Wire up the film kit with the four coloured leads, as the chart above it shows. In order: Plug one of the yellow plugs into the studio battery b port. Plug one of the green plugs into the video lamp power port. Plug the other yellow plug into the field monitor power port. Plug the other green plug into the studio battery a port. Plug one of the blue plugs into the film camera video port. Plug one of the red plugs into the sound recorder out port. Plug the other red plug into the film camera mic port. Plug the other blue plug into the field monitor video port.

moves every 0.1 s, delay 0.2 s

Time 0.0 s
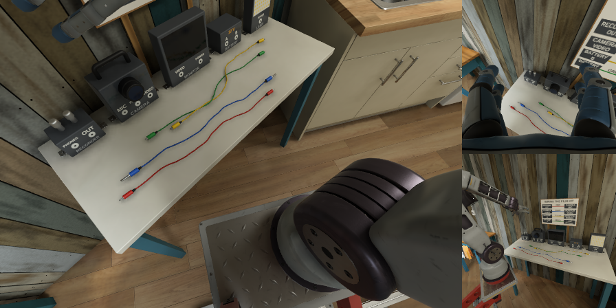C561 R454530326414541529528491595126t518426647i518574647m482574647r482426647e559468236 E485561

hold
E507490
E522465
E541434
E555413
E555413
E541436
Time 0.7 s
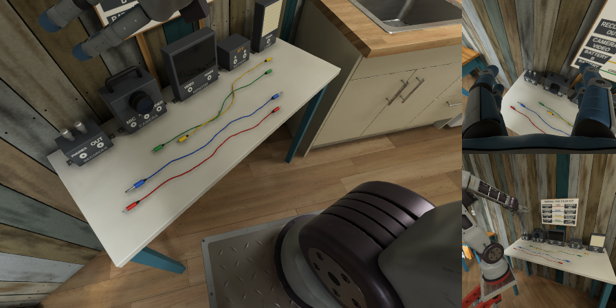C553 R463533327417541537537491592126t518426647i518574647m482574647r482426647e559470228 E490553

hold
hold
hold
hold
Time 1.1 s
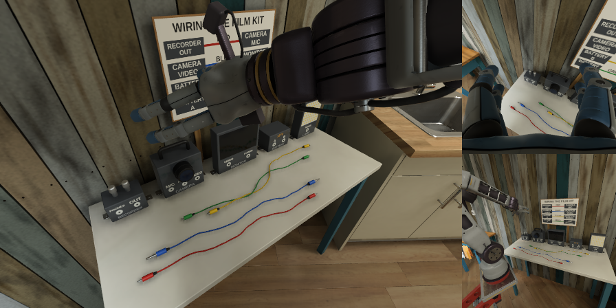C537 R480539329424541551552491585126t518426647i518574647m482574647r482426647e557476216 E500538

hold
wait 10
R502505510502500497500t500501500i500499500m500499500r500501500
R504511521504500494500t500504500i500496500m500496500r500504500
R506517532505501490500t500508500i500492500m500492500r500508500
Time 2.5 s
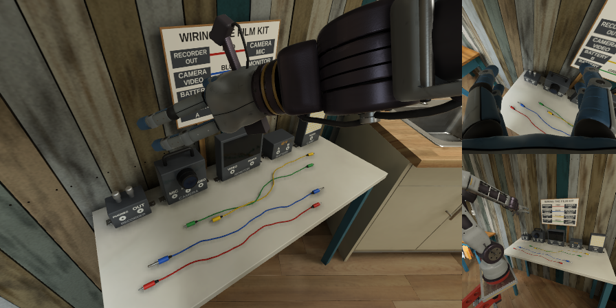C537 R481539330425542552552489585126t518426647i518573647m482573647r482427647e557476216 E500537

R508519536506501488500t500510500i500490500m500490500r500510500
R511525542507500485500t500510500i500490500m500490500r500510500
R514528545507500484500t500508500i500490500m500490500r500510500
R517531545507500483500t500506500i500490500m500490500r500510500
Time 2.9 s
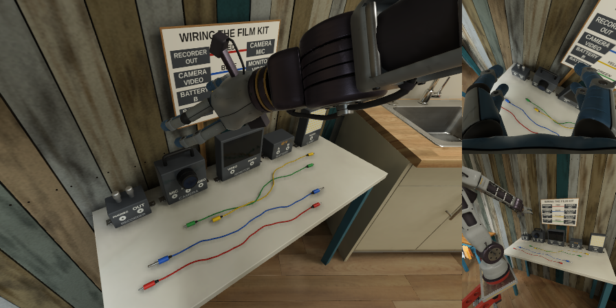C537 R484547345432549555549474583108t518438647i518562647m482562647r482438647e551472230 E500537

R518532544507499482500t500505500i500489500m500489500r500511500
R520533543507499482500t500506500i500489500m500489500r500511500
R522534541506499481500t500507500i500489497m500489497r500511497
R524534539506498481500t500508499i500489492m500489492r500511492
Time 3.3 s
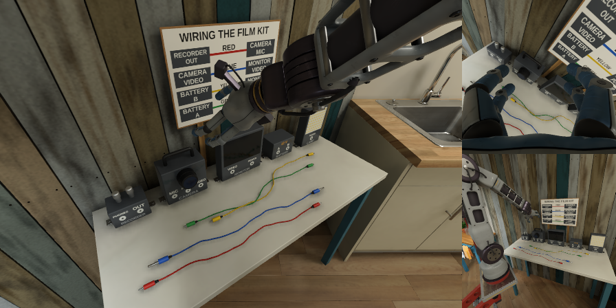C537 R491561363445558560539455580088t518446647i518549647m482549647r482451647e546471249 E500537

R526534538505497481500t500508499i500489488m500489488r500511488
R528534536504497481500t500508496i500490487m500490487r500510487
R529533534504497480500t500509493i500491491m500491491r500509491
R529533532504496480500t500509489i500491495m500491495r500509495
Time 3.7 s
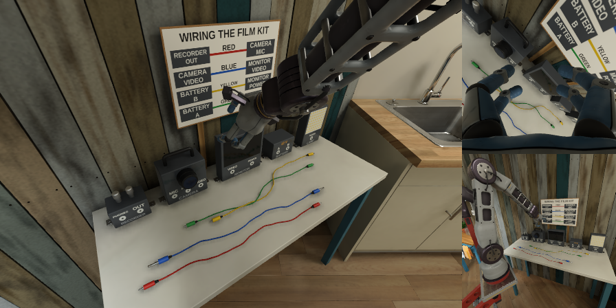C537 R502575378459567562522441578062t518456645i518534635m482534635r482466635e543473267 E500537

R530532530503496480500t500509488i500490499m500490499r500510499
R532531529502496480500t500509492i500495500m500495500r500505500
R533529528502496480500t500508496i500495500m500495500r500505500
R534529526501496480500t500507499
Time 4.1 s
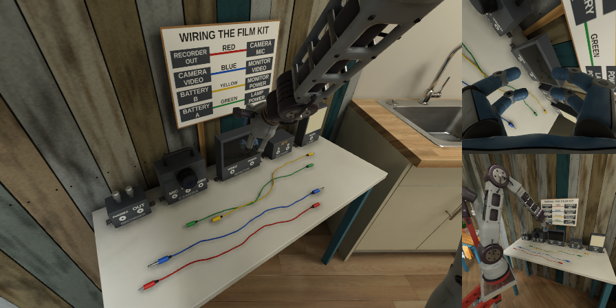C537 R514588391474573563500435576039t518468632i518524631m482524631r482476631e542478283 E500537

R534528524500496480500t500506500
R534525524500496481500t500506500
R534523523500496481500t500504499i500497499m500497499r500503499
R535522522499495481500t500500499i500499500m500499500r500501500
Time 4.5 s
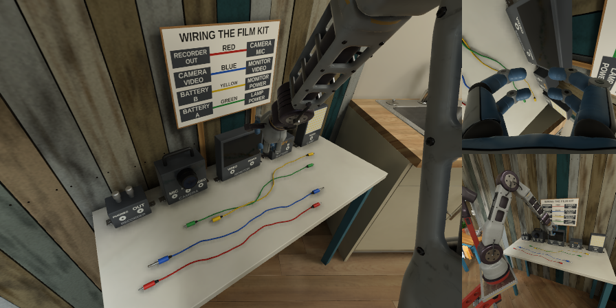C537 R529600401491578562478438575028t518477631i518521631m482521631r482479631e542484296 E500537

R536522522498495481500t500501500i500501500m500501500r500499500
R538522523497496480500i500501500m500501500r500499500
R538521523496496480500t500501500
R539520524496496480500
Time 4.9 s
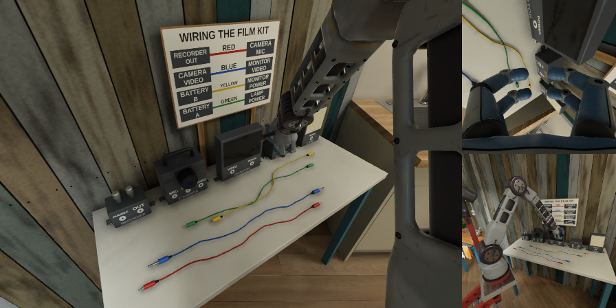C537 R544609410508579560457448574026t518479631i518521631m482521631r482479630e544491307 E500537

R541519525496496480500
R542520526496497480500
R542520528495498480500
R543521530495499481500
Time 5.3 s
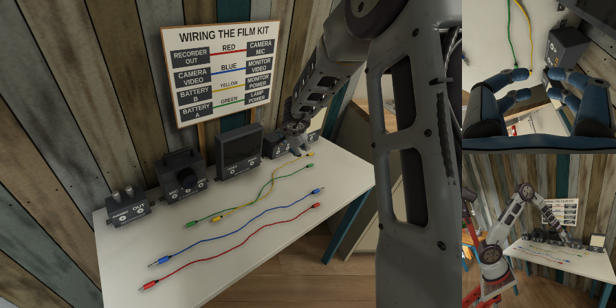C537 R560617420526578556441467574026t518479631i518521630m482521630r482479630e546500319 E500537

R541523532495499482500
R538525531495500484500
R534527531495501486500
R527526527497502489500
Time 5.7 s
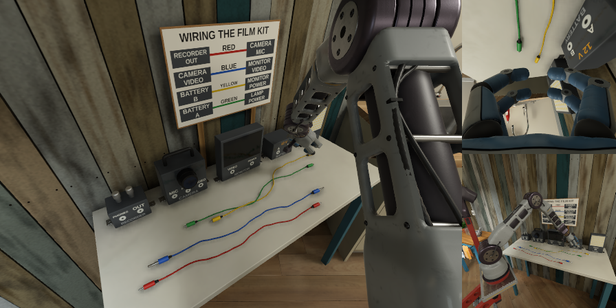C537 R577626432544574551434488574026t518479631i518521630m482521630r482479630e550515331 E500537

R520525523498502492500
R513520516499501495500
R509515511500501497500
R505508506
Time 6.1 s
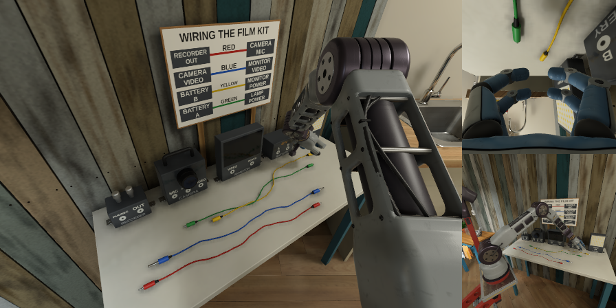C537 R586636441554570546435499576026t518479631i518521630m482521630r482479630e552530340 E500537

R502505504
hold
hold
hold
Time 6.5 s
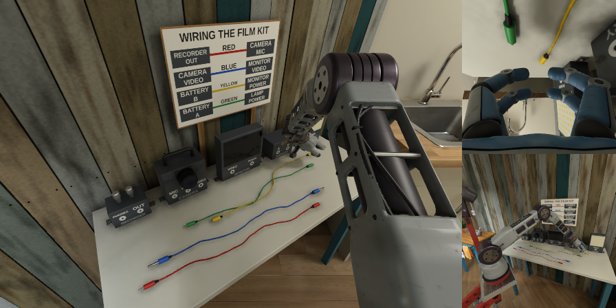C537 R588639443555569546436500577026t518479631i518521630m482521630r482479630e552533342 E500537

R503506506500502499500t500503500i500497500m500497500r500503500
R507512512501504498500t500502499i500497499m500497499r500503499
R510518517502505498500t500506497i500491496m500491496r500509496
R511517518502506497500t500499500i500499500m500499500r500501500
R509518515502505497500t500503499i500495498m500495498r500505498
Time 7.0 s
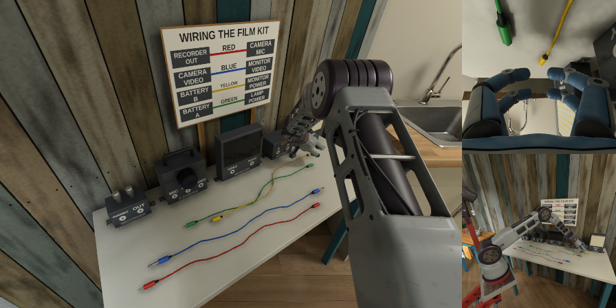C537 R590642446558568545438500579021t518481630i518518630m482518630r482482630e552540345 E500537

R506516511502503498500t500499502i500503502m500503502r500497502
R504512506502501498500
R502510503
R501505501
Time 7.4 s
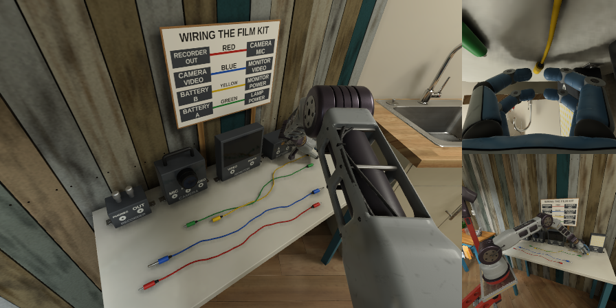C537 R593648451562565543443500582016t518483630i518515629m482515629r482484629e552552348 E500537

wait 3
Ri500501501
hold
Rt500499501
hold
hold
R500502499t500503500i500497500m500497500r500503500
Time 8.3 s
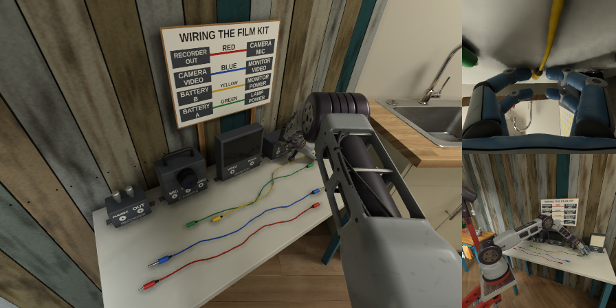C537 R593650452563564544443500582019t518482630i518518630m482518630r482482630e552553349 E500537

R499502498t500505500i500495500m500496500r500504500
Rm500496500r500504500
Rt500504500i500495500m500496500r500504500
Rt500498500i500498500m500496500r500504500
Ri500501500m500496500r500504500
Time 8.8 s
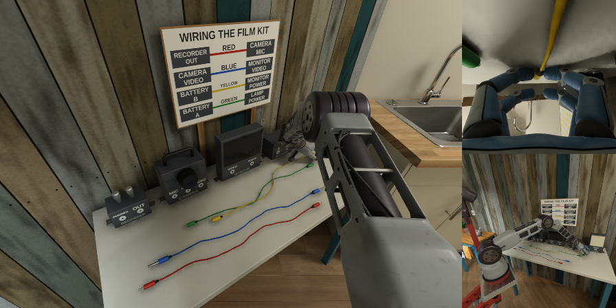C537 R593650451563564544443500582011t518487630i518514630m482513630r482486630e552552349 E500537

Rm500496500r500504500
Rm500496500r500504500
Rm500496501r500504501
R500501500m500495501r500504501
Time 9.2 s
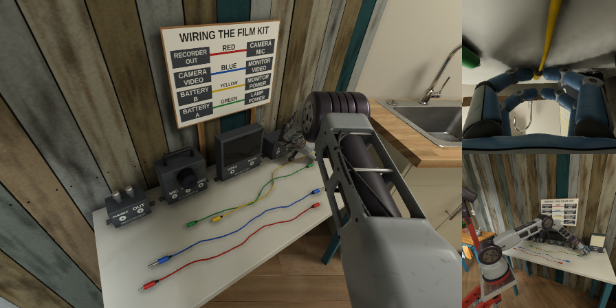C537 R593650451563564544443500582012t518485630i518514630m482509630r482491630e552552349 E500537

Rt500504499i500495498m500496497r500504497
Rt500511495i500485492m500486489r500514489
Rt500517491i500477485m500478482r500522482
hold
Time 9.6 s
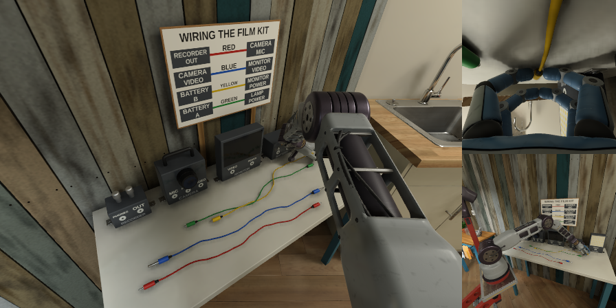C537 R593650451563564544443500582008t518487629i518511629m482506630r482494630e552552349 E500537

Rt500517489i500477485m500477482r500523482
Ri500476484
Rt500517488i500475483m500476481r500524481
hold
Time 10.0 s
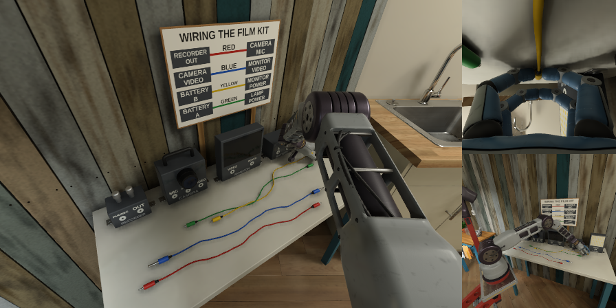C537 R593650451563564543443500582007t518488630i518512629m482506629r482494629e552552349 E500537

R500499500
R500489499500499500500
R500479498500497501500t500516489i500477485m500479484r500522484
R499477494499491501500t500513492i500482489m500484489r500517489
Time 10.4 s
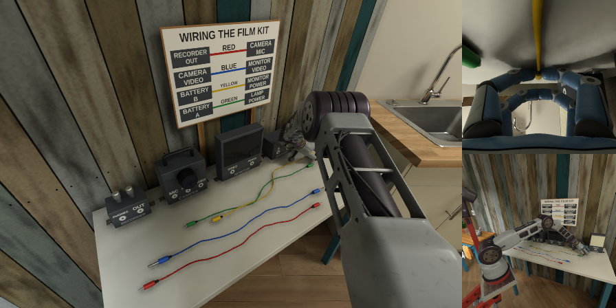C537 R593649451563564544443500582007t518488630i518512630m482505629r482495629e552551348 E500537

R498485491498486502500t501509495i500488494m500489494r500511494
R497490487497483503500t501508495
R497491486497481503500t500509494i500487493m500488493r500512493
R497492485497480503500m500488492
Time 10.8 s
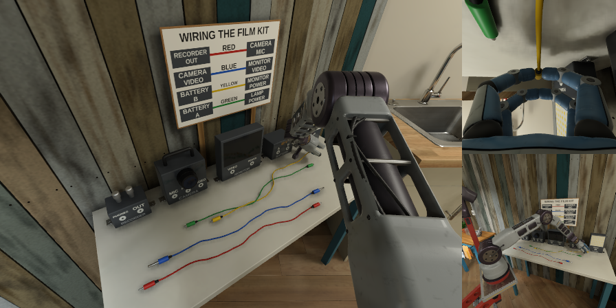C537 R592642448553567552430500571007t519488631i518512630m482505630r482495630e555538344 E500537

R496493486497480503500t500511492i500484490m500485489r500515490
R495494487497480502500t500513491i500482488m500483487r500517488
R495495488498481501500t500512492i500483490m500484489r500516489
R495497490499484501500t500509494i500487493m500488492r500513492
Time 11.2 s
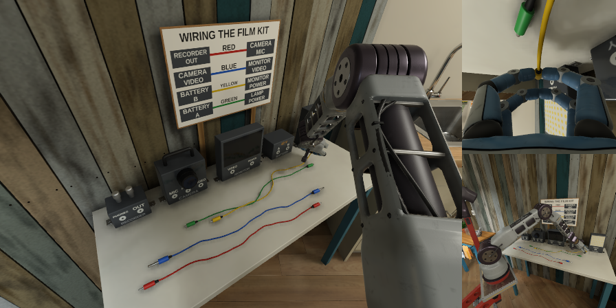C537 R590639443535570562413500549007t518488631i518512630m482505630r482495629e561527338 E500537

R496498493499487501500i500488494m500489493r500511494
R496499495499489500500
R497499495499490500500r500511493
R496499496500490500500
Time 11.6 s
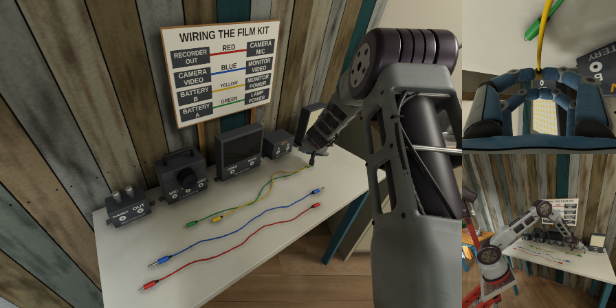C537 R588638440522571567405500532007t518488631i518512630m482505630r482495630e564523335 E500537

R496499497501490500500
R496500498501489500500
R496500497501489500500
R494501497501487499500
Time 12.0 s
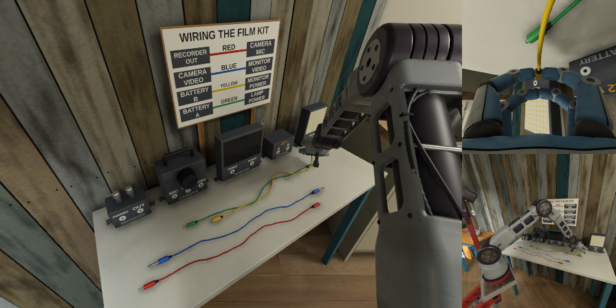C537 R586637439512571570402500518007t518488631i518512630m482505630r482495630e567522334 E500537

R491501497502484499500
R490501497503482500500
R489502496504481501500
R488502496504480501500
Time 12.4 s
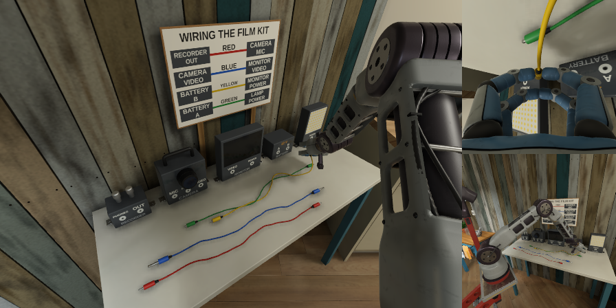C537 R582638438498569573400500497007t518488631i518512630m482505630r482495630e570522333 E500537

R488503497503479501500i500487493m500488492r500513492
R487503501503479501500t500511492i500484490m500485489r500515490
R486506507502480501500t500509494i500488494m500489493r500511493
R486508512501483501500
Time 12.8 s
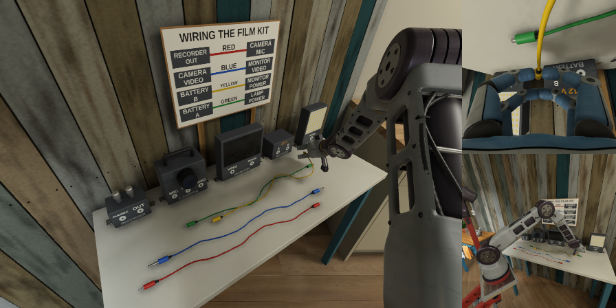C537 R577639437477565572405500469007t518488631i518512630m482505630r482495630e575525333 E500537

R485509517501486500500
R487508517501489500500
R490507514501492500500
R495504509500495500500
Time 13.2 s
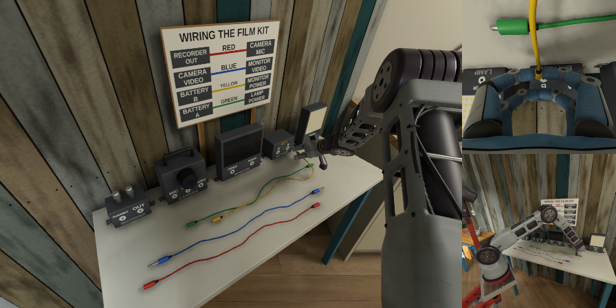C537 R570642442462564566413500451007t518488631i518512630m482505630r482495630e576533337 E500537

R497502505
R499500502500499500500
hold
hold
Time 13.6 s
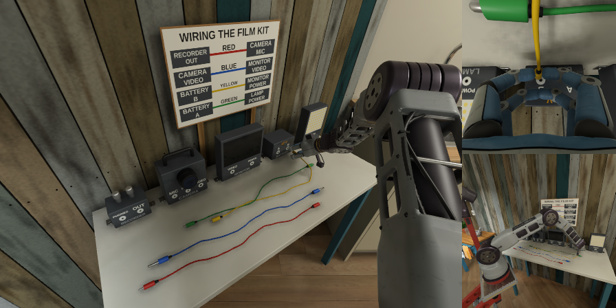C537 R568643445459565564416500446007t518488631i518512630m482505630r482495630e576536339 E500537

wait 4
R499500501
R498500503501499501500
R496500504502498501500
R496500504502498501500
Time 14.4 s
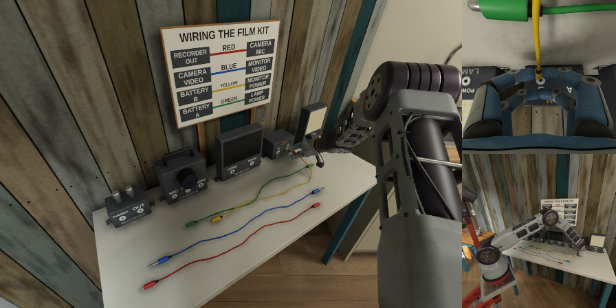C537 R568643445458564565416500446007t518488631i518512630m482505630r482495630e576537339 E500537

R496499504502498501500
R496500504502498501500
R496500504501498501500
R496500505
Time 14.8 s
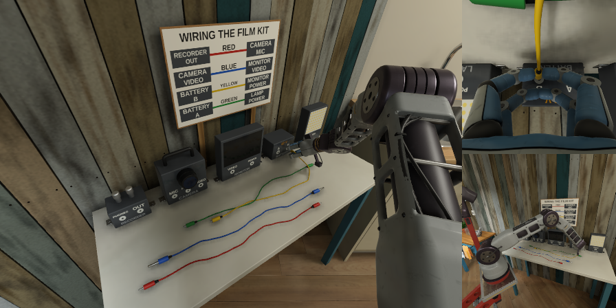C537 R566643447456562565417500444007t518488631i518512630m482505630r482495630e576539340 E500537

R497500505
R497500505
R497500505501500500500
R497500505
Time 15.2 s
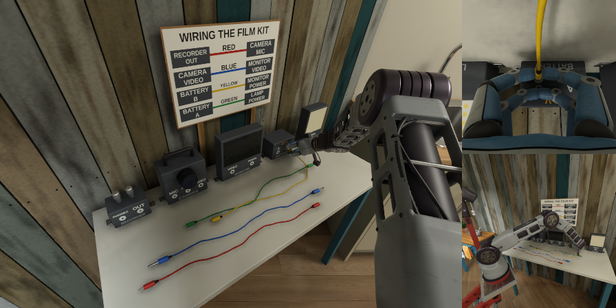C537 R565643449455561565418500443007t518488631i518512630m482505630r482495630e576540341 E500537

R497500504501500501500
R498498503504500503500t500510494i499486493m500487492r500513492
R498497502507500505500t500511492i499483490m500484489r500516489
R498497502508500506500t500513491i499481488m500482487r500518487
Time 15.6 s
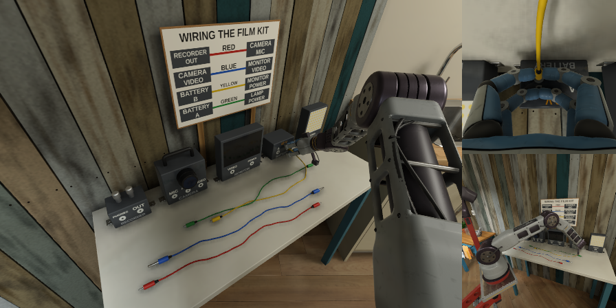C537 R564643450454559566418500443007t518489630i518512630m482505630r482495630e576541341 E500537

R499497502508500505500t501515490i499479486m500480485r500520485
R499498502508500505500t501516488i499476484m500478482r500522483
R498499502507500505500t500517487i499475482m500477480r500523481
R499500502507500505500t499517488i499475483m500477481
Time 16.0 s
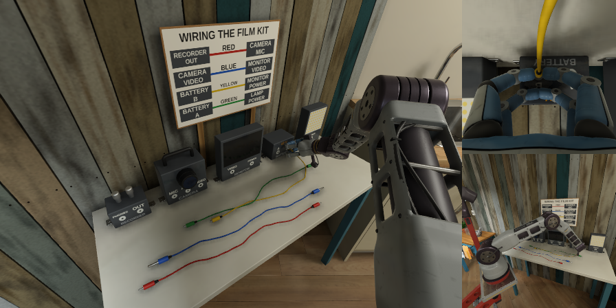C537 R564642450450549572418500443007t519489630i518512630m482505630r482495629e578543341 E500537

R498499502508499505500i499475482
R498498502508499505500i499475482
R497498503507500504500
R496498504504500503500
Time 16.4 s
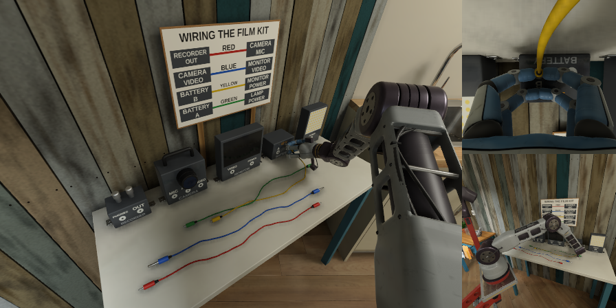C537 R564642450447538575418500442007t518489630i518512630m482505630r482495629e580547342 E500537

R494497506
R494497508
R493497509
R493499508
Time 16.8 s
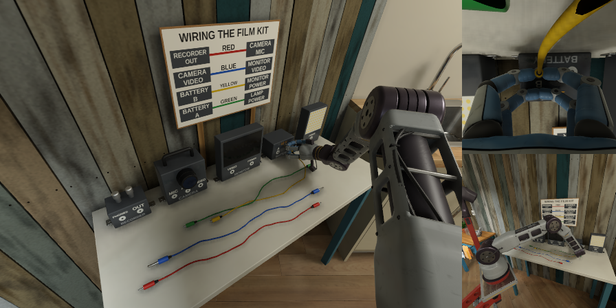C537 R564641450446535577418500443007t518489629i518512630m482505630r482495629e580548342 E500537

R494499506
R494499506
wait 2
R498499503t500511493i500482489m500483489r500516489
R501500501500500500500t500503499i500495498m500495498r500505498
R501500500t500499500i500499500m500499500r500501500
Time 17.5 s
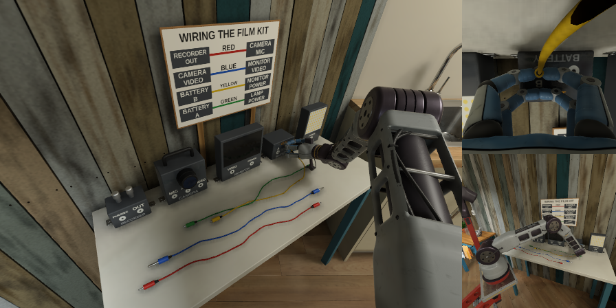C537 R563641451446535577418500443007t518489629i518512630m482505629r482495629e579549343 E500537

R501500499i500501500m500501500r500499500
R503498495t500499499
R506496490499500500500t500501499m500499499r500501499
R509492486497502498500t500498499i500502500m500501499r500499499
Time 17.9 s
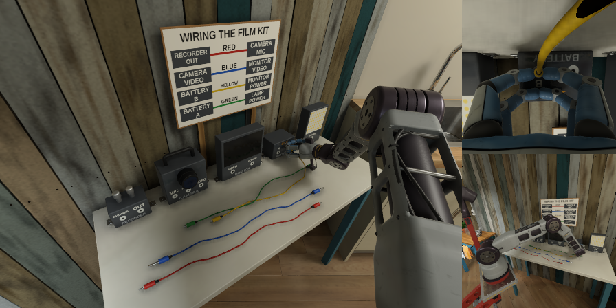C537 R564641451446535577418500443010t518487630i518513630m482507631r482493630e580548342 E500537

R509490485494504496500t500494500i500505500m500506499r500494499
R509488486490506494500t500491501i500509500m500513500r500488500
R508487487487507493500m500512501r500488501
R509486487486509492500t501497501i500504500m500509501r500491501
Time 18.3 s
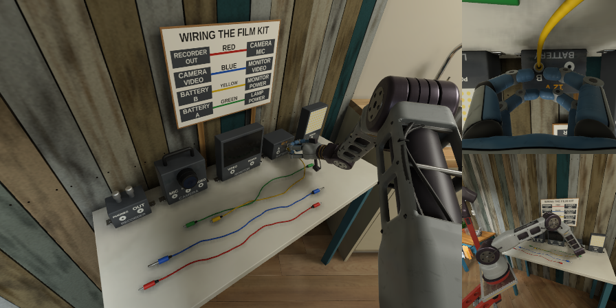C537 R568638445450541576416500446017t518483629i518516630m482510630r482490629e580538338 E500537

R511486484485510492500
R514488479486513493500i500499500
R516490476488515494500
R516494475490517496500
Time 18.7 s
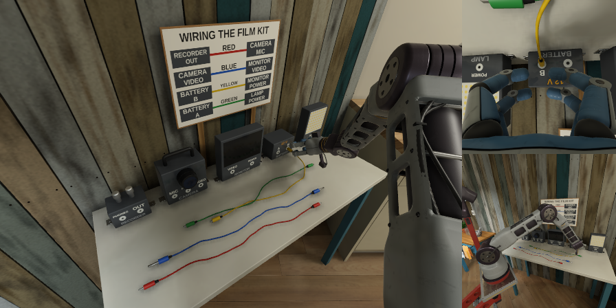C537 R572633439465560572410499457027t519479630i518522630m482521631r482479630e576523332 E500537

R515496477492519498500
R512498481494520499500
R508500487496519499500
R505501493497516499500
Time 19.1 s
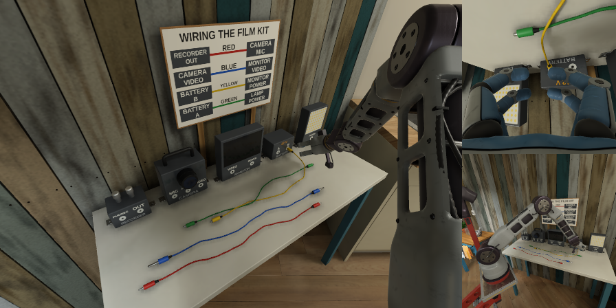C537 R579631430486570570402499481026t519479630i518521630m482521631r482479630e572514327 E500537

R502501497498513500500
R501499499499511500500
R500500500499510500500
R500500500499510500500
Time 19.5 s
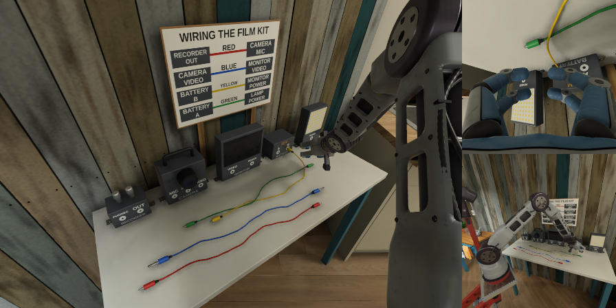C537 R582631427501572569400499502026t519479630i518521630m482521631r482479630e568512326 E500537

R501500500499510500500
R500500500499510500500
R500500500499510500500
R500500500499510501500
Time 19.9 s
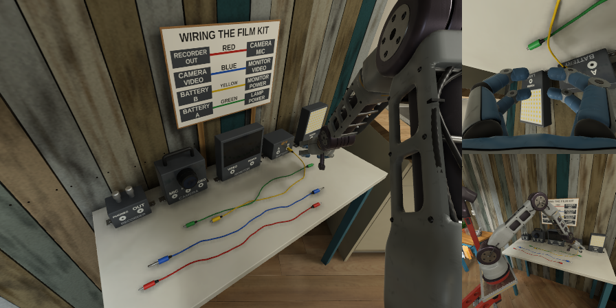C537 R583631427511573567401500516026t519479630i518521630m482521631r482479630e565511327 E500537

R501500500499510501500
R500500501499510500500
R500500500499510500500
R501500500499511500500
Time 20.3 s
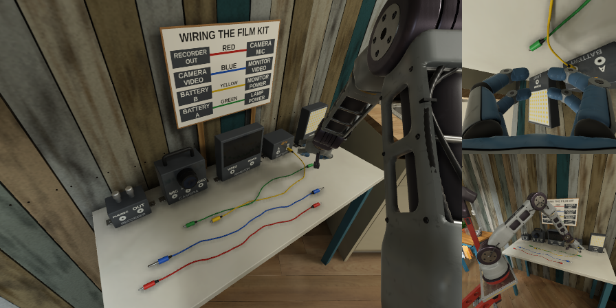C537 R583631427519574564404499529026t519479630i518521630m482521631r482479630e562512328 E500537

R501500500499511500500
R500501500499510500500
R501500499500511501500
R501502500499514501500
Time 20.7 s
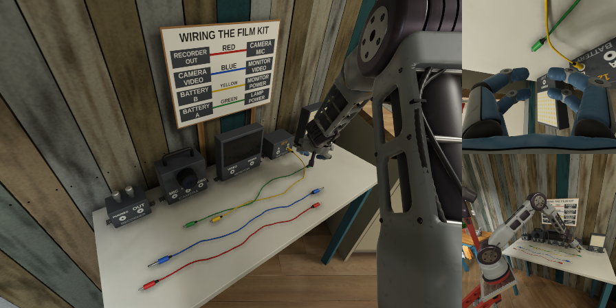C537 R584631427528575559410500543026t519479630i518521630m482521631r482479630e559512329 E500537

R501503501499518501500
R500507502498520501500
R500509502498521501500
R498512503498520502500
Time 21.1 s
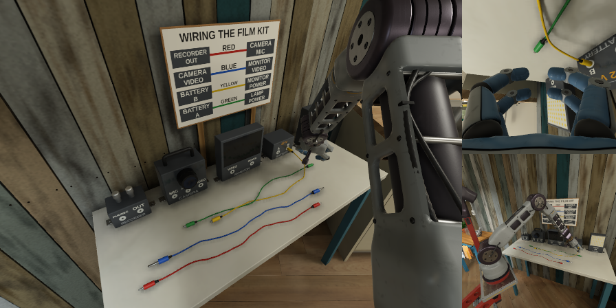C537 R584632427539577551421500561026t519479630i518521630m482521631r482479630e555515331 E500537

R498513503499518502500
R498512504499516501500
R497511504499513501500
R498509503499510501500
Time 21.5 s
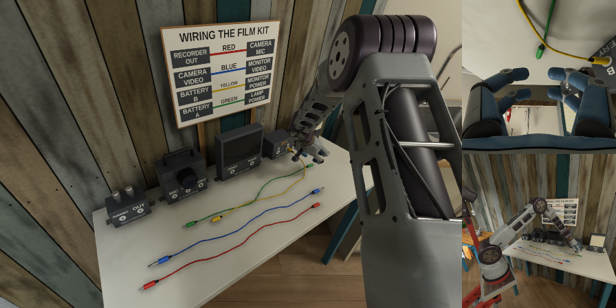C537 R584637427549579538439499579026t519479630i518521630m482521631r482479630e552522336 E500537

R499506502499506501500
R499504501500503500500
hold
R500500500500501500500
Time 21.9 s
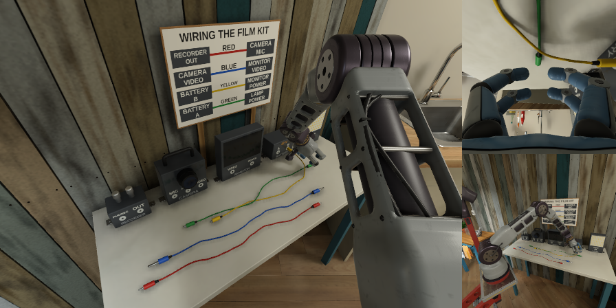C537 R583641428552580530450500586026t519479630i518521630m482521631r482479630e550527339 E500537

hold
hold
hold
R502505501502501497500t500503500i500497500m500497500r500503500
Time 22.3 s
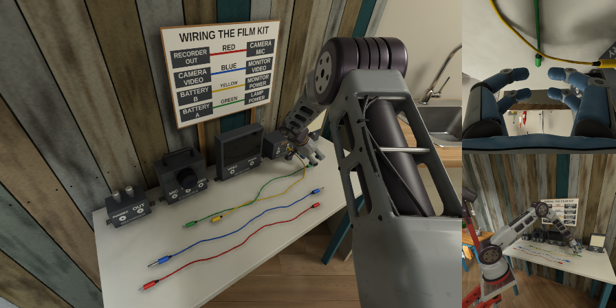C537 R583641428552580530451500587026t519479630i518521630m482521631r482479630e550527339 E500537

R505510502503502494500t500504499i500495498m500495498r500505498
R506515503504504491500t500501500i500499500m500499500r500501500
R507515504505504490500t500501499i500498499m500498499r500502499
R506516503505503490500t500505498i500493497m500492497r500508497
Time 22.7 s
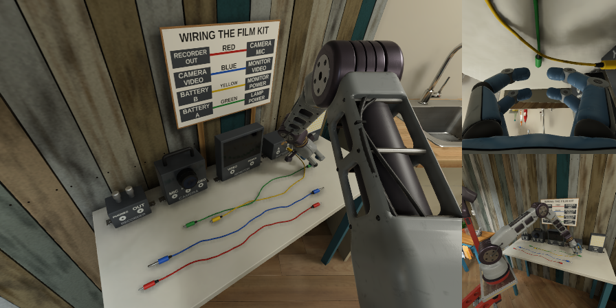C537 R585643428557576531452500588020t519482630i518518629m482518630r482482630e549531341 E500537

R505514502504502492500t500499500i500500501m500499500r500500501
R502511502503501494500t500503499i500495499m500495498r500505499
R501509501502501496500t500498502i500505503m500504502r500496502
R501505500
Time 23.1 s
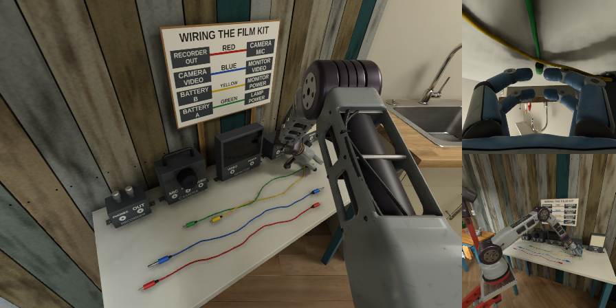C537 R587649430567567533456500590016t519483629i518515629m482514629r482485629e547538344 E500537

R501503500501500499500i500506502
Ri500504502r500498501
hold
R500502500t499498501
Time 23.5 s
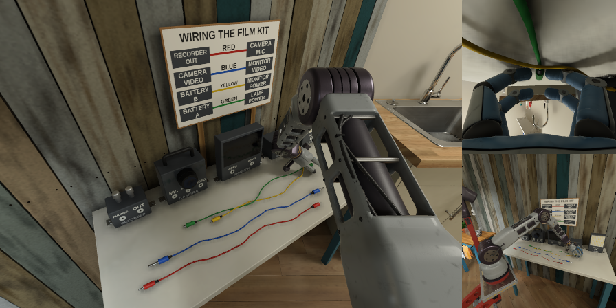C537 R588650430569564534457499590018t519483630i518518630m482517630r482483630e547540345 E500537

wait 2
R499502500t500504500i500498501m500497500r500503500
R498502501t501505500i500496500m500495500r500505500
Ri500495500
Rt500503500i500495500m500495500r500505500
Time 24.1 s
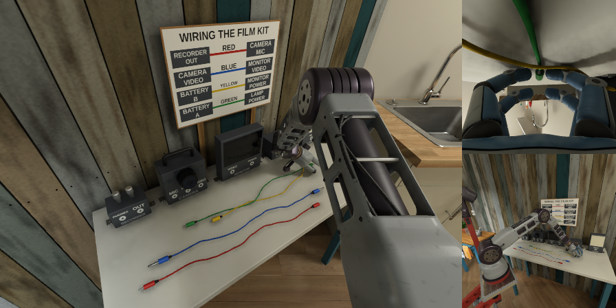C537 R587650430569564534456499590015t518485630i518516630m482515630r482484631e547540345 E500537

Rt500503500i500496500m500495500r500505500
Ri500500501m500495500r500505500
Rt500498500i500501500m500495500r500505500
Rm500495500r500505500
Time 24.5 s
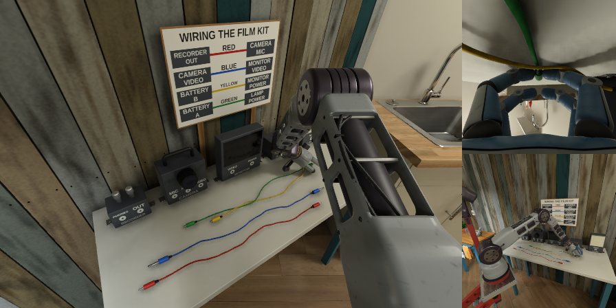C537 R587650430569564534456499590010t518487631i518513631m482510630r482490631e546540345 E500537

Rm500495500r500505500
Rm500495500r500505500
Rm500494499r500506499
Rt500501500i500499500m500498498r500503498
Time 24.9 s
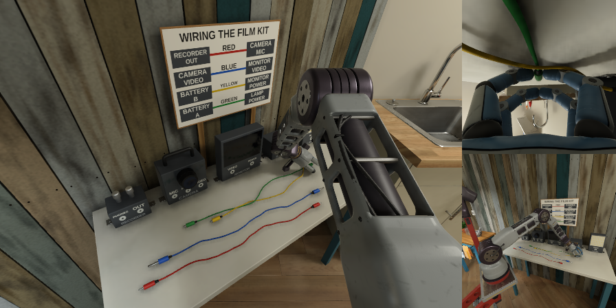C537 R587650431569564534456499590012t518486630i518513630m482506632r482494633e546540345 E500537

Rt500508497i500489495m500488492r500513491
Rt500514492i500480488m500479483r500521483
Rt500518489i500475482m500473477r500527477
Rm500474478
Rm500474479
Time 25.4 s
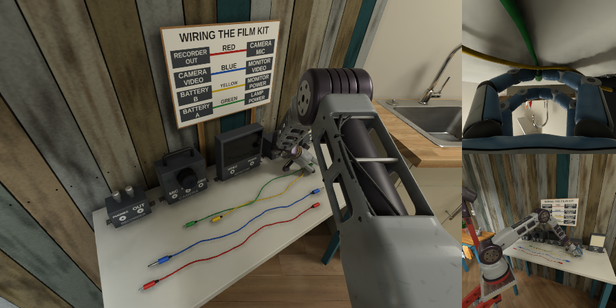C537 R587650430569564534456499590007t518488629i518512630m482505630r482495631e546540345 E500537

Ri500475482
R500500500
R501490500500499500500
R504480500500497500500
R509477500500492501500t500514491i500478486m500478484r500523483
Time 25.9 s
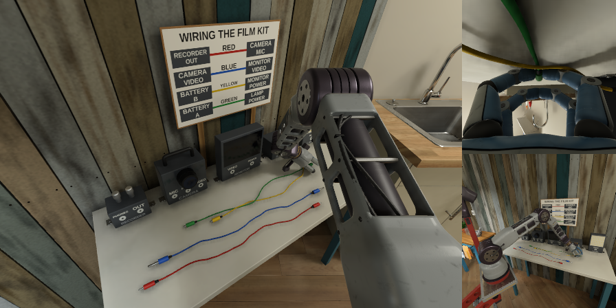C537 R587649430569564534456499590007t518489630i518512630m482505630r482495631e547539344 E500537

R513485501499487502500t500510494i500483491m500482489r500518489
R517490500498483503500t500508496i500487493m500486492r500515492
R519493500498481503500r500515491
R520492500498481503500t500509495i500486492m500484490r500516490
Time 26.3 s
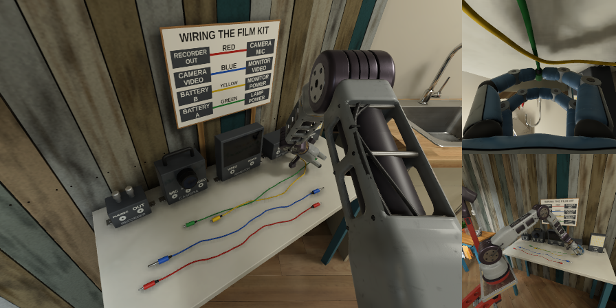C537 R591642431561566544442499582007t518489630i518512631m482505631r482495631e552530340 E500537

R520493501498480503500t500508495m500485490r500515490
R519493501497480502500i500487492m500485491
R519495501497480501500t500509494i500486491m500484489r500516489
R517495504497480500500t500508495i500487493m500485491r500515490
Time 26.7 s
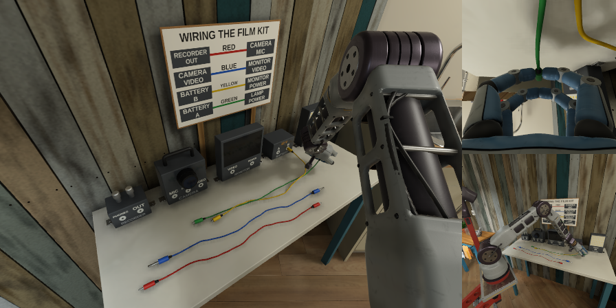C537 R599639432545570556422500563007t518489630i518512631m482505631r482495632e562524336 E500537

R516496505498481500500t500509495i500486492m500484490r500516489
R511497506499484499500t501508495i500487492m500485490r500515490
R508499506499488499500
R506499506499490498500
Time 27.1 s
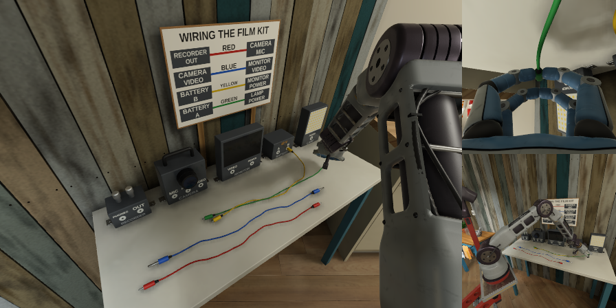C537 R605638434530571564409502541007t518489630i518512631m482505631r482495632e571522333 E500537

R507499506499490498500
R506499506500490498500
R506500507500490498500
R505500507501490497500
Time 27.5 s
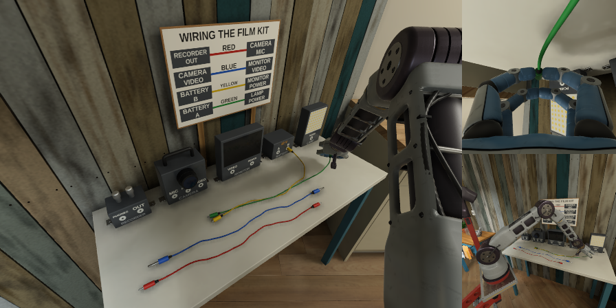C537 R607638437523571567404504528007t519489630i518512631m482505631r482495632e575524333 E500537

R504500507501490497500
R504500508501490497500
R504501508501491497500
R504501508501491497500
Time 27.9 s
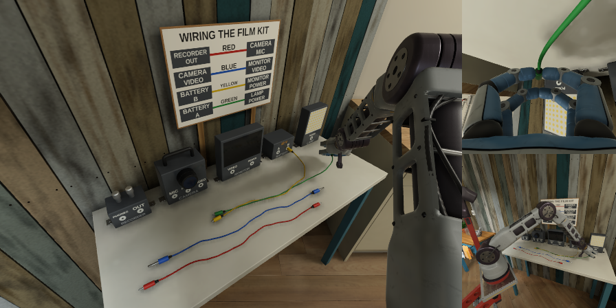C537 R608637440516570570401508515007t519489630i518512631m482505631r482495632e578526333 E500537

R503500509502490497500
R505501512502486496500
R506502515503483496500
R508502516503481495500
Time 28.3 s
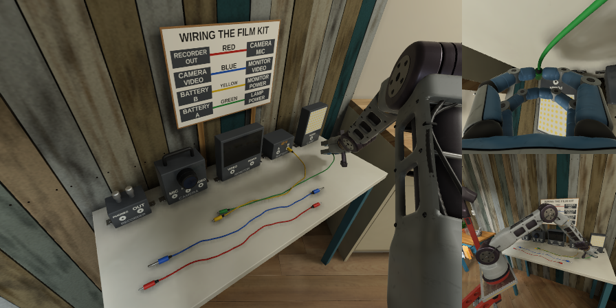C537 R609638444508568573401512500007t519489630i518512631m482505631r482495632e582529334 E500537

R507502516503481495500
R506502517504480495500
R502503520504480496500
R494506526504482496500
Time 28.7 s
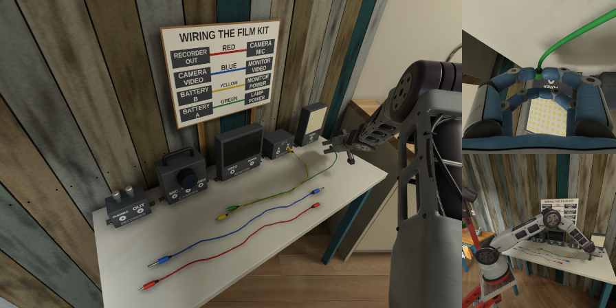C537 R611639450493564576405519475007t519489630i518512631m482505631r482495632e588538335 E500537

R487507531503484496500t499508495i501487493m500485491
R482509531502486496500i501487493
R483508528502489497500i501487493
R486506522502492498500t500510494i501484491m500483489r500518488
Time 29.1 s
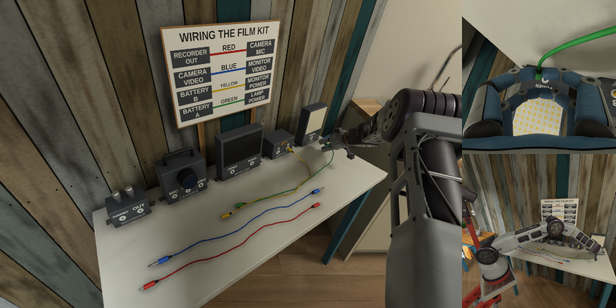C537 R607641461479563575414525455007t518489630i518512631m482505631r482495632e589552340 E500537

R490504516502495499500t500508495i501487493m500485491r500515490
R494501508i501487492
R497501504501499500500i501487492
Ri501487492
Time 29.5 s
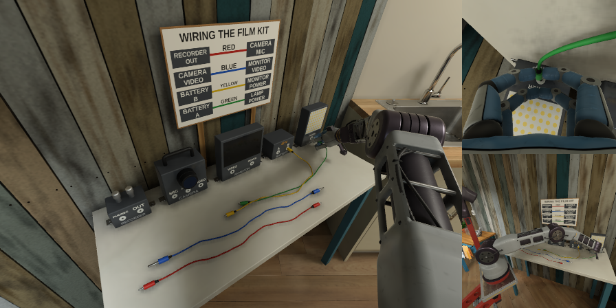C537 R602643468474562574419528448007t518489630i518512631m482505631r482495632e588562342 E500537

Ri501487492
Ri501487492
Ri501487492
Ri501487492
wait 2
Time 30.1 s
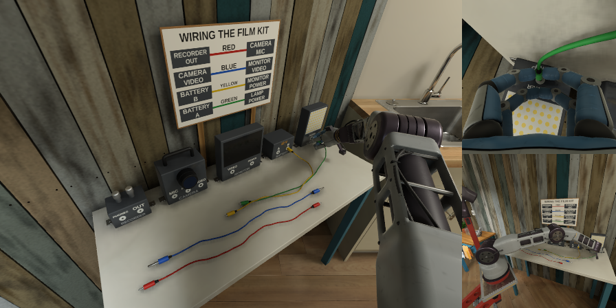C537 R602643468473561574419528448007t518489630i518512631m482505631r482495632e588562342 E500537

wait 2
R500500500499500500500
R498500501499500499500
R496500503498501499500
R495501504498502499500
R496501504
R496501504
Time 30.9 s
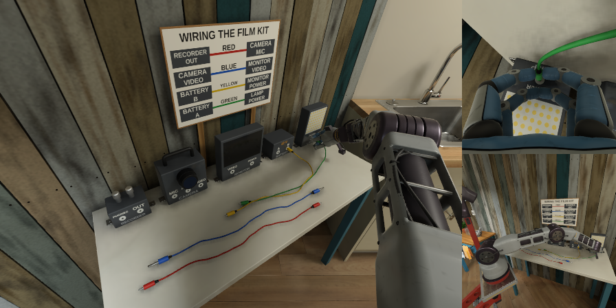C537 R601643469475563573419528448007t518489630i518512631m482505631r482495632e587562343 E500537

R497500504
R497500505500500499500
R497499505
R496500505
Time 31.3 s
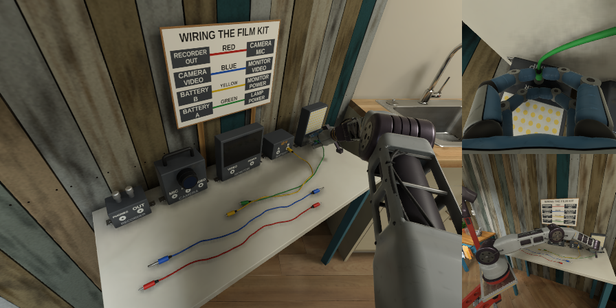C537 R599644470476564573419528449007t518489630i518512631m482505631r482495632e586564344 E500537

R498499504500500501500i501486492m500485490
R498499504502499502500t500510494i501484490m500482488r500518488
R498498503504498503500t500512492i501481488m500480486r500520486
R498497503506498503500t501514491i501479486m500477484r500522483
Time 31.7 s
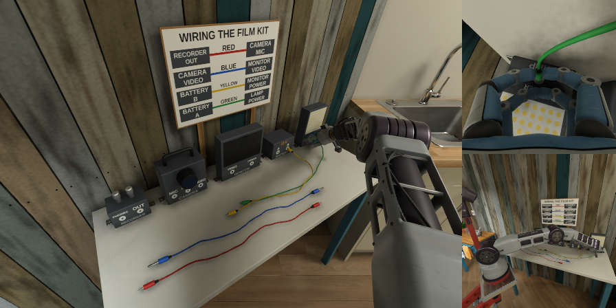C537 R599644471476564573419528449007t518489630i518512631m482505631r482495631e585566344 E500537

R498497502506498503500t501515489i501476483m500475481r500525480
R498497502506498504500t500517488i501474481m500474479r500527478
R498498502506498504500i501474481
R498498502507498504500i501474481
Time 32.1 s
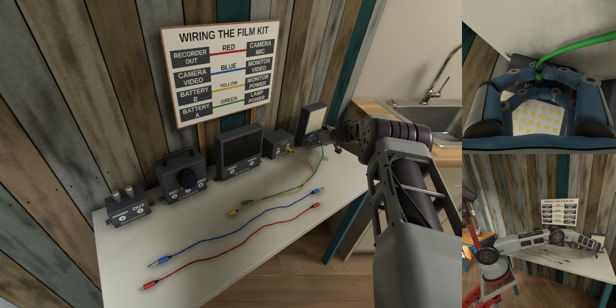C537 R598643472471557577419528449007t519489630i518512631m482505631r482495631e587567343 E500537

R498498501507498504500i501474481
R498498501507497504500
R498498501507497504500
R498498501508497504500
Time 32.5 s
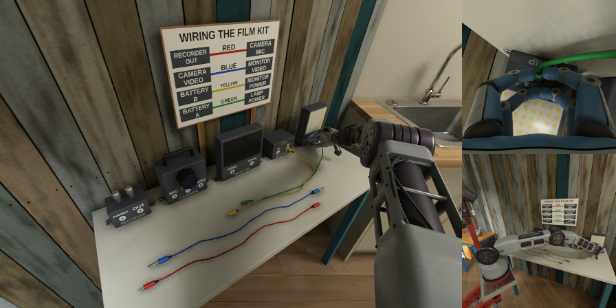C537 R598643472466549581419528449007t517489630i518512631m482505631r482495631e589569343 E500537

R497497501508498505500
R497497502508497505500
R497497502507497504500
R496499504
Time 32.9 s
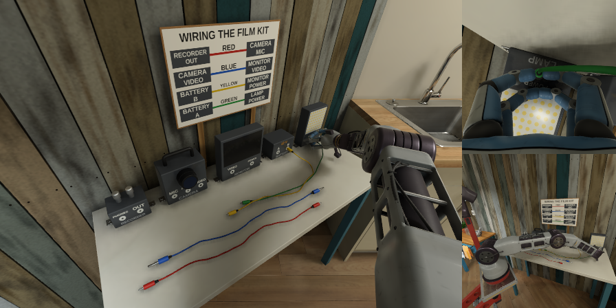C537 R598642471461539584418528449007t517489630i518512630m482505631r482495631e591573342 E500537

R494497505
R493498507
R493497508
R493499508
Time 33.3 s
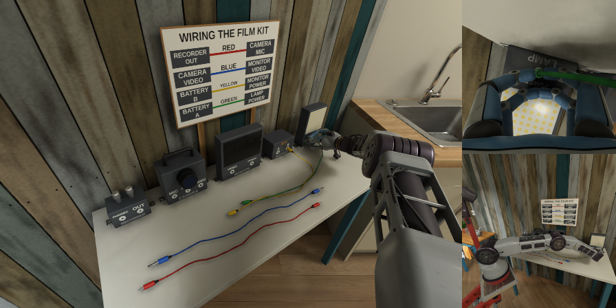C537 R598642472459534584419528449007t517489630i518513630m482505631r482495631e591576342 E500537

R493499506
hold
R494499506
hold
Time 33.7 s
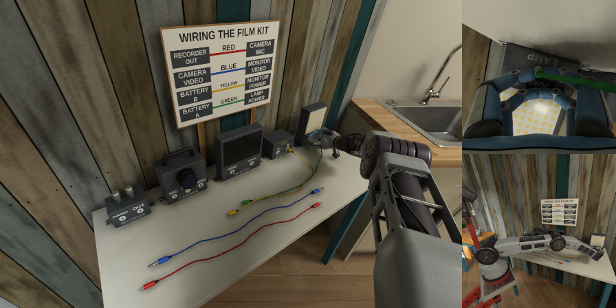C537 R597642473458534584419528449007t517489630i518512630m482505630r482495631e591577342 E500537

hold
R497500503t501511493i500481489m500481487r500519487
R500500500t500503499i500495498m500495498r500505498
R501500499499500500500t500499500i500500501m500499500r500501500
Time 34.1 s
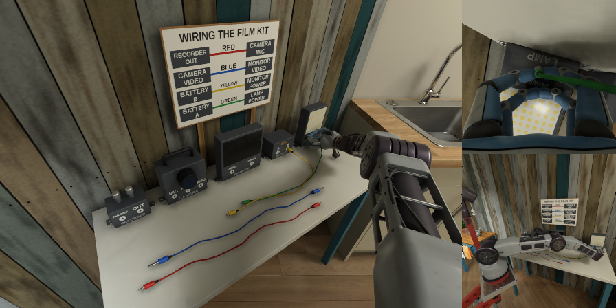C537 R597642473458533584419528449007t517489630i518512630m482505630r482495631e591577342 E500537

R501500498i500501500m500501500r500500499
R502498495t500499499i500501500r500500499
R505496490499500500500t500501499i500499499m500498499r500501499
R508492485496499499500t500499499i500502499m500501499r500499499
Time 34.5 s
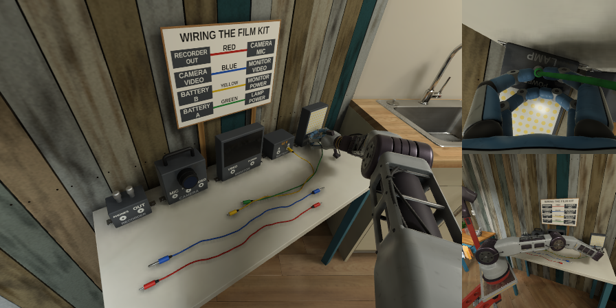C537 R598641472458534584419528449010t518487631i518513631m482507632r482494632e592575342 E500537

R509489484492498499500t500495500i500505500m500505499r500495499
R509487486488496498500t500491501i500509500m500512499r500488499
R509486488485495497500t501492501i500508501m500513500r500487500
R507485487483495495500i500505500
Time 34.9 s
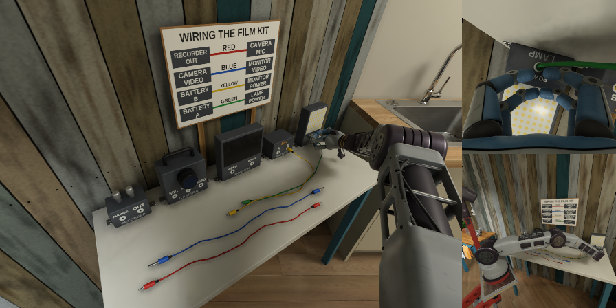C537 R601638466457540581420525445016t518484630i518516630m482510631r482491631e594566340 E500537

R503485483482494495500t501499500i500501500
R488488474484492495500t500501500
R474492465487491495500i500499500
R461494460491490496500
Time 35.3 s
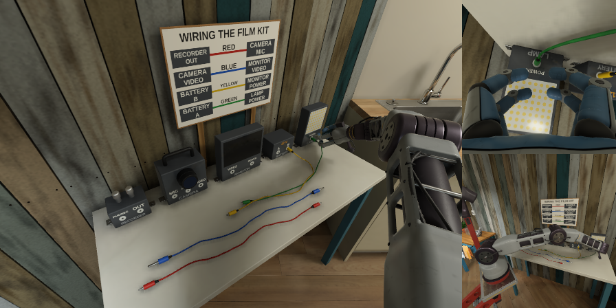C537 R603633460455560566426516435028t519478631i518522631m482521631r482479631e594558339 E500537

R458497459493489496500
R455499460494488497500
R455498461495487498500
R455499462496486498500
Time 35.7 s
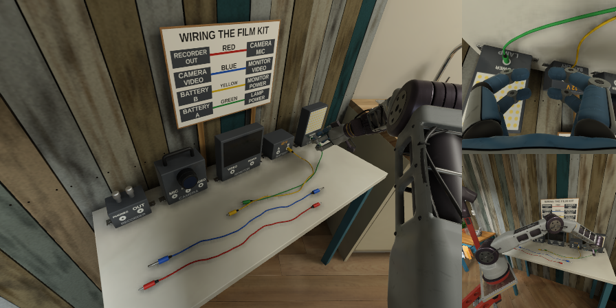C537 R588632443451570552437512424026t518479631i518521631m482521631r482479631e587537335 E500537

R454499462497485499500
R454500462497483499500
R454500463497482500500
R454500464497482499500
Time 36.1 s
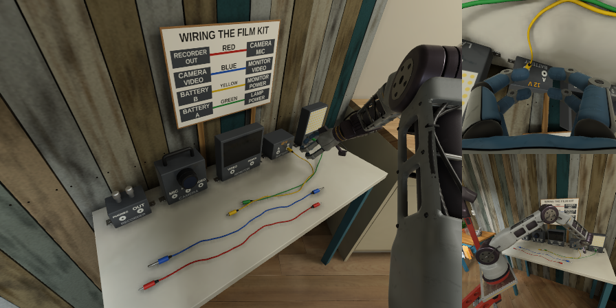C537 R570631427444573539452509413026t518479631i518521631m482521631r482479631e580526332 E500537

R454500463497481500500
R454500463498481500500
R455501463498481499500
R455500464498482499500
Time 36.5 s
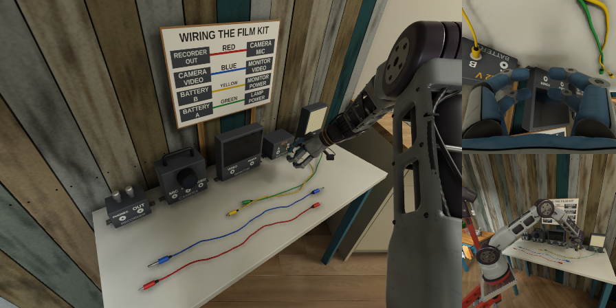C537 R552631412437575521476507403026t518479631i518521631m482521631r482479631e572519331 E500537

R455501464497482499500
R455502463497481499500
R455504463498481498500
R456506463498482498500
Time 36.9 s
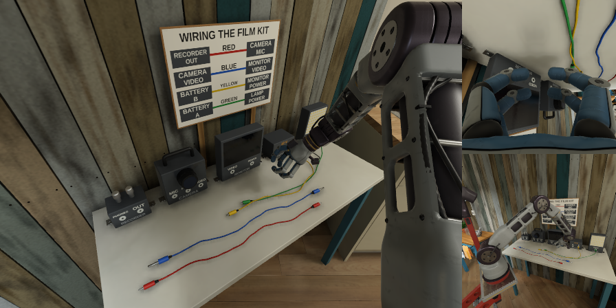C537 R534632396436576503500504400026t518479631i518521631m482521631r482479631e562515330 E500537

R456509463498482498500
R459512464498482498500
R462512467499484498500
R467512471499486498500
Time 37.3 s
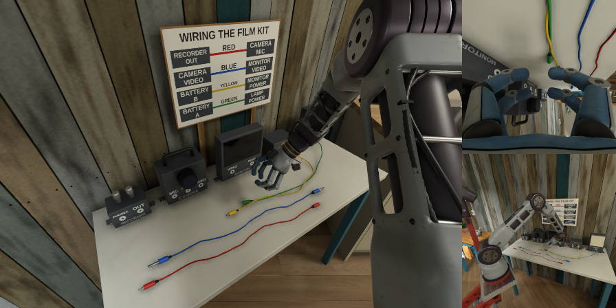C537 R517634380439578485526502403026t518479631i518521631m482521631r482479631e551512329 E500537

R473511476499489498500
R480509483500492499500
R486506488500494499500
R493503493
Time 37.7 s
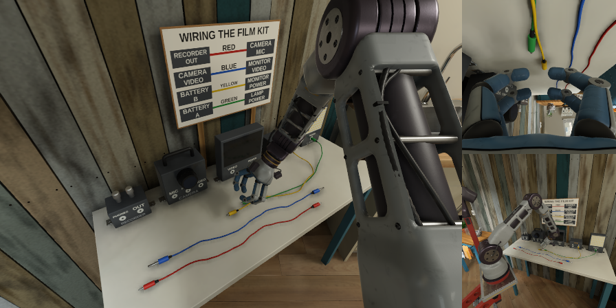C537 R504639369445580474543500410026t518479631i518521631m482521631r482479631e543513330 E500537

R497501497
hold
hold
hold
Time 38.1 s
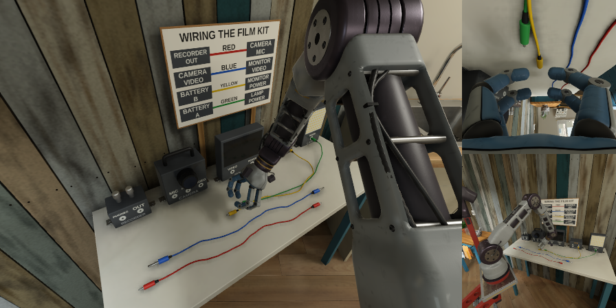C537 R502640366447580472546500411026t518479631i518521631m482521631r482479631e541513330 E500537

R497505498498499503500t500503500i500497500m500497500r500503500
R494510496497499507500t500503499i500495498m500494498r500506498
R492514495496499510500t500501500i500499500m500499500r500501500
R492514494495499510500t500501499i500497499m500497499r500503499
R493516495495499509500t500505497i500491496m500492496r500508496
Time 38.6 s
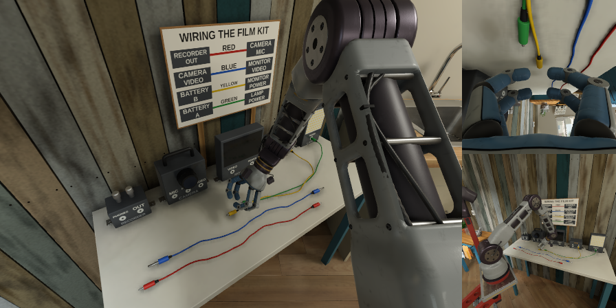C537 R500643365443576469547500412020t518481630i518518630m482518630r482483630e542517333 E500537

R495515496496499508500t500499500i500499500m500499500r500501500
R497511498497500506500t500499501i500503501m500503501r500497501
R498508499498500504500t500498502i500505503
R499505500
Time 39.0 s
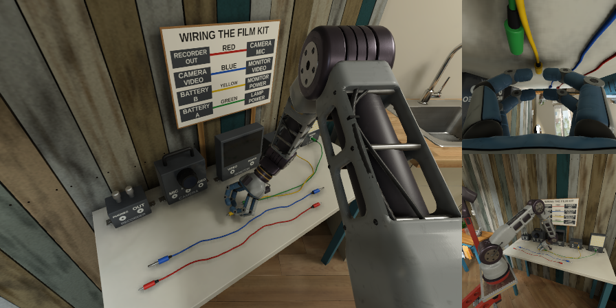C537 R497648363435566464548500413015t518483629i518514628m482514629r482486629e543526338 E500537

Rm500501501
hold
hold
hold
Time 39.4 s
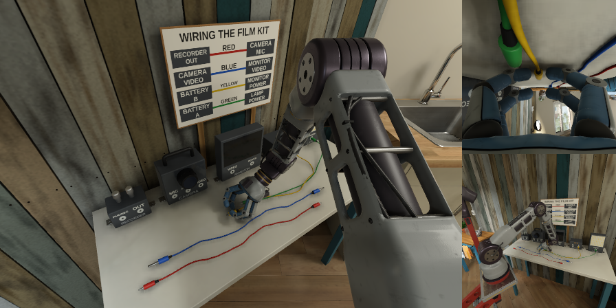C537 R497650363433564463548500412020t518482630i518518630m482518631r482482630e543527339 E500537

R500501500t500504500i500497500m500497500r500503500
Rt500505500i500495500m500495500r500504500
Rt500505500m500495500r500504500
Rt500503500i500495500m500495500r500504500
R500500500t500503500i500495500m500495500r500504500
Rt500498500i500501500m500495500r500504500
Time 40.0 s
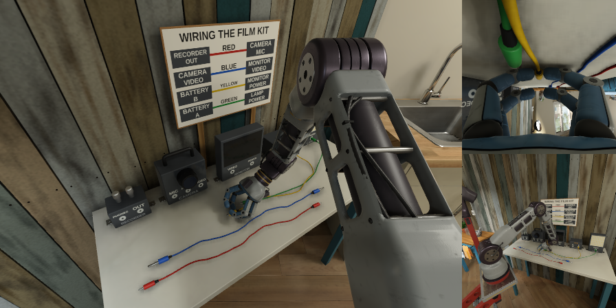C537 R497650363433564463548500412011t518487631i518514630m482513631r482486630e543527339 E500537

Ri500501500m500495500r500504501
Rm500495500r500504501
Rm500495500r500505500
Rt500501500m500499499r500503499
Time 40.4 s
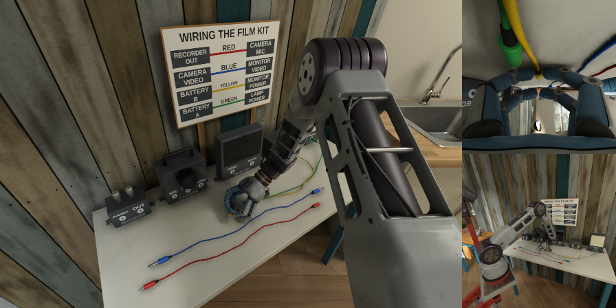C537 R497650363433564463548500412012t518485630i518514630m482507631r482491631e543527339 E500537

Rt500507497i500492496m500493495r500508495
Rt500510495i500487493m500488491r500512491
hold
R500496500i500488494m500488493r500511493
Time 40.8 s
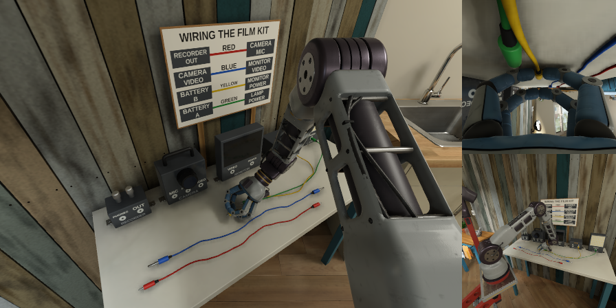C537 R497650363433564463548500412008t518488630i518512630m482505630r482494630e543527339 E500537

R500491500t500508496i500487494r500512493
R501486502500501500500i500486493m500487493
R504483506500504499500t500509495i500486492m500486492r500513492
R507483510501509498500i500485491m500486491r500514491
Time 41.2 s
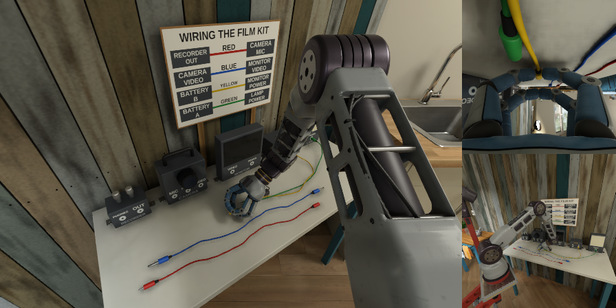C537 R497647363433564463548500412007t518488630i518512630m482505630r482493630e543525338 E500537

R510487513501513498500t500510494m500486490
R512492516501516497500i500484490m500485490r500515490
R514493519501518497500t500511494r500516490
R515492520501519496500i500483490m500485490r500516490
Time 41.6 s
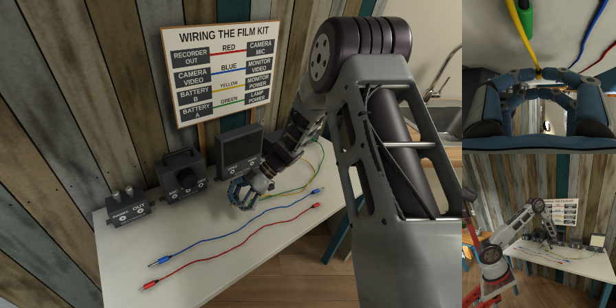C537 R500642369430567475533500406007t518488630i518512630m482504630r482494630e547519334 E500537

R515493521501519497500t500511493i500483489m500484489r500516489
R516494521500520497500i500482489r500517489
R516495522500520498500t500512493i500481488
R516495521500520498500t501512492m500483488r500517488
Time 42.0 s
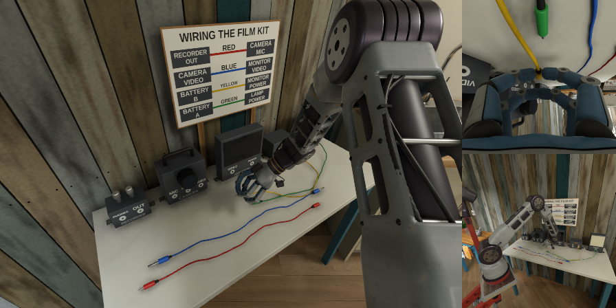C537 R506639378429570495507500400007t518489630i518512630m482504629r482494630e551514331 E500537

R516497521500520499500i500480487r500518488
R516498521501520500500t500513492m500482487r500518487
R517499522501519501500i500480486r500519487
R517500521501519502500t500513491m500481486r500519486
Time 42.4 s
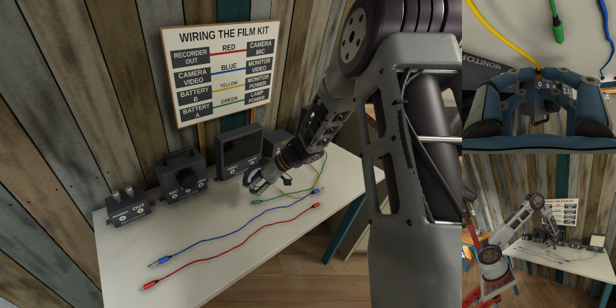C537 R513638387431571514479500402007t519489630i518512630m482504629r482494630e554512329 E500537

R517501521501520502500i500479485r500520486
R516502520501520503500t500514490i500477484m500479484r500521484
R517502520502520503500t499515490
R517503520502520503500i500477483r500522484
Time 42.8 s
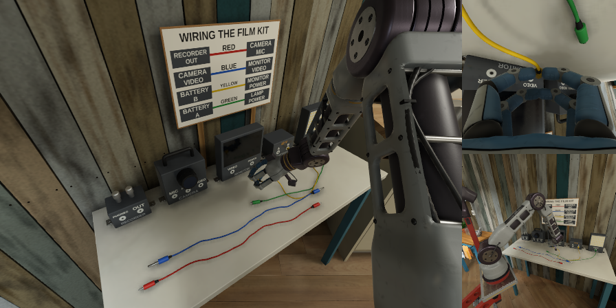C537 R519638396435569533454499411007t519489630i518512630m482504629r482494630e557512329 E500537

R517503520502520502500t500516488i500475481m500477482r500523482
R513504522502519502500t501516489
R506506523502518501500t501517488i500474480m500476481r500524481
R498508524501516500500
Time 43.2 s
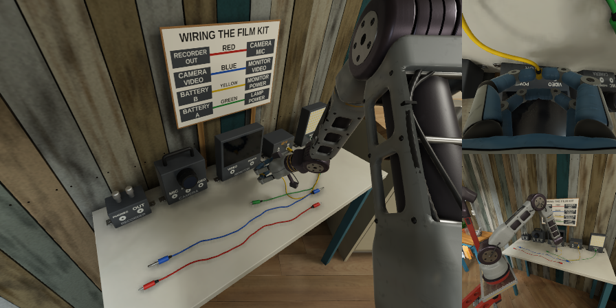C537 R526639406444565551432499427007t518489630i518512631m482504629r482494630e558514330 E500537

R494509522501514500500
R492508519501511500500
R492507514500508500500
R494504510500505500500
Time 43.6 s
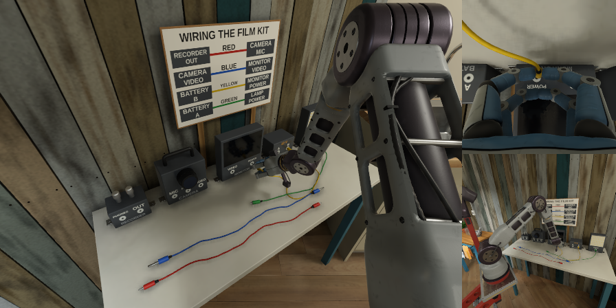C537 R525642415455564562419500442007t519489630i518512631m482504629r482494630e552517333 E500537

R497502505
R499501502
hold
hold
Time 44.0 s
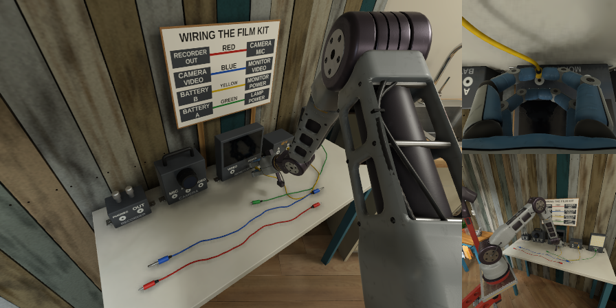C537 R523643418458564564416500445007t519489630i518512631m482504629r482494630e550519334 E500537

hold
Rt500515490i500477483m500479484r500521484
Rt500513491i500479485m500481486r500519486
Rt499512492i500481487m500483488r500518488
Rt499511493i500482488m500484489r500516489
Ri500483489m500485490r500516490
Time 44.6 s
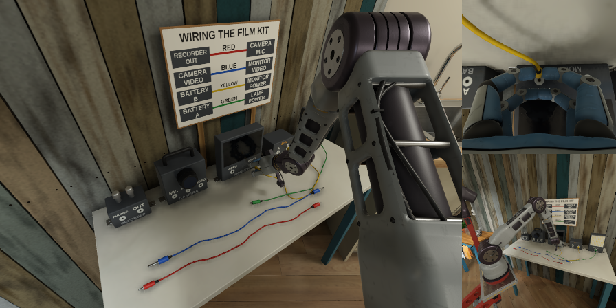C537 R523643418458564564416500445007t519489630i518512631m482504629r482494630e550519334 E500537

Rt500510494r500515490
Ri500484490m500486491
Rr500514491
Rt501509494
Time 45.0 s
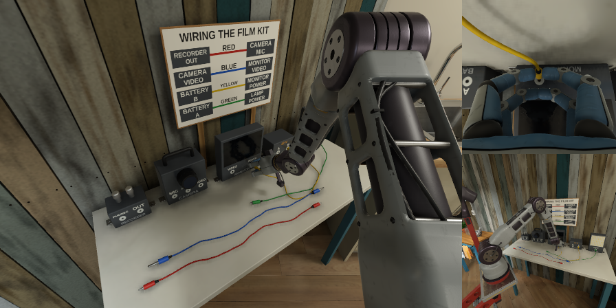C537 R523643418458564564416500445007t518489631i518512631m482504630r482494630e550519334 E500537

Rm500487491
hold
hold
R499499501501501500500
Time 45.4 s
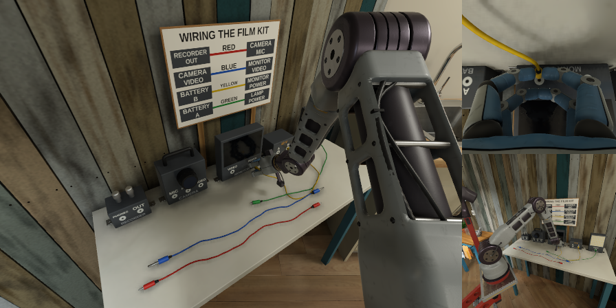C537 R523643418458564564416500445007t519489630i518512631m482504630r482494630e550519334 E500537

R499499502502501501500
R498499502503501502500
R498499503504500502500
R497499503503500502500
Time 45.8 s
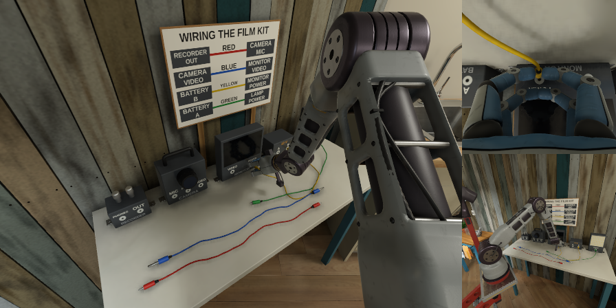C537 R523643418458563566416500446007t519489630i518512631m482504630r482494630e550519334 E500537

R497499504
R497499504
R497500505i501485490r500513491
R498500505i501485490
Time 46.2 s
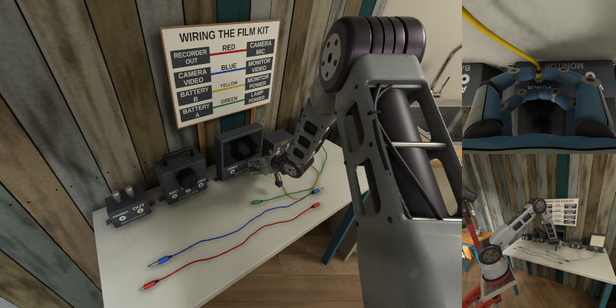C537 R522643420457560568416500446007t519489630i518512631m482504630r482494630e549520335 E500537

R498500505t499509495i501485491
R498499503i501485491
R499500503
hold
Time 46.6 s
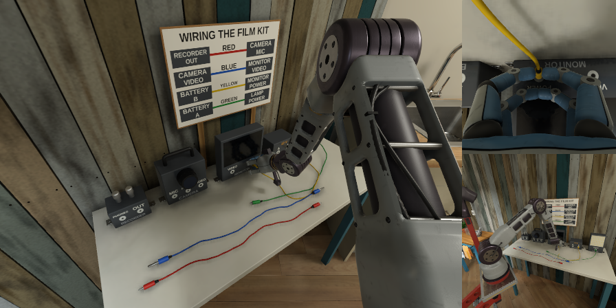C537 R521643421457560567416500446007t519489630i518512630m482504630r482494630e549521335 E500537

hold
hold
R499499502501500501500t500511493i501482488m500484489r500516489
R499498502504500502500t500516489i501475481m500478482r500523482
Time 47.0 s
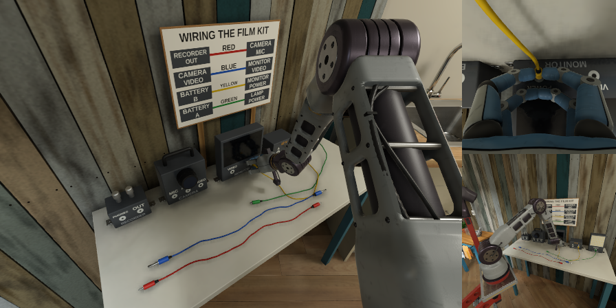C537 R521643421457560567416500446007t518489630i518512630m482504630r482494630e549521336 E500537

R499497502507500504500i501474480m500477481r500524481
R499497502508500505500t500518488i501473480m500476480
R499498502508500505500i501473480r500525481
R498498502508500505500
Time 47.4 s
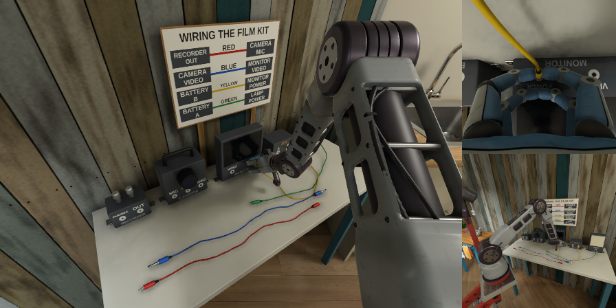C537 R521642421455555571416500446007t518489630i518512630m482504630r482494630e550523336 E500537

R498498503508500504500
R498498503507500504500
R498498503507500505500
R498498503508500505500
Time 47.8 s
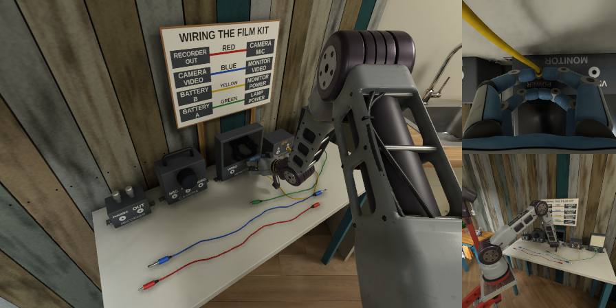C537 R521642421452545575416500446007t518489630i518512630m482504630r482494630e551526338 E500537

R498498504508500504500
R497498506
R496497507
R495497509
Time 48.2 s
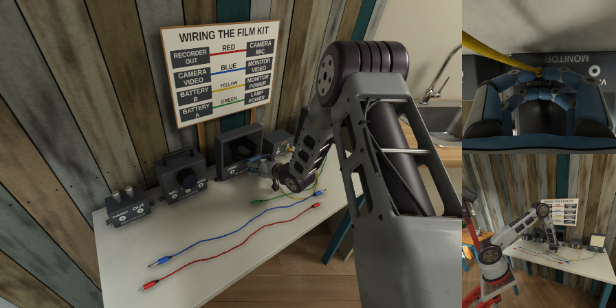C537 R521641421450536579416500447007t518489630i518512630m482504630r482494630e552529340 E500537

R494498509
R495499508
R494499508
Rt501518488i500474482
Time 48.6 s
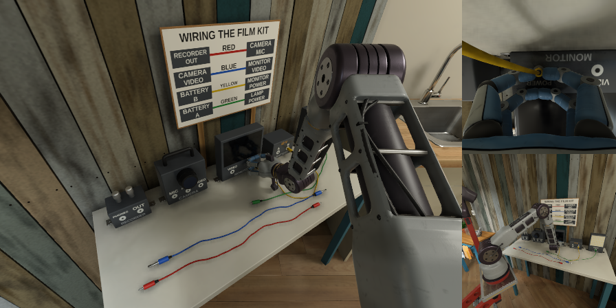C537 R520641422450536579416500447007t518489630i518512630m482504630r482494630e552530340 E500537

R495498508
hold
hold
hold
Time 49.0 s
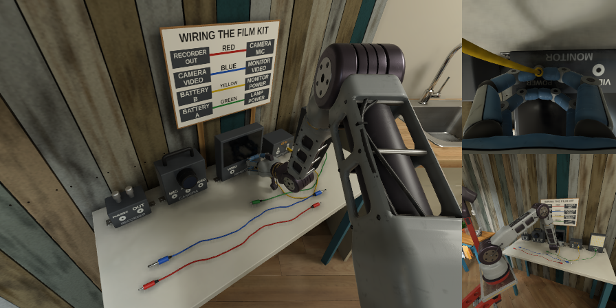C537 R520641423450536579416500447007t519489630i518512630m482504630r482494630e551529340 E500537

R498500503t500513492i500480488m500482487r500518487
R500500500500500500500t500504498i500493497m500494497r500506497
R501500499t500499500i500499500m500499500r500501500
R501500498i500501500m500501500r500499500
R503499495t500499500
R506496490499500499500t500501499m500499499r500501499
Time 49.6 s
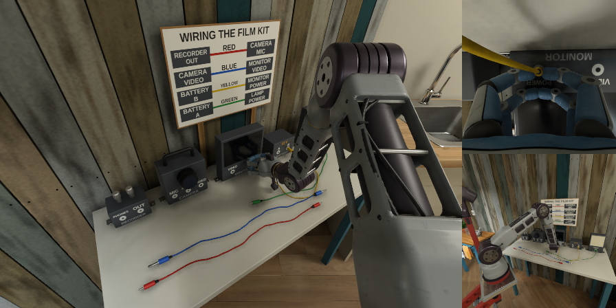C537 R520641422450536579416500446008t519487630i518512630m482505631r482493631e552529340 E500537

R509493486497499498500t500499499i500502499m500501499r500500499
R509490485494497497500t500495500i500505500m500506500r500495500
R508488486491495495500t500491501i500509500m500513500r500489500
R507487487489494492500t500492501i500508500m500513500r500488500
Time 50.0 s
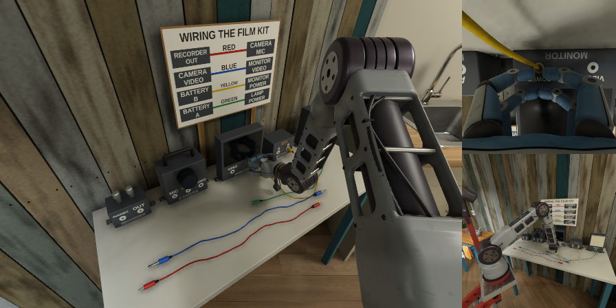C537 R523639418450539578416500446011t519487630i518514630m482507630r482492630e554524337 E500537

R507486487487492490500t500496500i500505500
R507486485487491490500i500501500m500505500
R506487482488489490500t500501500
R504491479489487490500
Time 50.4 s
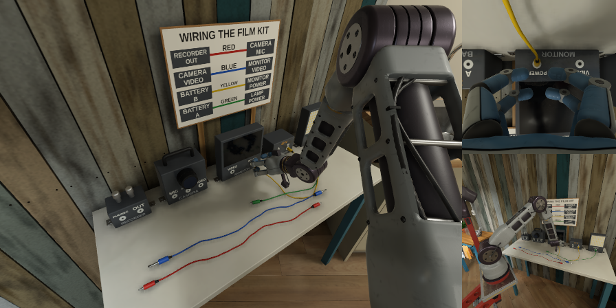C537 R526634412449556565421500438027t519478630i518522630m482520630r482480630e556512329 E500537

R501494479491485492500
R499497479494483494500
R497499480496481495500i500500501
R497499481497480496500
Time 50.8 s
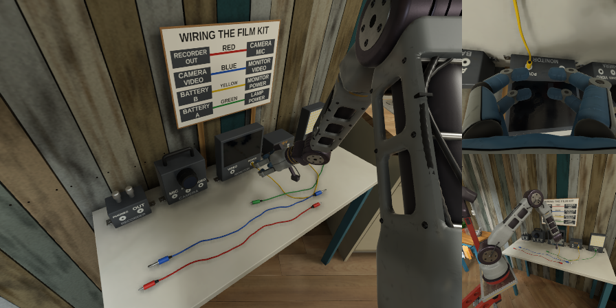C537 R527631404446570547434500425026t519479631i518521630m482521630r482479630e557507324 E500537

R496500484498480497500
R496501485499480498500
R496501485499480499500
R497500485499480499500
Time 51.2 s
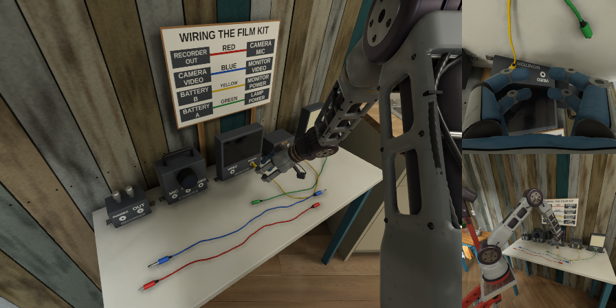C537 R525631396440574529457501410026t519479631i518521631m482521630r482479630e558507324 E500537

R497501485499480498500
R497503485499480497500
R497506484499481497500
R498509484499481498500
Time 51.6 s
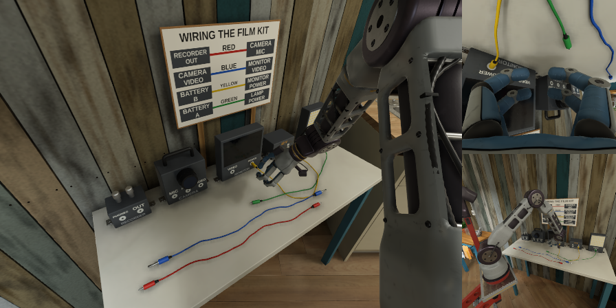C537 R524631389436576511483501401026t519479631i518521631m482521630r482479630e558508325 E500537

R498511485500481498500
R498513487500483498500
R498513488500485497500
R499513490500488498500
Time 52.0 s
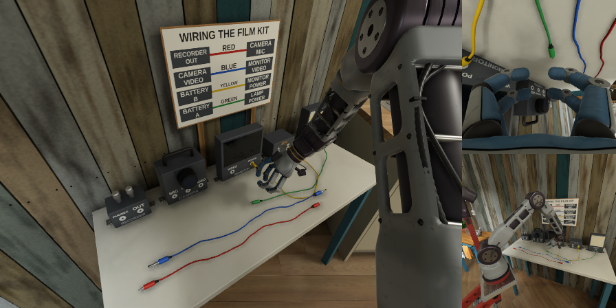C537 R524635382438578494510501400026t519479631i518521631m482521630r482479630e557512328 E500537

R499509492500491498500
R500507494500494499500
R499504497
R500502499500498500500
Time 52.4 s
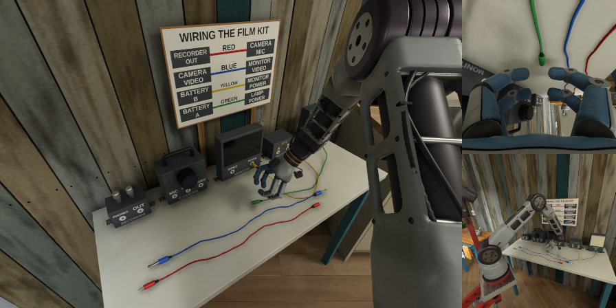C537 R523640378442580485525500403026t519479631i518521631m482521630r482479630e556514330 E500537

hold
hold
hold
R497505499499500503500t500503500i500497500m500497500r500503500
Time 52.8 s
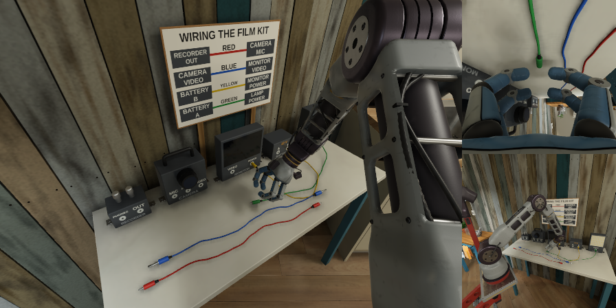C537 R523641377442580484527500404026t519479631i518521631m482521630r482479630e556515331 E500537

R494509498498500507500t500503499i500495498m500495499r500505499
R492514497497500510500t500501500i500499500m500499500r500501500
R492515497497499511500i500498499m500499499r500502499
R493516498498499510500t500505498i500492497m500493497r500508497
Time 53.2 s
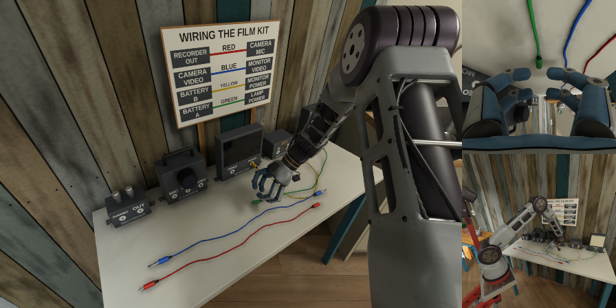C537 R521643377436575482527500404020t519482630i518518630m482518630r482483630e557519334 E500537

R495514498498500508500t500500501i500500501m500500501r500500501
R497511499498500506500t500500501
R498509499499500504500t500498501i500504502
R499505500500500502500
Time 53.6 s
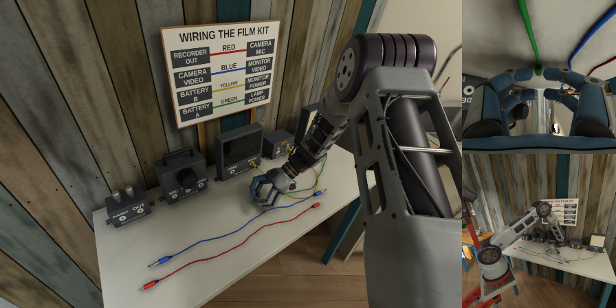C537 R519649376428566479528500404018t519483631i518516630m482517630r482484630e559527338 E500537

R500502499500500501500r500499500
R500501500
hold
hold
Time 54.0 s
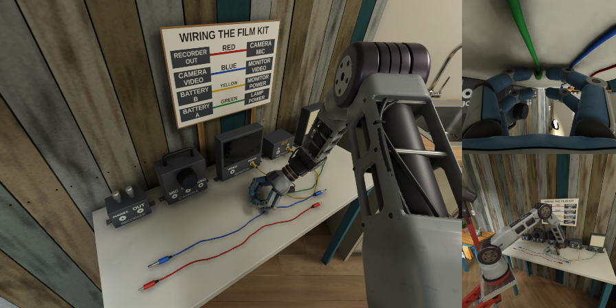C537 R518650376427565479528500404019t519482630i518518630m482518631r482482631e560529339 E500537

R499501500t500504501i500497501m500496500r500504500
Rt500505500i500495500m500495500r500505500
Rm500495500r500505500
R499501500t500503500i500495500m500495500r500505500
Rt500503501i500495501m500495500r500505500
Rt500498501i500501501m500495500r500505500
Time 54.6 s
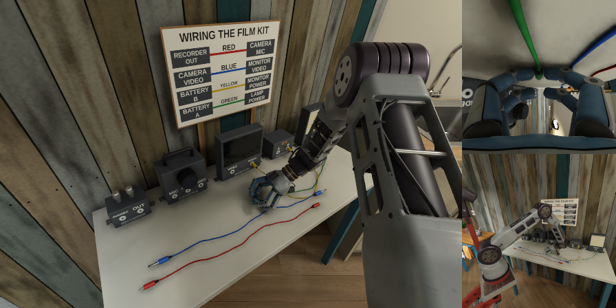C537 R518650376427565479528500404011t519487630i518514630m482513631r482487631e560529339 E500537

Rt500497500i500501500m500495500r500505500
Rm500495500r500505500
Rt500504498i500494497m500495497r500505497
Rt500511494i500484491m500487490r500513490
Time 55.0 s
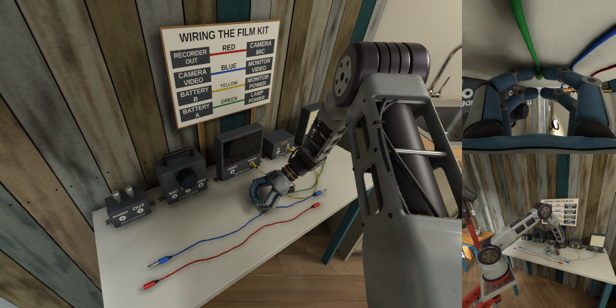C537 R518650376427565479528500404011t519486630i518513630m482508631r482493631e559529339 E500537

Rt500517490i500476484m500479482r500521482
R500495501500501500500t500511494i500483490m500485489r500515489
R502485502500502500500t500508496i500487493m500489493r500511493
R506479507500505499500t500507496i500488493m500490494r500510494
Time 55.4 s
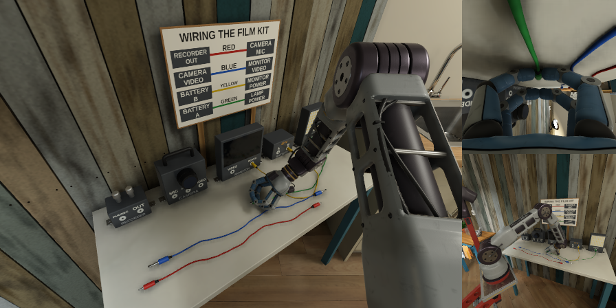C537 R518650376427565479528500404007t519488630i518511630m482506629r482494629e559528339 E500537

R512481514500510498500
R517486521501514497500
R521489525501517496500
R523490528500518496500
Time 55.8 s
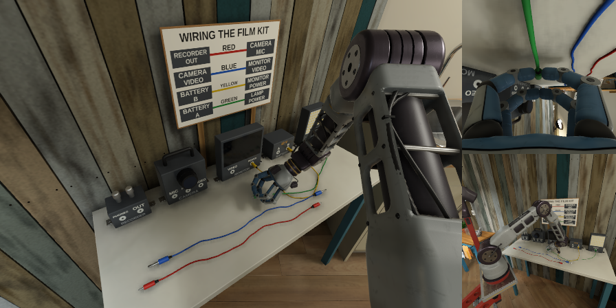C537 R521643380426566486519500402007t519488630i518511630m482506629r482494629e562522335 E500537

R524492529500519496500
R524493529500519497500
R524494528500520498500t500508496i500487493m500489493r500511493
R526496529500520499500t500507496i500488493m500491494r500510494
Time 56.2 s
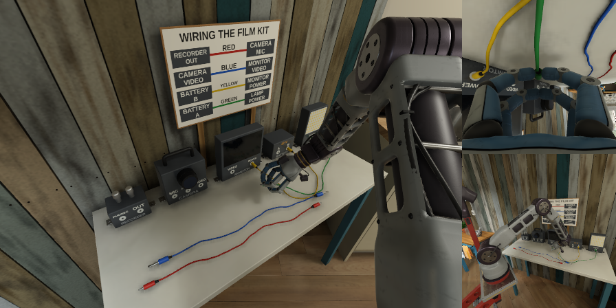C537 R530639392429570504494500400007t519488630i518511630m482506629r482494629e566519332 E500537

R526497529501520500500
R526499529501519500500
R525499528501519501500t499508496i500487492m500489493r500511493
R525501528501519502500t499507496i500488493m500491494r500509494
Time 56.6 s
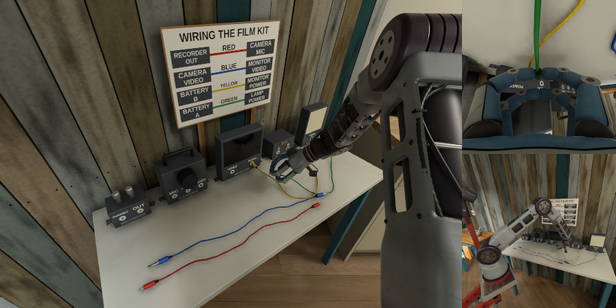C537 R540638404433571523467500406007t519488630i518511630m482506629r482494629e570520332 E500537

R526502528502520503500t500508496i500487492m500489493r500511493
R526502528502520503500
R525502528503519503500
R521504528503519502500t500507496i500488493m500490494r500510494
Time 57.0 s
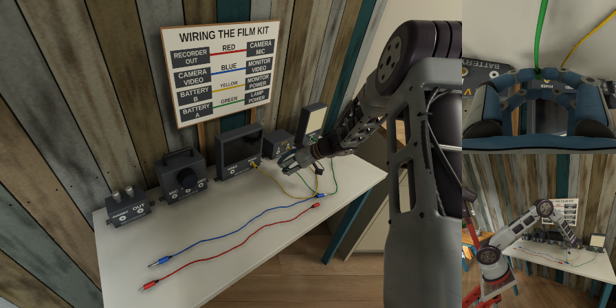C537 R551638416440568542443500418007t518488630i518511630m482506629r482494629e574522332 E500537

R514506529502518501500t500509495i500485491m500488492r500512492
R504507527501516501500t500511494i500483489m500486490r500514490
R497509526501513501500t500512492i500480487m500483488r500517488
R492508522501510500500t500514491i500478485m500481486r500519486
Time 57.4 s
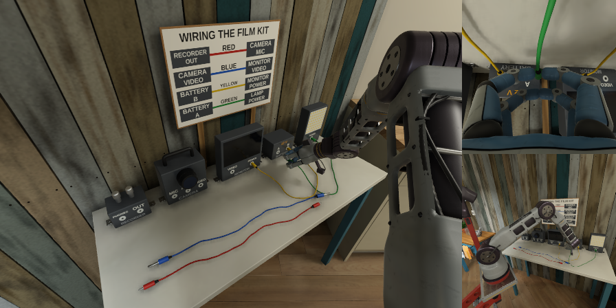C537 R558640428450565557425500434007t519488630i518511630m482506629r482494629e574526335 E500537

R491508516501508499500t499512492i500480487m500483488r500517488
R494505510i500481488m500484489r500516489
R497502506500503500500t500508495i500487492m500490493r500510493
Rt501507496i500488493m500491494r500509494
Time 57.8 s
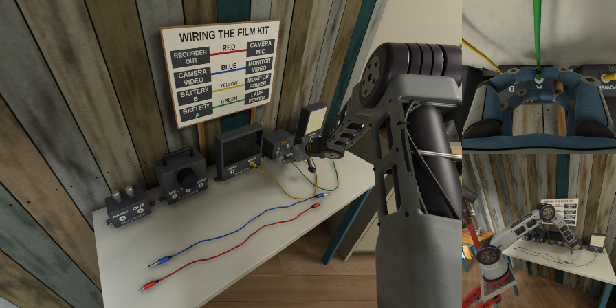C537 R556643436458564564416500445007t518488630i518511630m482506629r482494629e569529338 E500537

hold
Rt500507496
hold
hold
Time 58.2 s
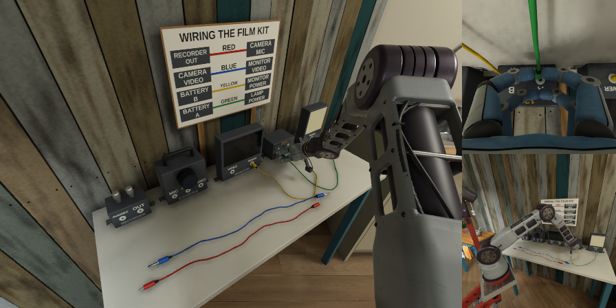C537 R555643438459564565416500446007t519488630i518511630m482506629r482494629e569530338 E500537

hold
hold
hold
R499500501501499500500
R498500502502498501500
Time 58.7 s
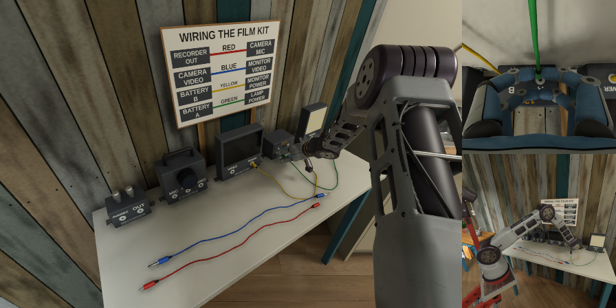C537 R555643438459564565416500446007t519488630i518511630m482506629r482494629e569530338 E500537

R497500503503498502500
R496500503504498502500
R496500504503498502500
R496500505
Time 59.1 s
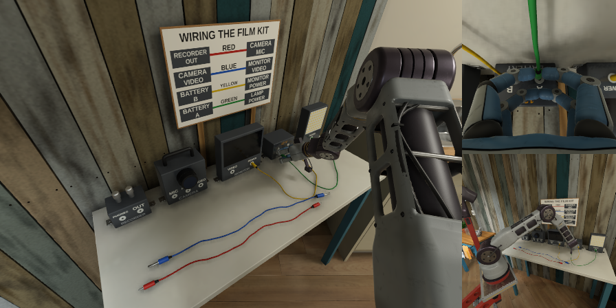C537 R554643439456561566417500444007t519488630i518511630m482506629r482494629e570531338 E500537

R497499505
R497499505
R497500504
R497501505
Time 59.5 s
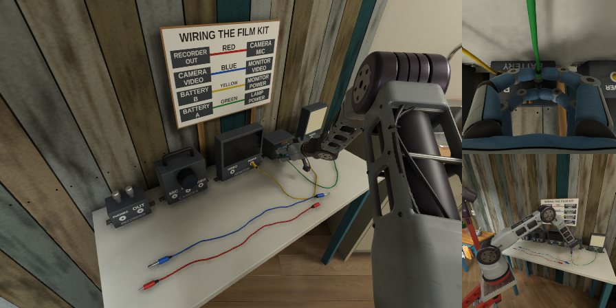C537 R552643440455560566418500443007t519488630i518511630m482506629r482494629e569533339 E500537

R497499504502500501500
R498498503505500504500t500509495i500485490m500488492r500512492
R498497502508500505500t500510494i500482489m500486490r500514490
R498498502508500505500t500512493i500480487m500483488r500517488
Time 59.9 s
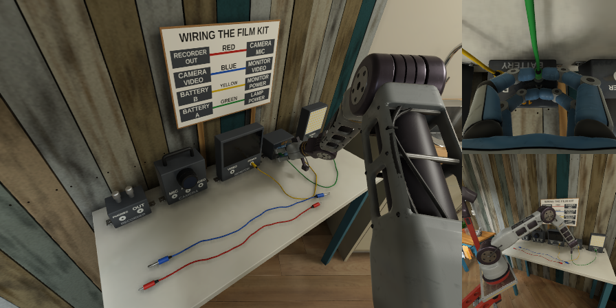C537 R552643441454557568418500443007t519488630i518512630m482506629r482494629e569534340 E500537

R498498502508500505500t500513491i500478484m500481485r500519485
R499498502507500505500t499515490i500476482m500479483r500521483
R498498502507500505500t499516489i500475481m500478482r500522482
R498498502507499505500m500479483
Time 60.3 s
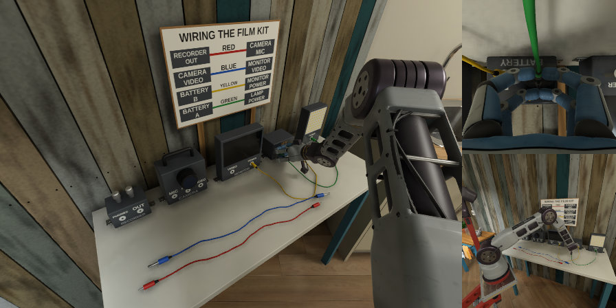C537 R552642441450547573417500444007t519488630i518512630m482505628r482495629e571536340 E500537

R498499502508499505500
R498498502508500505500
R497497504506500504500
R495498506
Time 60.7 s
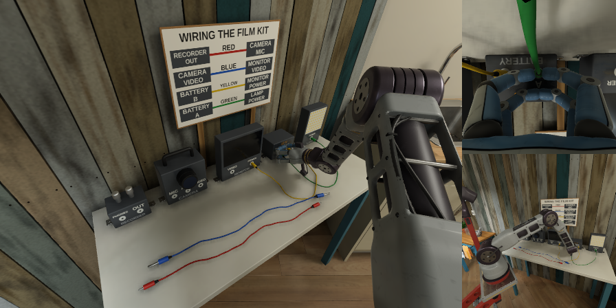C537 R552642441447537576418500443007t518488630i518512630m482505628r482495629e573540341 E500537

R494498507
R494499507
R494499508
R493499508
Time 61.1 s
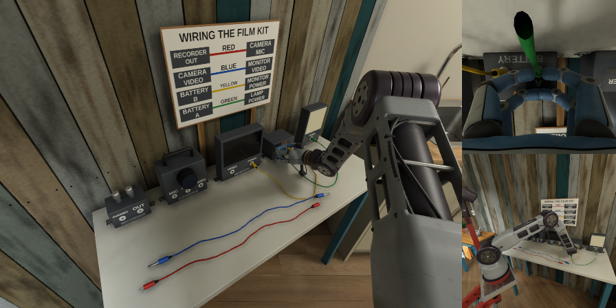C537 R551641442447535577418500443007t518488629i518512629m482505628r482495629e573541342 E500537

R494499507
hold
hold
R498500502t501508495i500486492m500488493r500512493
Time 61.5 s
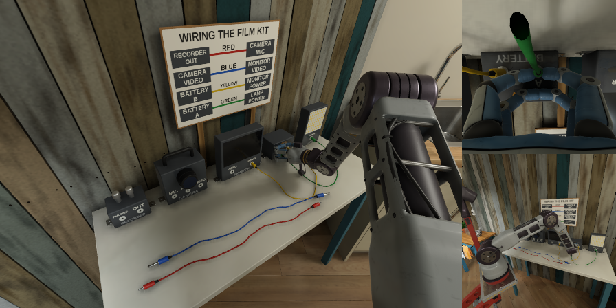C537 R551641443447535577418500443007t517488630i518511629m482505628r482495628e572541342 E500537

R500500500500500500500t500501500i500499500m500499500r500501500
R500501499t500499500i500500501m500501500r500499500
R501500498i500501500
R503499495t500499499i500501499m500500499
R506496490499499499500t500501499i500500499m500499499r500501499
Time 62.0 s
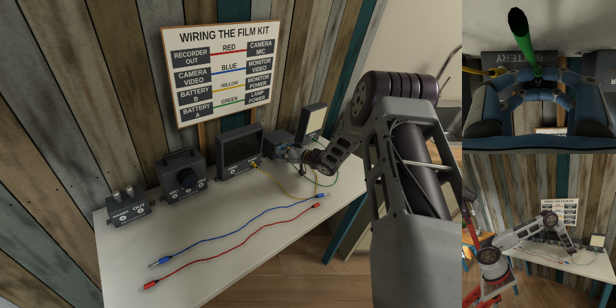C537 R551641443447535577417500444009t518486630i518512630m482507629r482494629e573541342 E500537

R508493486497498498500t500497500i500503500m500502500r500498500
R509490485494496496500t500494500i500507500m500508500r500492500
R509487487491494494500t500491501i500509501m500512501r500487501
R507486487489492491500t501495500m500511501
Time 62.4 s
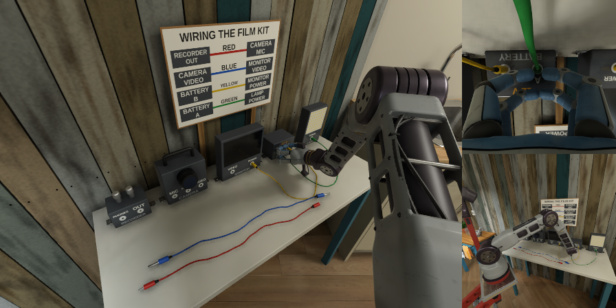C537 R553639438446538576418500442013t518485630i518513629m482508629r482492629e575536339 E500537

R505486486487491489500t501499500i500503501m500507501r500493501
R502486482487491489500
R489488474489490490500t500501501m500502501r500498501
R474491465491490491500
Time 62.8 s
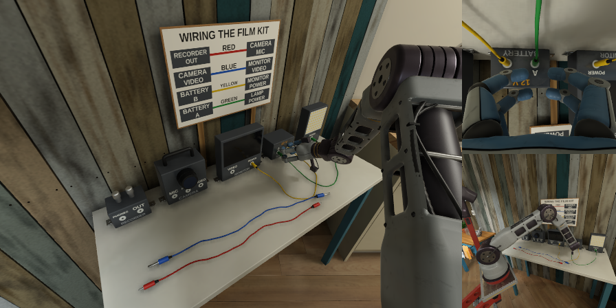C537 R556634432445555562425500434026t519479630i518521630m482520630r482481630e574526334 E500537

R463495461493490493500
R459497460495490494500
R457499460496489496500
R457499460497489496500
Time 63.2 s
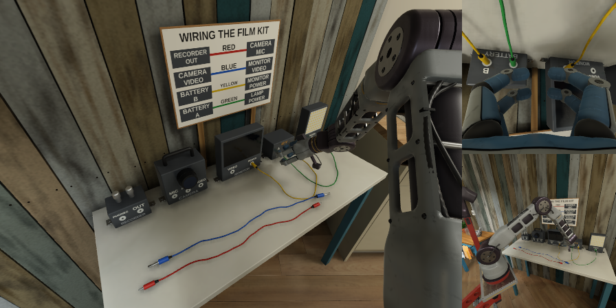C537 R546632418445568548435500424025t518479631i518521631m482521631r482479631e567514329 E500537

R457499461497488497500
R457499460497487498500
R458500460498485498500
R458500460499484498500
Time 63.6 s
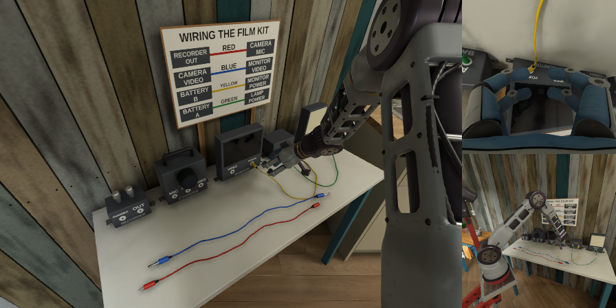C537 R529631402442573537447501415025t518479631i518521631m482521631r482479631e558507324 E500537

R457500461499484499500
R457500461499484499500
R458501460499484499500
R459501460499483499500
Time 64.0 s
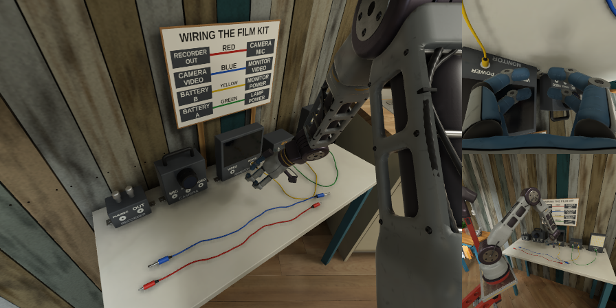C537 R512631385437574523466501406025t518479631i518521631m482521631r482479631e549503321 E500537

R459500460499483499500
R458500461499483499500
R458501460499483499500
R458501460500483499500
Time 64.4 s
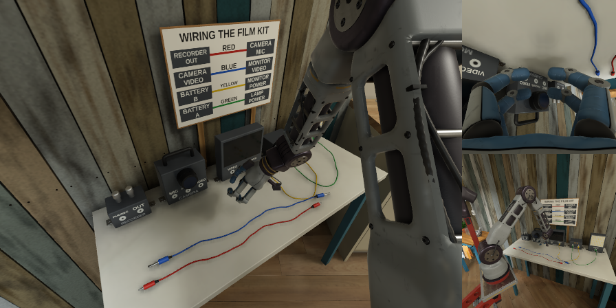C537 R495631368435576508489500401025t518479631i518521631m482521631r482479631e540500318 E500537

R458502459500484499500
R459504460500484499500
R459508460500483499500
R460510460500483498500
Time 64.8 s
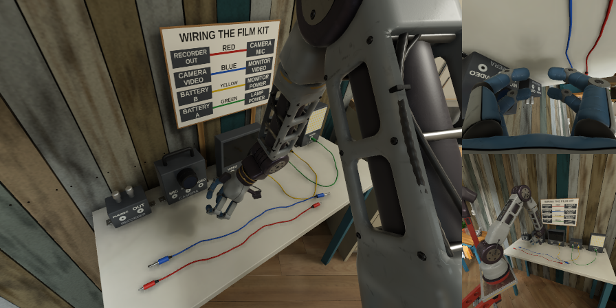C537 R478632351437577493511500401025t518479631i518521631m482521631r482479631e528499315 E500537

R461512462500485498500
R464512465500486498500
R469512470500488499500
R475510476500490499500
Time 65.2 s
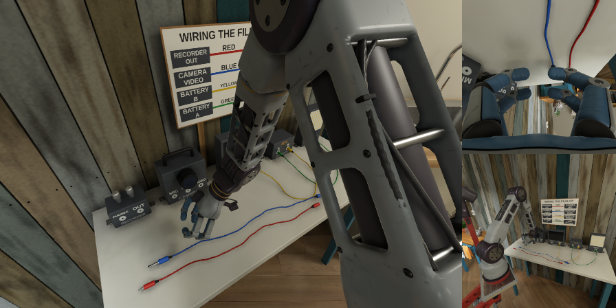C537 R463637335442579480533500406025t518479631i518521631m482521631r482479631e515501312 E500537

R482508482501492499500
R487505487501494499500
R493503493500497500500
R497502497
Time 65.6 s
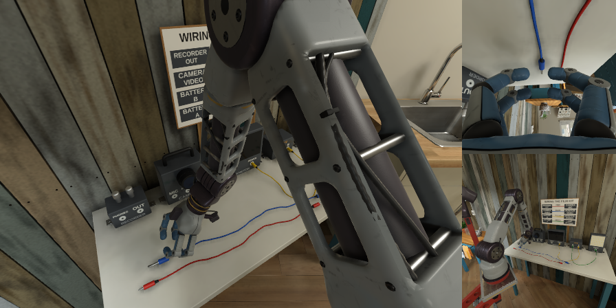C537 R453640325447580473545500411025t518479631i518521631m482521631r482479631e507503310 E500537

hold
hold
hold
R498504499498500503500t500502500i500498500m500498500r500502500
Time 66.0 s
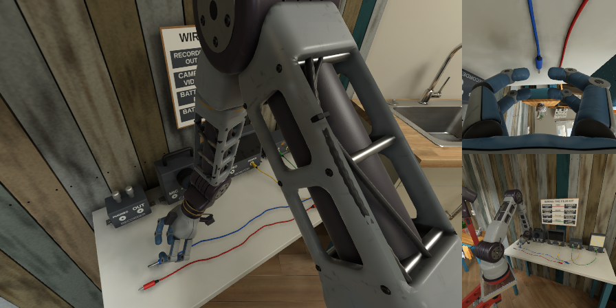C537 R452641324447580472547500412025t518479631i518521631m482521631r482479631e506504311 E500537

R495509497497500506500t500502499i500498499m500498499r500503499
R492513496496501509500t500505498i500493497m500493497r500507497
R492514495495501510500t500500499i500499500m500499500r500501500
R493515497495500509500t500502499i500496499m500496499r500504499
R495514498496500508500t500499501i500502501m500502501r500498501
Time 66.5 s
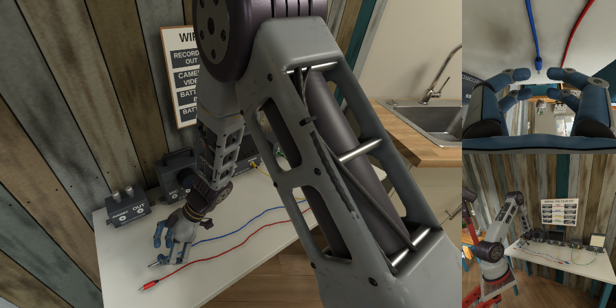C537 R450644322440574469546500411018t518483630i518517629m482517629r482483629e505510316 E500537

R497511498497500506500t500499501i500502501r500498501
R499508499498501504500m500502501
R499505499499500502500
hold
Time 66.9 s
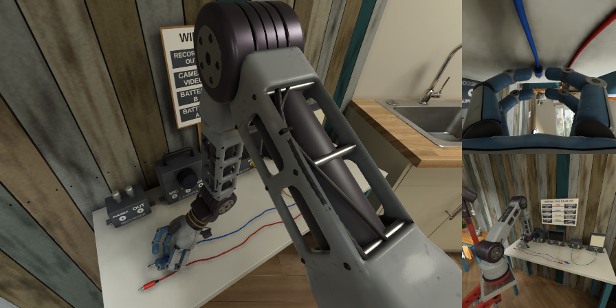C537 R448649321433566465546500411020t518482630i518518630m482518630r482482630e504517322 E500537

hold
hold
Ri500500501
Rt500500501
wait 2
R500501501t500503500i500497501m500497500r500504500
Rt500505500i500496500m500495500r500505500
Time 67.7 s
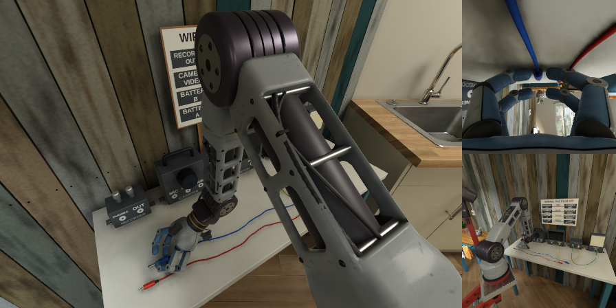C537 R448650321432565465546500411020t518482630i518518630m482518630r482482631e504518322 E500537

Ri500495500r500505500
Rt500503500i500495500m500495500r500505500
Rt500503500i500496500m500495500r500505500
Rt500498500i500501500m500495500r500505500
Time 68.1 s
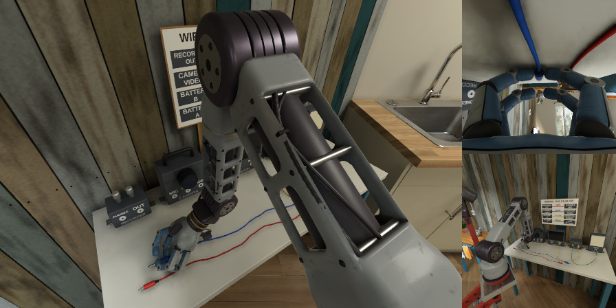C537 R448650321432565465546500411012t518486630i518514630m482513630r482487631e504518322 E500537

Rm500495500r500505500
Ri500501500m500495500r500505500
Rm500495500r500505500
Rt500504499i500495498m500495497r500505497
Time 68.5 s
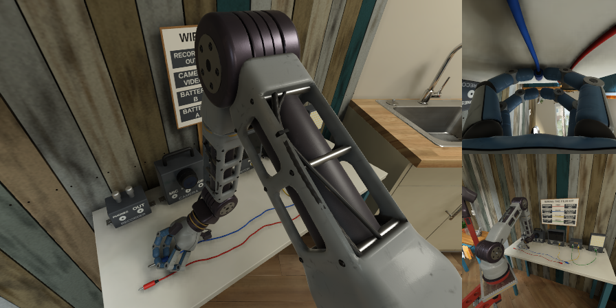C537 R448650321432565465546500411013t518485630i518514630m482508630r482493631e504518322 E500537

Rt500511495i500485492m500486490r500515489
R500498501t500517490i500477485m500478482r500523481
R500491501t500513493i500481489m500482487r500519486
R502485503501502500500t500508495i500486493m500488492r500513491
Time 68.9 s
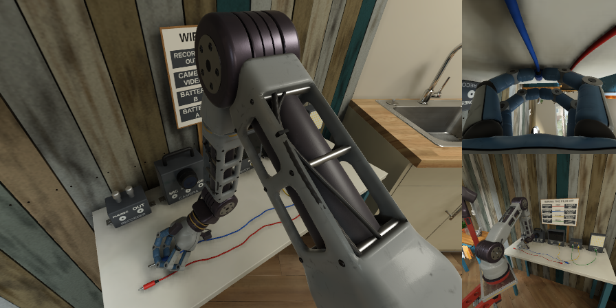C537 R448650321432565465546500411009t518488629i518513629m482506629r482495629e504518322 E500537

R504481506501505499500t500507496i500488494m500490494r500510493
R508483510501509498500
R511487515501513497500
R514491519501517497500
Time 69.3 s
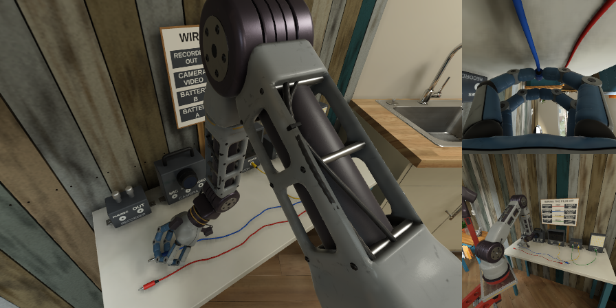C537 R449643324431566470540501409008t518488630i518512630m482506629r482495630e507511319 E500537

R515492523501519497500
R516492523501520497500
R516493524501520496500
R517494523502520497500
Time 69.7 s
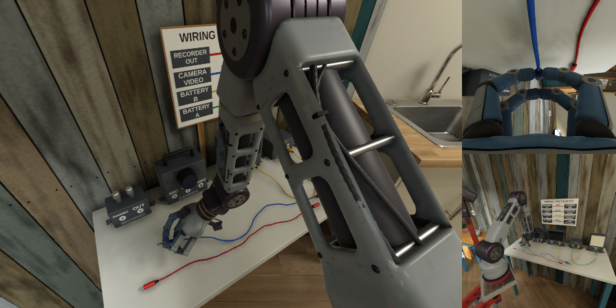C537 R455640333429569488516501401008t518488630i518512630m482506629r482495630e513506316 E500537

R517495523503519498500
R517496523504519499500i500487493m500489493r500512493
R517497523505520499500i500488494m500490494r500511493
R517498523506520499500t500508495i500487493m500489493r500512492
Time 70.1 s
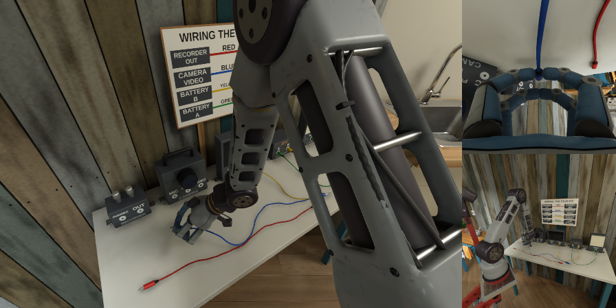C537 R461638343430571510489504401008t518488630i518512630m482506629r482495630e517502314 E500537

R516499521507519499500
R515501521508518499500t500507496i500488493r500511493
R515502520509518499500t500509495i500486492m500487492r500513491
R516503521510518499500t500510494i500483490m500485490r500516489
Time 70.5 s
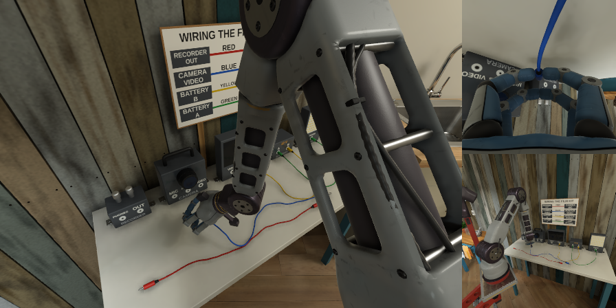C537 R468637353437570534464513408008t518488630i518512630m482506629r482495630e517501313 E500537

R517502521510518498500t500512492i500481488m500483488r500518487
R516502522510518497500t500514491i500479486m500481486r500520485
R515502522509518496500t500515489i500477483m500478483r500522482
R510504523509518496500t500516489i500476482m500477482r500523481
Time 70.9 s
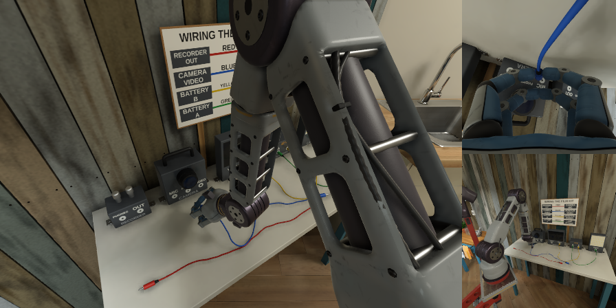C537 R475638363450565557443525422008t518488630i518512630m482506629r482495629e514504315 E500537

R503506525508517495500
R496509525507515495500
R491509523505513495500
R489508519504511496500
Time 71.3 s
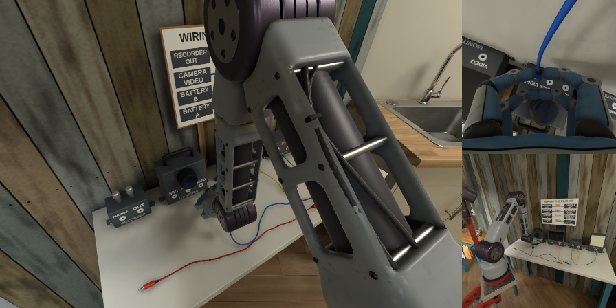C537 R478640373469560574429537440008t518488630i518513630m482505629r482495629e506509316 E500537

R490506514503508497500
R494505509502505498500t501514490i500477484m500479484r500521483
R497502505t501511493i500482489m500484489r500516489
Rt500507496i500488493m500490494r500511493
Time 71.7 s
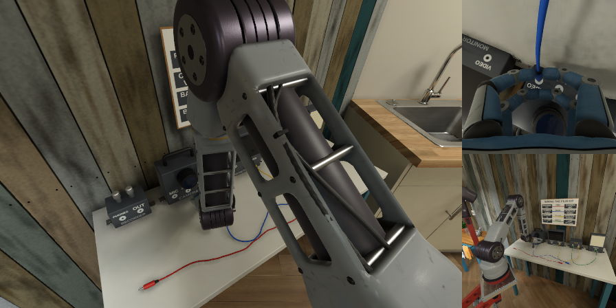C537 R475643379480558579424542450008t518488630i518513630m482505629r482495629e499513315 E500537

hold
hold
hold
hold
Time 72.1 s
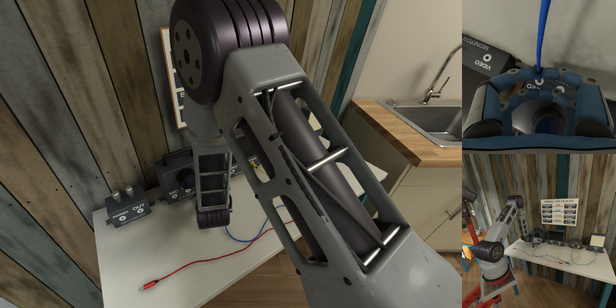C537 R475643380481558579424542451008t518488630i518512630m482506629r482495630e498514316 E500537

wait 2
R499500501
R498500502500501500500
R497501504
R497501504500502500500
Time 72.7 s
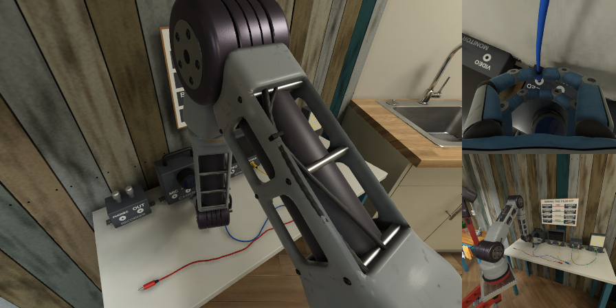C537 R474643380481558579424542451008t518488630i518512630m482506629r482495630e498514316 E500537

R497501504
R497500504
R497500505
R497499505
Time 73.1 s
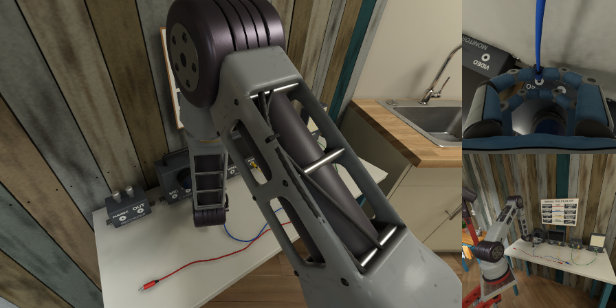C537 R473644382483558580423542453008t518488630i518512630m482506629r482495630e497515316 E500537

R497500505
R497500505
R497500505
R496500505
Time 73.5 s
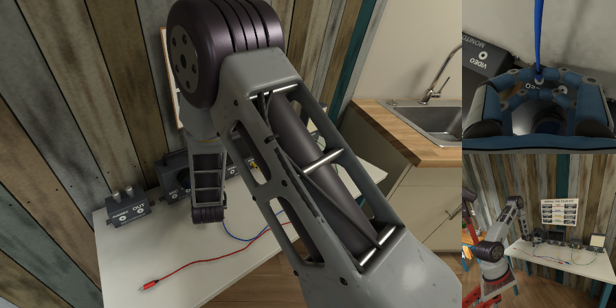C537 R472643384483558580423542452008t518488630i518512630m482506629r482495630e497515316 E500537

R497500505501500501500
R497498505502499501500
R497497505504498502500t500510494i500485491m500486491r500514490
R498498504506497503500t500511493i500482489m500484489r500517488
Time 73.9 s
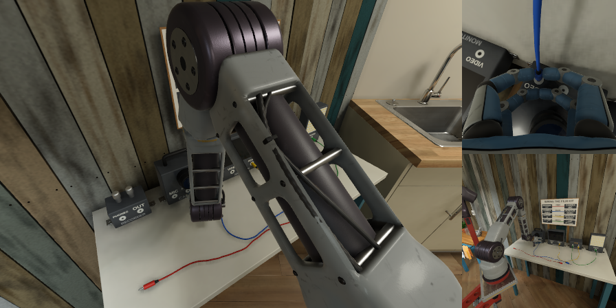C537 R471643385482557580423542453008t518488630i518512630m482506629r482495630e497516316 E500537

R499500503507496504500t500513492i500480487m500482487r500519486
R499499502507496504500t500514491i500478485m500479485r500521484
R499499502507496505500t500516489i500476482m500477482r500523481
R499499502507496505500
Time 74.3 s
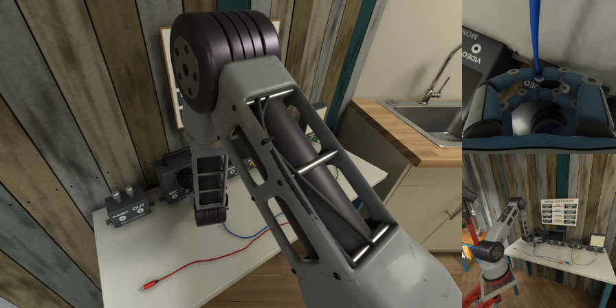C537 R470643386476550583423543452008t518488630i518513629m482505629r482495629e497519319 E500537

R499499502508496505500i500475483
R498498502508496504500r500523482
R498499503508496504500
R498498504508496505500
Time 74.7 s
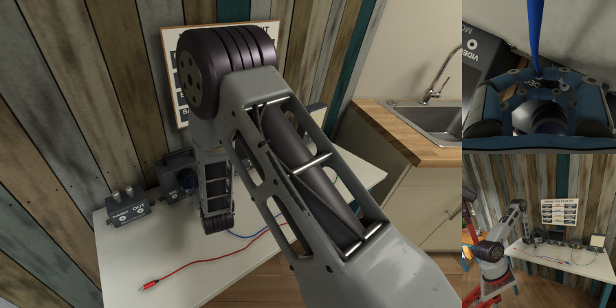C537 R470642386469540586423543452008t518488630i518513629m482505629r482495629e497523322 E500537

R497498505507497504500
R496498507
R494498509
R494498510
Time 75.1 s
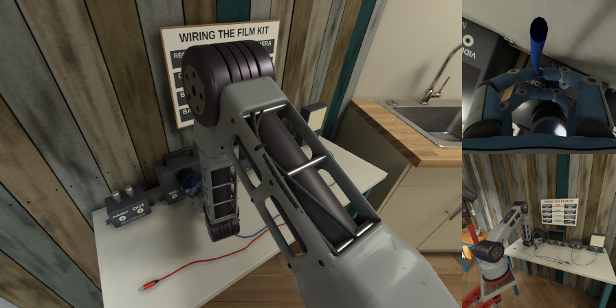C537 R469642386464533587423543452008t518489629i518513629m482505629r482495629e498527325 E500537

R494499510
R495498508
R495498508
R495498508
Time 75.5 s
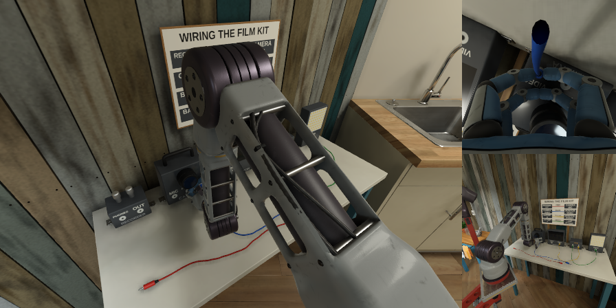C537 R468642389464532587423543452008t518489629i518513629m482505629r482495629e498527325 E500537

R495498509
R495498509
hold
hold
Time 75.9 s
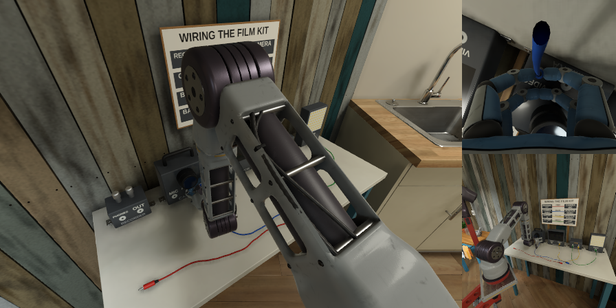C537 R468642389464533587423543452009t518489628i518513629m482505629r482495629e498527325 E500537

R497499504501500501500t500508496i500486493m500487492r500513492
R500500500500500500500t500500501i500499500m500499500r500501500
R500500499t500499500m500500501r500500501
R501500498i500501500m500501500r500500499
R502499494t500499499r500500499
R505496489499500500500t500501499i500499500m500499499r500501499
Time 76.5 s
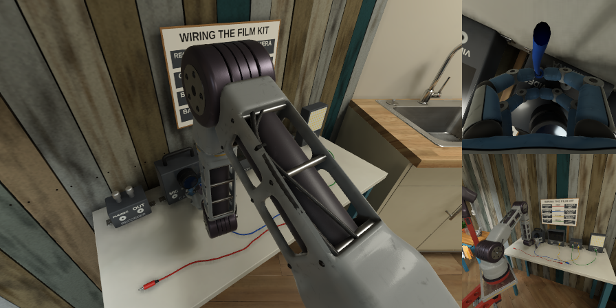C537 R468642388464533587423543452011t518487629i518514629m482507630r482494631e498527325 E500537

R507493486496499500500t500498499i500502499m500502499r500498499
R509490485492499501500t500494501i500507501m500508500r500492500
R510488486488498501500t500491502i500509501m500513500r500487500
R510486488485498501500t500494502m500511501r500488501
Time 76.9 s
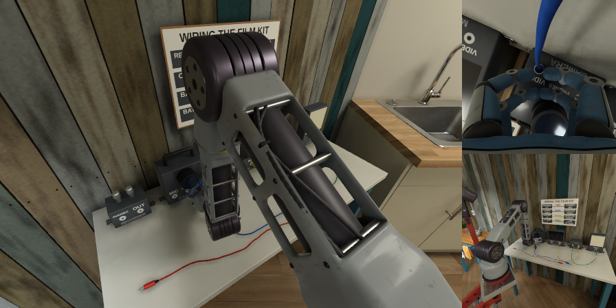C537 R471639383463538585424540449016t518484629i518516629m482509629r482491630e500521323 E500537

R510486488482497500500t500498501i500503501
R508486484481495499500i500500501
R501486476482492497500i500499500
R493489468483489496500m500501500
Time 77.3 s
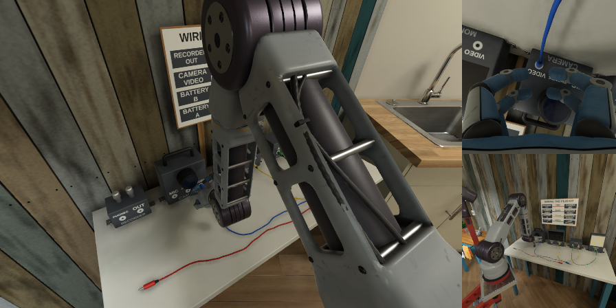C537 R474634378460556573426527438027t518479630i518522631m482520630r482480631e510507316 E500537

R486492461486486496500i500499500
R482495458490483497500
R481498459493481498500
R482499463494480498500
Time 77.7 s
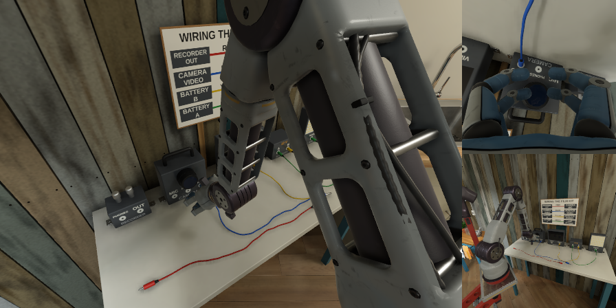C537 R470631362452570553440517422026t518479630i518521631m482521630r482479631e514497306 E500537

R484500466495480499500
R485499467496480500500
R485501468496480500500
R485500469496479500500
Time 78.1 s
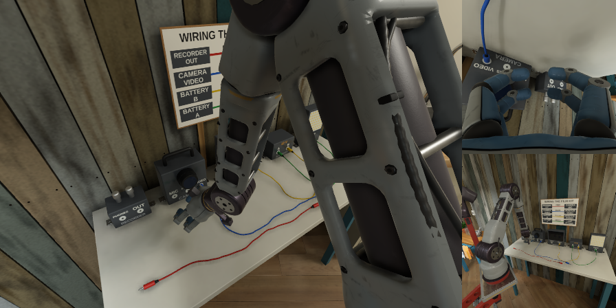C537 R463631347442574534463513408026t518479630i518521631m482521630r482479631e514494303 E500537

R486500470496479500500
R486500469496480500500
R486502469497480499500
R486504469497480499500
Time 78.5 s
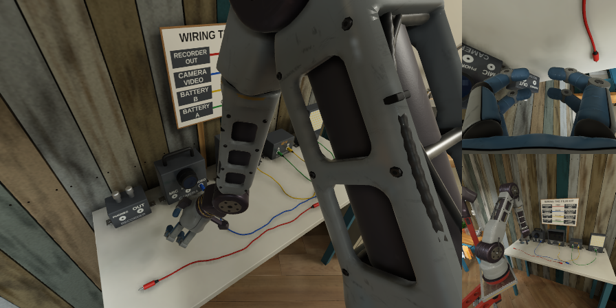C537 R457631334436576512490508401026t518479630i518521631m482521630r482479631e514493302 E500537

R486506469497480498500
R486508469497480498500
R487511471497480497500
R489513473497482497500
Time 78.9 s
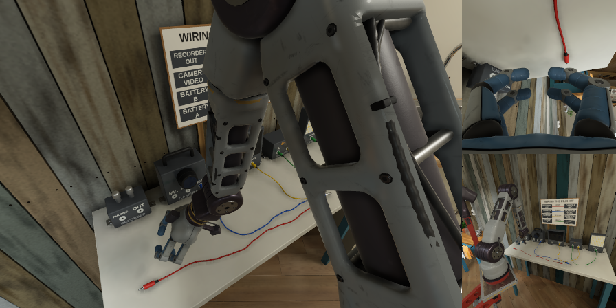C537 R452633321437578492518505402026t518479630i518521631m482521630r482479631e509495301 E500537

R490513476498485498500
R492512480499488498500
R494509486499491498500
R496506490499493499500
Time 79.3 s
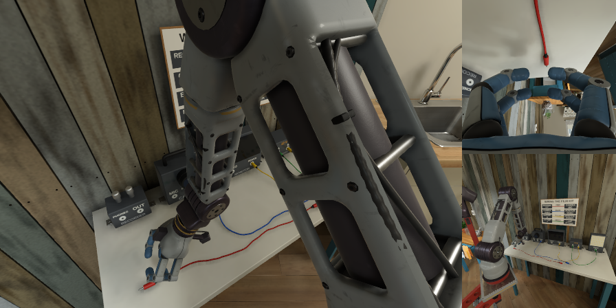C537 R448639310444579477539501408026t518479630i518521631m482521630r482479631e503499302 E500537

R498504495
R499502498500498500500
hold
hold
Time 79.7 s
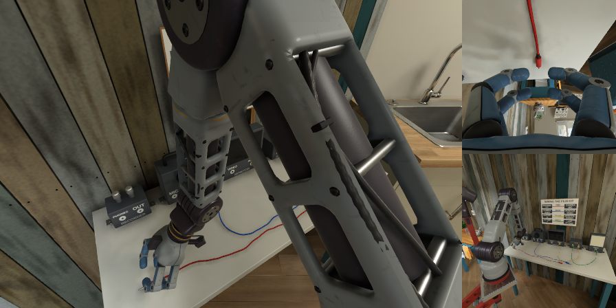C537 R447640307446580473545500411026t518479630i518521631m482521630r482479631e501500302 E500537

hold
R497504498498500503500t500503500i500497500m500497500r500503500
R494510497496500506500t500504499i500494498m500495498r500506498
R492515496495500509500t500501500i500499500m500499500r500501500
R492515496495500510500t500500499i500498499m500498499r500502499
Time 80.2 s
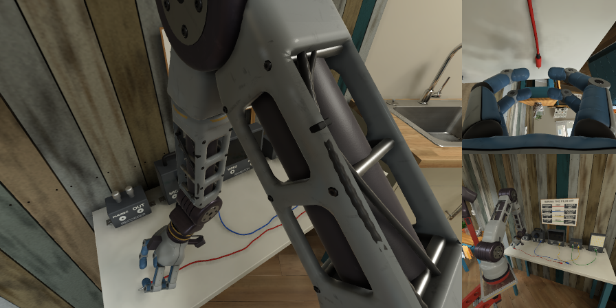C537 R446641307444578471546500411023t518481630i518520631m482520630r482481631e499503305 E500537

R493515497496500509500t500505497i500491496m500491496r500509496
R494514498496499508500t500500501i500500501m500500501r500500501
R496512498497499506500t500501500i500498500m500499500r500502500
R498509499498500504500t500498502i500505502m500504503r500495502
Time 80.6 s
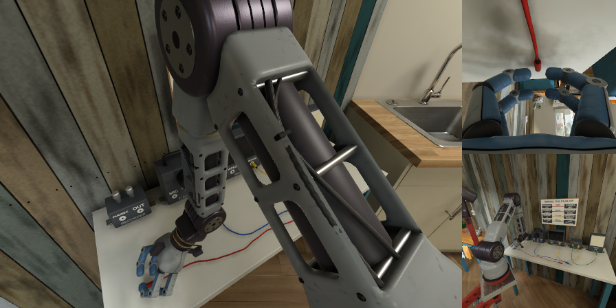C537 R443647305436569466546499411013t518484628i518513628m482514628r482487628e496512313 E500537

Ri500503501r500497501
R500502500
hold
hold
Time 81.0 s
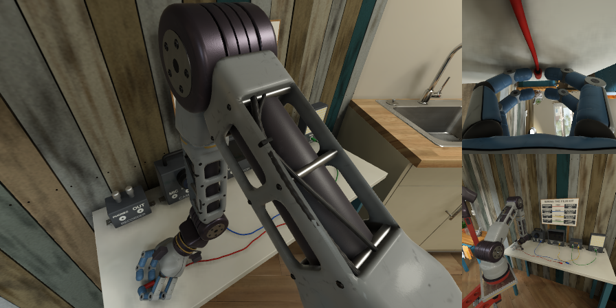C537 R442650305432565464546499411018t518483630i518517630m482517630r482483630e495516315 E500537

hold
R501501501t500504501i500497501m500496500r500503500
Rt500506501i500496501m500495500r500505501
R501501501t500505500i500495500m500495500r500505500
Rt500504500i500495500m500495500r500505500
Rt500503500i500495500m500495500r500505500
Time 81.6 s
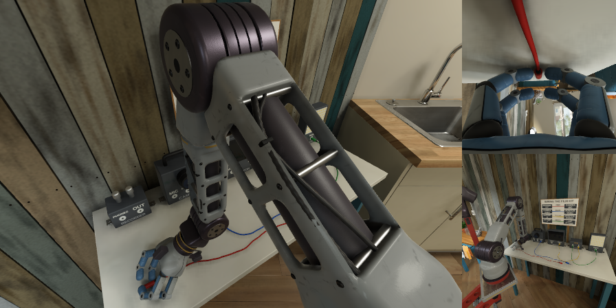C537 R442650305432565465546500411012t518487631i518515631m482514631r482486631e495516315 E500537

Rt500498500i500501500m500495500r500505500
Ri500501500m500495500r500505500
R500502500500500501500t500500499i500499499m500499499r500501499
Rt500508496i500489494m500491493r500509493
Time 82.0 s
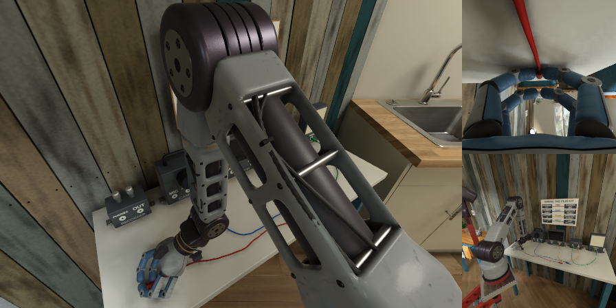C537 R442650305432565465546499411009t518488631i518513631m482508631r482492631e495516315 E500537

Rt500514492i500479487m500482486r500518486
Rt500517489i500474482m500477482r500523482
R500495500m500478483r500522483
R499484501500502499500r500523483
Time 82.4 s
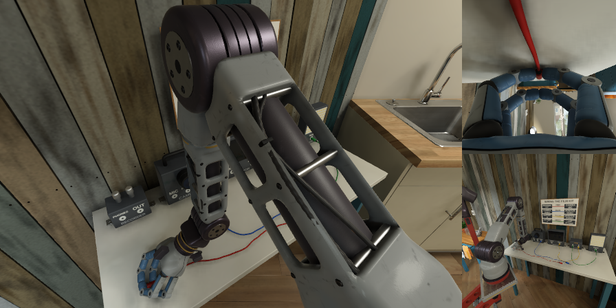C537 R442650305432564465546500411006t518489630i518512630m482506629r482494629e496516316 E500537

R498478504500506499500i500476483m500479485r500521485
R496481509501510498500t500512492i500481488m500484490r500516490
R495487514501514497500t500508495i500486492m500490494r500510494
R493490516501517496500i500487492
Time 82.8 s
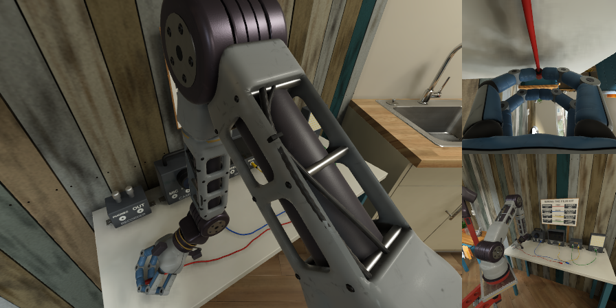C537 R442644306431565468541500409006t518489630i518511631m482505628r482495629e498510311 E500537

R493492517501519496500m500491494r500509494
R493493518501520496500
R494493518501520497500
R494493519501520498500
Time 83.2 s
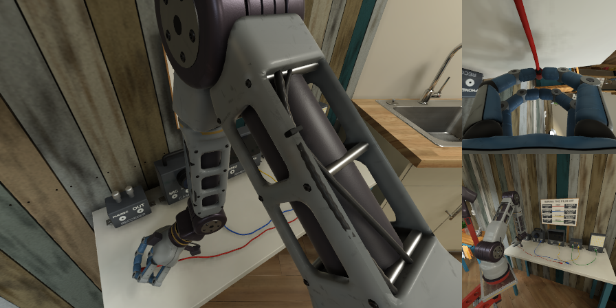C537 R439640313429569486519499402006t518489630i518511631m482505629r482494629e498504305 E500537

R493495518500520498500t501509494i500486491m500489493r500511493
R493496519500520499500t501508495i500487492m500490494r500510494
R493497518500520500500t500509494i500486491m500489493r500511493
R495499518501520501500t500508495i500487492m500491494r500510494
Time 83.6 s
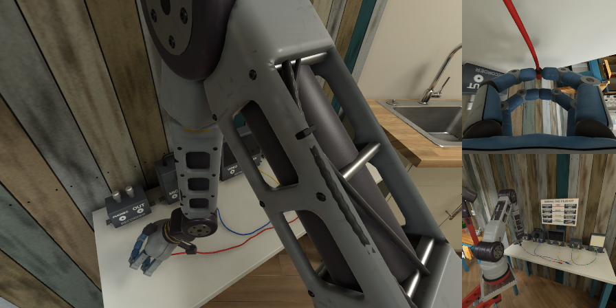C537 R436638322430571506491499400006t519489630i518511631m482505629r482494629e497501301 E500537

R495500518501520501500t500510494i500484490m500488492r500512492
R495501518502520502500t500511492i500482488m500486490r500515490
R494502518502520503500t499513491i500480486m500483488r500517488
R495502518502520503500t499515490i500477484m500481486r500519486
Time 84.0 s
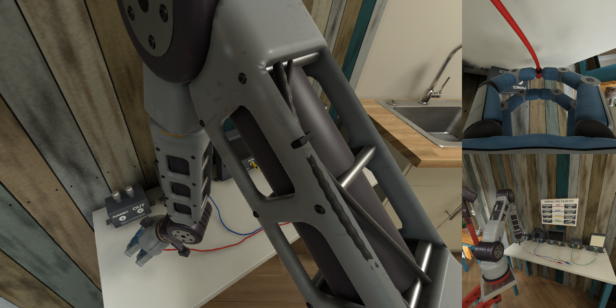C537 R434638330433570525464499407006t519489630i518511631m482505629r482494629e493502298 E500537

R495502518502520502500t500514491i500478485m500482488r500518487
R495502518502520502500t501514490i500477484m500481487r500519486
R493504519502520502500t501516488i500475481m500479484r500521484
R491506522502519502500t500517488i500474480m500478483r500522483
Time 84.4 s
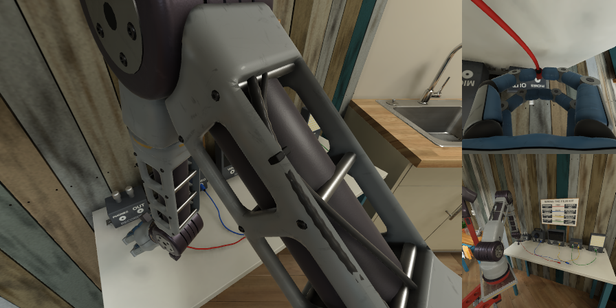C537 R432638338440567544440500420006t518489630i518511631m482505629r482494629e487505295 E500537

R489508522502517501500
R488509522501514500500t499515489i500476482m500480485r500520485
R489508518501511500500t500516488i500475481m500480484r500521484
R491507515500508500500t500515489i500476482m500480485r500520485
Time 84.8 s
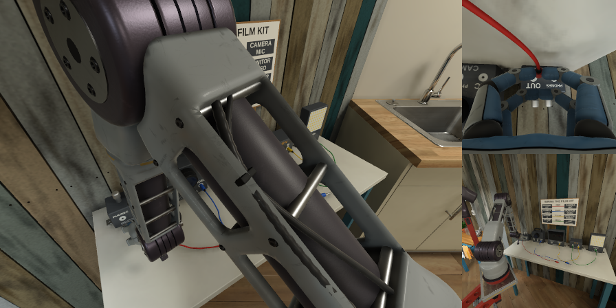C537 R429641347452565559422500437006t519490630i518511631m482505629r482494629e481510295 E500537

R494505509500505500500t500512492i500481487m500485490r500516490
R497502506t500508495i500486492m500490494r500510494
R499500502501501500500i500487492m500491494
Rt500508495
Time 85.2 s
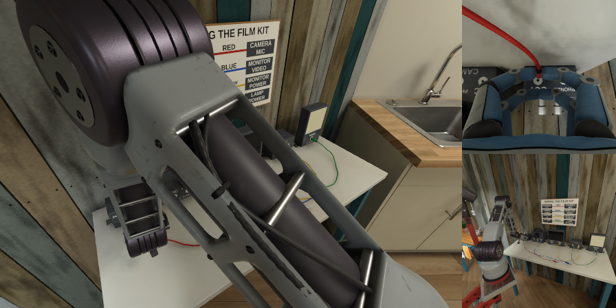C537 R426643352458565564416500445006t519489630i518511631m482505629r482494629e478513295 E500537

hold
hold
hold
hold
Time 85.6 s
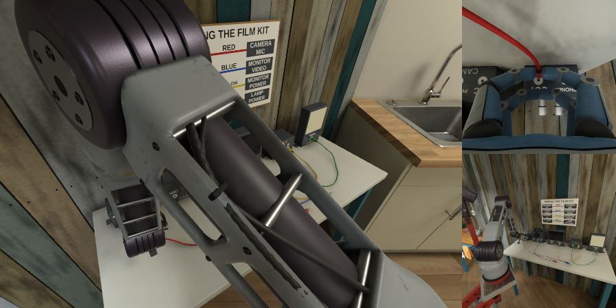C537 R426643353458564564416500446006t519489631i518511631m482505629r482494629e478513295 E500537

hold
R500500501
R499500503501500501500
R498499504503499502500
R498499504504499502500
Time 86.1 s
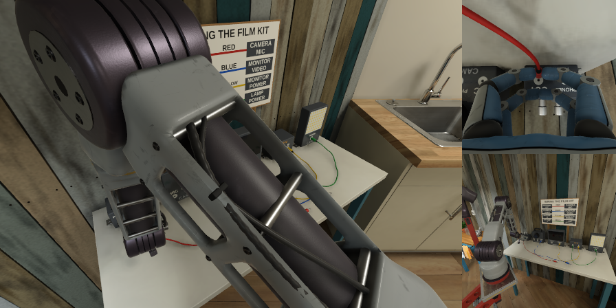C537 R425643353458564565416500446006t519489631i518511631m482505629r482494629e478514296 E500537

R499499504503499502500
R498500505
R497499505
R496500505
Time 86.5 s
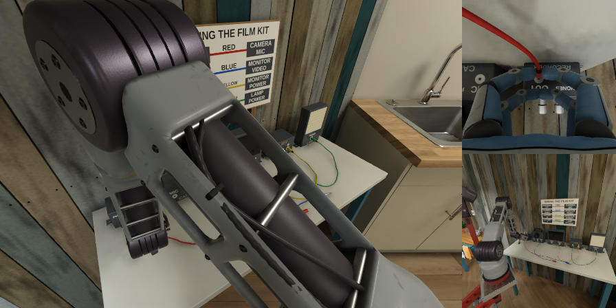C537 R425643355456560566417500444006t519489631i518511631m482505629r482494629e478515297 E500537

R497500505
R497500506
R497499505502500501500
R498498504505500503500t500509495i501485491m500489494r500511493
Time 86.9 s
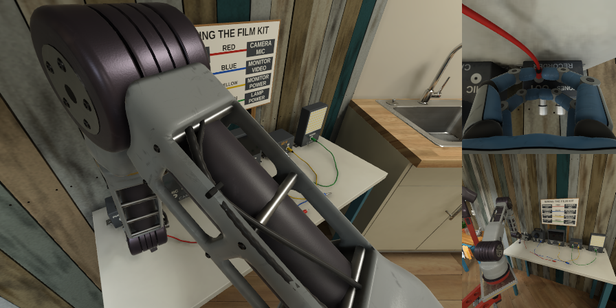C537 R423643357456560566417500444006t519489630i518511631m482505629r482494629e478516297 E500537

R498497503508500505500t500510493i501483489m500487491r500514491
R499498502508500505500t500512492i501480487m500485489r500516489
R499499501507500505500t500514491i501478485m500482487r500518487
R499498502507500505500t499515490i501476483m500480485r500520485
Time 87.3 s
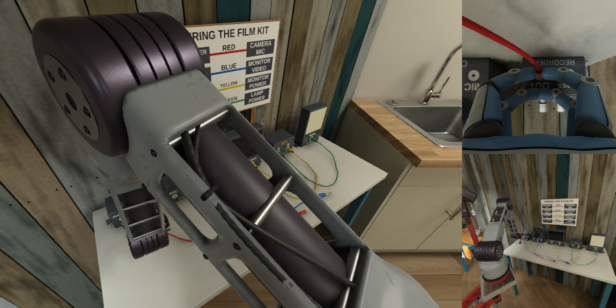C537 R423642358453552571417500444006t519489630i518512630m482505629r482494629e476518298 E500537

R499499502507500505500t499517488i501474480m500478483r500522482
R499499502507500505500i501474480
R498498502508500505500i501474480
R498498502508500505500i501474480
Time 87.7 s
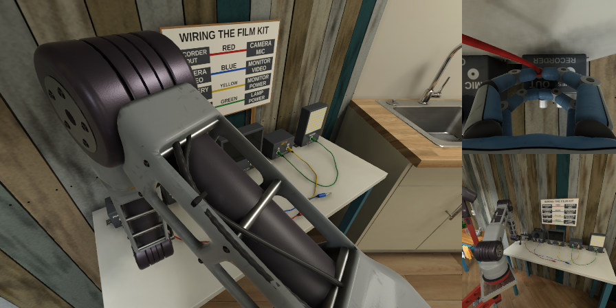C537 R423641357450543575417500444006t518490630i518512630m482505629r482494629e473522299 E500537

R497498503506500504500
R496498506
R495498508
R494498509
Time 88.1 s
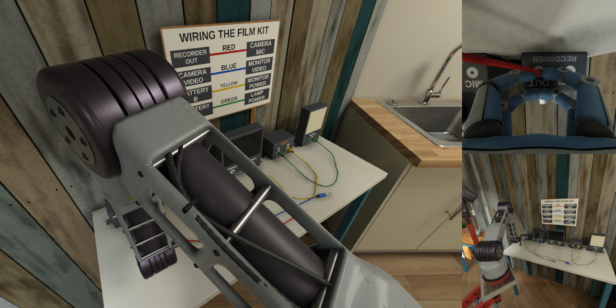C537 R423641358448536577417500444006t518490630i518512630m482505629r482494629e471526300 E500537

R494499509
R495499508
R495499508
Ri500474482r500522483
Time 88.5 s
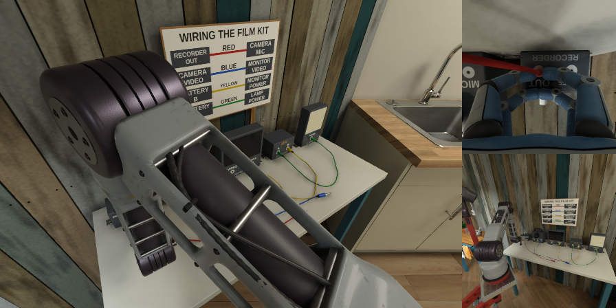C537 R422641359448536577417500444006t517490630i518512630m482505629r482494629e472526300 E500537

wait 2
R498500504501500501500t501512493i500480489m500484489r500517489
R500500501500500500500t500504498i500493497m500495497r500506497
R500501500t500499500i500499500m500499500r500501500
R501501499i500501500m500501500r500499500
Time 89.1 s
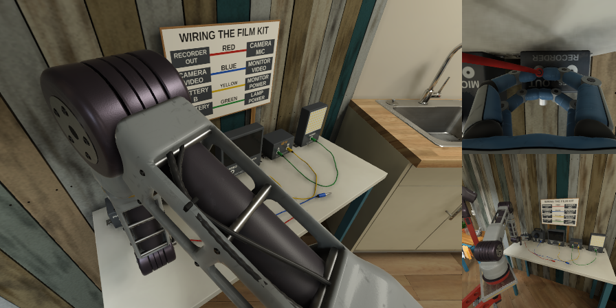C537 R422641359448536577417500444006t518490630i518512630m482505629r482494629e472525300 E500537

R504499495t500499500
R507496490500501500500t500501500i500499500m500499499r500501499
R508493486497502498500t500498499i500501499m500501499r500499499
R509491486494503496500t500494500i500505500m500505500r500494500
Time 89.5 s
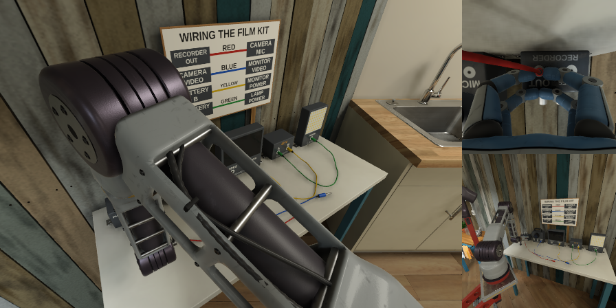C537 R423640358448537577417500444009t518488630i518514630m482507629r482493630e472524299 E500537

R509488487491505495500t500490501i500509501m500512501r500488501
R508487488489507493500i500508501m500513501r500488501
R509486488487509492500t501496501i500504501
R514486489485510493500i500501500
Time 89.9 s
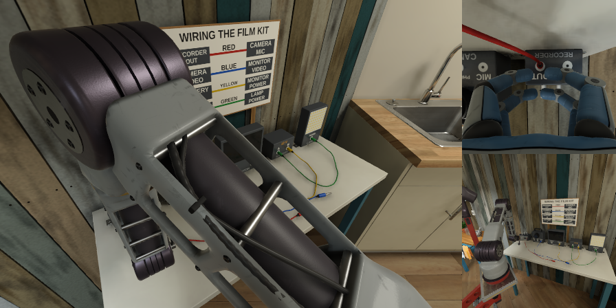C537 R427637352454546576414500449022t518481630i518519630m482514630r482485630e475514292 E500537

R526488492486511494500
R539491497487512495500
R549495503490513496500
R553496507493513497500
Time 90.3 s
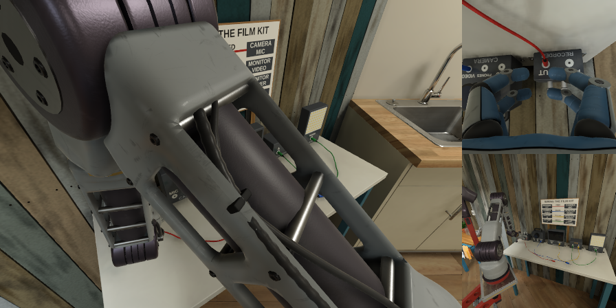C537 R435632349470564571408500461026t519479631i518521631m482521630r482480630e484503287 E500537

R554498508494514498500
R555499508495515499500
R555500508496517499500
R555500508497518499500
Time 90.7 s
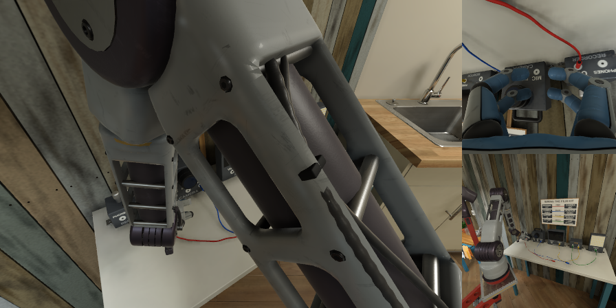C537 R457631351485572568402500479026t519479631i518521631m482521630r482479630e493497290 E500537

R554500508498519499500
R553500507499520499500
R552500507499520500500
R552500506499520500500
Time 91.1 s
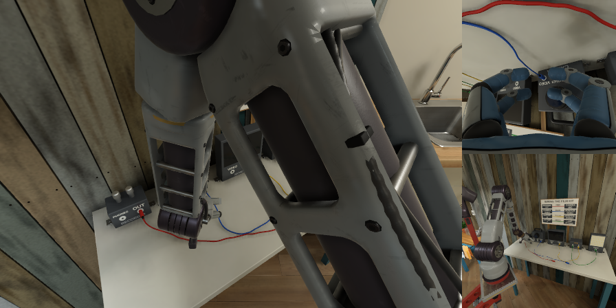C537 R479631355502574567400500504026t519479631i518521631m482521630r482479630e501494293 E500537

R552500507498520500500
R551500506499520500500
R552500507499520500500
R552501506499520500500
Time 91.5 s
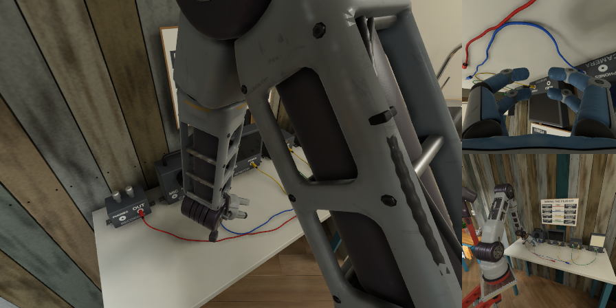C537 R501631358520576562405500531026t519479631i518521631m482521630r482479630e508493298 E500537

R552502506499520500500
R552504505499520500500
R552507506498520500500
R551509506498519501500
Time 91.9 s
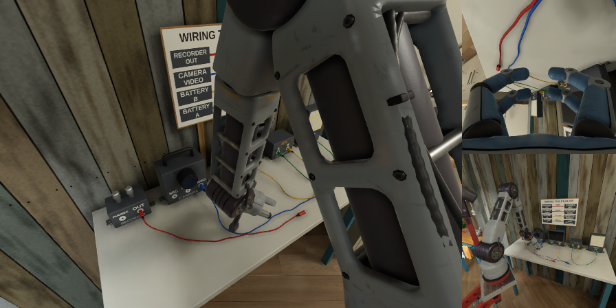C537 R523632360535577553417500556026t519479631i518521631m482521630r482479630e516493303 E500537

R548511505499518501500
R544512504499517501500
R538512504499515501500
R532511503499513501500
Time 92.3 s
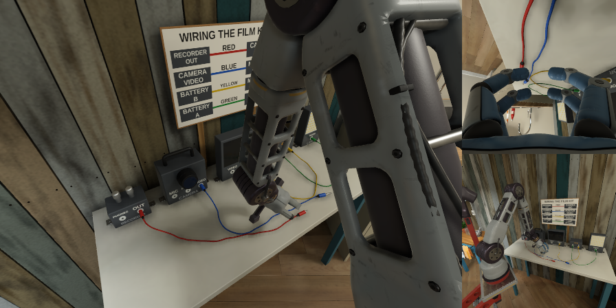C537 R543636362546579541434500575026t519479631i518521631m482521630r482479630e526497311 E500537

R523509502499509501500
R516506502499506500500
R509503501500503500500
hold
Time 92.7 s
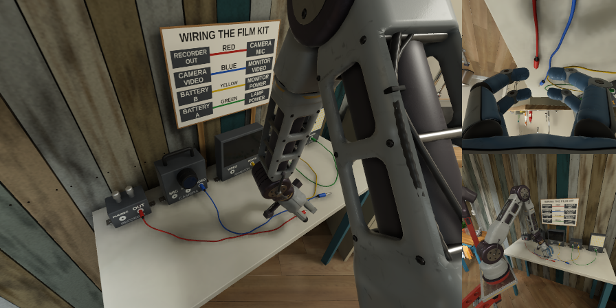C537 R555640363551580532447500585026t519479631i518521631m482521630r482479630e531500316 E500537

hold
R500500500
R500500500500501500500
hold
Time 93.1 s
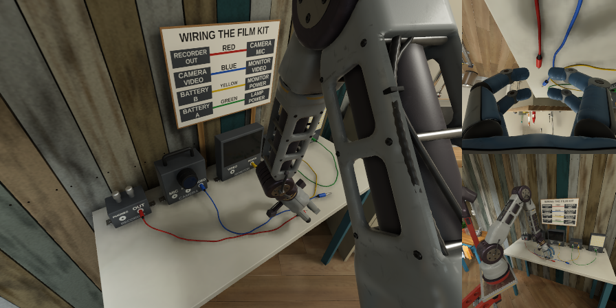C537 R557640363552580531448500586026t519479631i518521631m482521630r482479630e532500317 E500537

R500500500500500500500
R500500500
hold
R501503501501501498500t500504500i500497500m500497500r500503500
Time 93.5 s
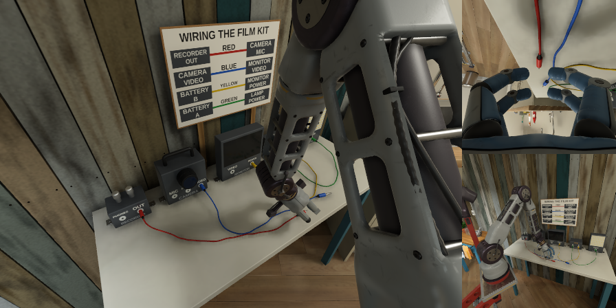C537 R557641363552580531449500586026t519479631i518521631m482521630r482479630e532500317 E500537

R504507503502502495500t500504499i500497499r500503499
R507512505504502493500t500507497i500491496m500492496r500509496
R508514505505503491500t500501500i500498500m500499500r500501500
R508516505505503490500t500501499i500496499m500496499r500504499
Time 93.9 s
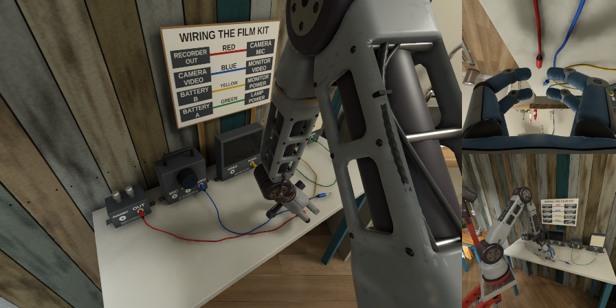C537 R558643364557576532451500587018t519483629i518517629m482517629r482483629e530504320 E500537

R506516504504502491500t500498501i500502502m500502502r500497502
R505513503504501493500
R502510501503500495500t500499502m500502502
R501506500t500499501r500499501
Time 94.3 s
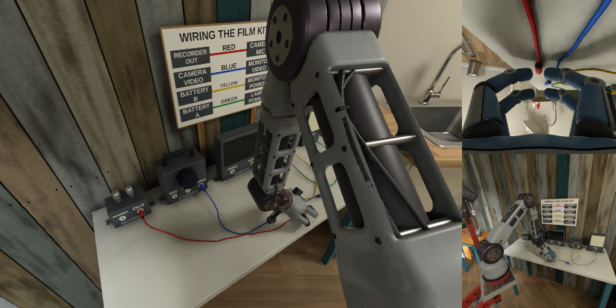C537 R561649366566567534453501588017t519483630i518516630m482516630r482484630e526513328 E500537

R501503500501500499500
R501502500
Ri500501501
hold
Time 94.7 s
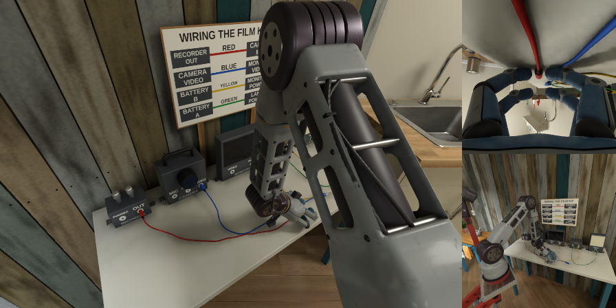C537 R562650366568564536453500588018t519483630i518517630m482517631r482483631e525516329 E500537

hold
R500502500t500503501i500497501m500496500r500503500
Rt500505501i500496501m500495500r500505500
Rm500495500r500505500
R501502500t500504500i500495500m500495500r500505500
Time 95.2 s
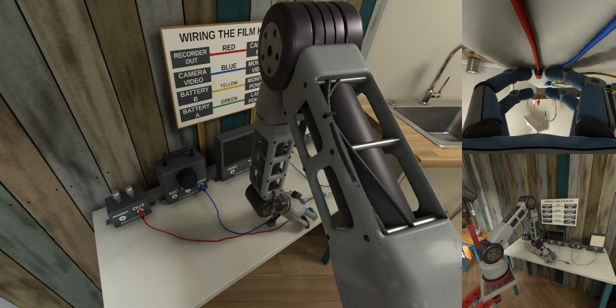C537 R561650366567565536453500588015t519485631i518516631m482515631r482485631e525516329 E500537

Rt500503500i500495500m500495500r500505500
Rt500503500i500495500m500495500r500505500
Rt500498500i500501500m500495500r500505500
Rm500495500r500505500
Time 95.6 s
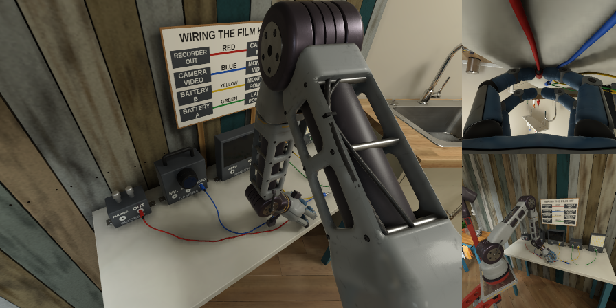C537 R561650366567565536453500588008t519488631i518513631m482509631r482491631e525516329 E500537

Rm500494500r500505500
Rm500494499r500506499
Rm500494499r500506499
Rt500504499i500495498m500493495r500507495
Rt500511495i500485492m500483487r500517488
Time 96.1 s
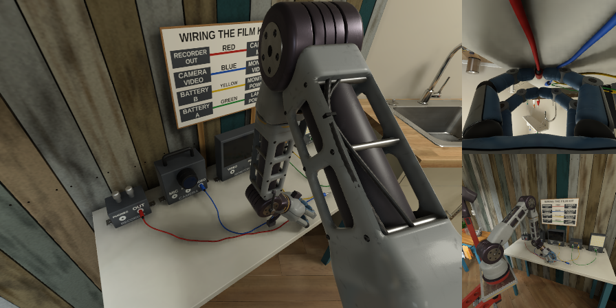C537 R562650366567565536453500588010t519487630i518513630m482506633r482494633e525516329 E500537

Rt500516490i500477485m500474478r500525479
Rt500516489i500475483m500473476r500527477
Rt500516489m500473477r500526478
hold
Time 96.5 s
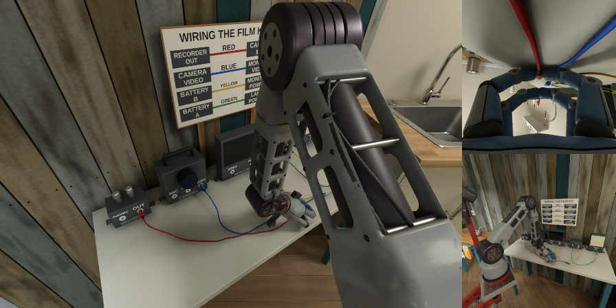C537 R562650366567564536453500588006t519490629i518512630m482504631r482495631e525516329 E500537

Ri500475482
R500500500t500517488r500527478
R498491500500499500500
R494481500500497500500
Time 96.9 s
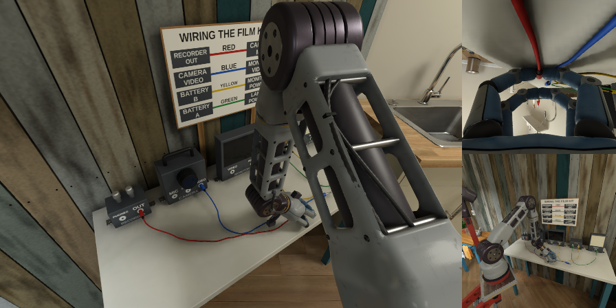C537 R562650366567565536453500588006t519490630i518512630m482504631r482495631e525516329 E500537

R483479499499492501500t499514491i500478486m500477482r500523483
R471485499498488502500t499510494i500484491m500482488r500518488
R462490498498484502500t499508495i500487493m500485490r500515491
R458492498498482503500
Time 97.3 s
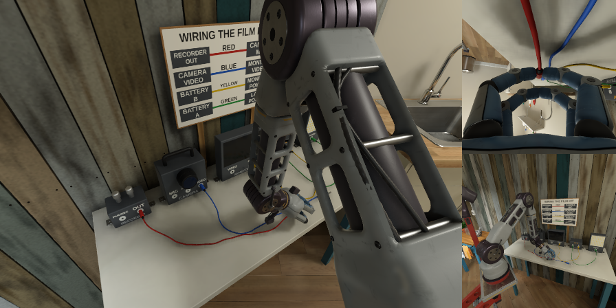C537 R555643366563566541445500583006t519490630i518512630m482505631r482495631e523509323 E500537

R456493498498481503500
R455492499498481503500i500486492m500483489r500516490
R454494498498480503500m500484490r500515490
R454494498498480503500i500487493r500515491
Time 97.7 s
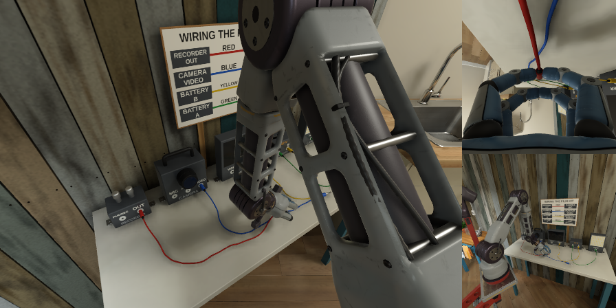C537 R537640366548569554425500567006t518490630i518512630m482505632r482495631e516504316 E500537

R455495497499480503500i500486492m500483489r500516490
R455495497500481503500t500510493i500483489m500481486r500519487
R455498497501481504500t500509495i500485492m500483489r500516490
R455499498502481505500t500508496i500487493m500484490r500515491
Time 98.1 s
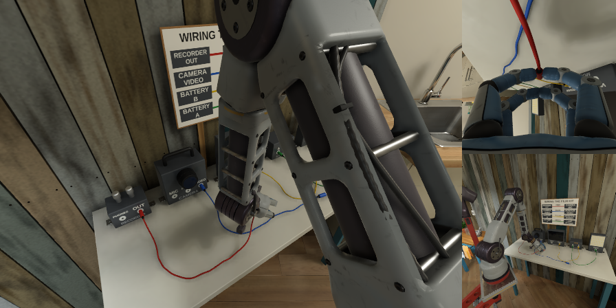C537 R518638365529571564410498544006t518490630i518512630m482505632r482495631e510500309 E500537

R457499497503481506500t501508495i500485492m500483489r500516490
R457500497503481507500t501510493i500483489m500481486r500519487
R458501497503482508500t500512492i500481487m500478484r500521485
R458502498503482508500t500514490i500478485m500476481r500523482
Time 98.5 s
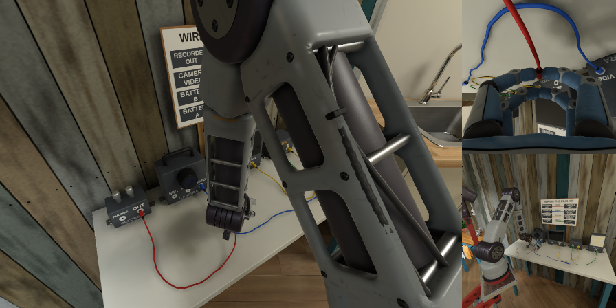C537 R499638364506570571402490519006t519490630i518512631m482505632r482495631e506500306 E500537

R458502497503482508500t500515489i500476483m500474479r500525480
R458502497503482508500t500517487i500474480m500472476r500527477
R457502497502482509500
R457502498501482509500i500474481m500473477
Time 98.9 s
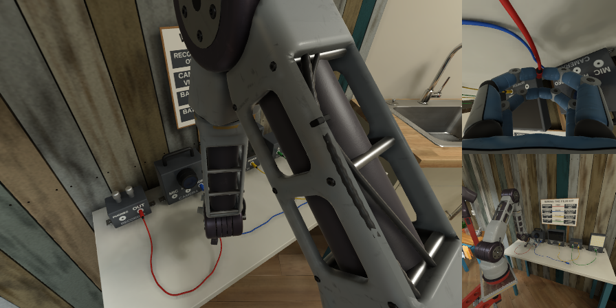C537 R481638362481567572402479494006t519490630i518512631m482504631r482495631e502503306 E500537

R459503500501482509500
R461504502500482509500
R466506508499483509500
R472507514498484509500
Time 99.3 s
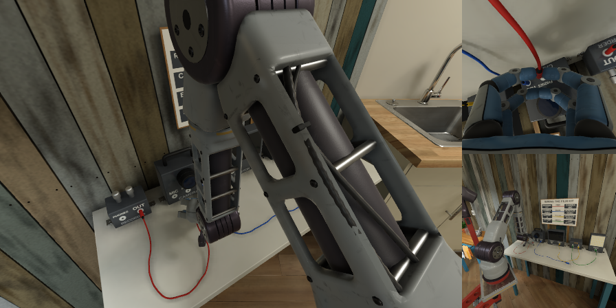C537 R464639361457562565410468471006t519490630i518512631m482504631r482495631e500506309 E500537

R479508518498486507500
R486509519498489506500
R491507516498492504500
R495505511498494503500t499515489i500476483m500474479r500525480
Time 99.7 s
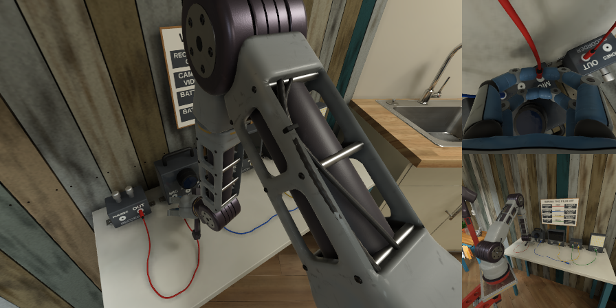C537 R454642366439559553421459455006t519490630i518512631m482504631r482495631e503512317 E500537

R497502506t499514490i500478485m500477482r500523482
R499502503500498501500t500510493i500483490m500481487r500518488
Rt501508495i500487492m500485490r500515491
hold
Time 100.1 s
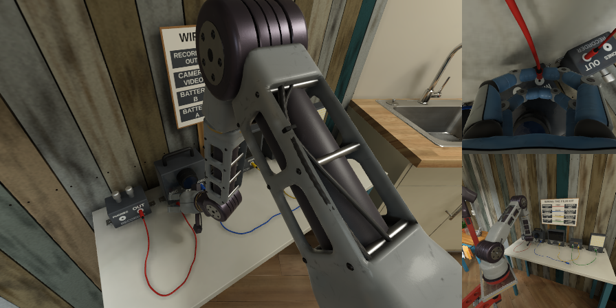C537 R452644369435558549425456451006t518490630i518512631m482504632r482495631e505515320 E500537

Rt500508495
hold
hold
hold
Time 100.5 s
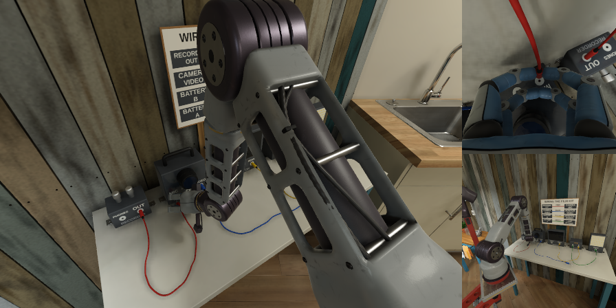C537 R452644369434558548425456451006t519490630i518512631m482505632r482495631e505515321 E500537

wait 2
R499500501
R498499503502500501500
R498499505503500502500
R498499505503500502500
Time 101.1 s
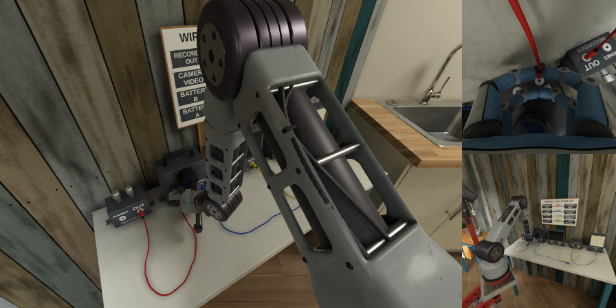C537 R452644369434558549425456451006t519490630i518512631m482505632r482495631e505515321 E500537

R498499505502501502500
R497499505
R497500506
R497500506
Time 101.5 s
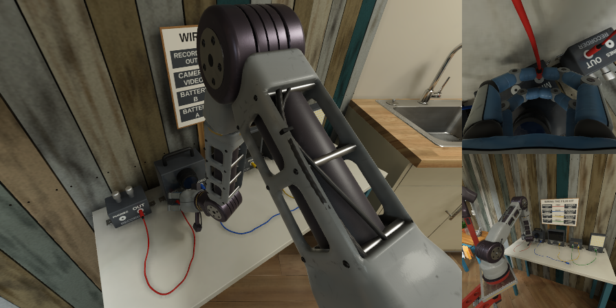C537 R451643371433554551426456450006t519490630i518512631m482505632r482495631e504517322 E500537

R497500505
R497500505
R497499504502501501500
R499497504505503503500
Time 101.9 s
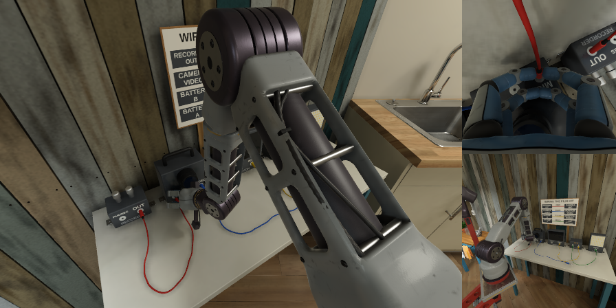C537 R449643374433554551426456450006t519490630i518512631m482505632r482495631e504517322 E500537

R499497503507504504500t500509494i500484490m500482487r500517488
R499498503507504504500t500511493i500482489m500480485r500520486
R499499502507503504500t500513491i500480486m500477482r500522483
R500499501507503505500t500515490i500477484m500475480r500524481
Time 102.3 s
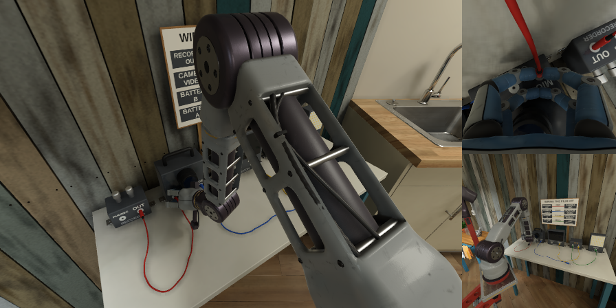C537 R449642375433548557426456450006t519490630i518512630m482505632r482495631e502520323 E500537

R499499501506504505500t500516489i500475482m500473478r500526479
R499499501506504504500t499517488i500474481m500473476r500527477
R499498502507504504500
R500498502507504504500
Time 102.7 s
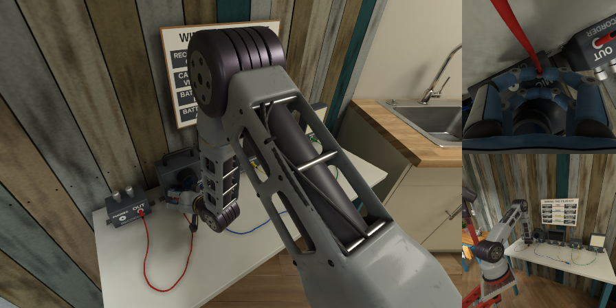C537 R449642375433540563426456450006t519490630i518512630m482504632r482495631e499524324 E500537

R498499503505503504500
R497499505
R496498507
R495498508
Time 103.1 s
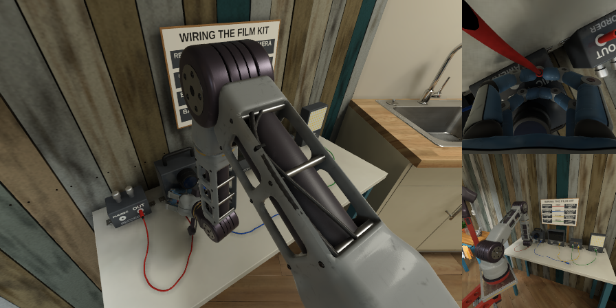C537 R449642375435532568426456450006t518490630i518512630m482504632r482495631e497527325 E500537

R494498508
R494498509
R495499508
hold
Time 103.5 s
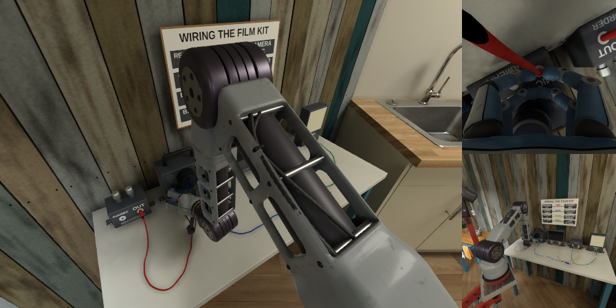C537 R449641376435532569426456450006t518490630i518512630m482504631r482495631e497527325 E500537

hold
R497499504t501512492i500481488m500479485r500520486
R500500500500500500500t500504498i500493497m500493497r500507497
R500500499t500499500i500499500m500499500r500501500
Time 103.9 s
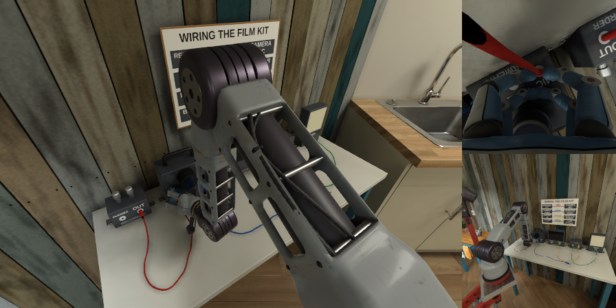C537 R449641376435531569426456450006t518490630i518512630m482504631r482495631e497528325 E500537

R501500498i500501500m500501500r500500499
R504499495t500499500r500500499
R508497491499500499500t500501499m500498499r500502499
R510493487498501496500t500499499i500501499m500500499r500500499
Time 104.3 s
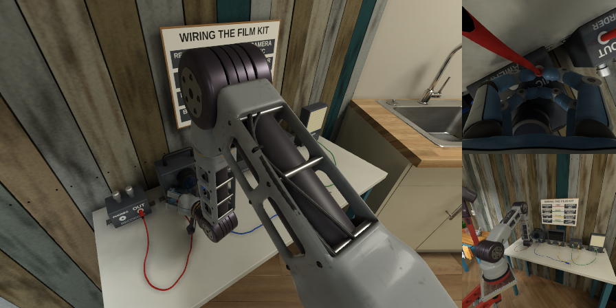C537 R449641376435531569426456450009t518488631i518513631m482506632r482493632e497527325 E500537

R509490485497501493500t500495500i500505500m500505499r500495500
R507488485495501489500t500491501i500509500m500512499r500489499
R507487487494502486500t501490500i500510500m500514499r500487499
R507485487492503483500t501494500i500506500
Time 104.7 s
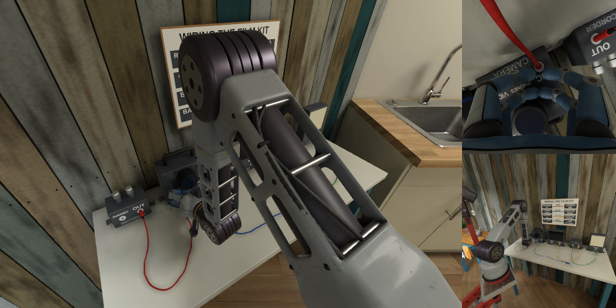C537 R453638370437537568423459451014t518485630i518516630m482509631r482491631e498519320 E500537

R510486487491504483500t500499500i500502500
R522487492490507485500t500501500i500499500m500502500
R536491498491510487500i500498500
R547493504492513491500
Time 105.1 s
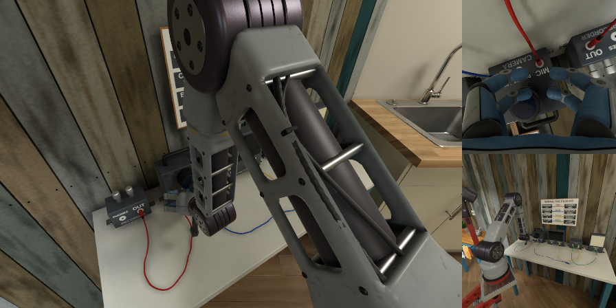C537 R457633366451557566413473459028t518478631i518523630m482521631r482479630e502504307 E500537

R552496508493515493500
R556498511495516495500
R555499511496517496500
R554499510496519497500
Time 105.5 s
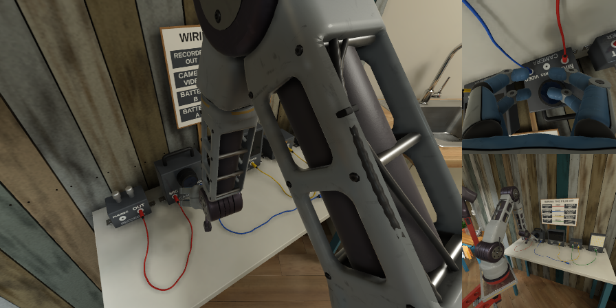C537 R477631368471569566404481478026t518479630i518521630m482521631r482479630e511497305 E500537

R552499509497520497500
R550499509498520497500
R548500509498520497500
R547500509498521497500
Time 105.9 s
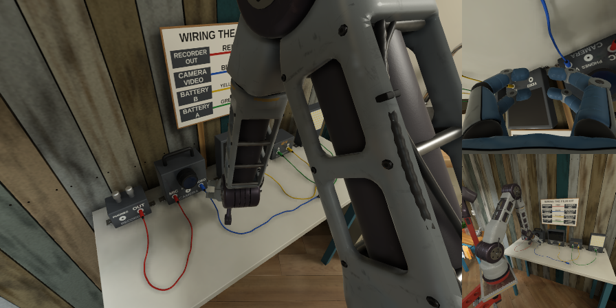C537 R499631372491573568401484504026t518479630i518521630m482521631r482479630e518495306 E500537

R546501509498521497500
R546501508498520497500
R546501508498520497500
R545500508498520497500
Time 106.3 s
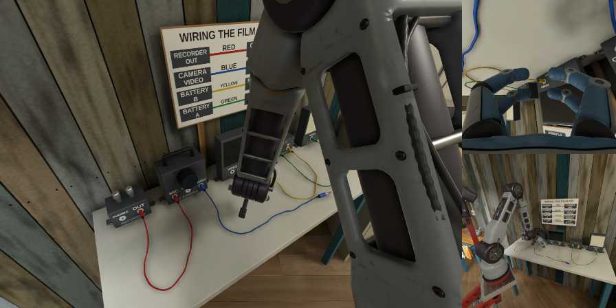C537 R518631376512575565406488532026t518479630i518521630m482521631r482479630e524494308 E500537

R545500508498521498500
R546500507498521498500
R546501507498520498500
R545503508498520499500
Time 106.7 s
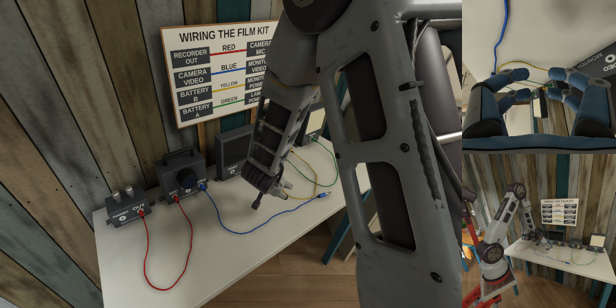C537 R538631379532576557418492557026t518479630i518521630m482521631r482479630e529495311 E500537

R545505508498520499500
R545508507497520499500
R545509507497520499500
R543511507497519500500
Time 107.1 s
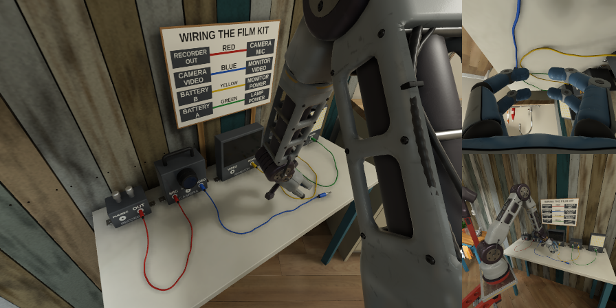C537 R557633381547577543437495577026t518479630i518521630m482521631r482479630e536499316 E500537

R540512507497518501500
R535512505498515501500
R529510504498513500500
R521507503499509500500
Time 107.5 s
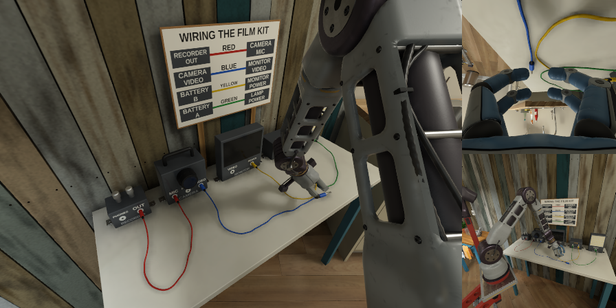C537 R574638383555579526459498591026t518479630i518521630m482521631r482479630e544505323 E500537

R514505503499506500500
R508502501500503500500
R503501501500502500500
hold
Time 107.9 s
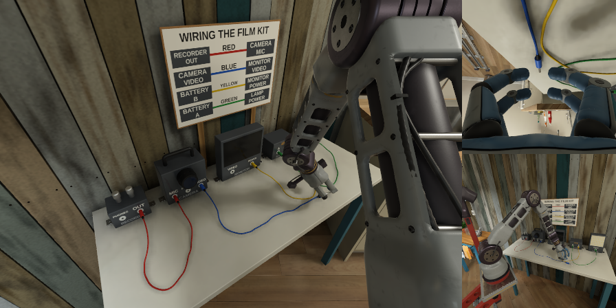C537 R582640384557580518470500595026t518479630i518521630m482521631r482479630e547508326 E500537

hold
hold
R502505500500498497500t500501500i500499500m500498500r500501500
R504510501502497493500i500498500m500498500r500502500
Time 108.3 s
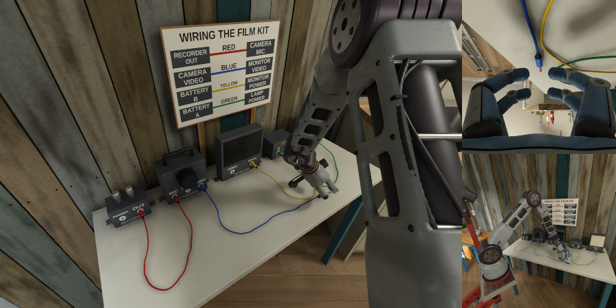C537 R582641384558580517471500596026t518479630i518521630m482521631r482479630e548508326 E500537

R506515502503496490500t500505498i500492497m500491496r500508497
R506514503503496490500t500502500i500498500m500499500r500502500
R506515502503496490500t500503499i500495498m500494498r500505498
R504514501503497491500t500499501i500502502m500503502r500498502
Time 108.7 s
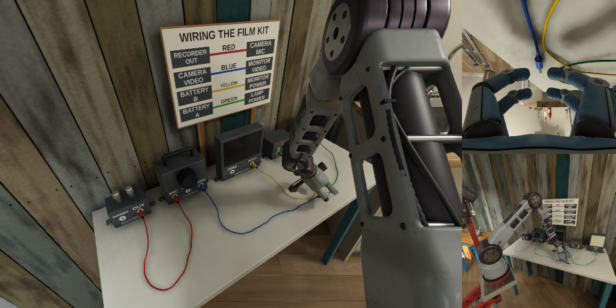C537 R584644385564573522467500595019t518482629i518517629m482516629r482483629e546514331 E500537

R503512501503498494500
R501509501502499496500
R501505500501500498500
R500503500
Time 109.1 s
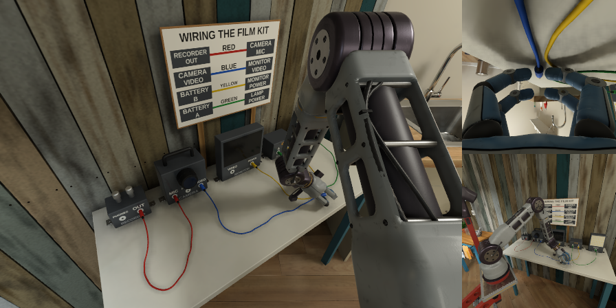C537 R586649386570566527464500593020t518482630i518517630m482517630r482483630e544520335 E500537

hold
Ri500502501
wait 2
Rt500504500i500498501m500497500r500504500
R500503500t500505500i500496501m500495500r500505500
R500502500m500495500r500505500
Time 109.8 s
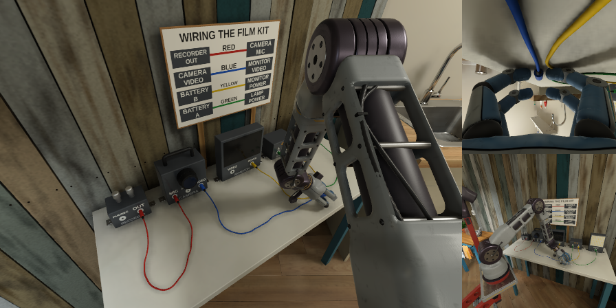C537 R586650386571565528464500593019t518482630i518517630m482518631r482483631e544521335 E500537

Rt500503501i500496501m500495500r500505500
R501502499t500503501i500501501m500495500r500505500
Rt500503500m500495500r500505500
Rt500498500m500495500r500505500
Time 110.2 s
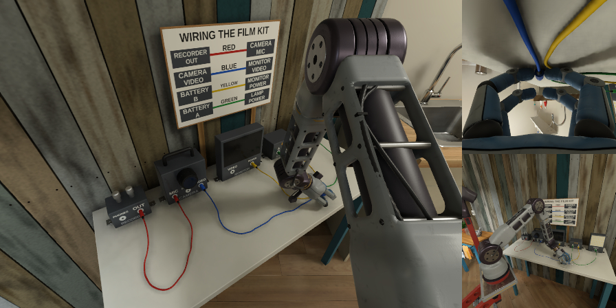C537 R586650386571565528464499593012t518487631i518516630m482512631r482489631e544521335 E500537

Rm500495500r500505500
Rm500495500r500505500
Rm500495500r500505500
Rm500494499r500506499
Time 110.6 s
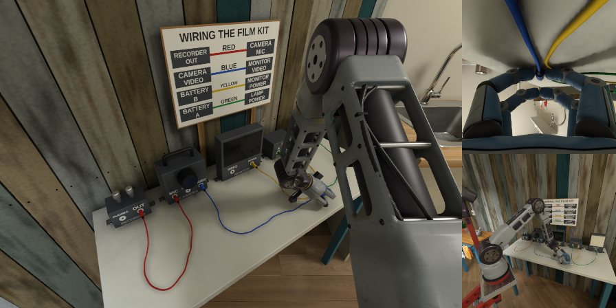C537 R586650386571565528464499593014t518486630i518516630m482507631r482494631e544521335 E500537

Rt500501500m500496498r500504498
Rt500508496i500489495m500487491r500513491
Rt500514492i500480489m500478483r500522483
Rt500517489i500474483m500473477r500527476
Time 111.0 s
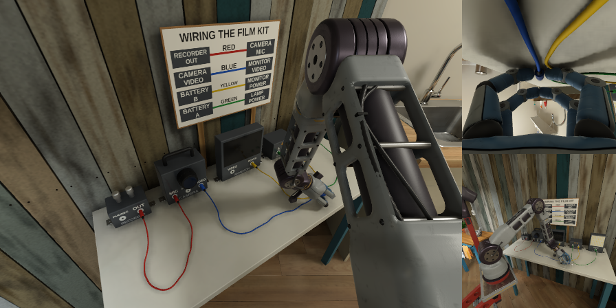C537 R586650386571565528464499593011t518488629i518516630m482506632r482495632e544521335 E500537

hold
Rr500527478
hold
Rt500516489m500473478
R500499499
R498489500499499500500
R495480501500496500500
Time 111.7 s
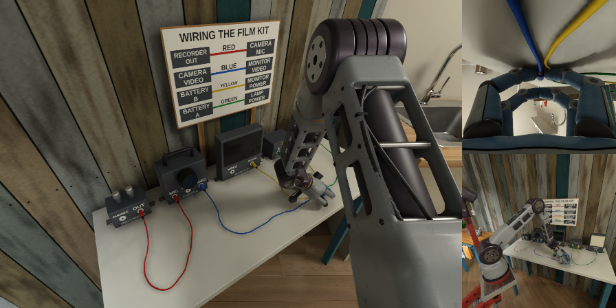C537 R586650386571565528464499593008t518491629i518515629m482505631r482496631e544521335 E500537

R487479501500491501500
R480486501499487502500
R474491502498483503500
R472493502498481503500
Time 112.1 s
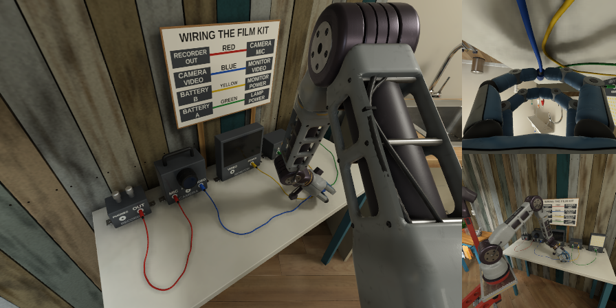C537 R582643387568566533456500590008t518491629i518515630m482505631r482495631e543513330 E500537

R470493502498480503500
R470493502498480503500
R470493502498480502500
R470494502498480502500
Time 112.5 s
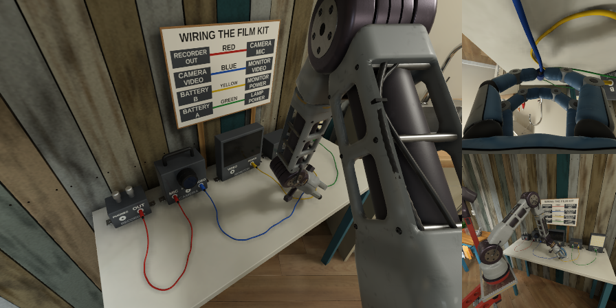C537 R571640388555569547435500576008t518491629i518515630m482505631r482495631e540507325 E500537

R469495502498480502500
R469496502499480501500
R469497502500480501500
R469498501500480501500
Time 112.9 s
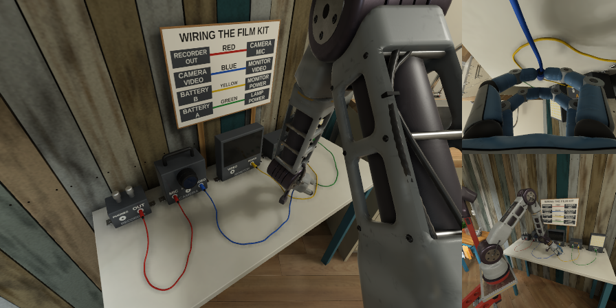C537 R558638389538571559416500555008t518491629i518515630m482505631r482495631e538504321 E500537

R469499501500480500500
R469500501501479499500
R469501502502480500500
R469501501503480500500
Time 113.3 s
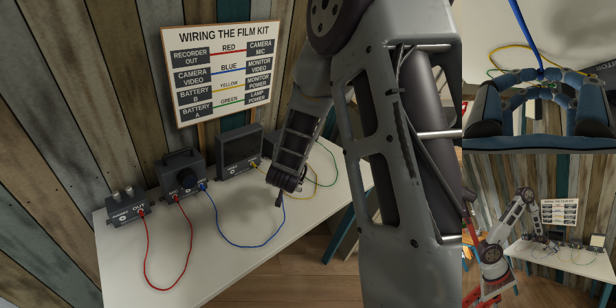C537 R544638390521571567404500530008t518491629i518515630m482505631r482495631e536502320 E500537

R469502501503480500500
R469502501503479500500
R469502501503480501500
R470502500503480501500
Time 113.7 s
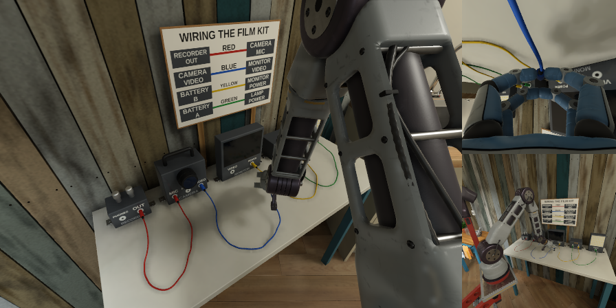C537 R531638390502569573400500502008t518491629i518515630m482505631r482495631e535504321 E500537

R470502501503480501500
R471503504502480501500
R472505509502480501500
R476507513501482501500
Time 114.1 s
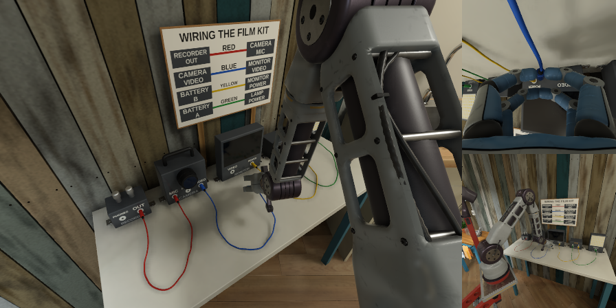C537 R518639390481566573403500475008t518491629i518515630m482505631r482495631e535506323 E500537

R481508516501484500500
R486508517500487500500
R491508515500491500500
R494505511500494501500
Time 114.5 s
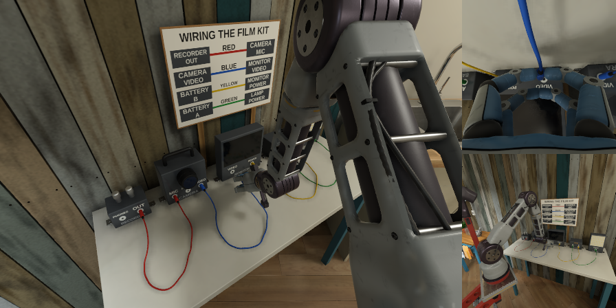C537 R508641395464565567412501452008t518491629i518515630m482505631r482495631e536511328 E500537

R496503505
R498500502500498500500
R499500500
hold
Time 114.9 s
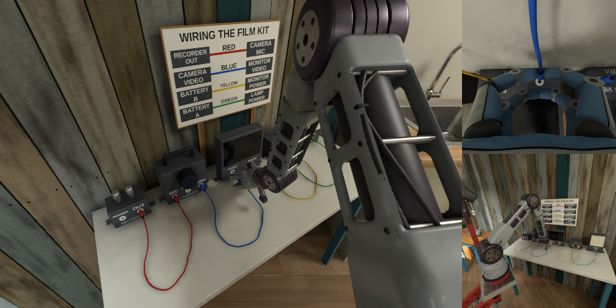C537 R505643399458564564416500446008t518491629i518515630m482505631r482495631e537513329 E500537

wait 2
Rt500515490i500475484m500474480r500526479
Rt500513491i500478486m500477482r500524482
Rt500512492i500480488m500478484r500522484
Rt500511493i500481489m500480486r500521485
Rt500510493i500482490m500481487r500520486
Rt500510494i500483491m500481488r500519487
Rt500509494i500484491m500482488r500518488
hold
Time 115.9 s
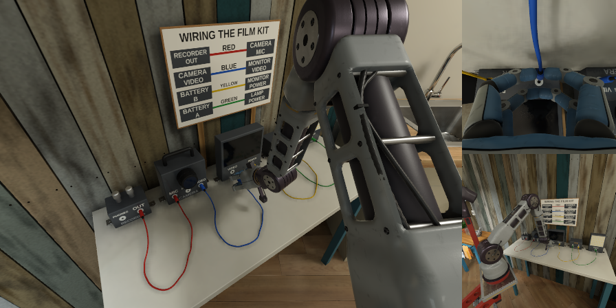C537 R505643399458565564416500445008t518490630i518515630m482505631r482495631e537513329 E500537

Rm500483488
hold
Ri500485492m500483489
hold
Rr500517489
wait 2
R499500502501500501500
R499499504502500501500
R499499506502500501500
R499499506502500501500
R498500505
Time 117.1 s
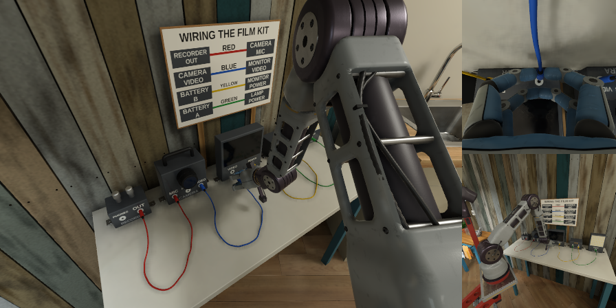C537 R505643400458563565416500445008t518490630i518515630m482505631r482495632e537514330 E500537

R497500504
R497500504
R497500505
R497500505
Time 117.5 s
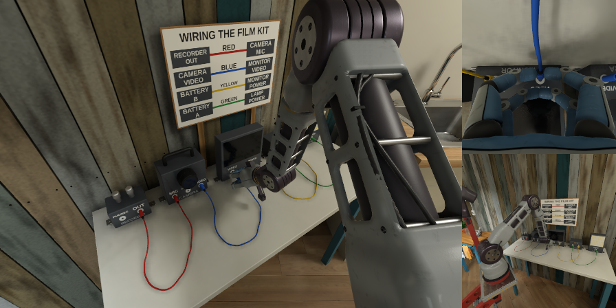C537 R504643402457562566416500445008t518490630i518515630m482505631r482495632e536515331 E500537

R497500504
hold
hold
R500500501
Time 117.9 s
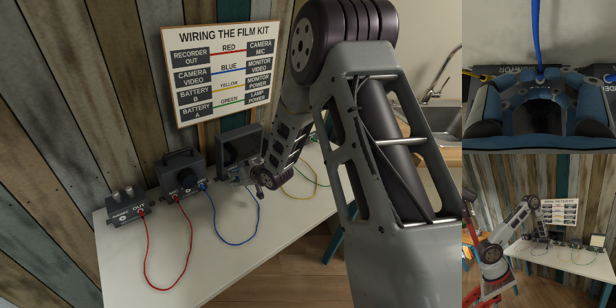C537 R503643404457562566416500445008t518490630i518515630m482505631r482495632e536515331 E500537

hold
hold
hold
R499499501501500501500t500513491i500478486m500476482r500524481
R498499503t500516488i500475482m500473478r500527477
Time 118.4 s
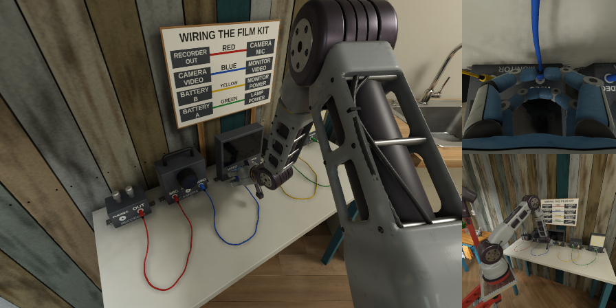C537 R503643404457562566416500445008t518490630i518515630m482505631r482495632e536515331 E500537

R498499504502500501500i500474482m500473477r500528477
R497498505502500501500
R497498505502500502500
R497498504504500503500
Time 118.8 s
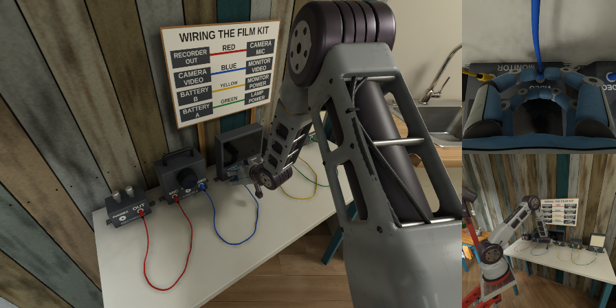C537 R502643405456560567416500445008t518490630i518515630m482505631r482496631e536516331 E500537

R498499504506500504500
R499500502507500504500
R499499502508500505500
R499499502508500505500
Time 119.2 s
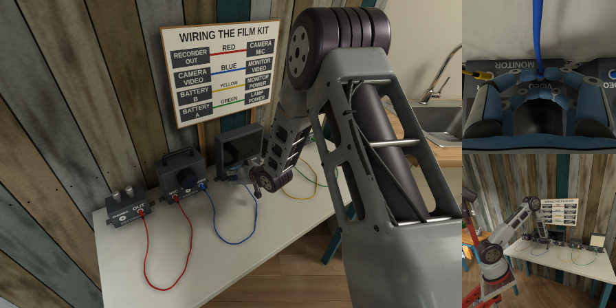C537 R501642406454554570416500445008t518491630i518515630m482505631r482496631e536518333 E500537

R499499502508500505500
R498498503507500505500
R498499503507500505500
R498499504508500505500
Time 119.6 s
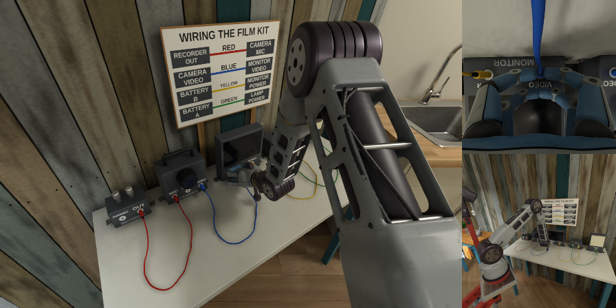C537 R501642406450544575416500445008t518491630i518515630m482505631r482496631e537523336 E500537

R498499505508500504500
R497498506
R495498508
R494498510
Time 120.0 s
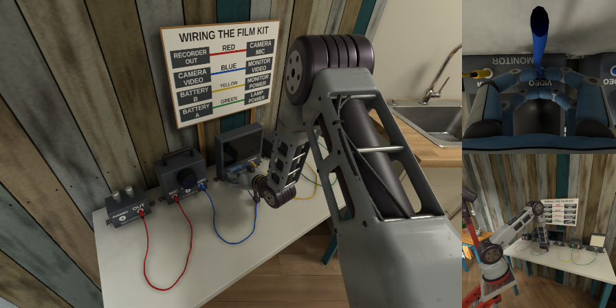C537 R501641407449535578416500445008t518491629i518515630m482505631r482496631e537527338 E500537

R494499511
R494499509
R495499508
R495499508
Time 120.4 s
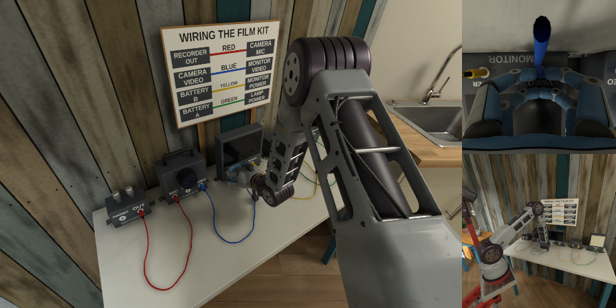C537 R500641409448535578417500445008t518491629i518515630m482505631r482496631e536527338 E500537

R495499509
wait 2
R498499504t500510494i500483491m500482487r500518487
R500500501500500500500t500502499i500496499m500496498r500504498
R500500500t500499500i500499500m500499500r500501500
R501500498i500501500m500501500r500500499
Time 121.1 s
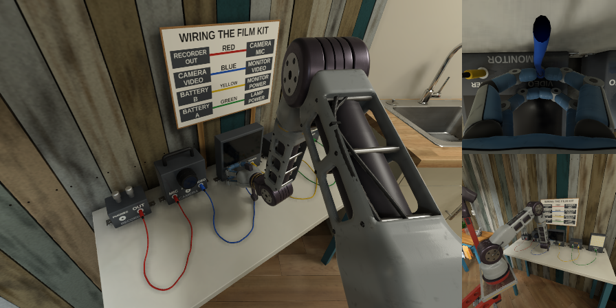C537 R500641409448535578417500445008t518490629i518515629m482505631r482495632e536527338 E500537

R503498495t500499499r500500499
R506496491t500501499m500499499r500501499
R508493487497500498500t500498499i500502499m500501499r500499499
R509490485494500496500t500494501i500506500m500507499r500493499
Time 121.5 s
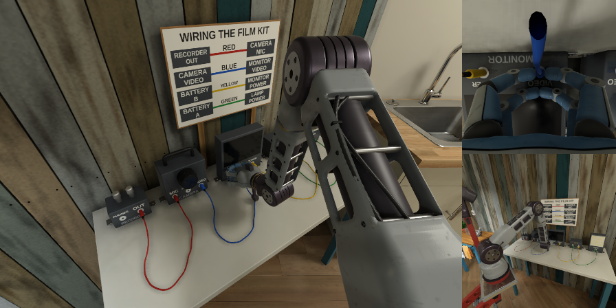C537 R501641408448535578417500445011t518488629i518516630m482507632r482494632e537526338 E500537

R509488485490500494500t500490502i500510501m500513499r500487499
R509487486488500493500t500492502m500512499r500487499
R510483484486500491500i500504501
R512480479485500490500t500499500
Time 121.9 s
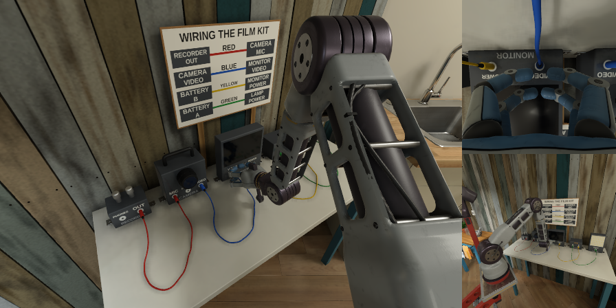C537 R504637402451546574416500445025t518481630i518523630m482515631r482485631e539515331 E500537

R517476471486500491500i500499500
R520474465489501493500i500498500
R521475465493501495500i500497500
R518478469495500497500i500497500
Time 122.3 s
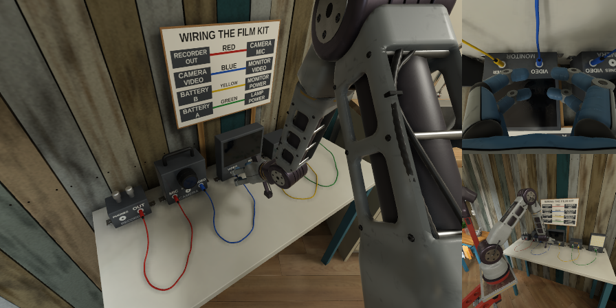C537 R510629392458564564416500445030t518479630i518525630m482521630r482479630e541498316 E500537

R515483474496500498500
R511486480
R506493489499500499500i500499500
R502497496
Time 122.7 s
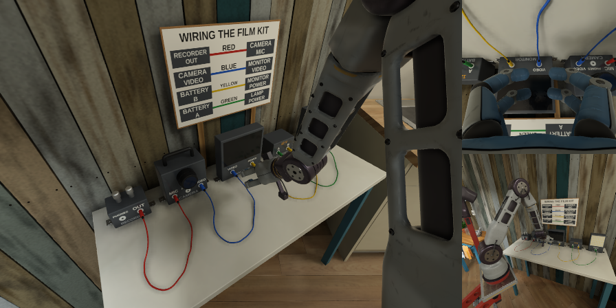C537 R517621380461570560416500446027t518479630i518522630m482521630r482479630e545489305 E500537

hold
hold
hold
hold
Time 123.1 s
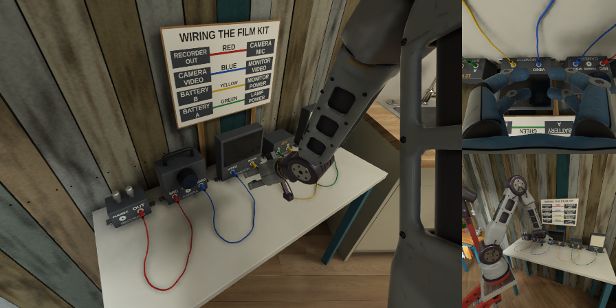C537 R518620378462570560416500446026t518479630i518521630m482521630r482479630e545488303 E500537

hold
hold
hold
hold
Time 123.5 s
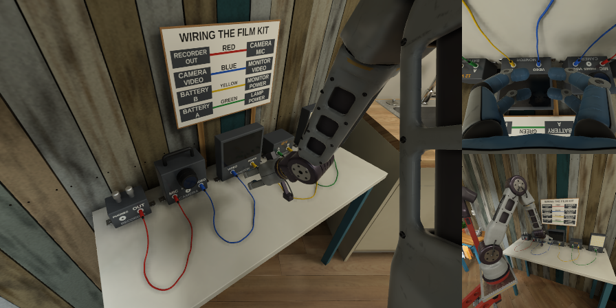C537 R518620378462570560416500446026t518479630i518521630m482521630r482479630e545488303 E500537

hold
hold
hold
hold
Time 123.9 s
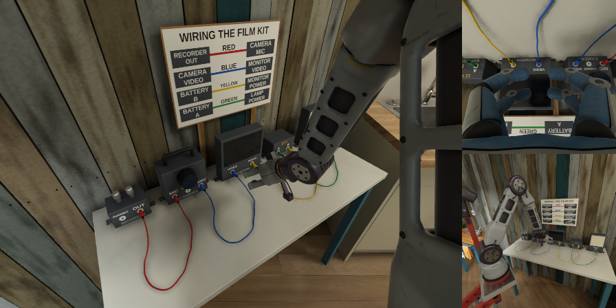C537 R518620378462570560416500446026t518479630i518521630m482521630r482479630e545488303 E500537

done
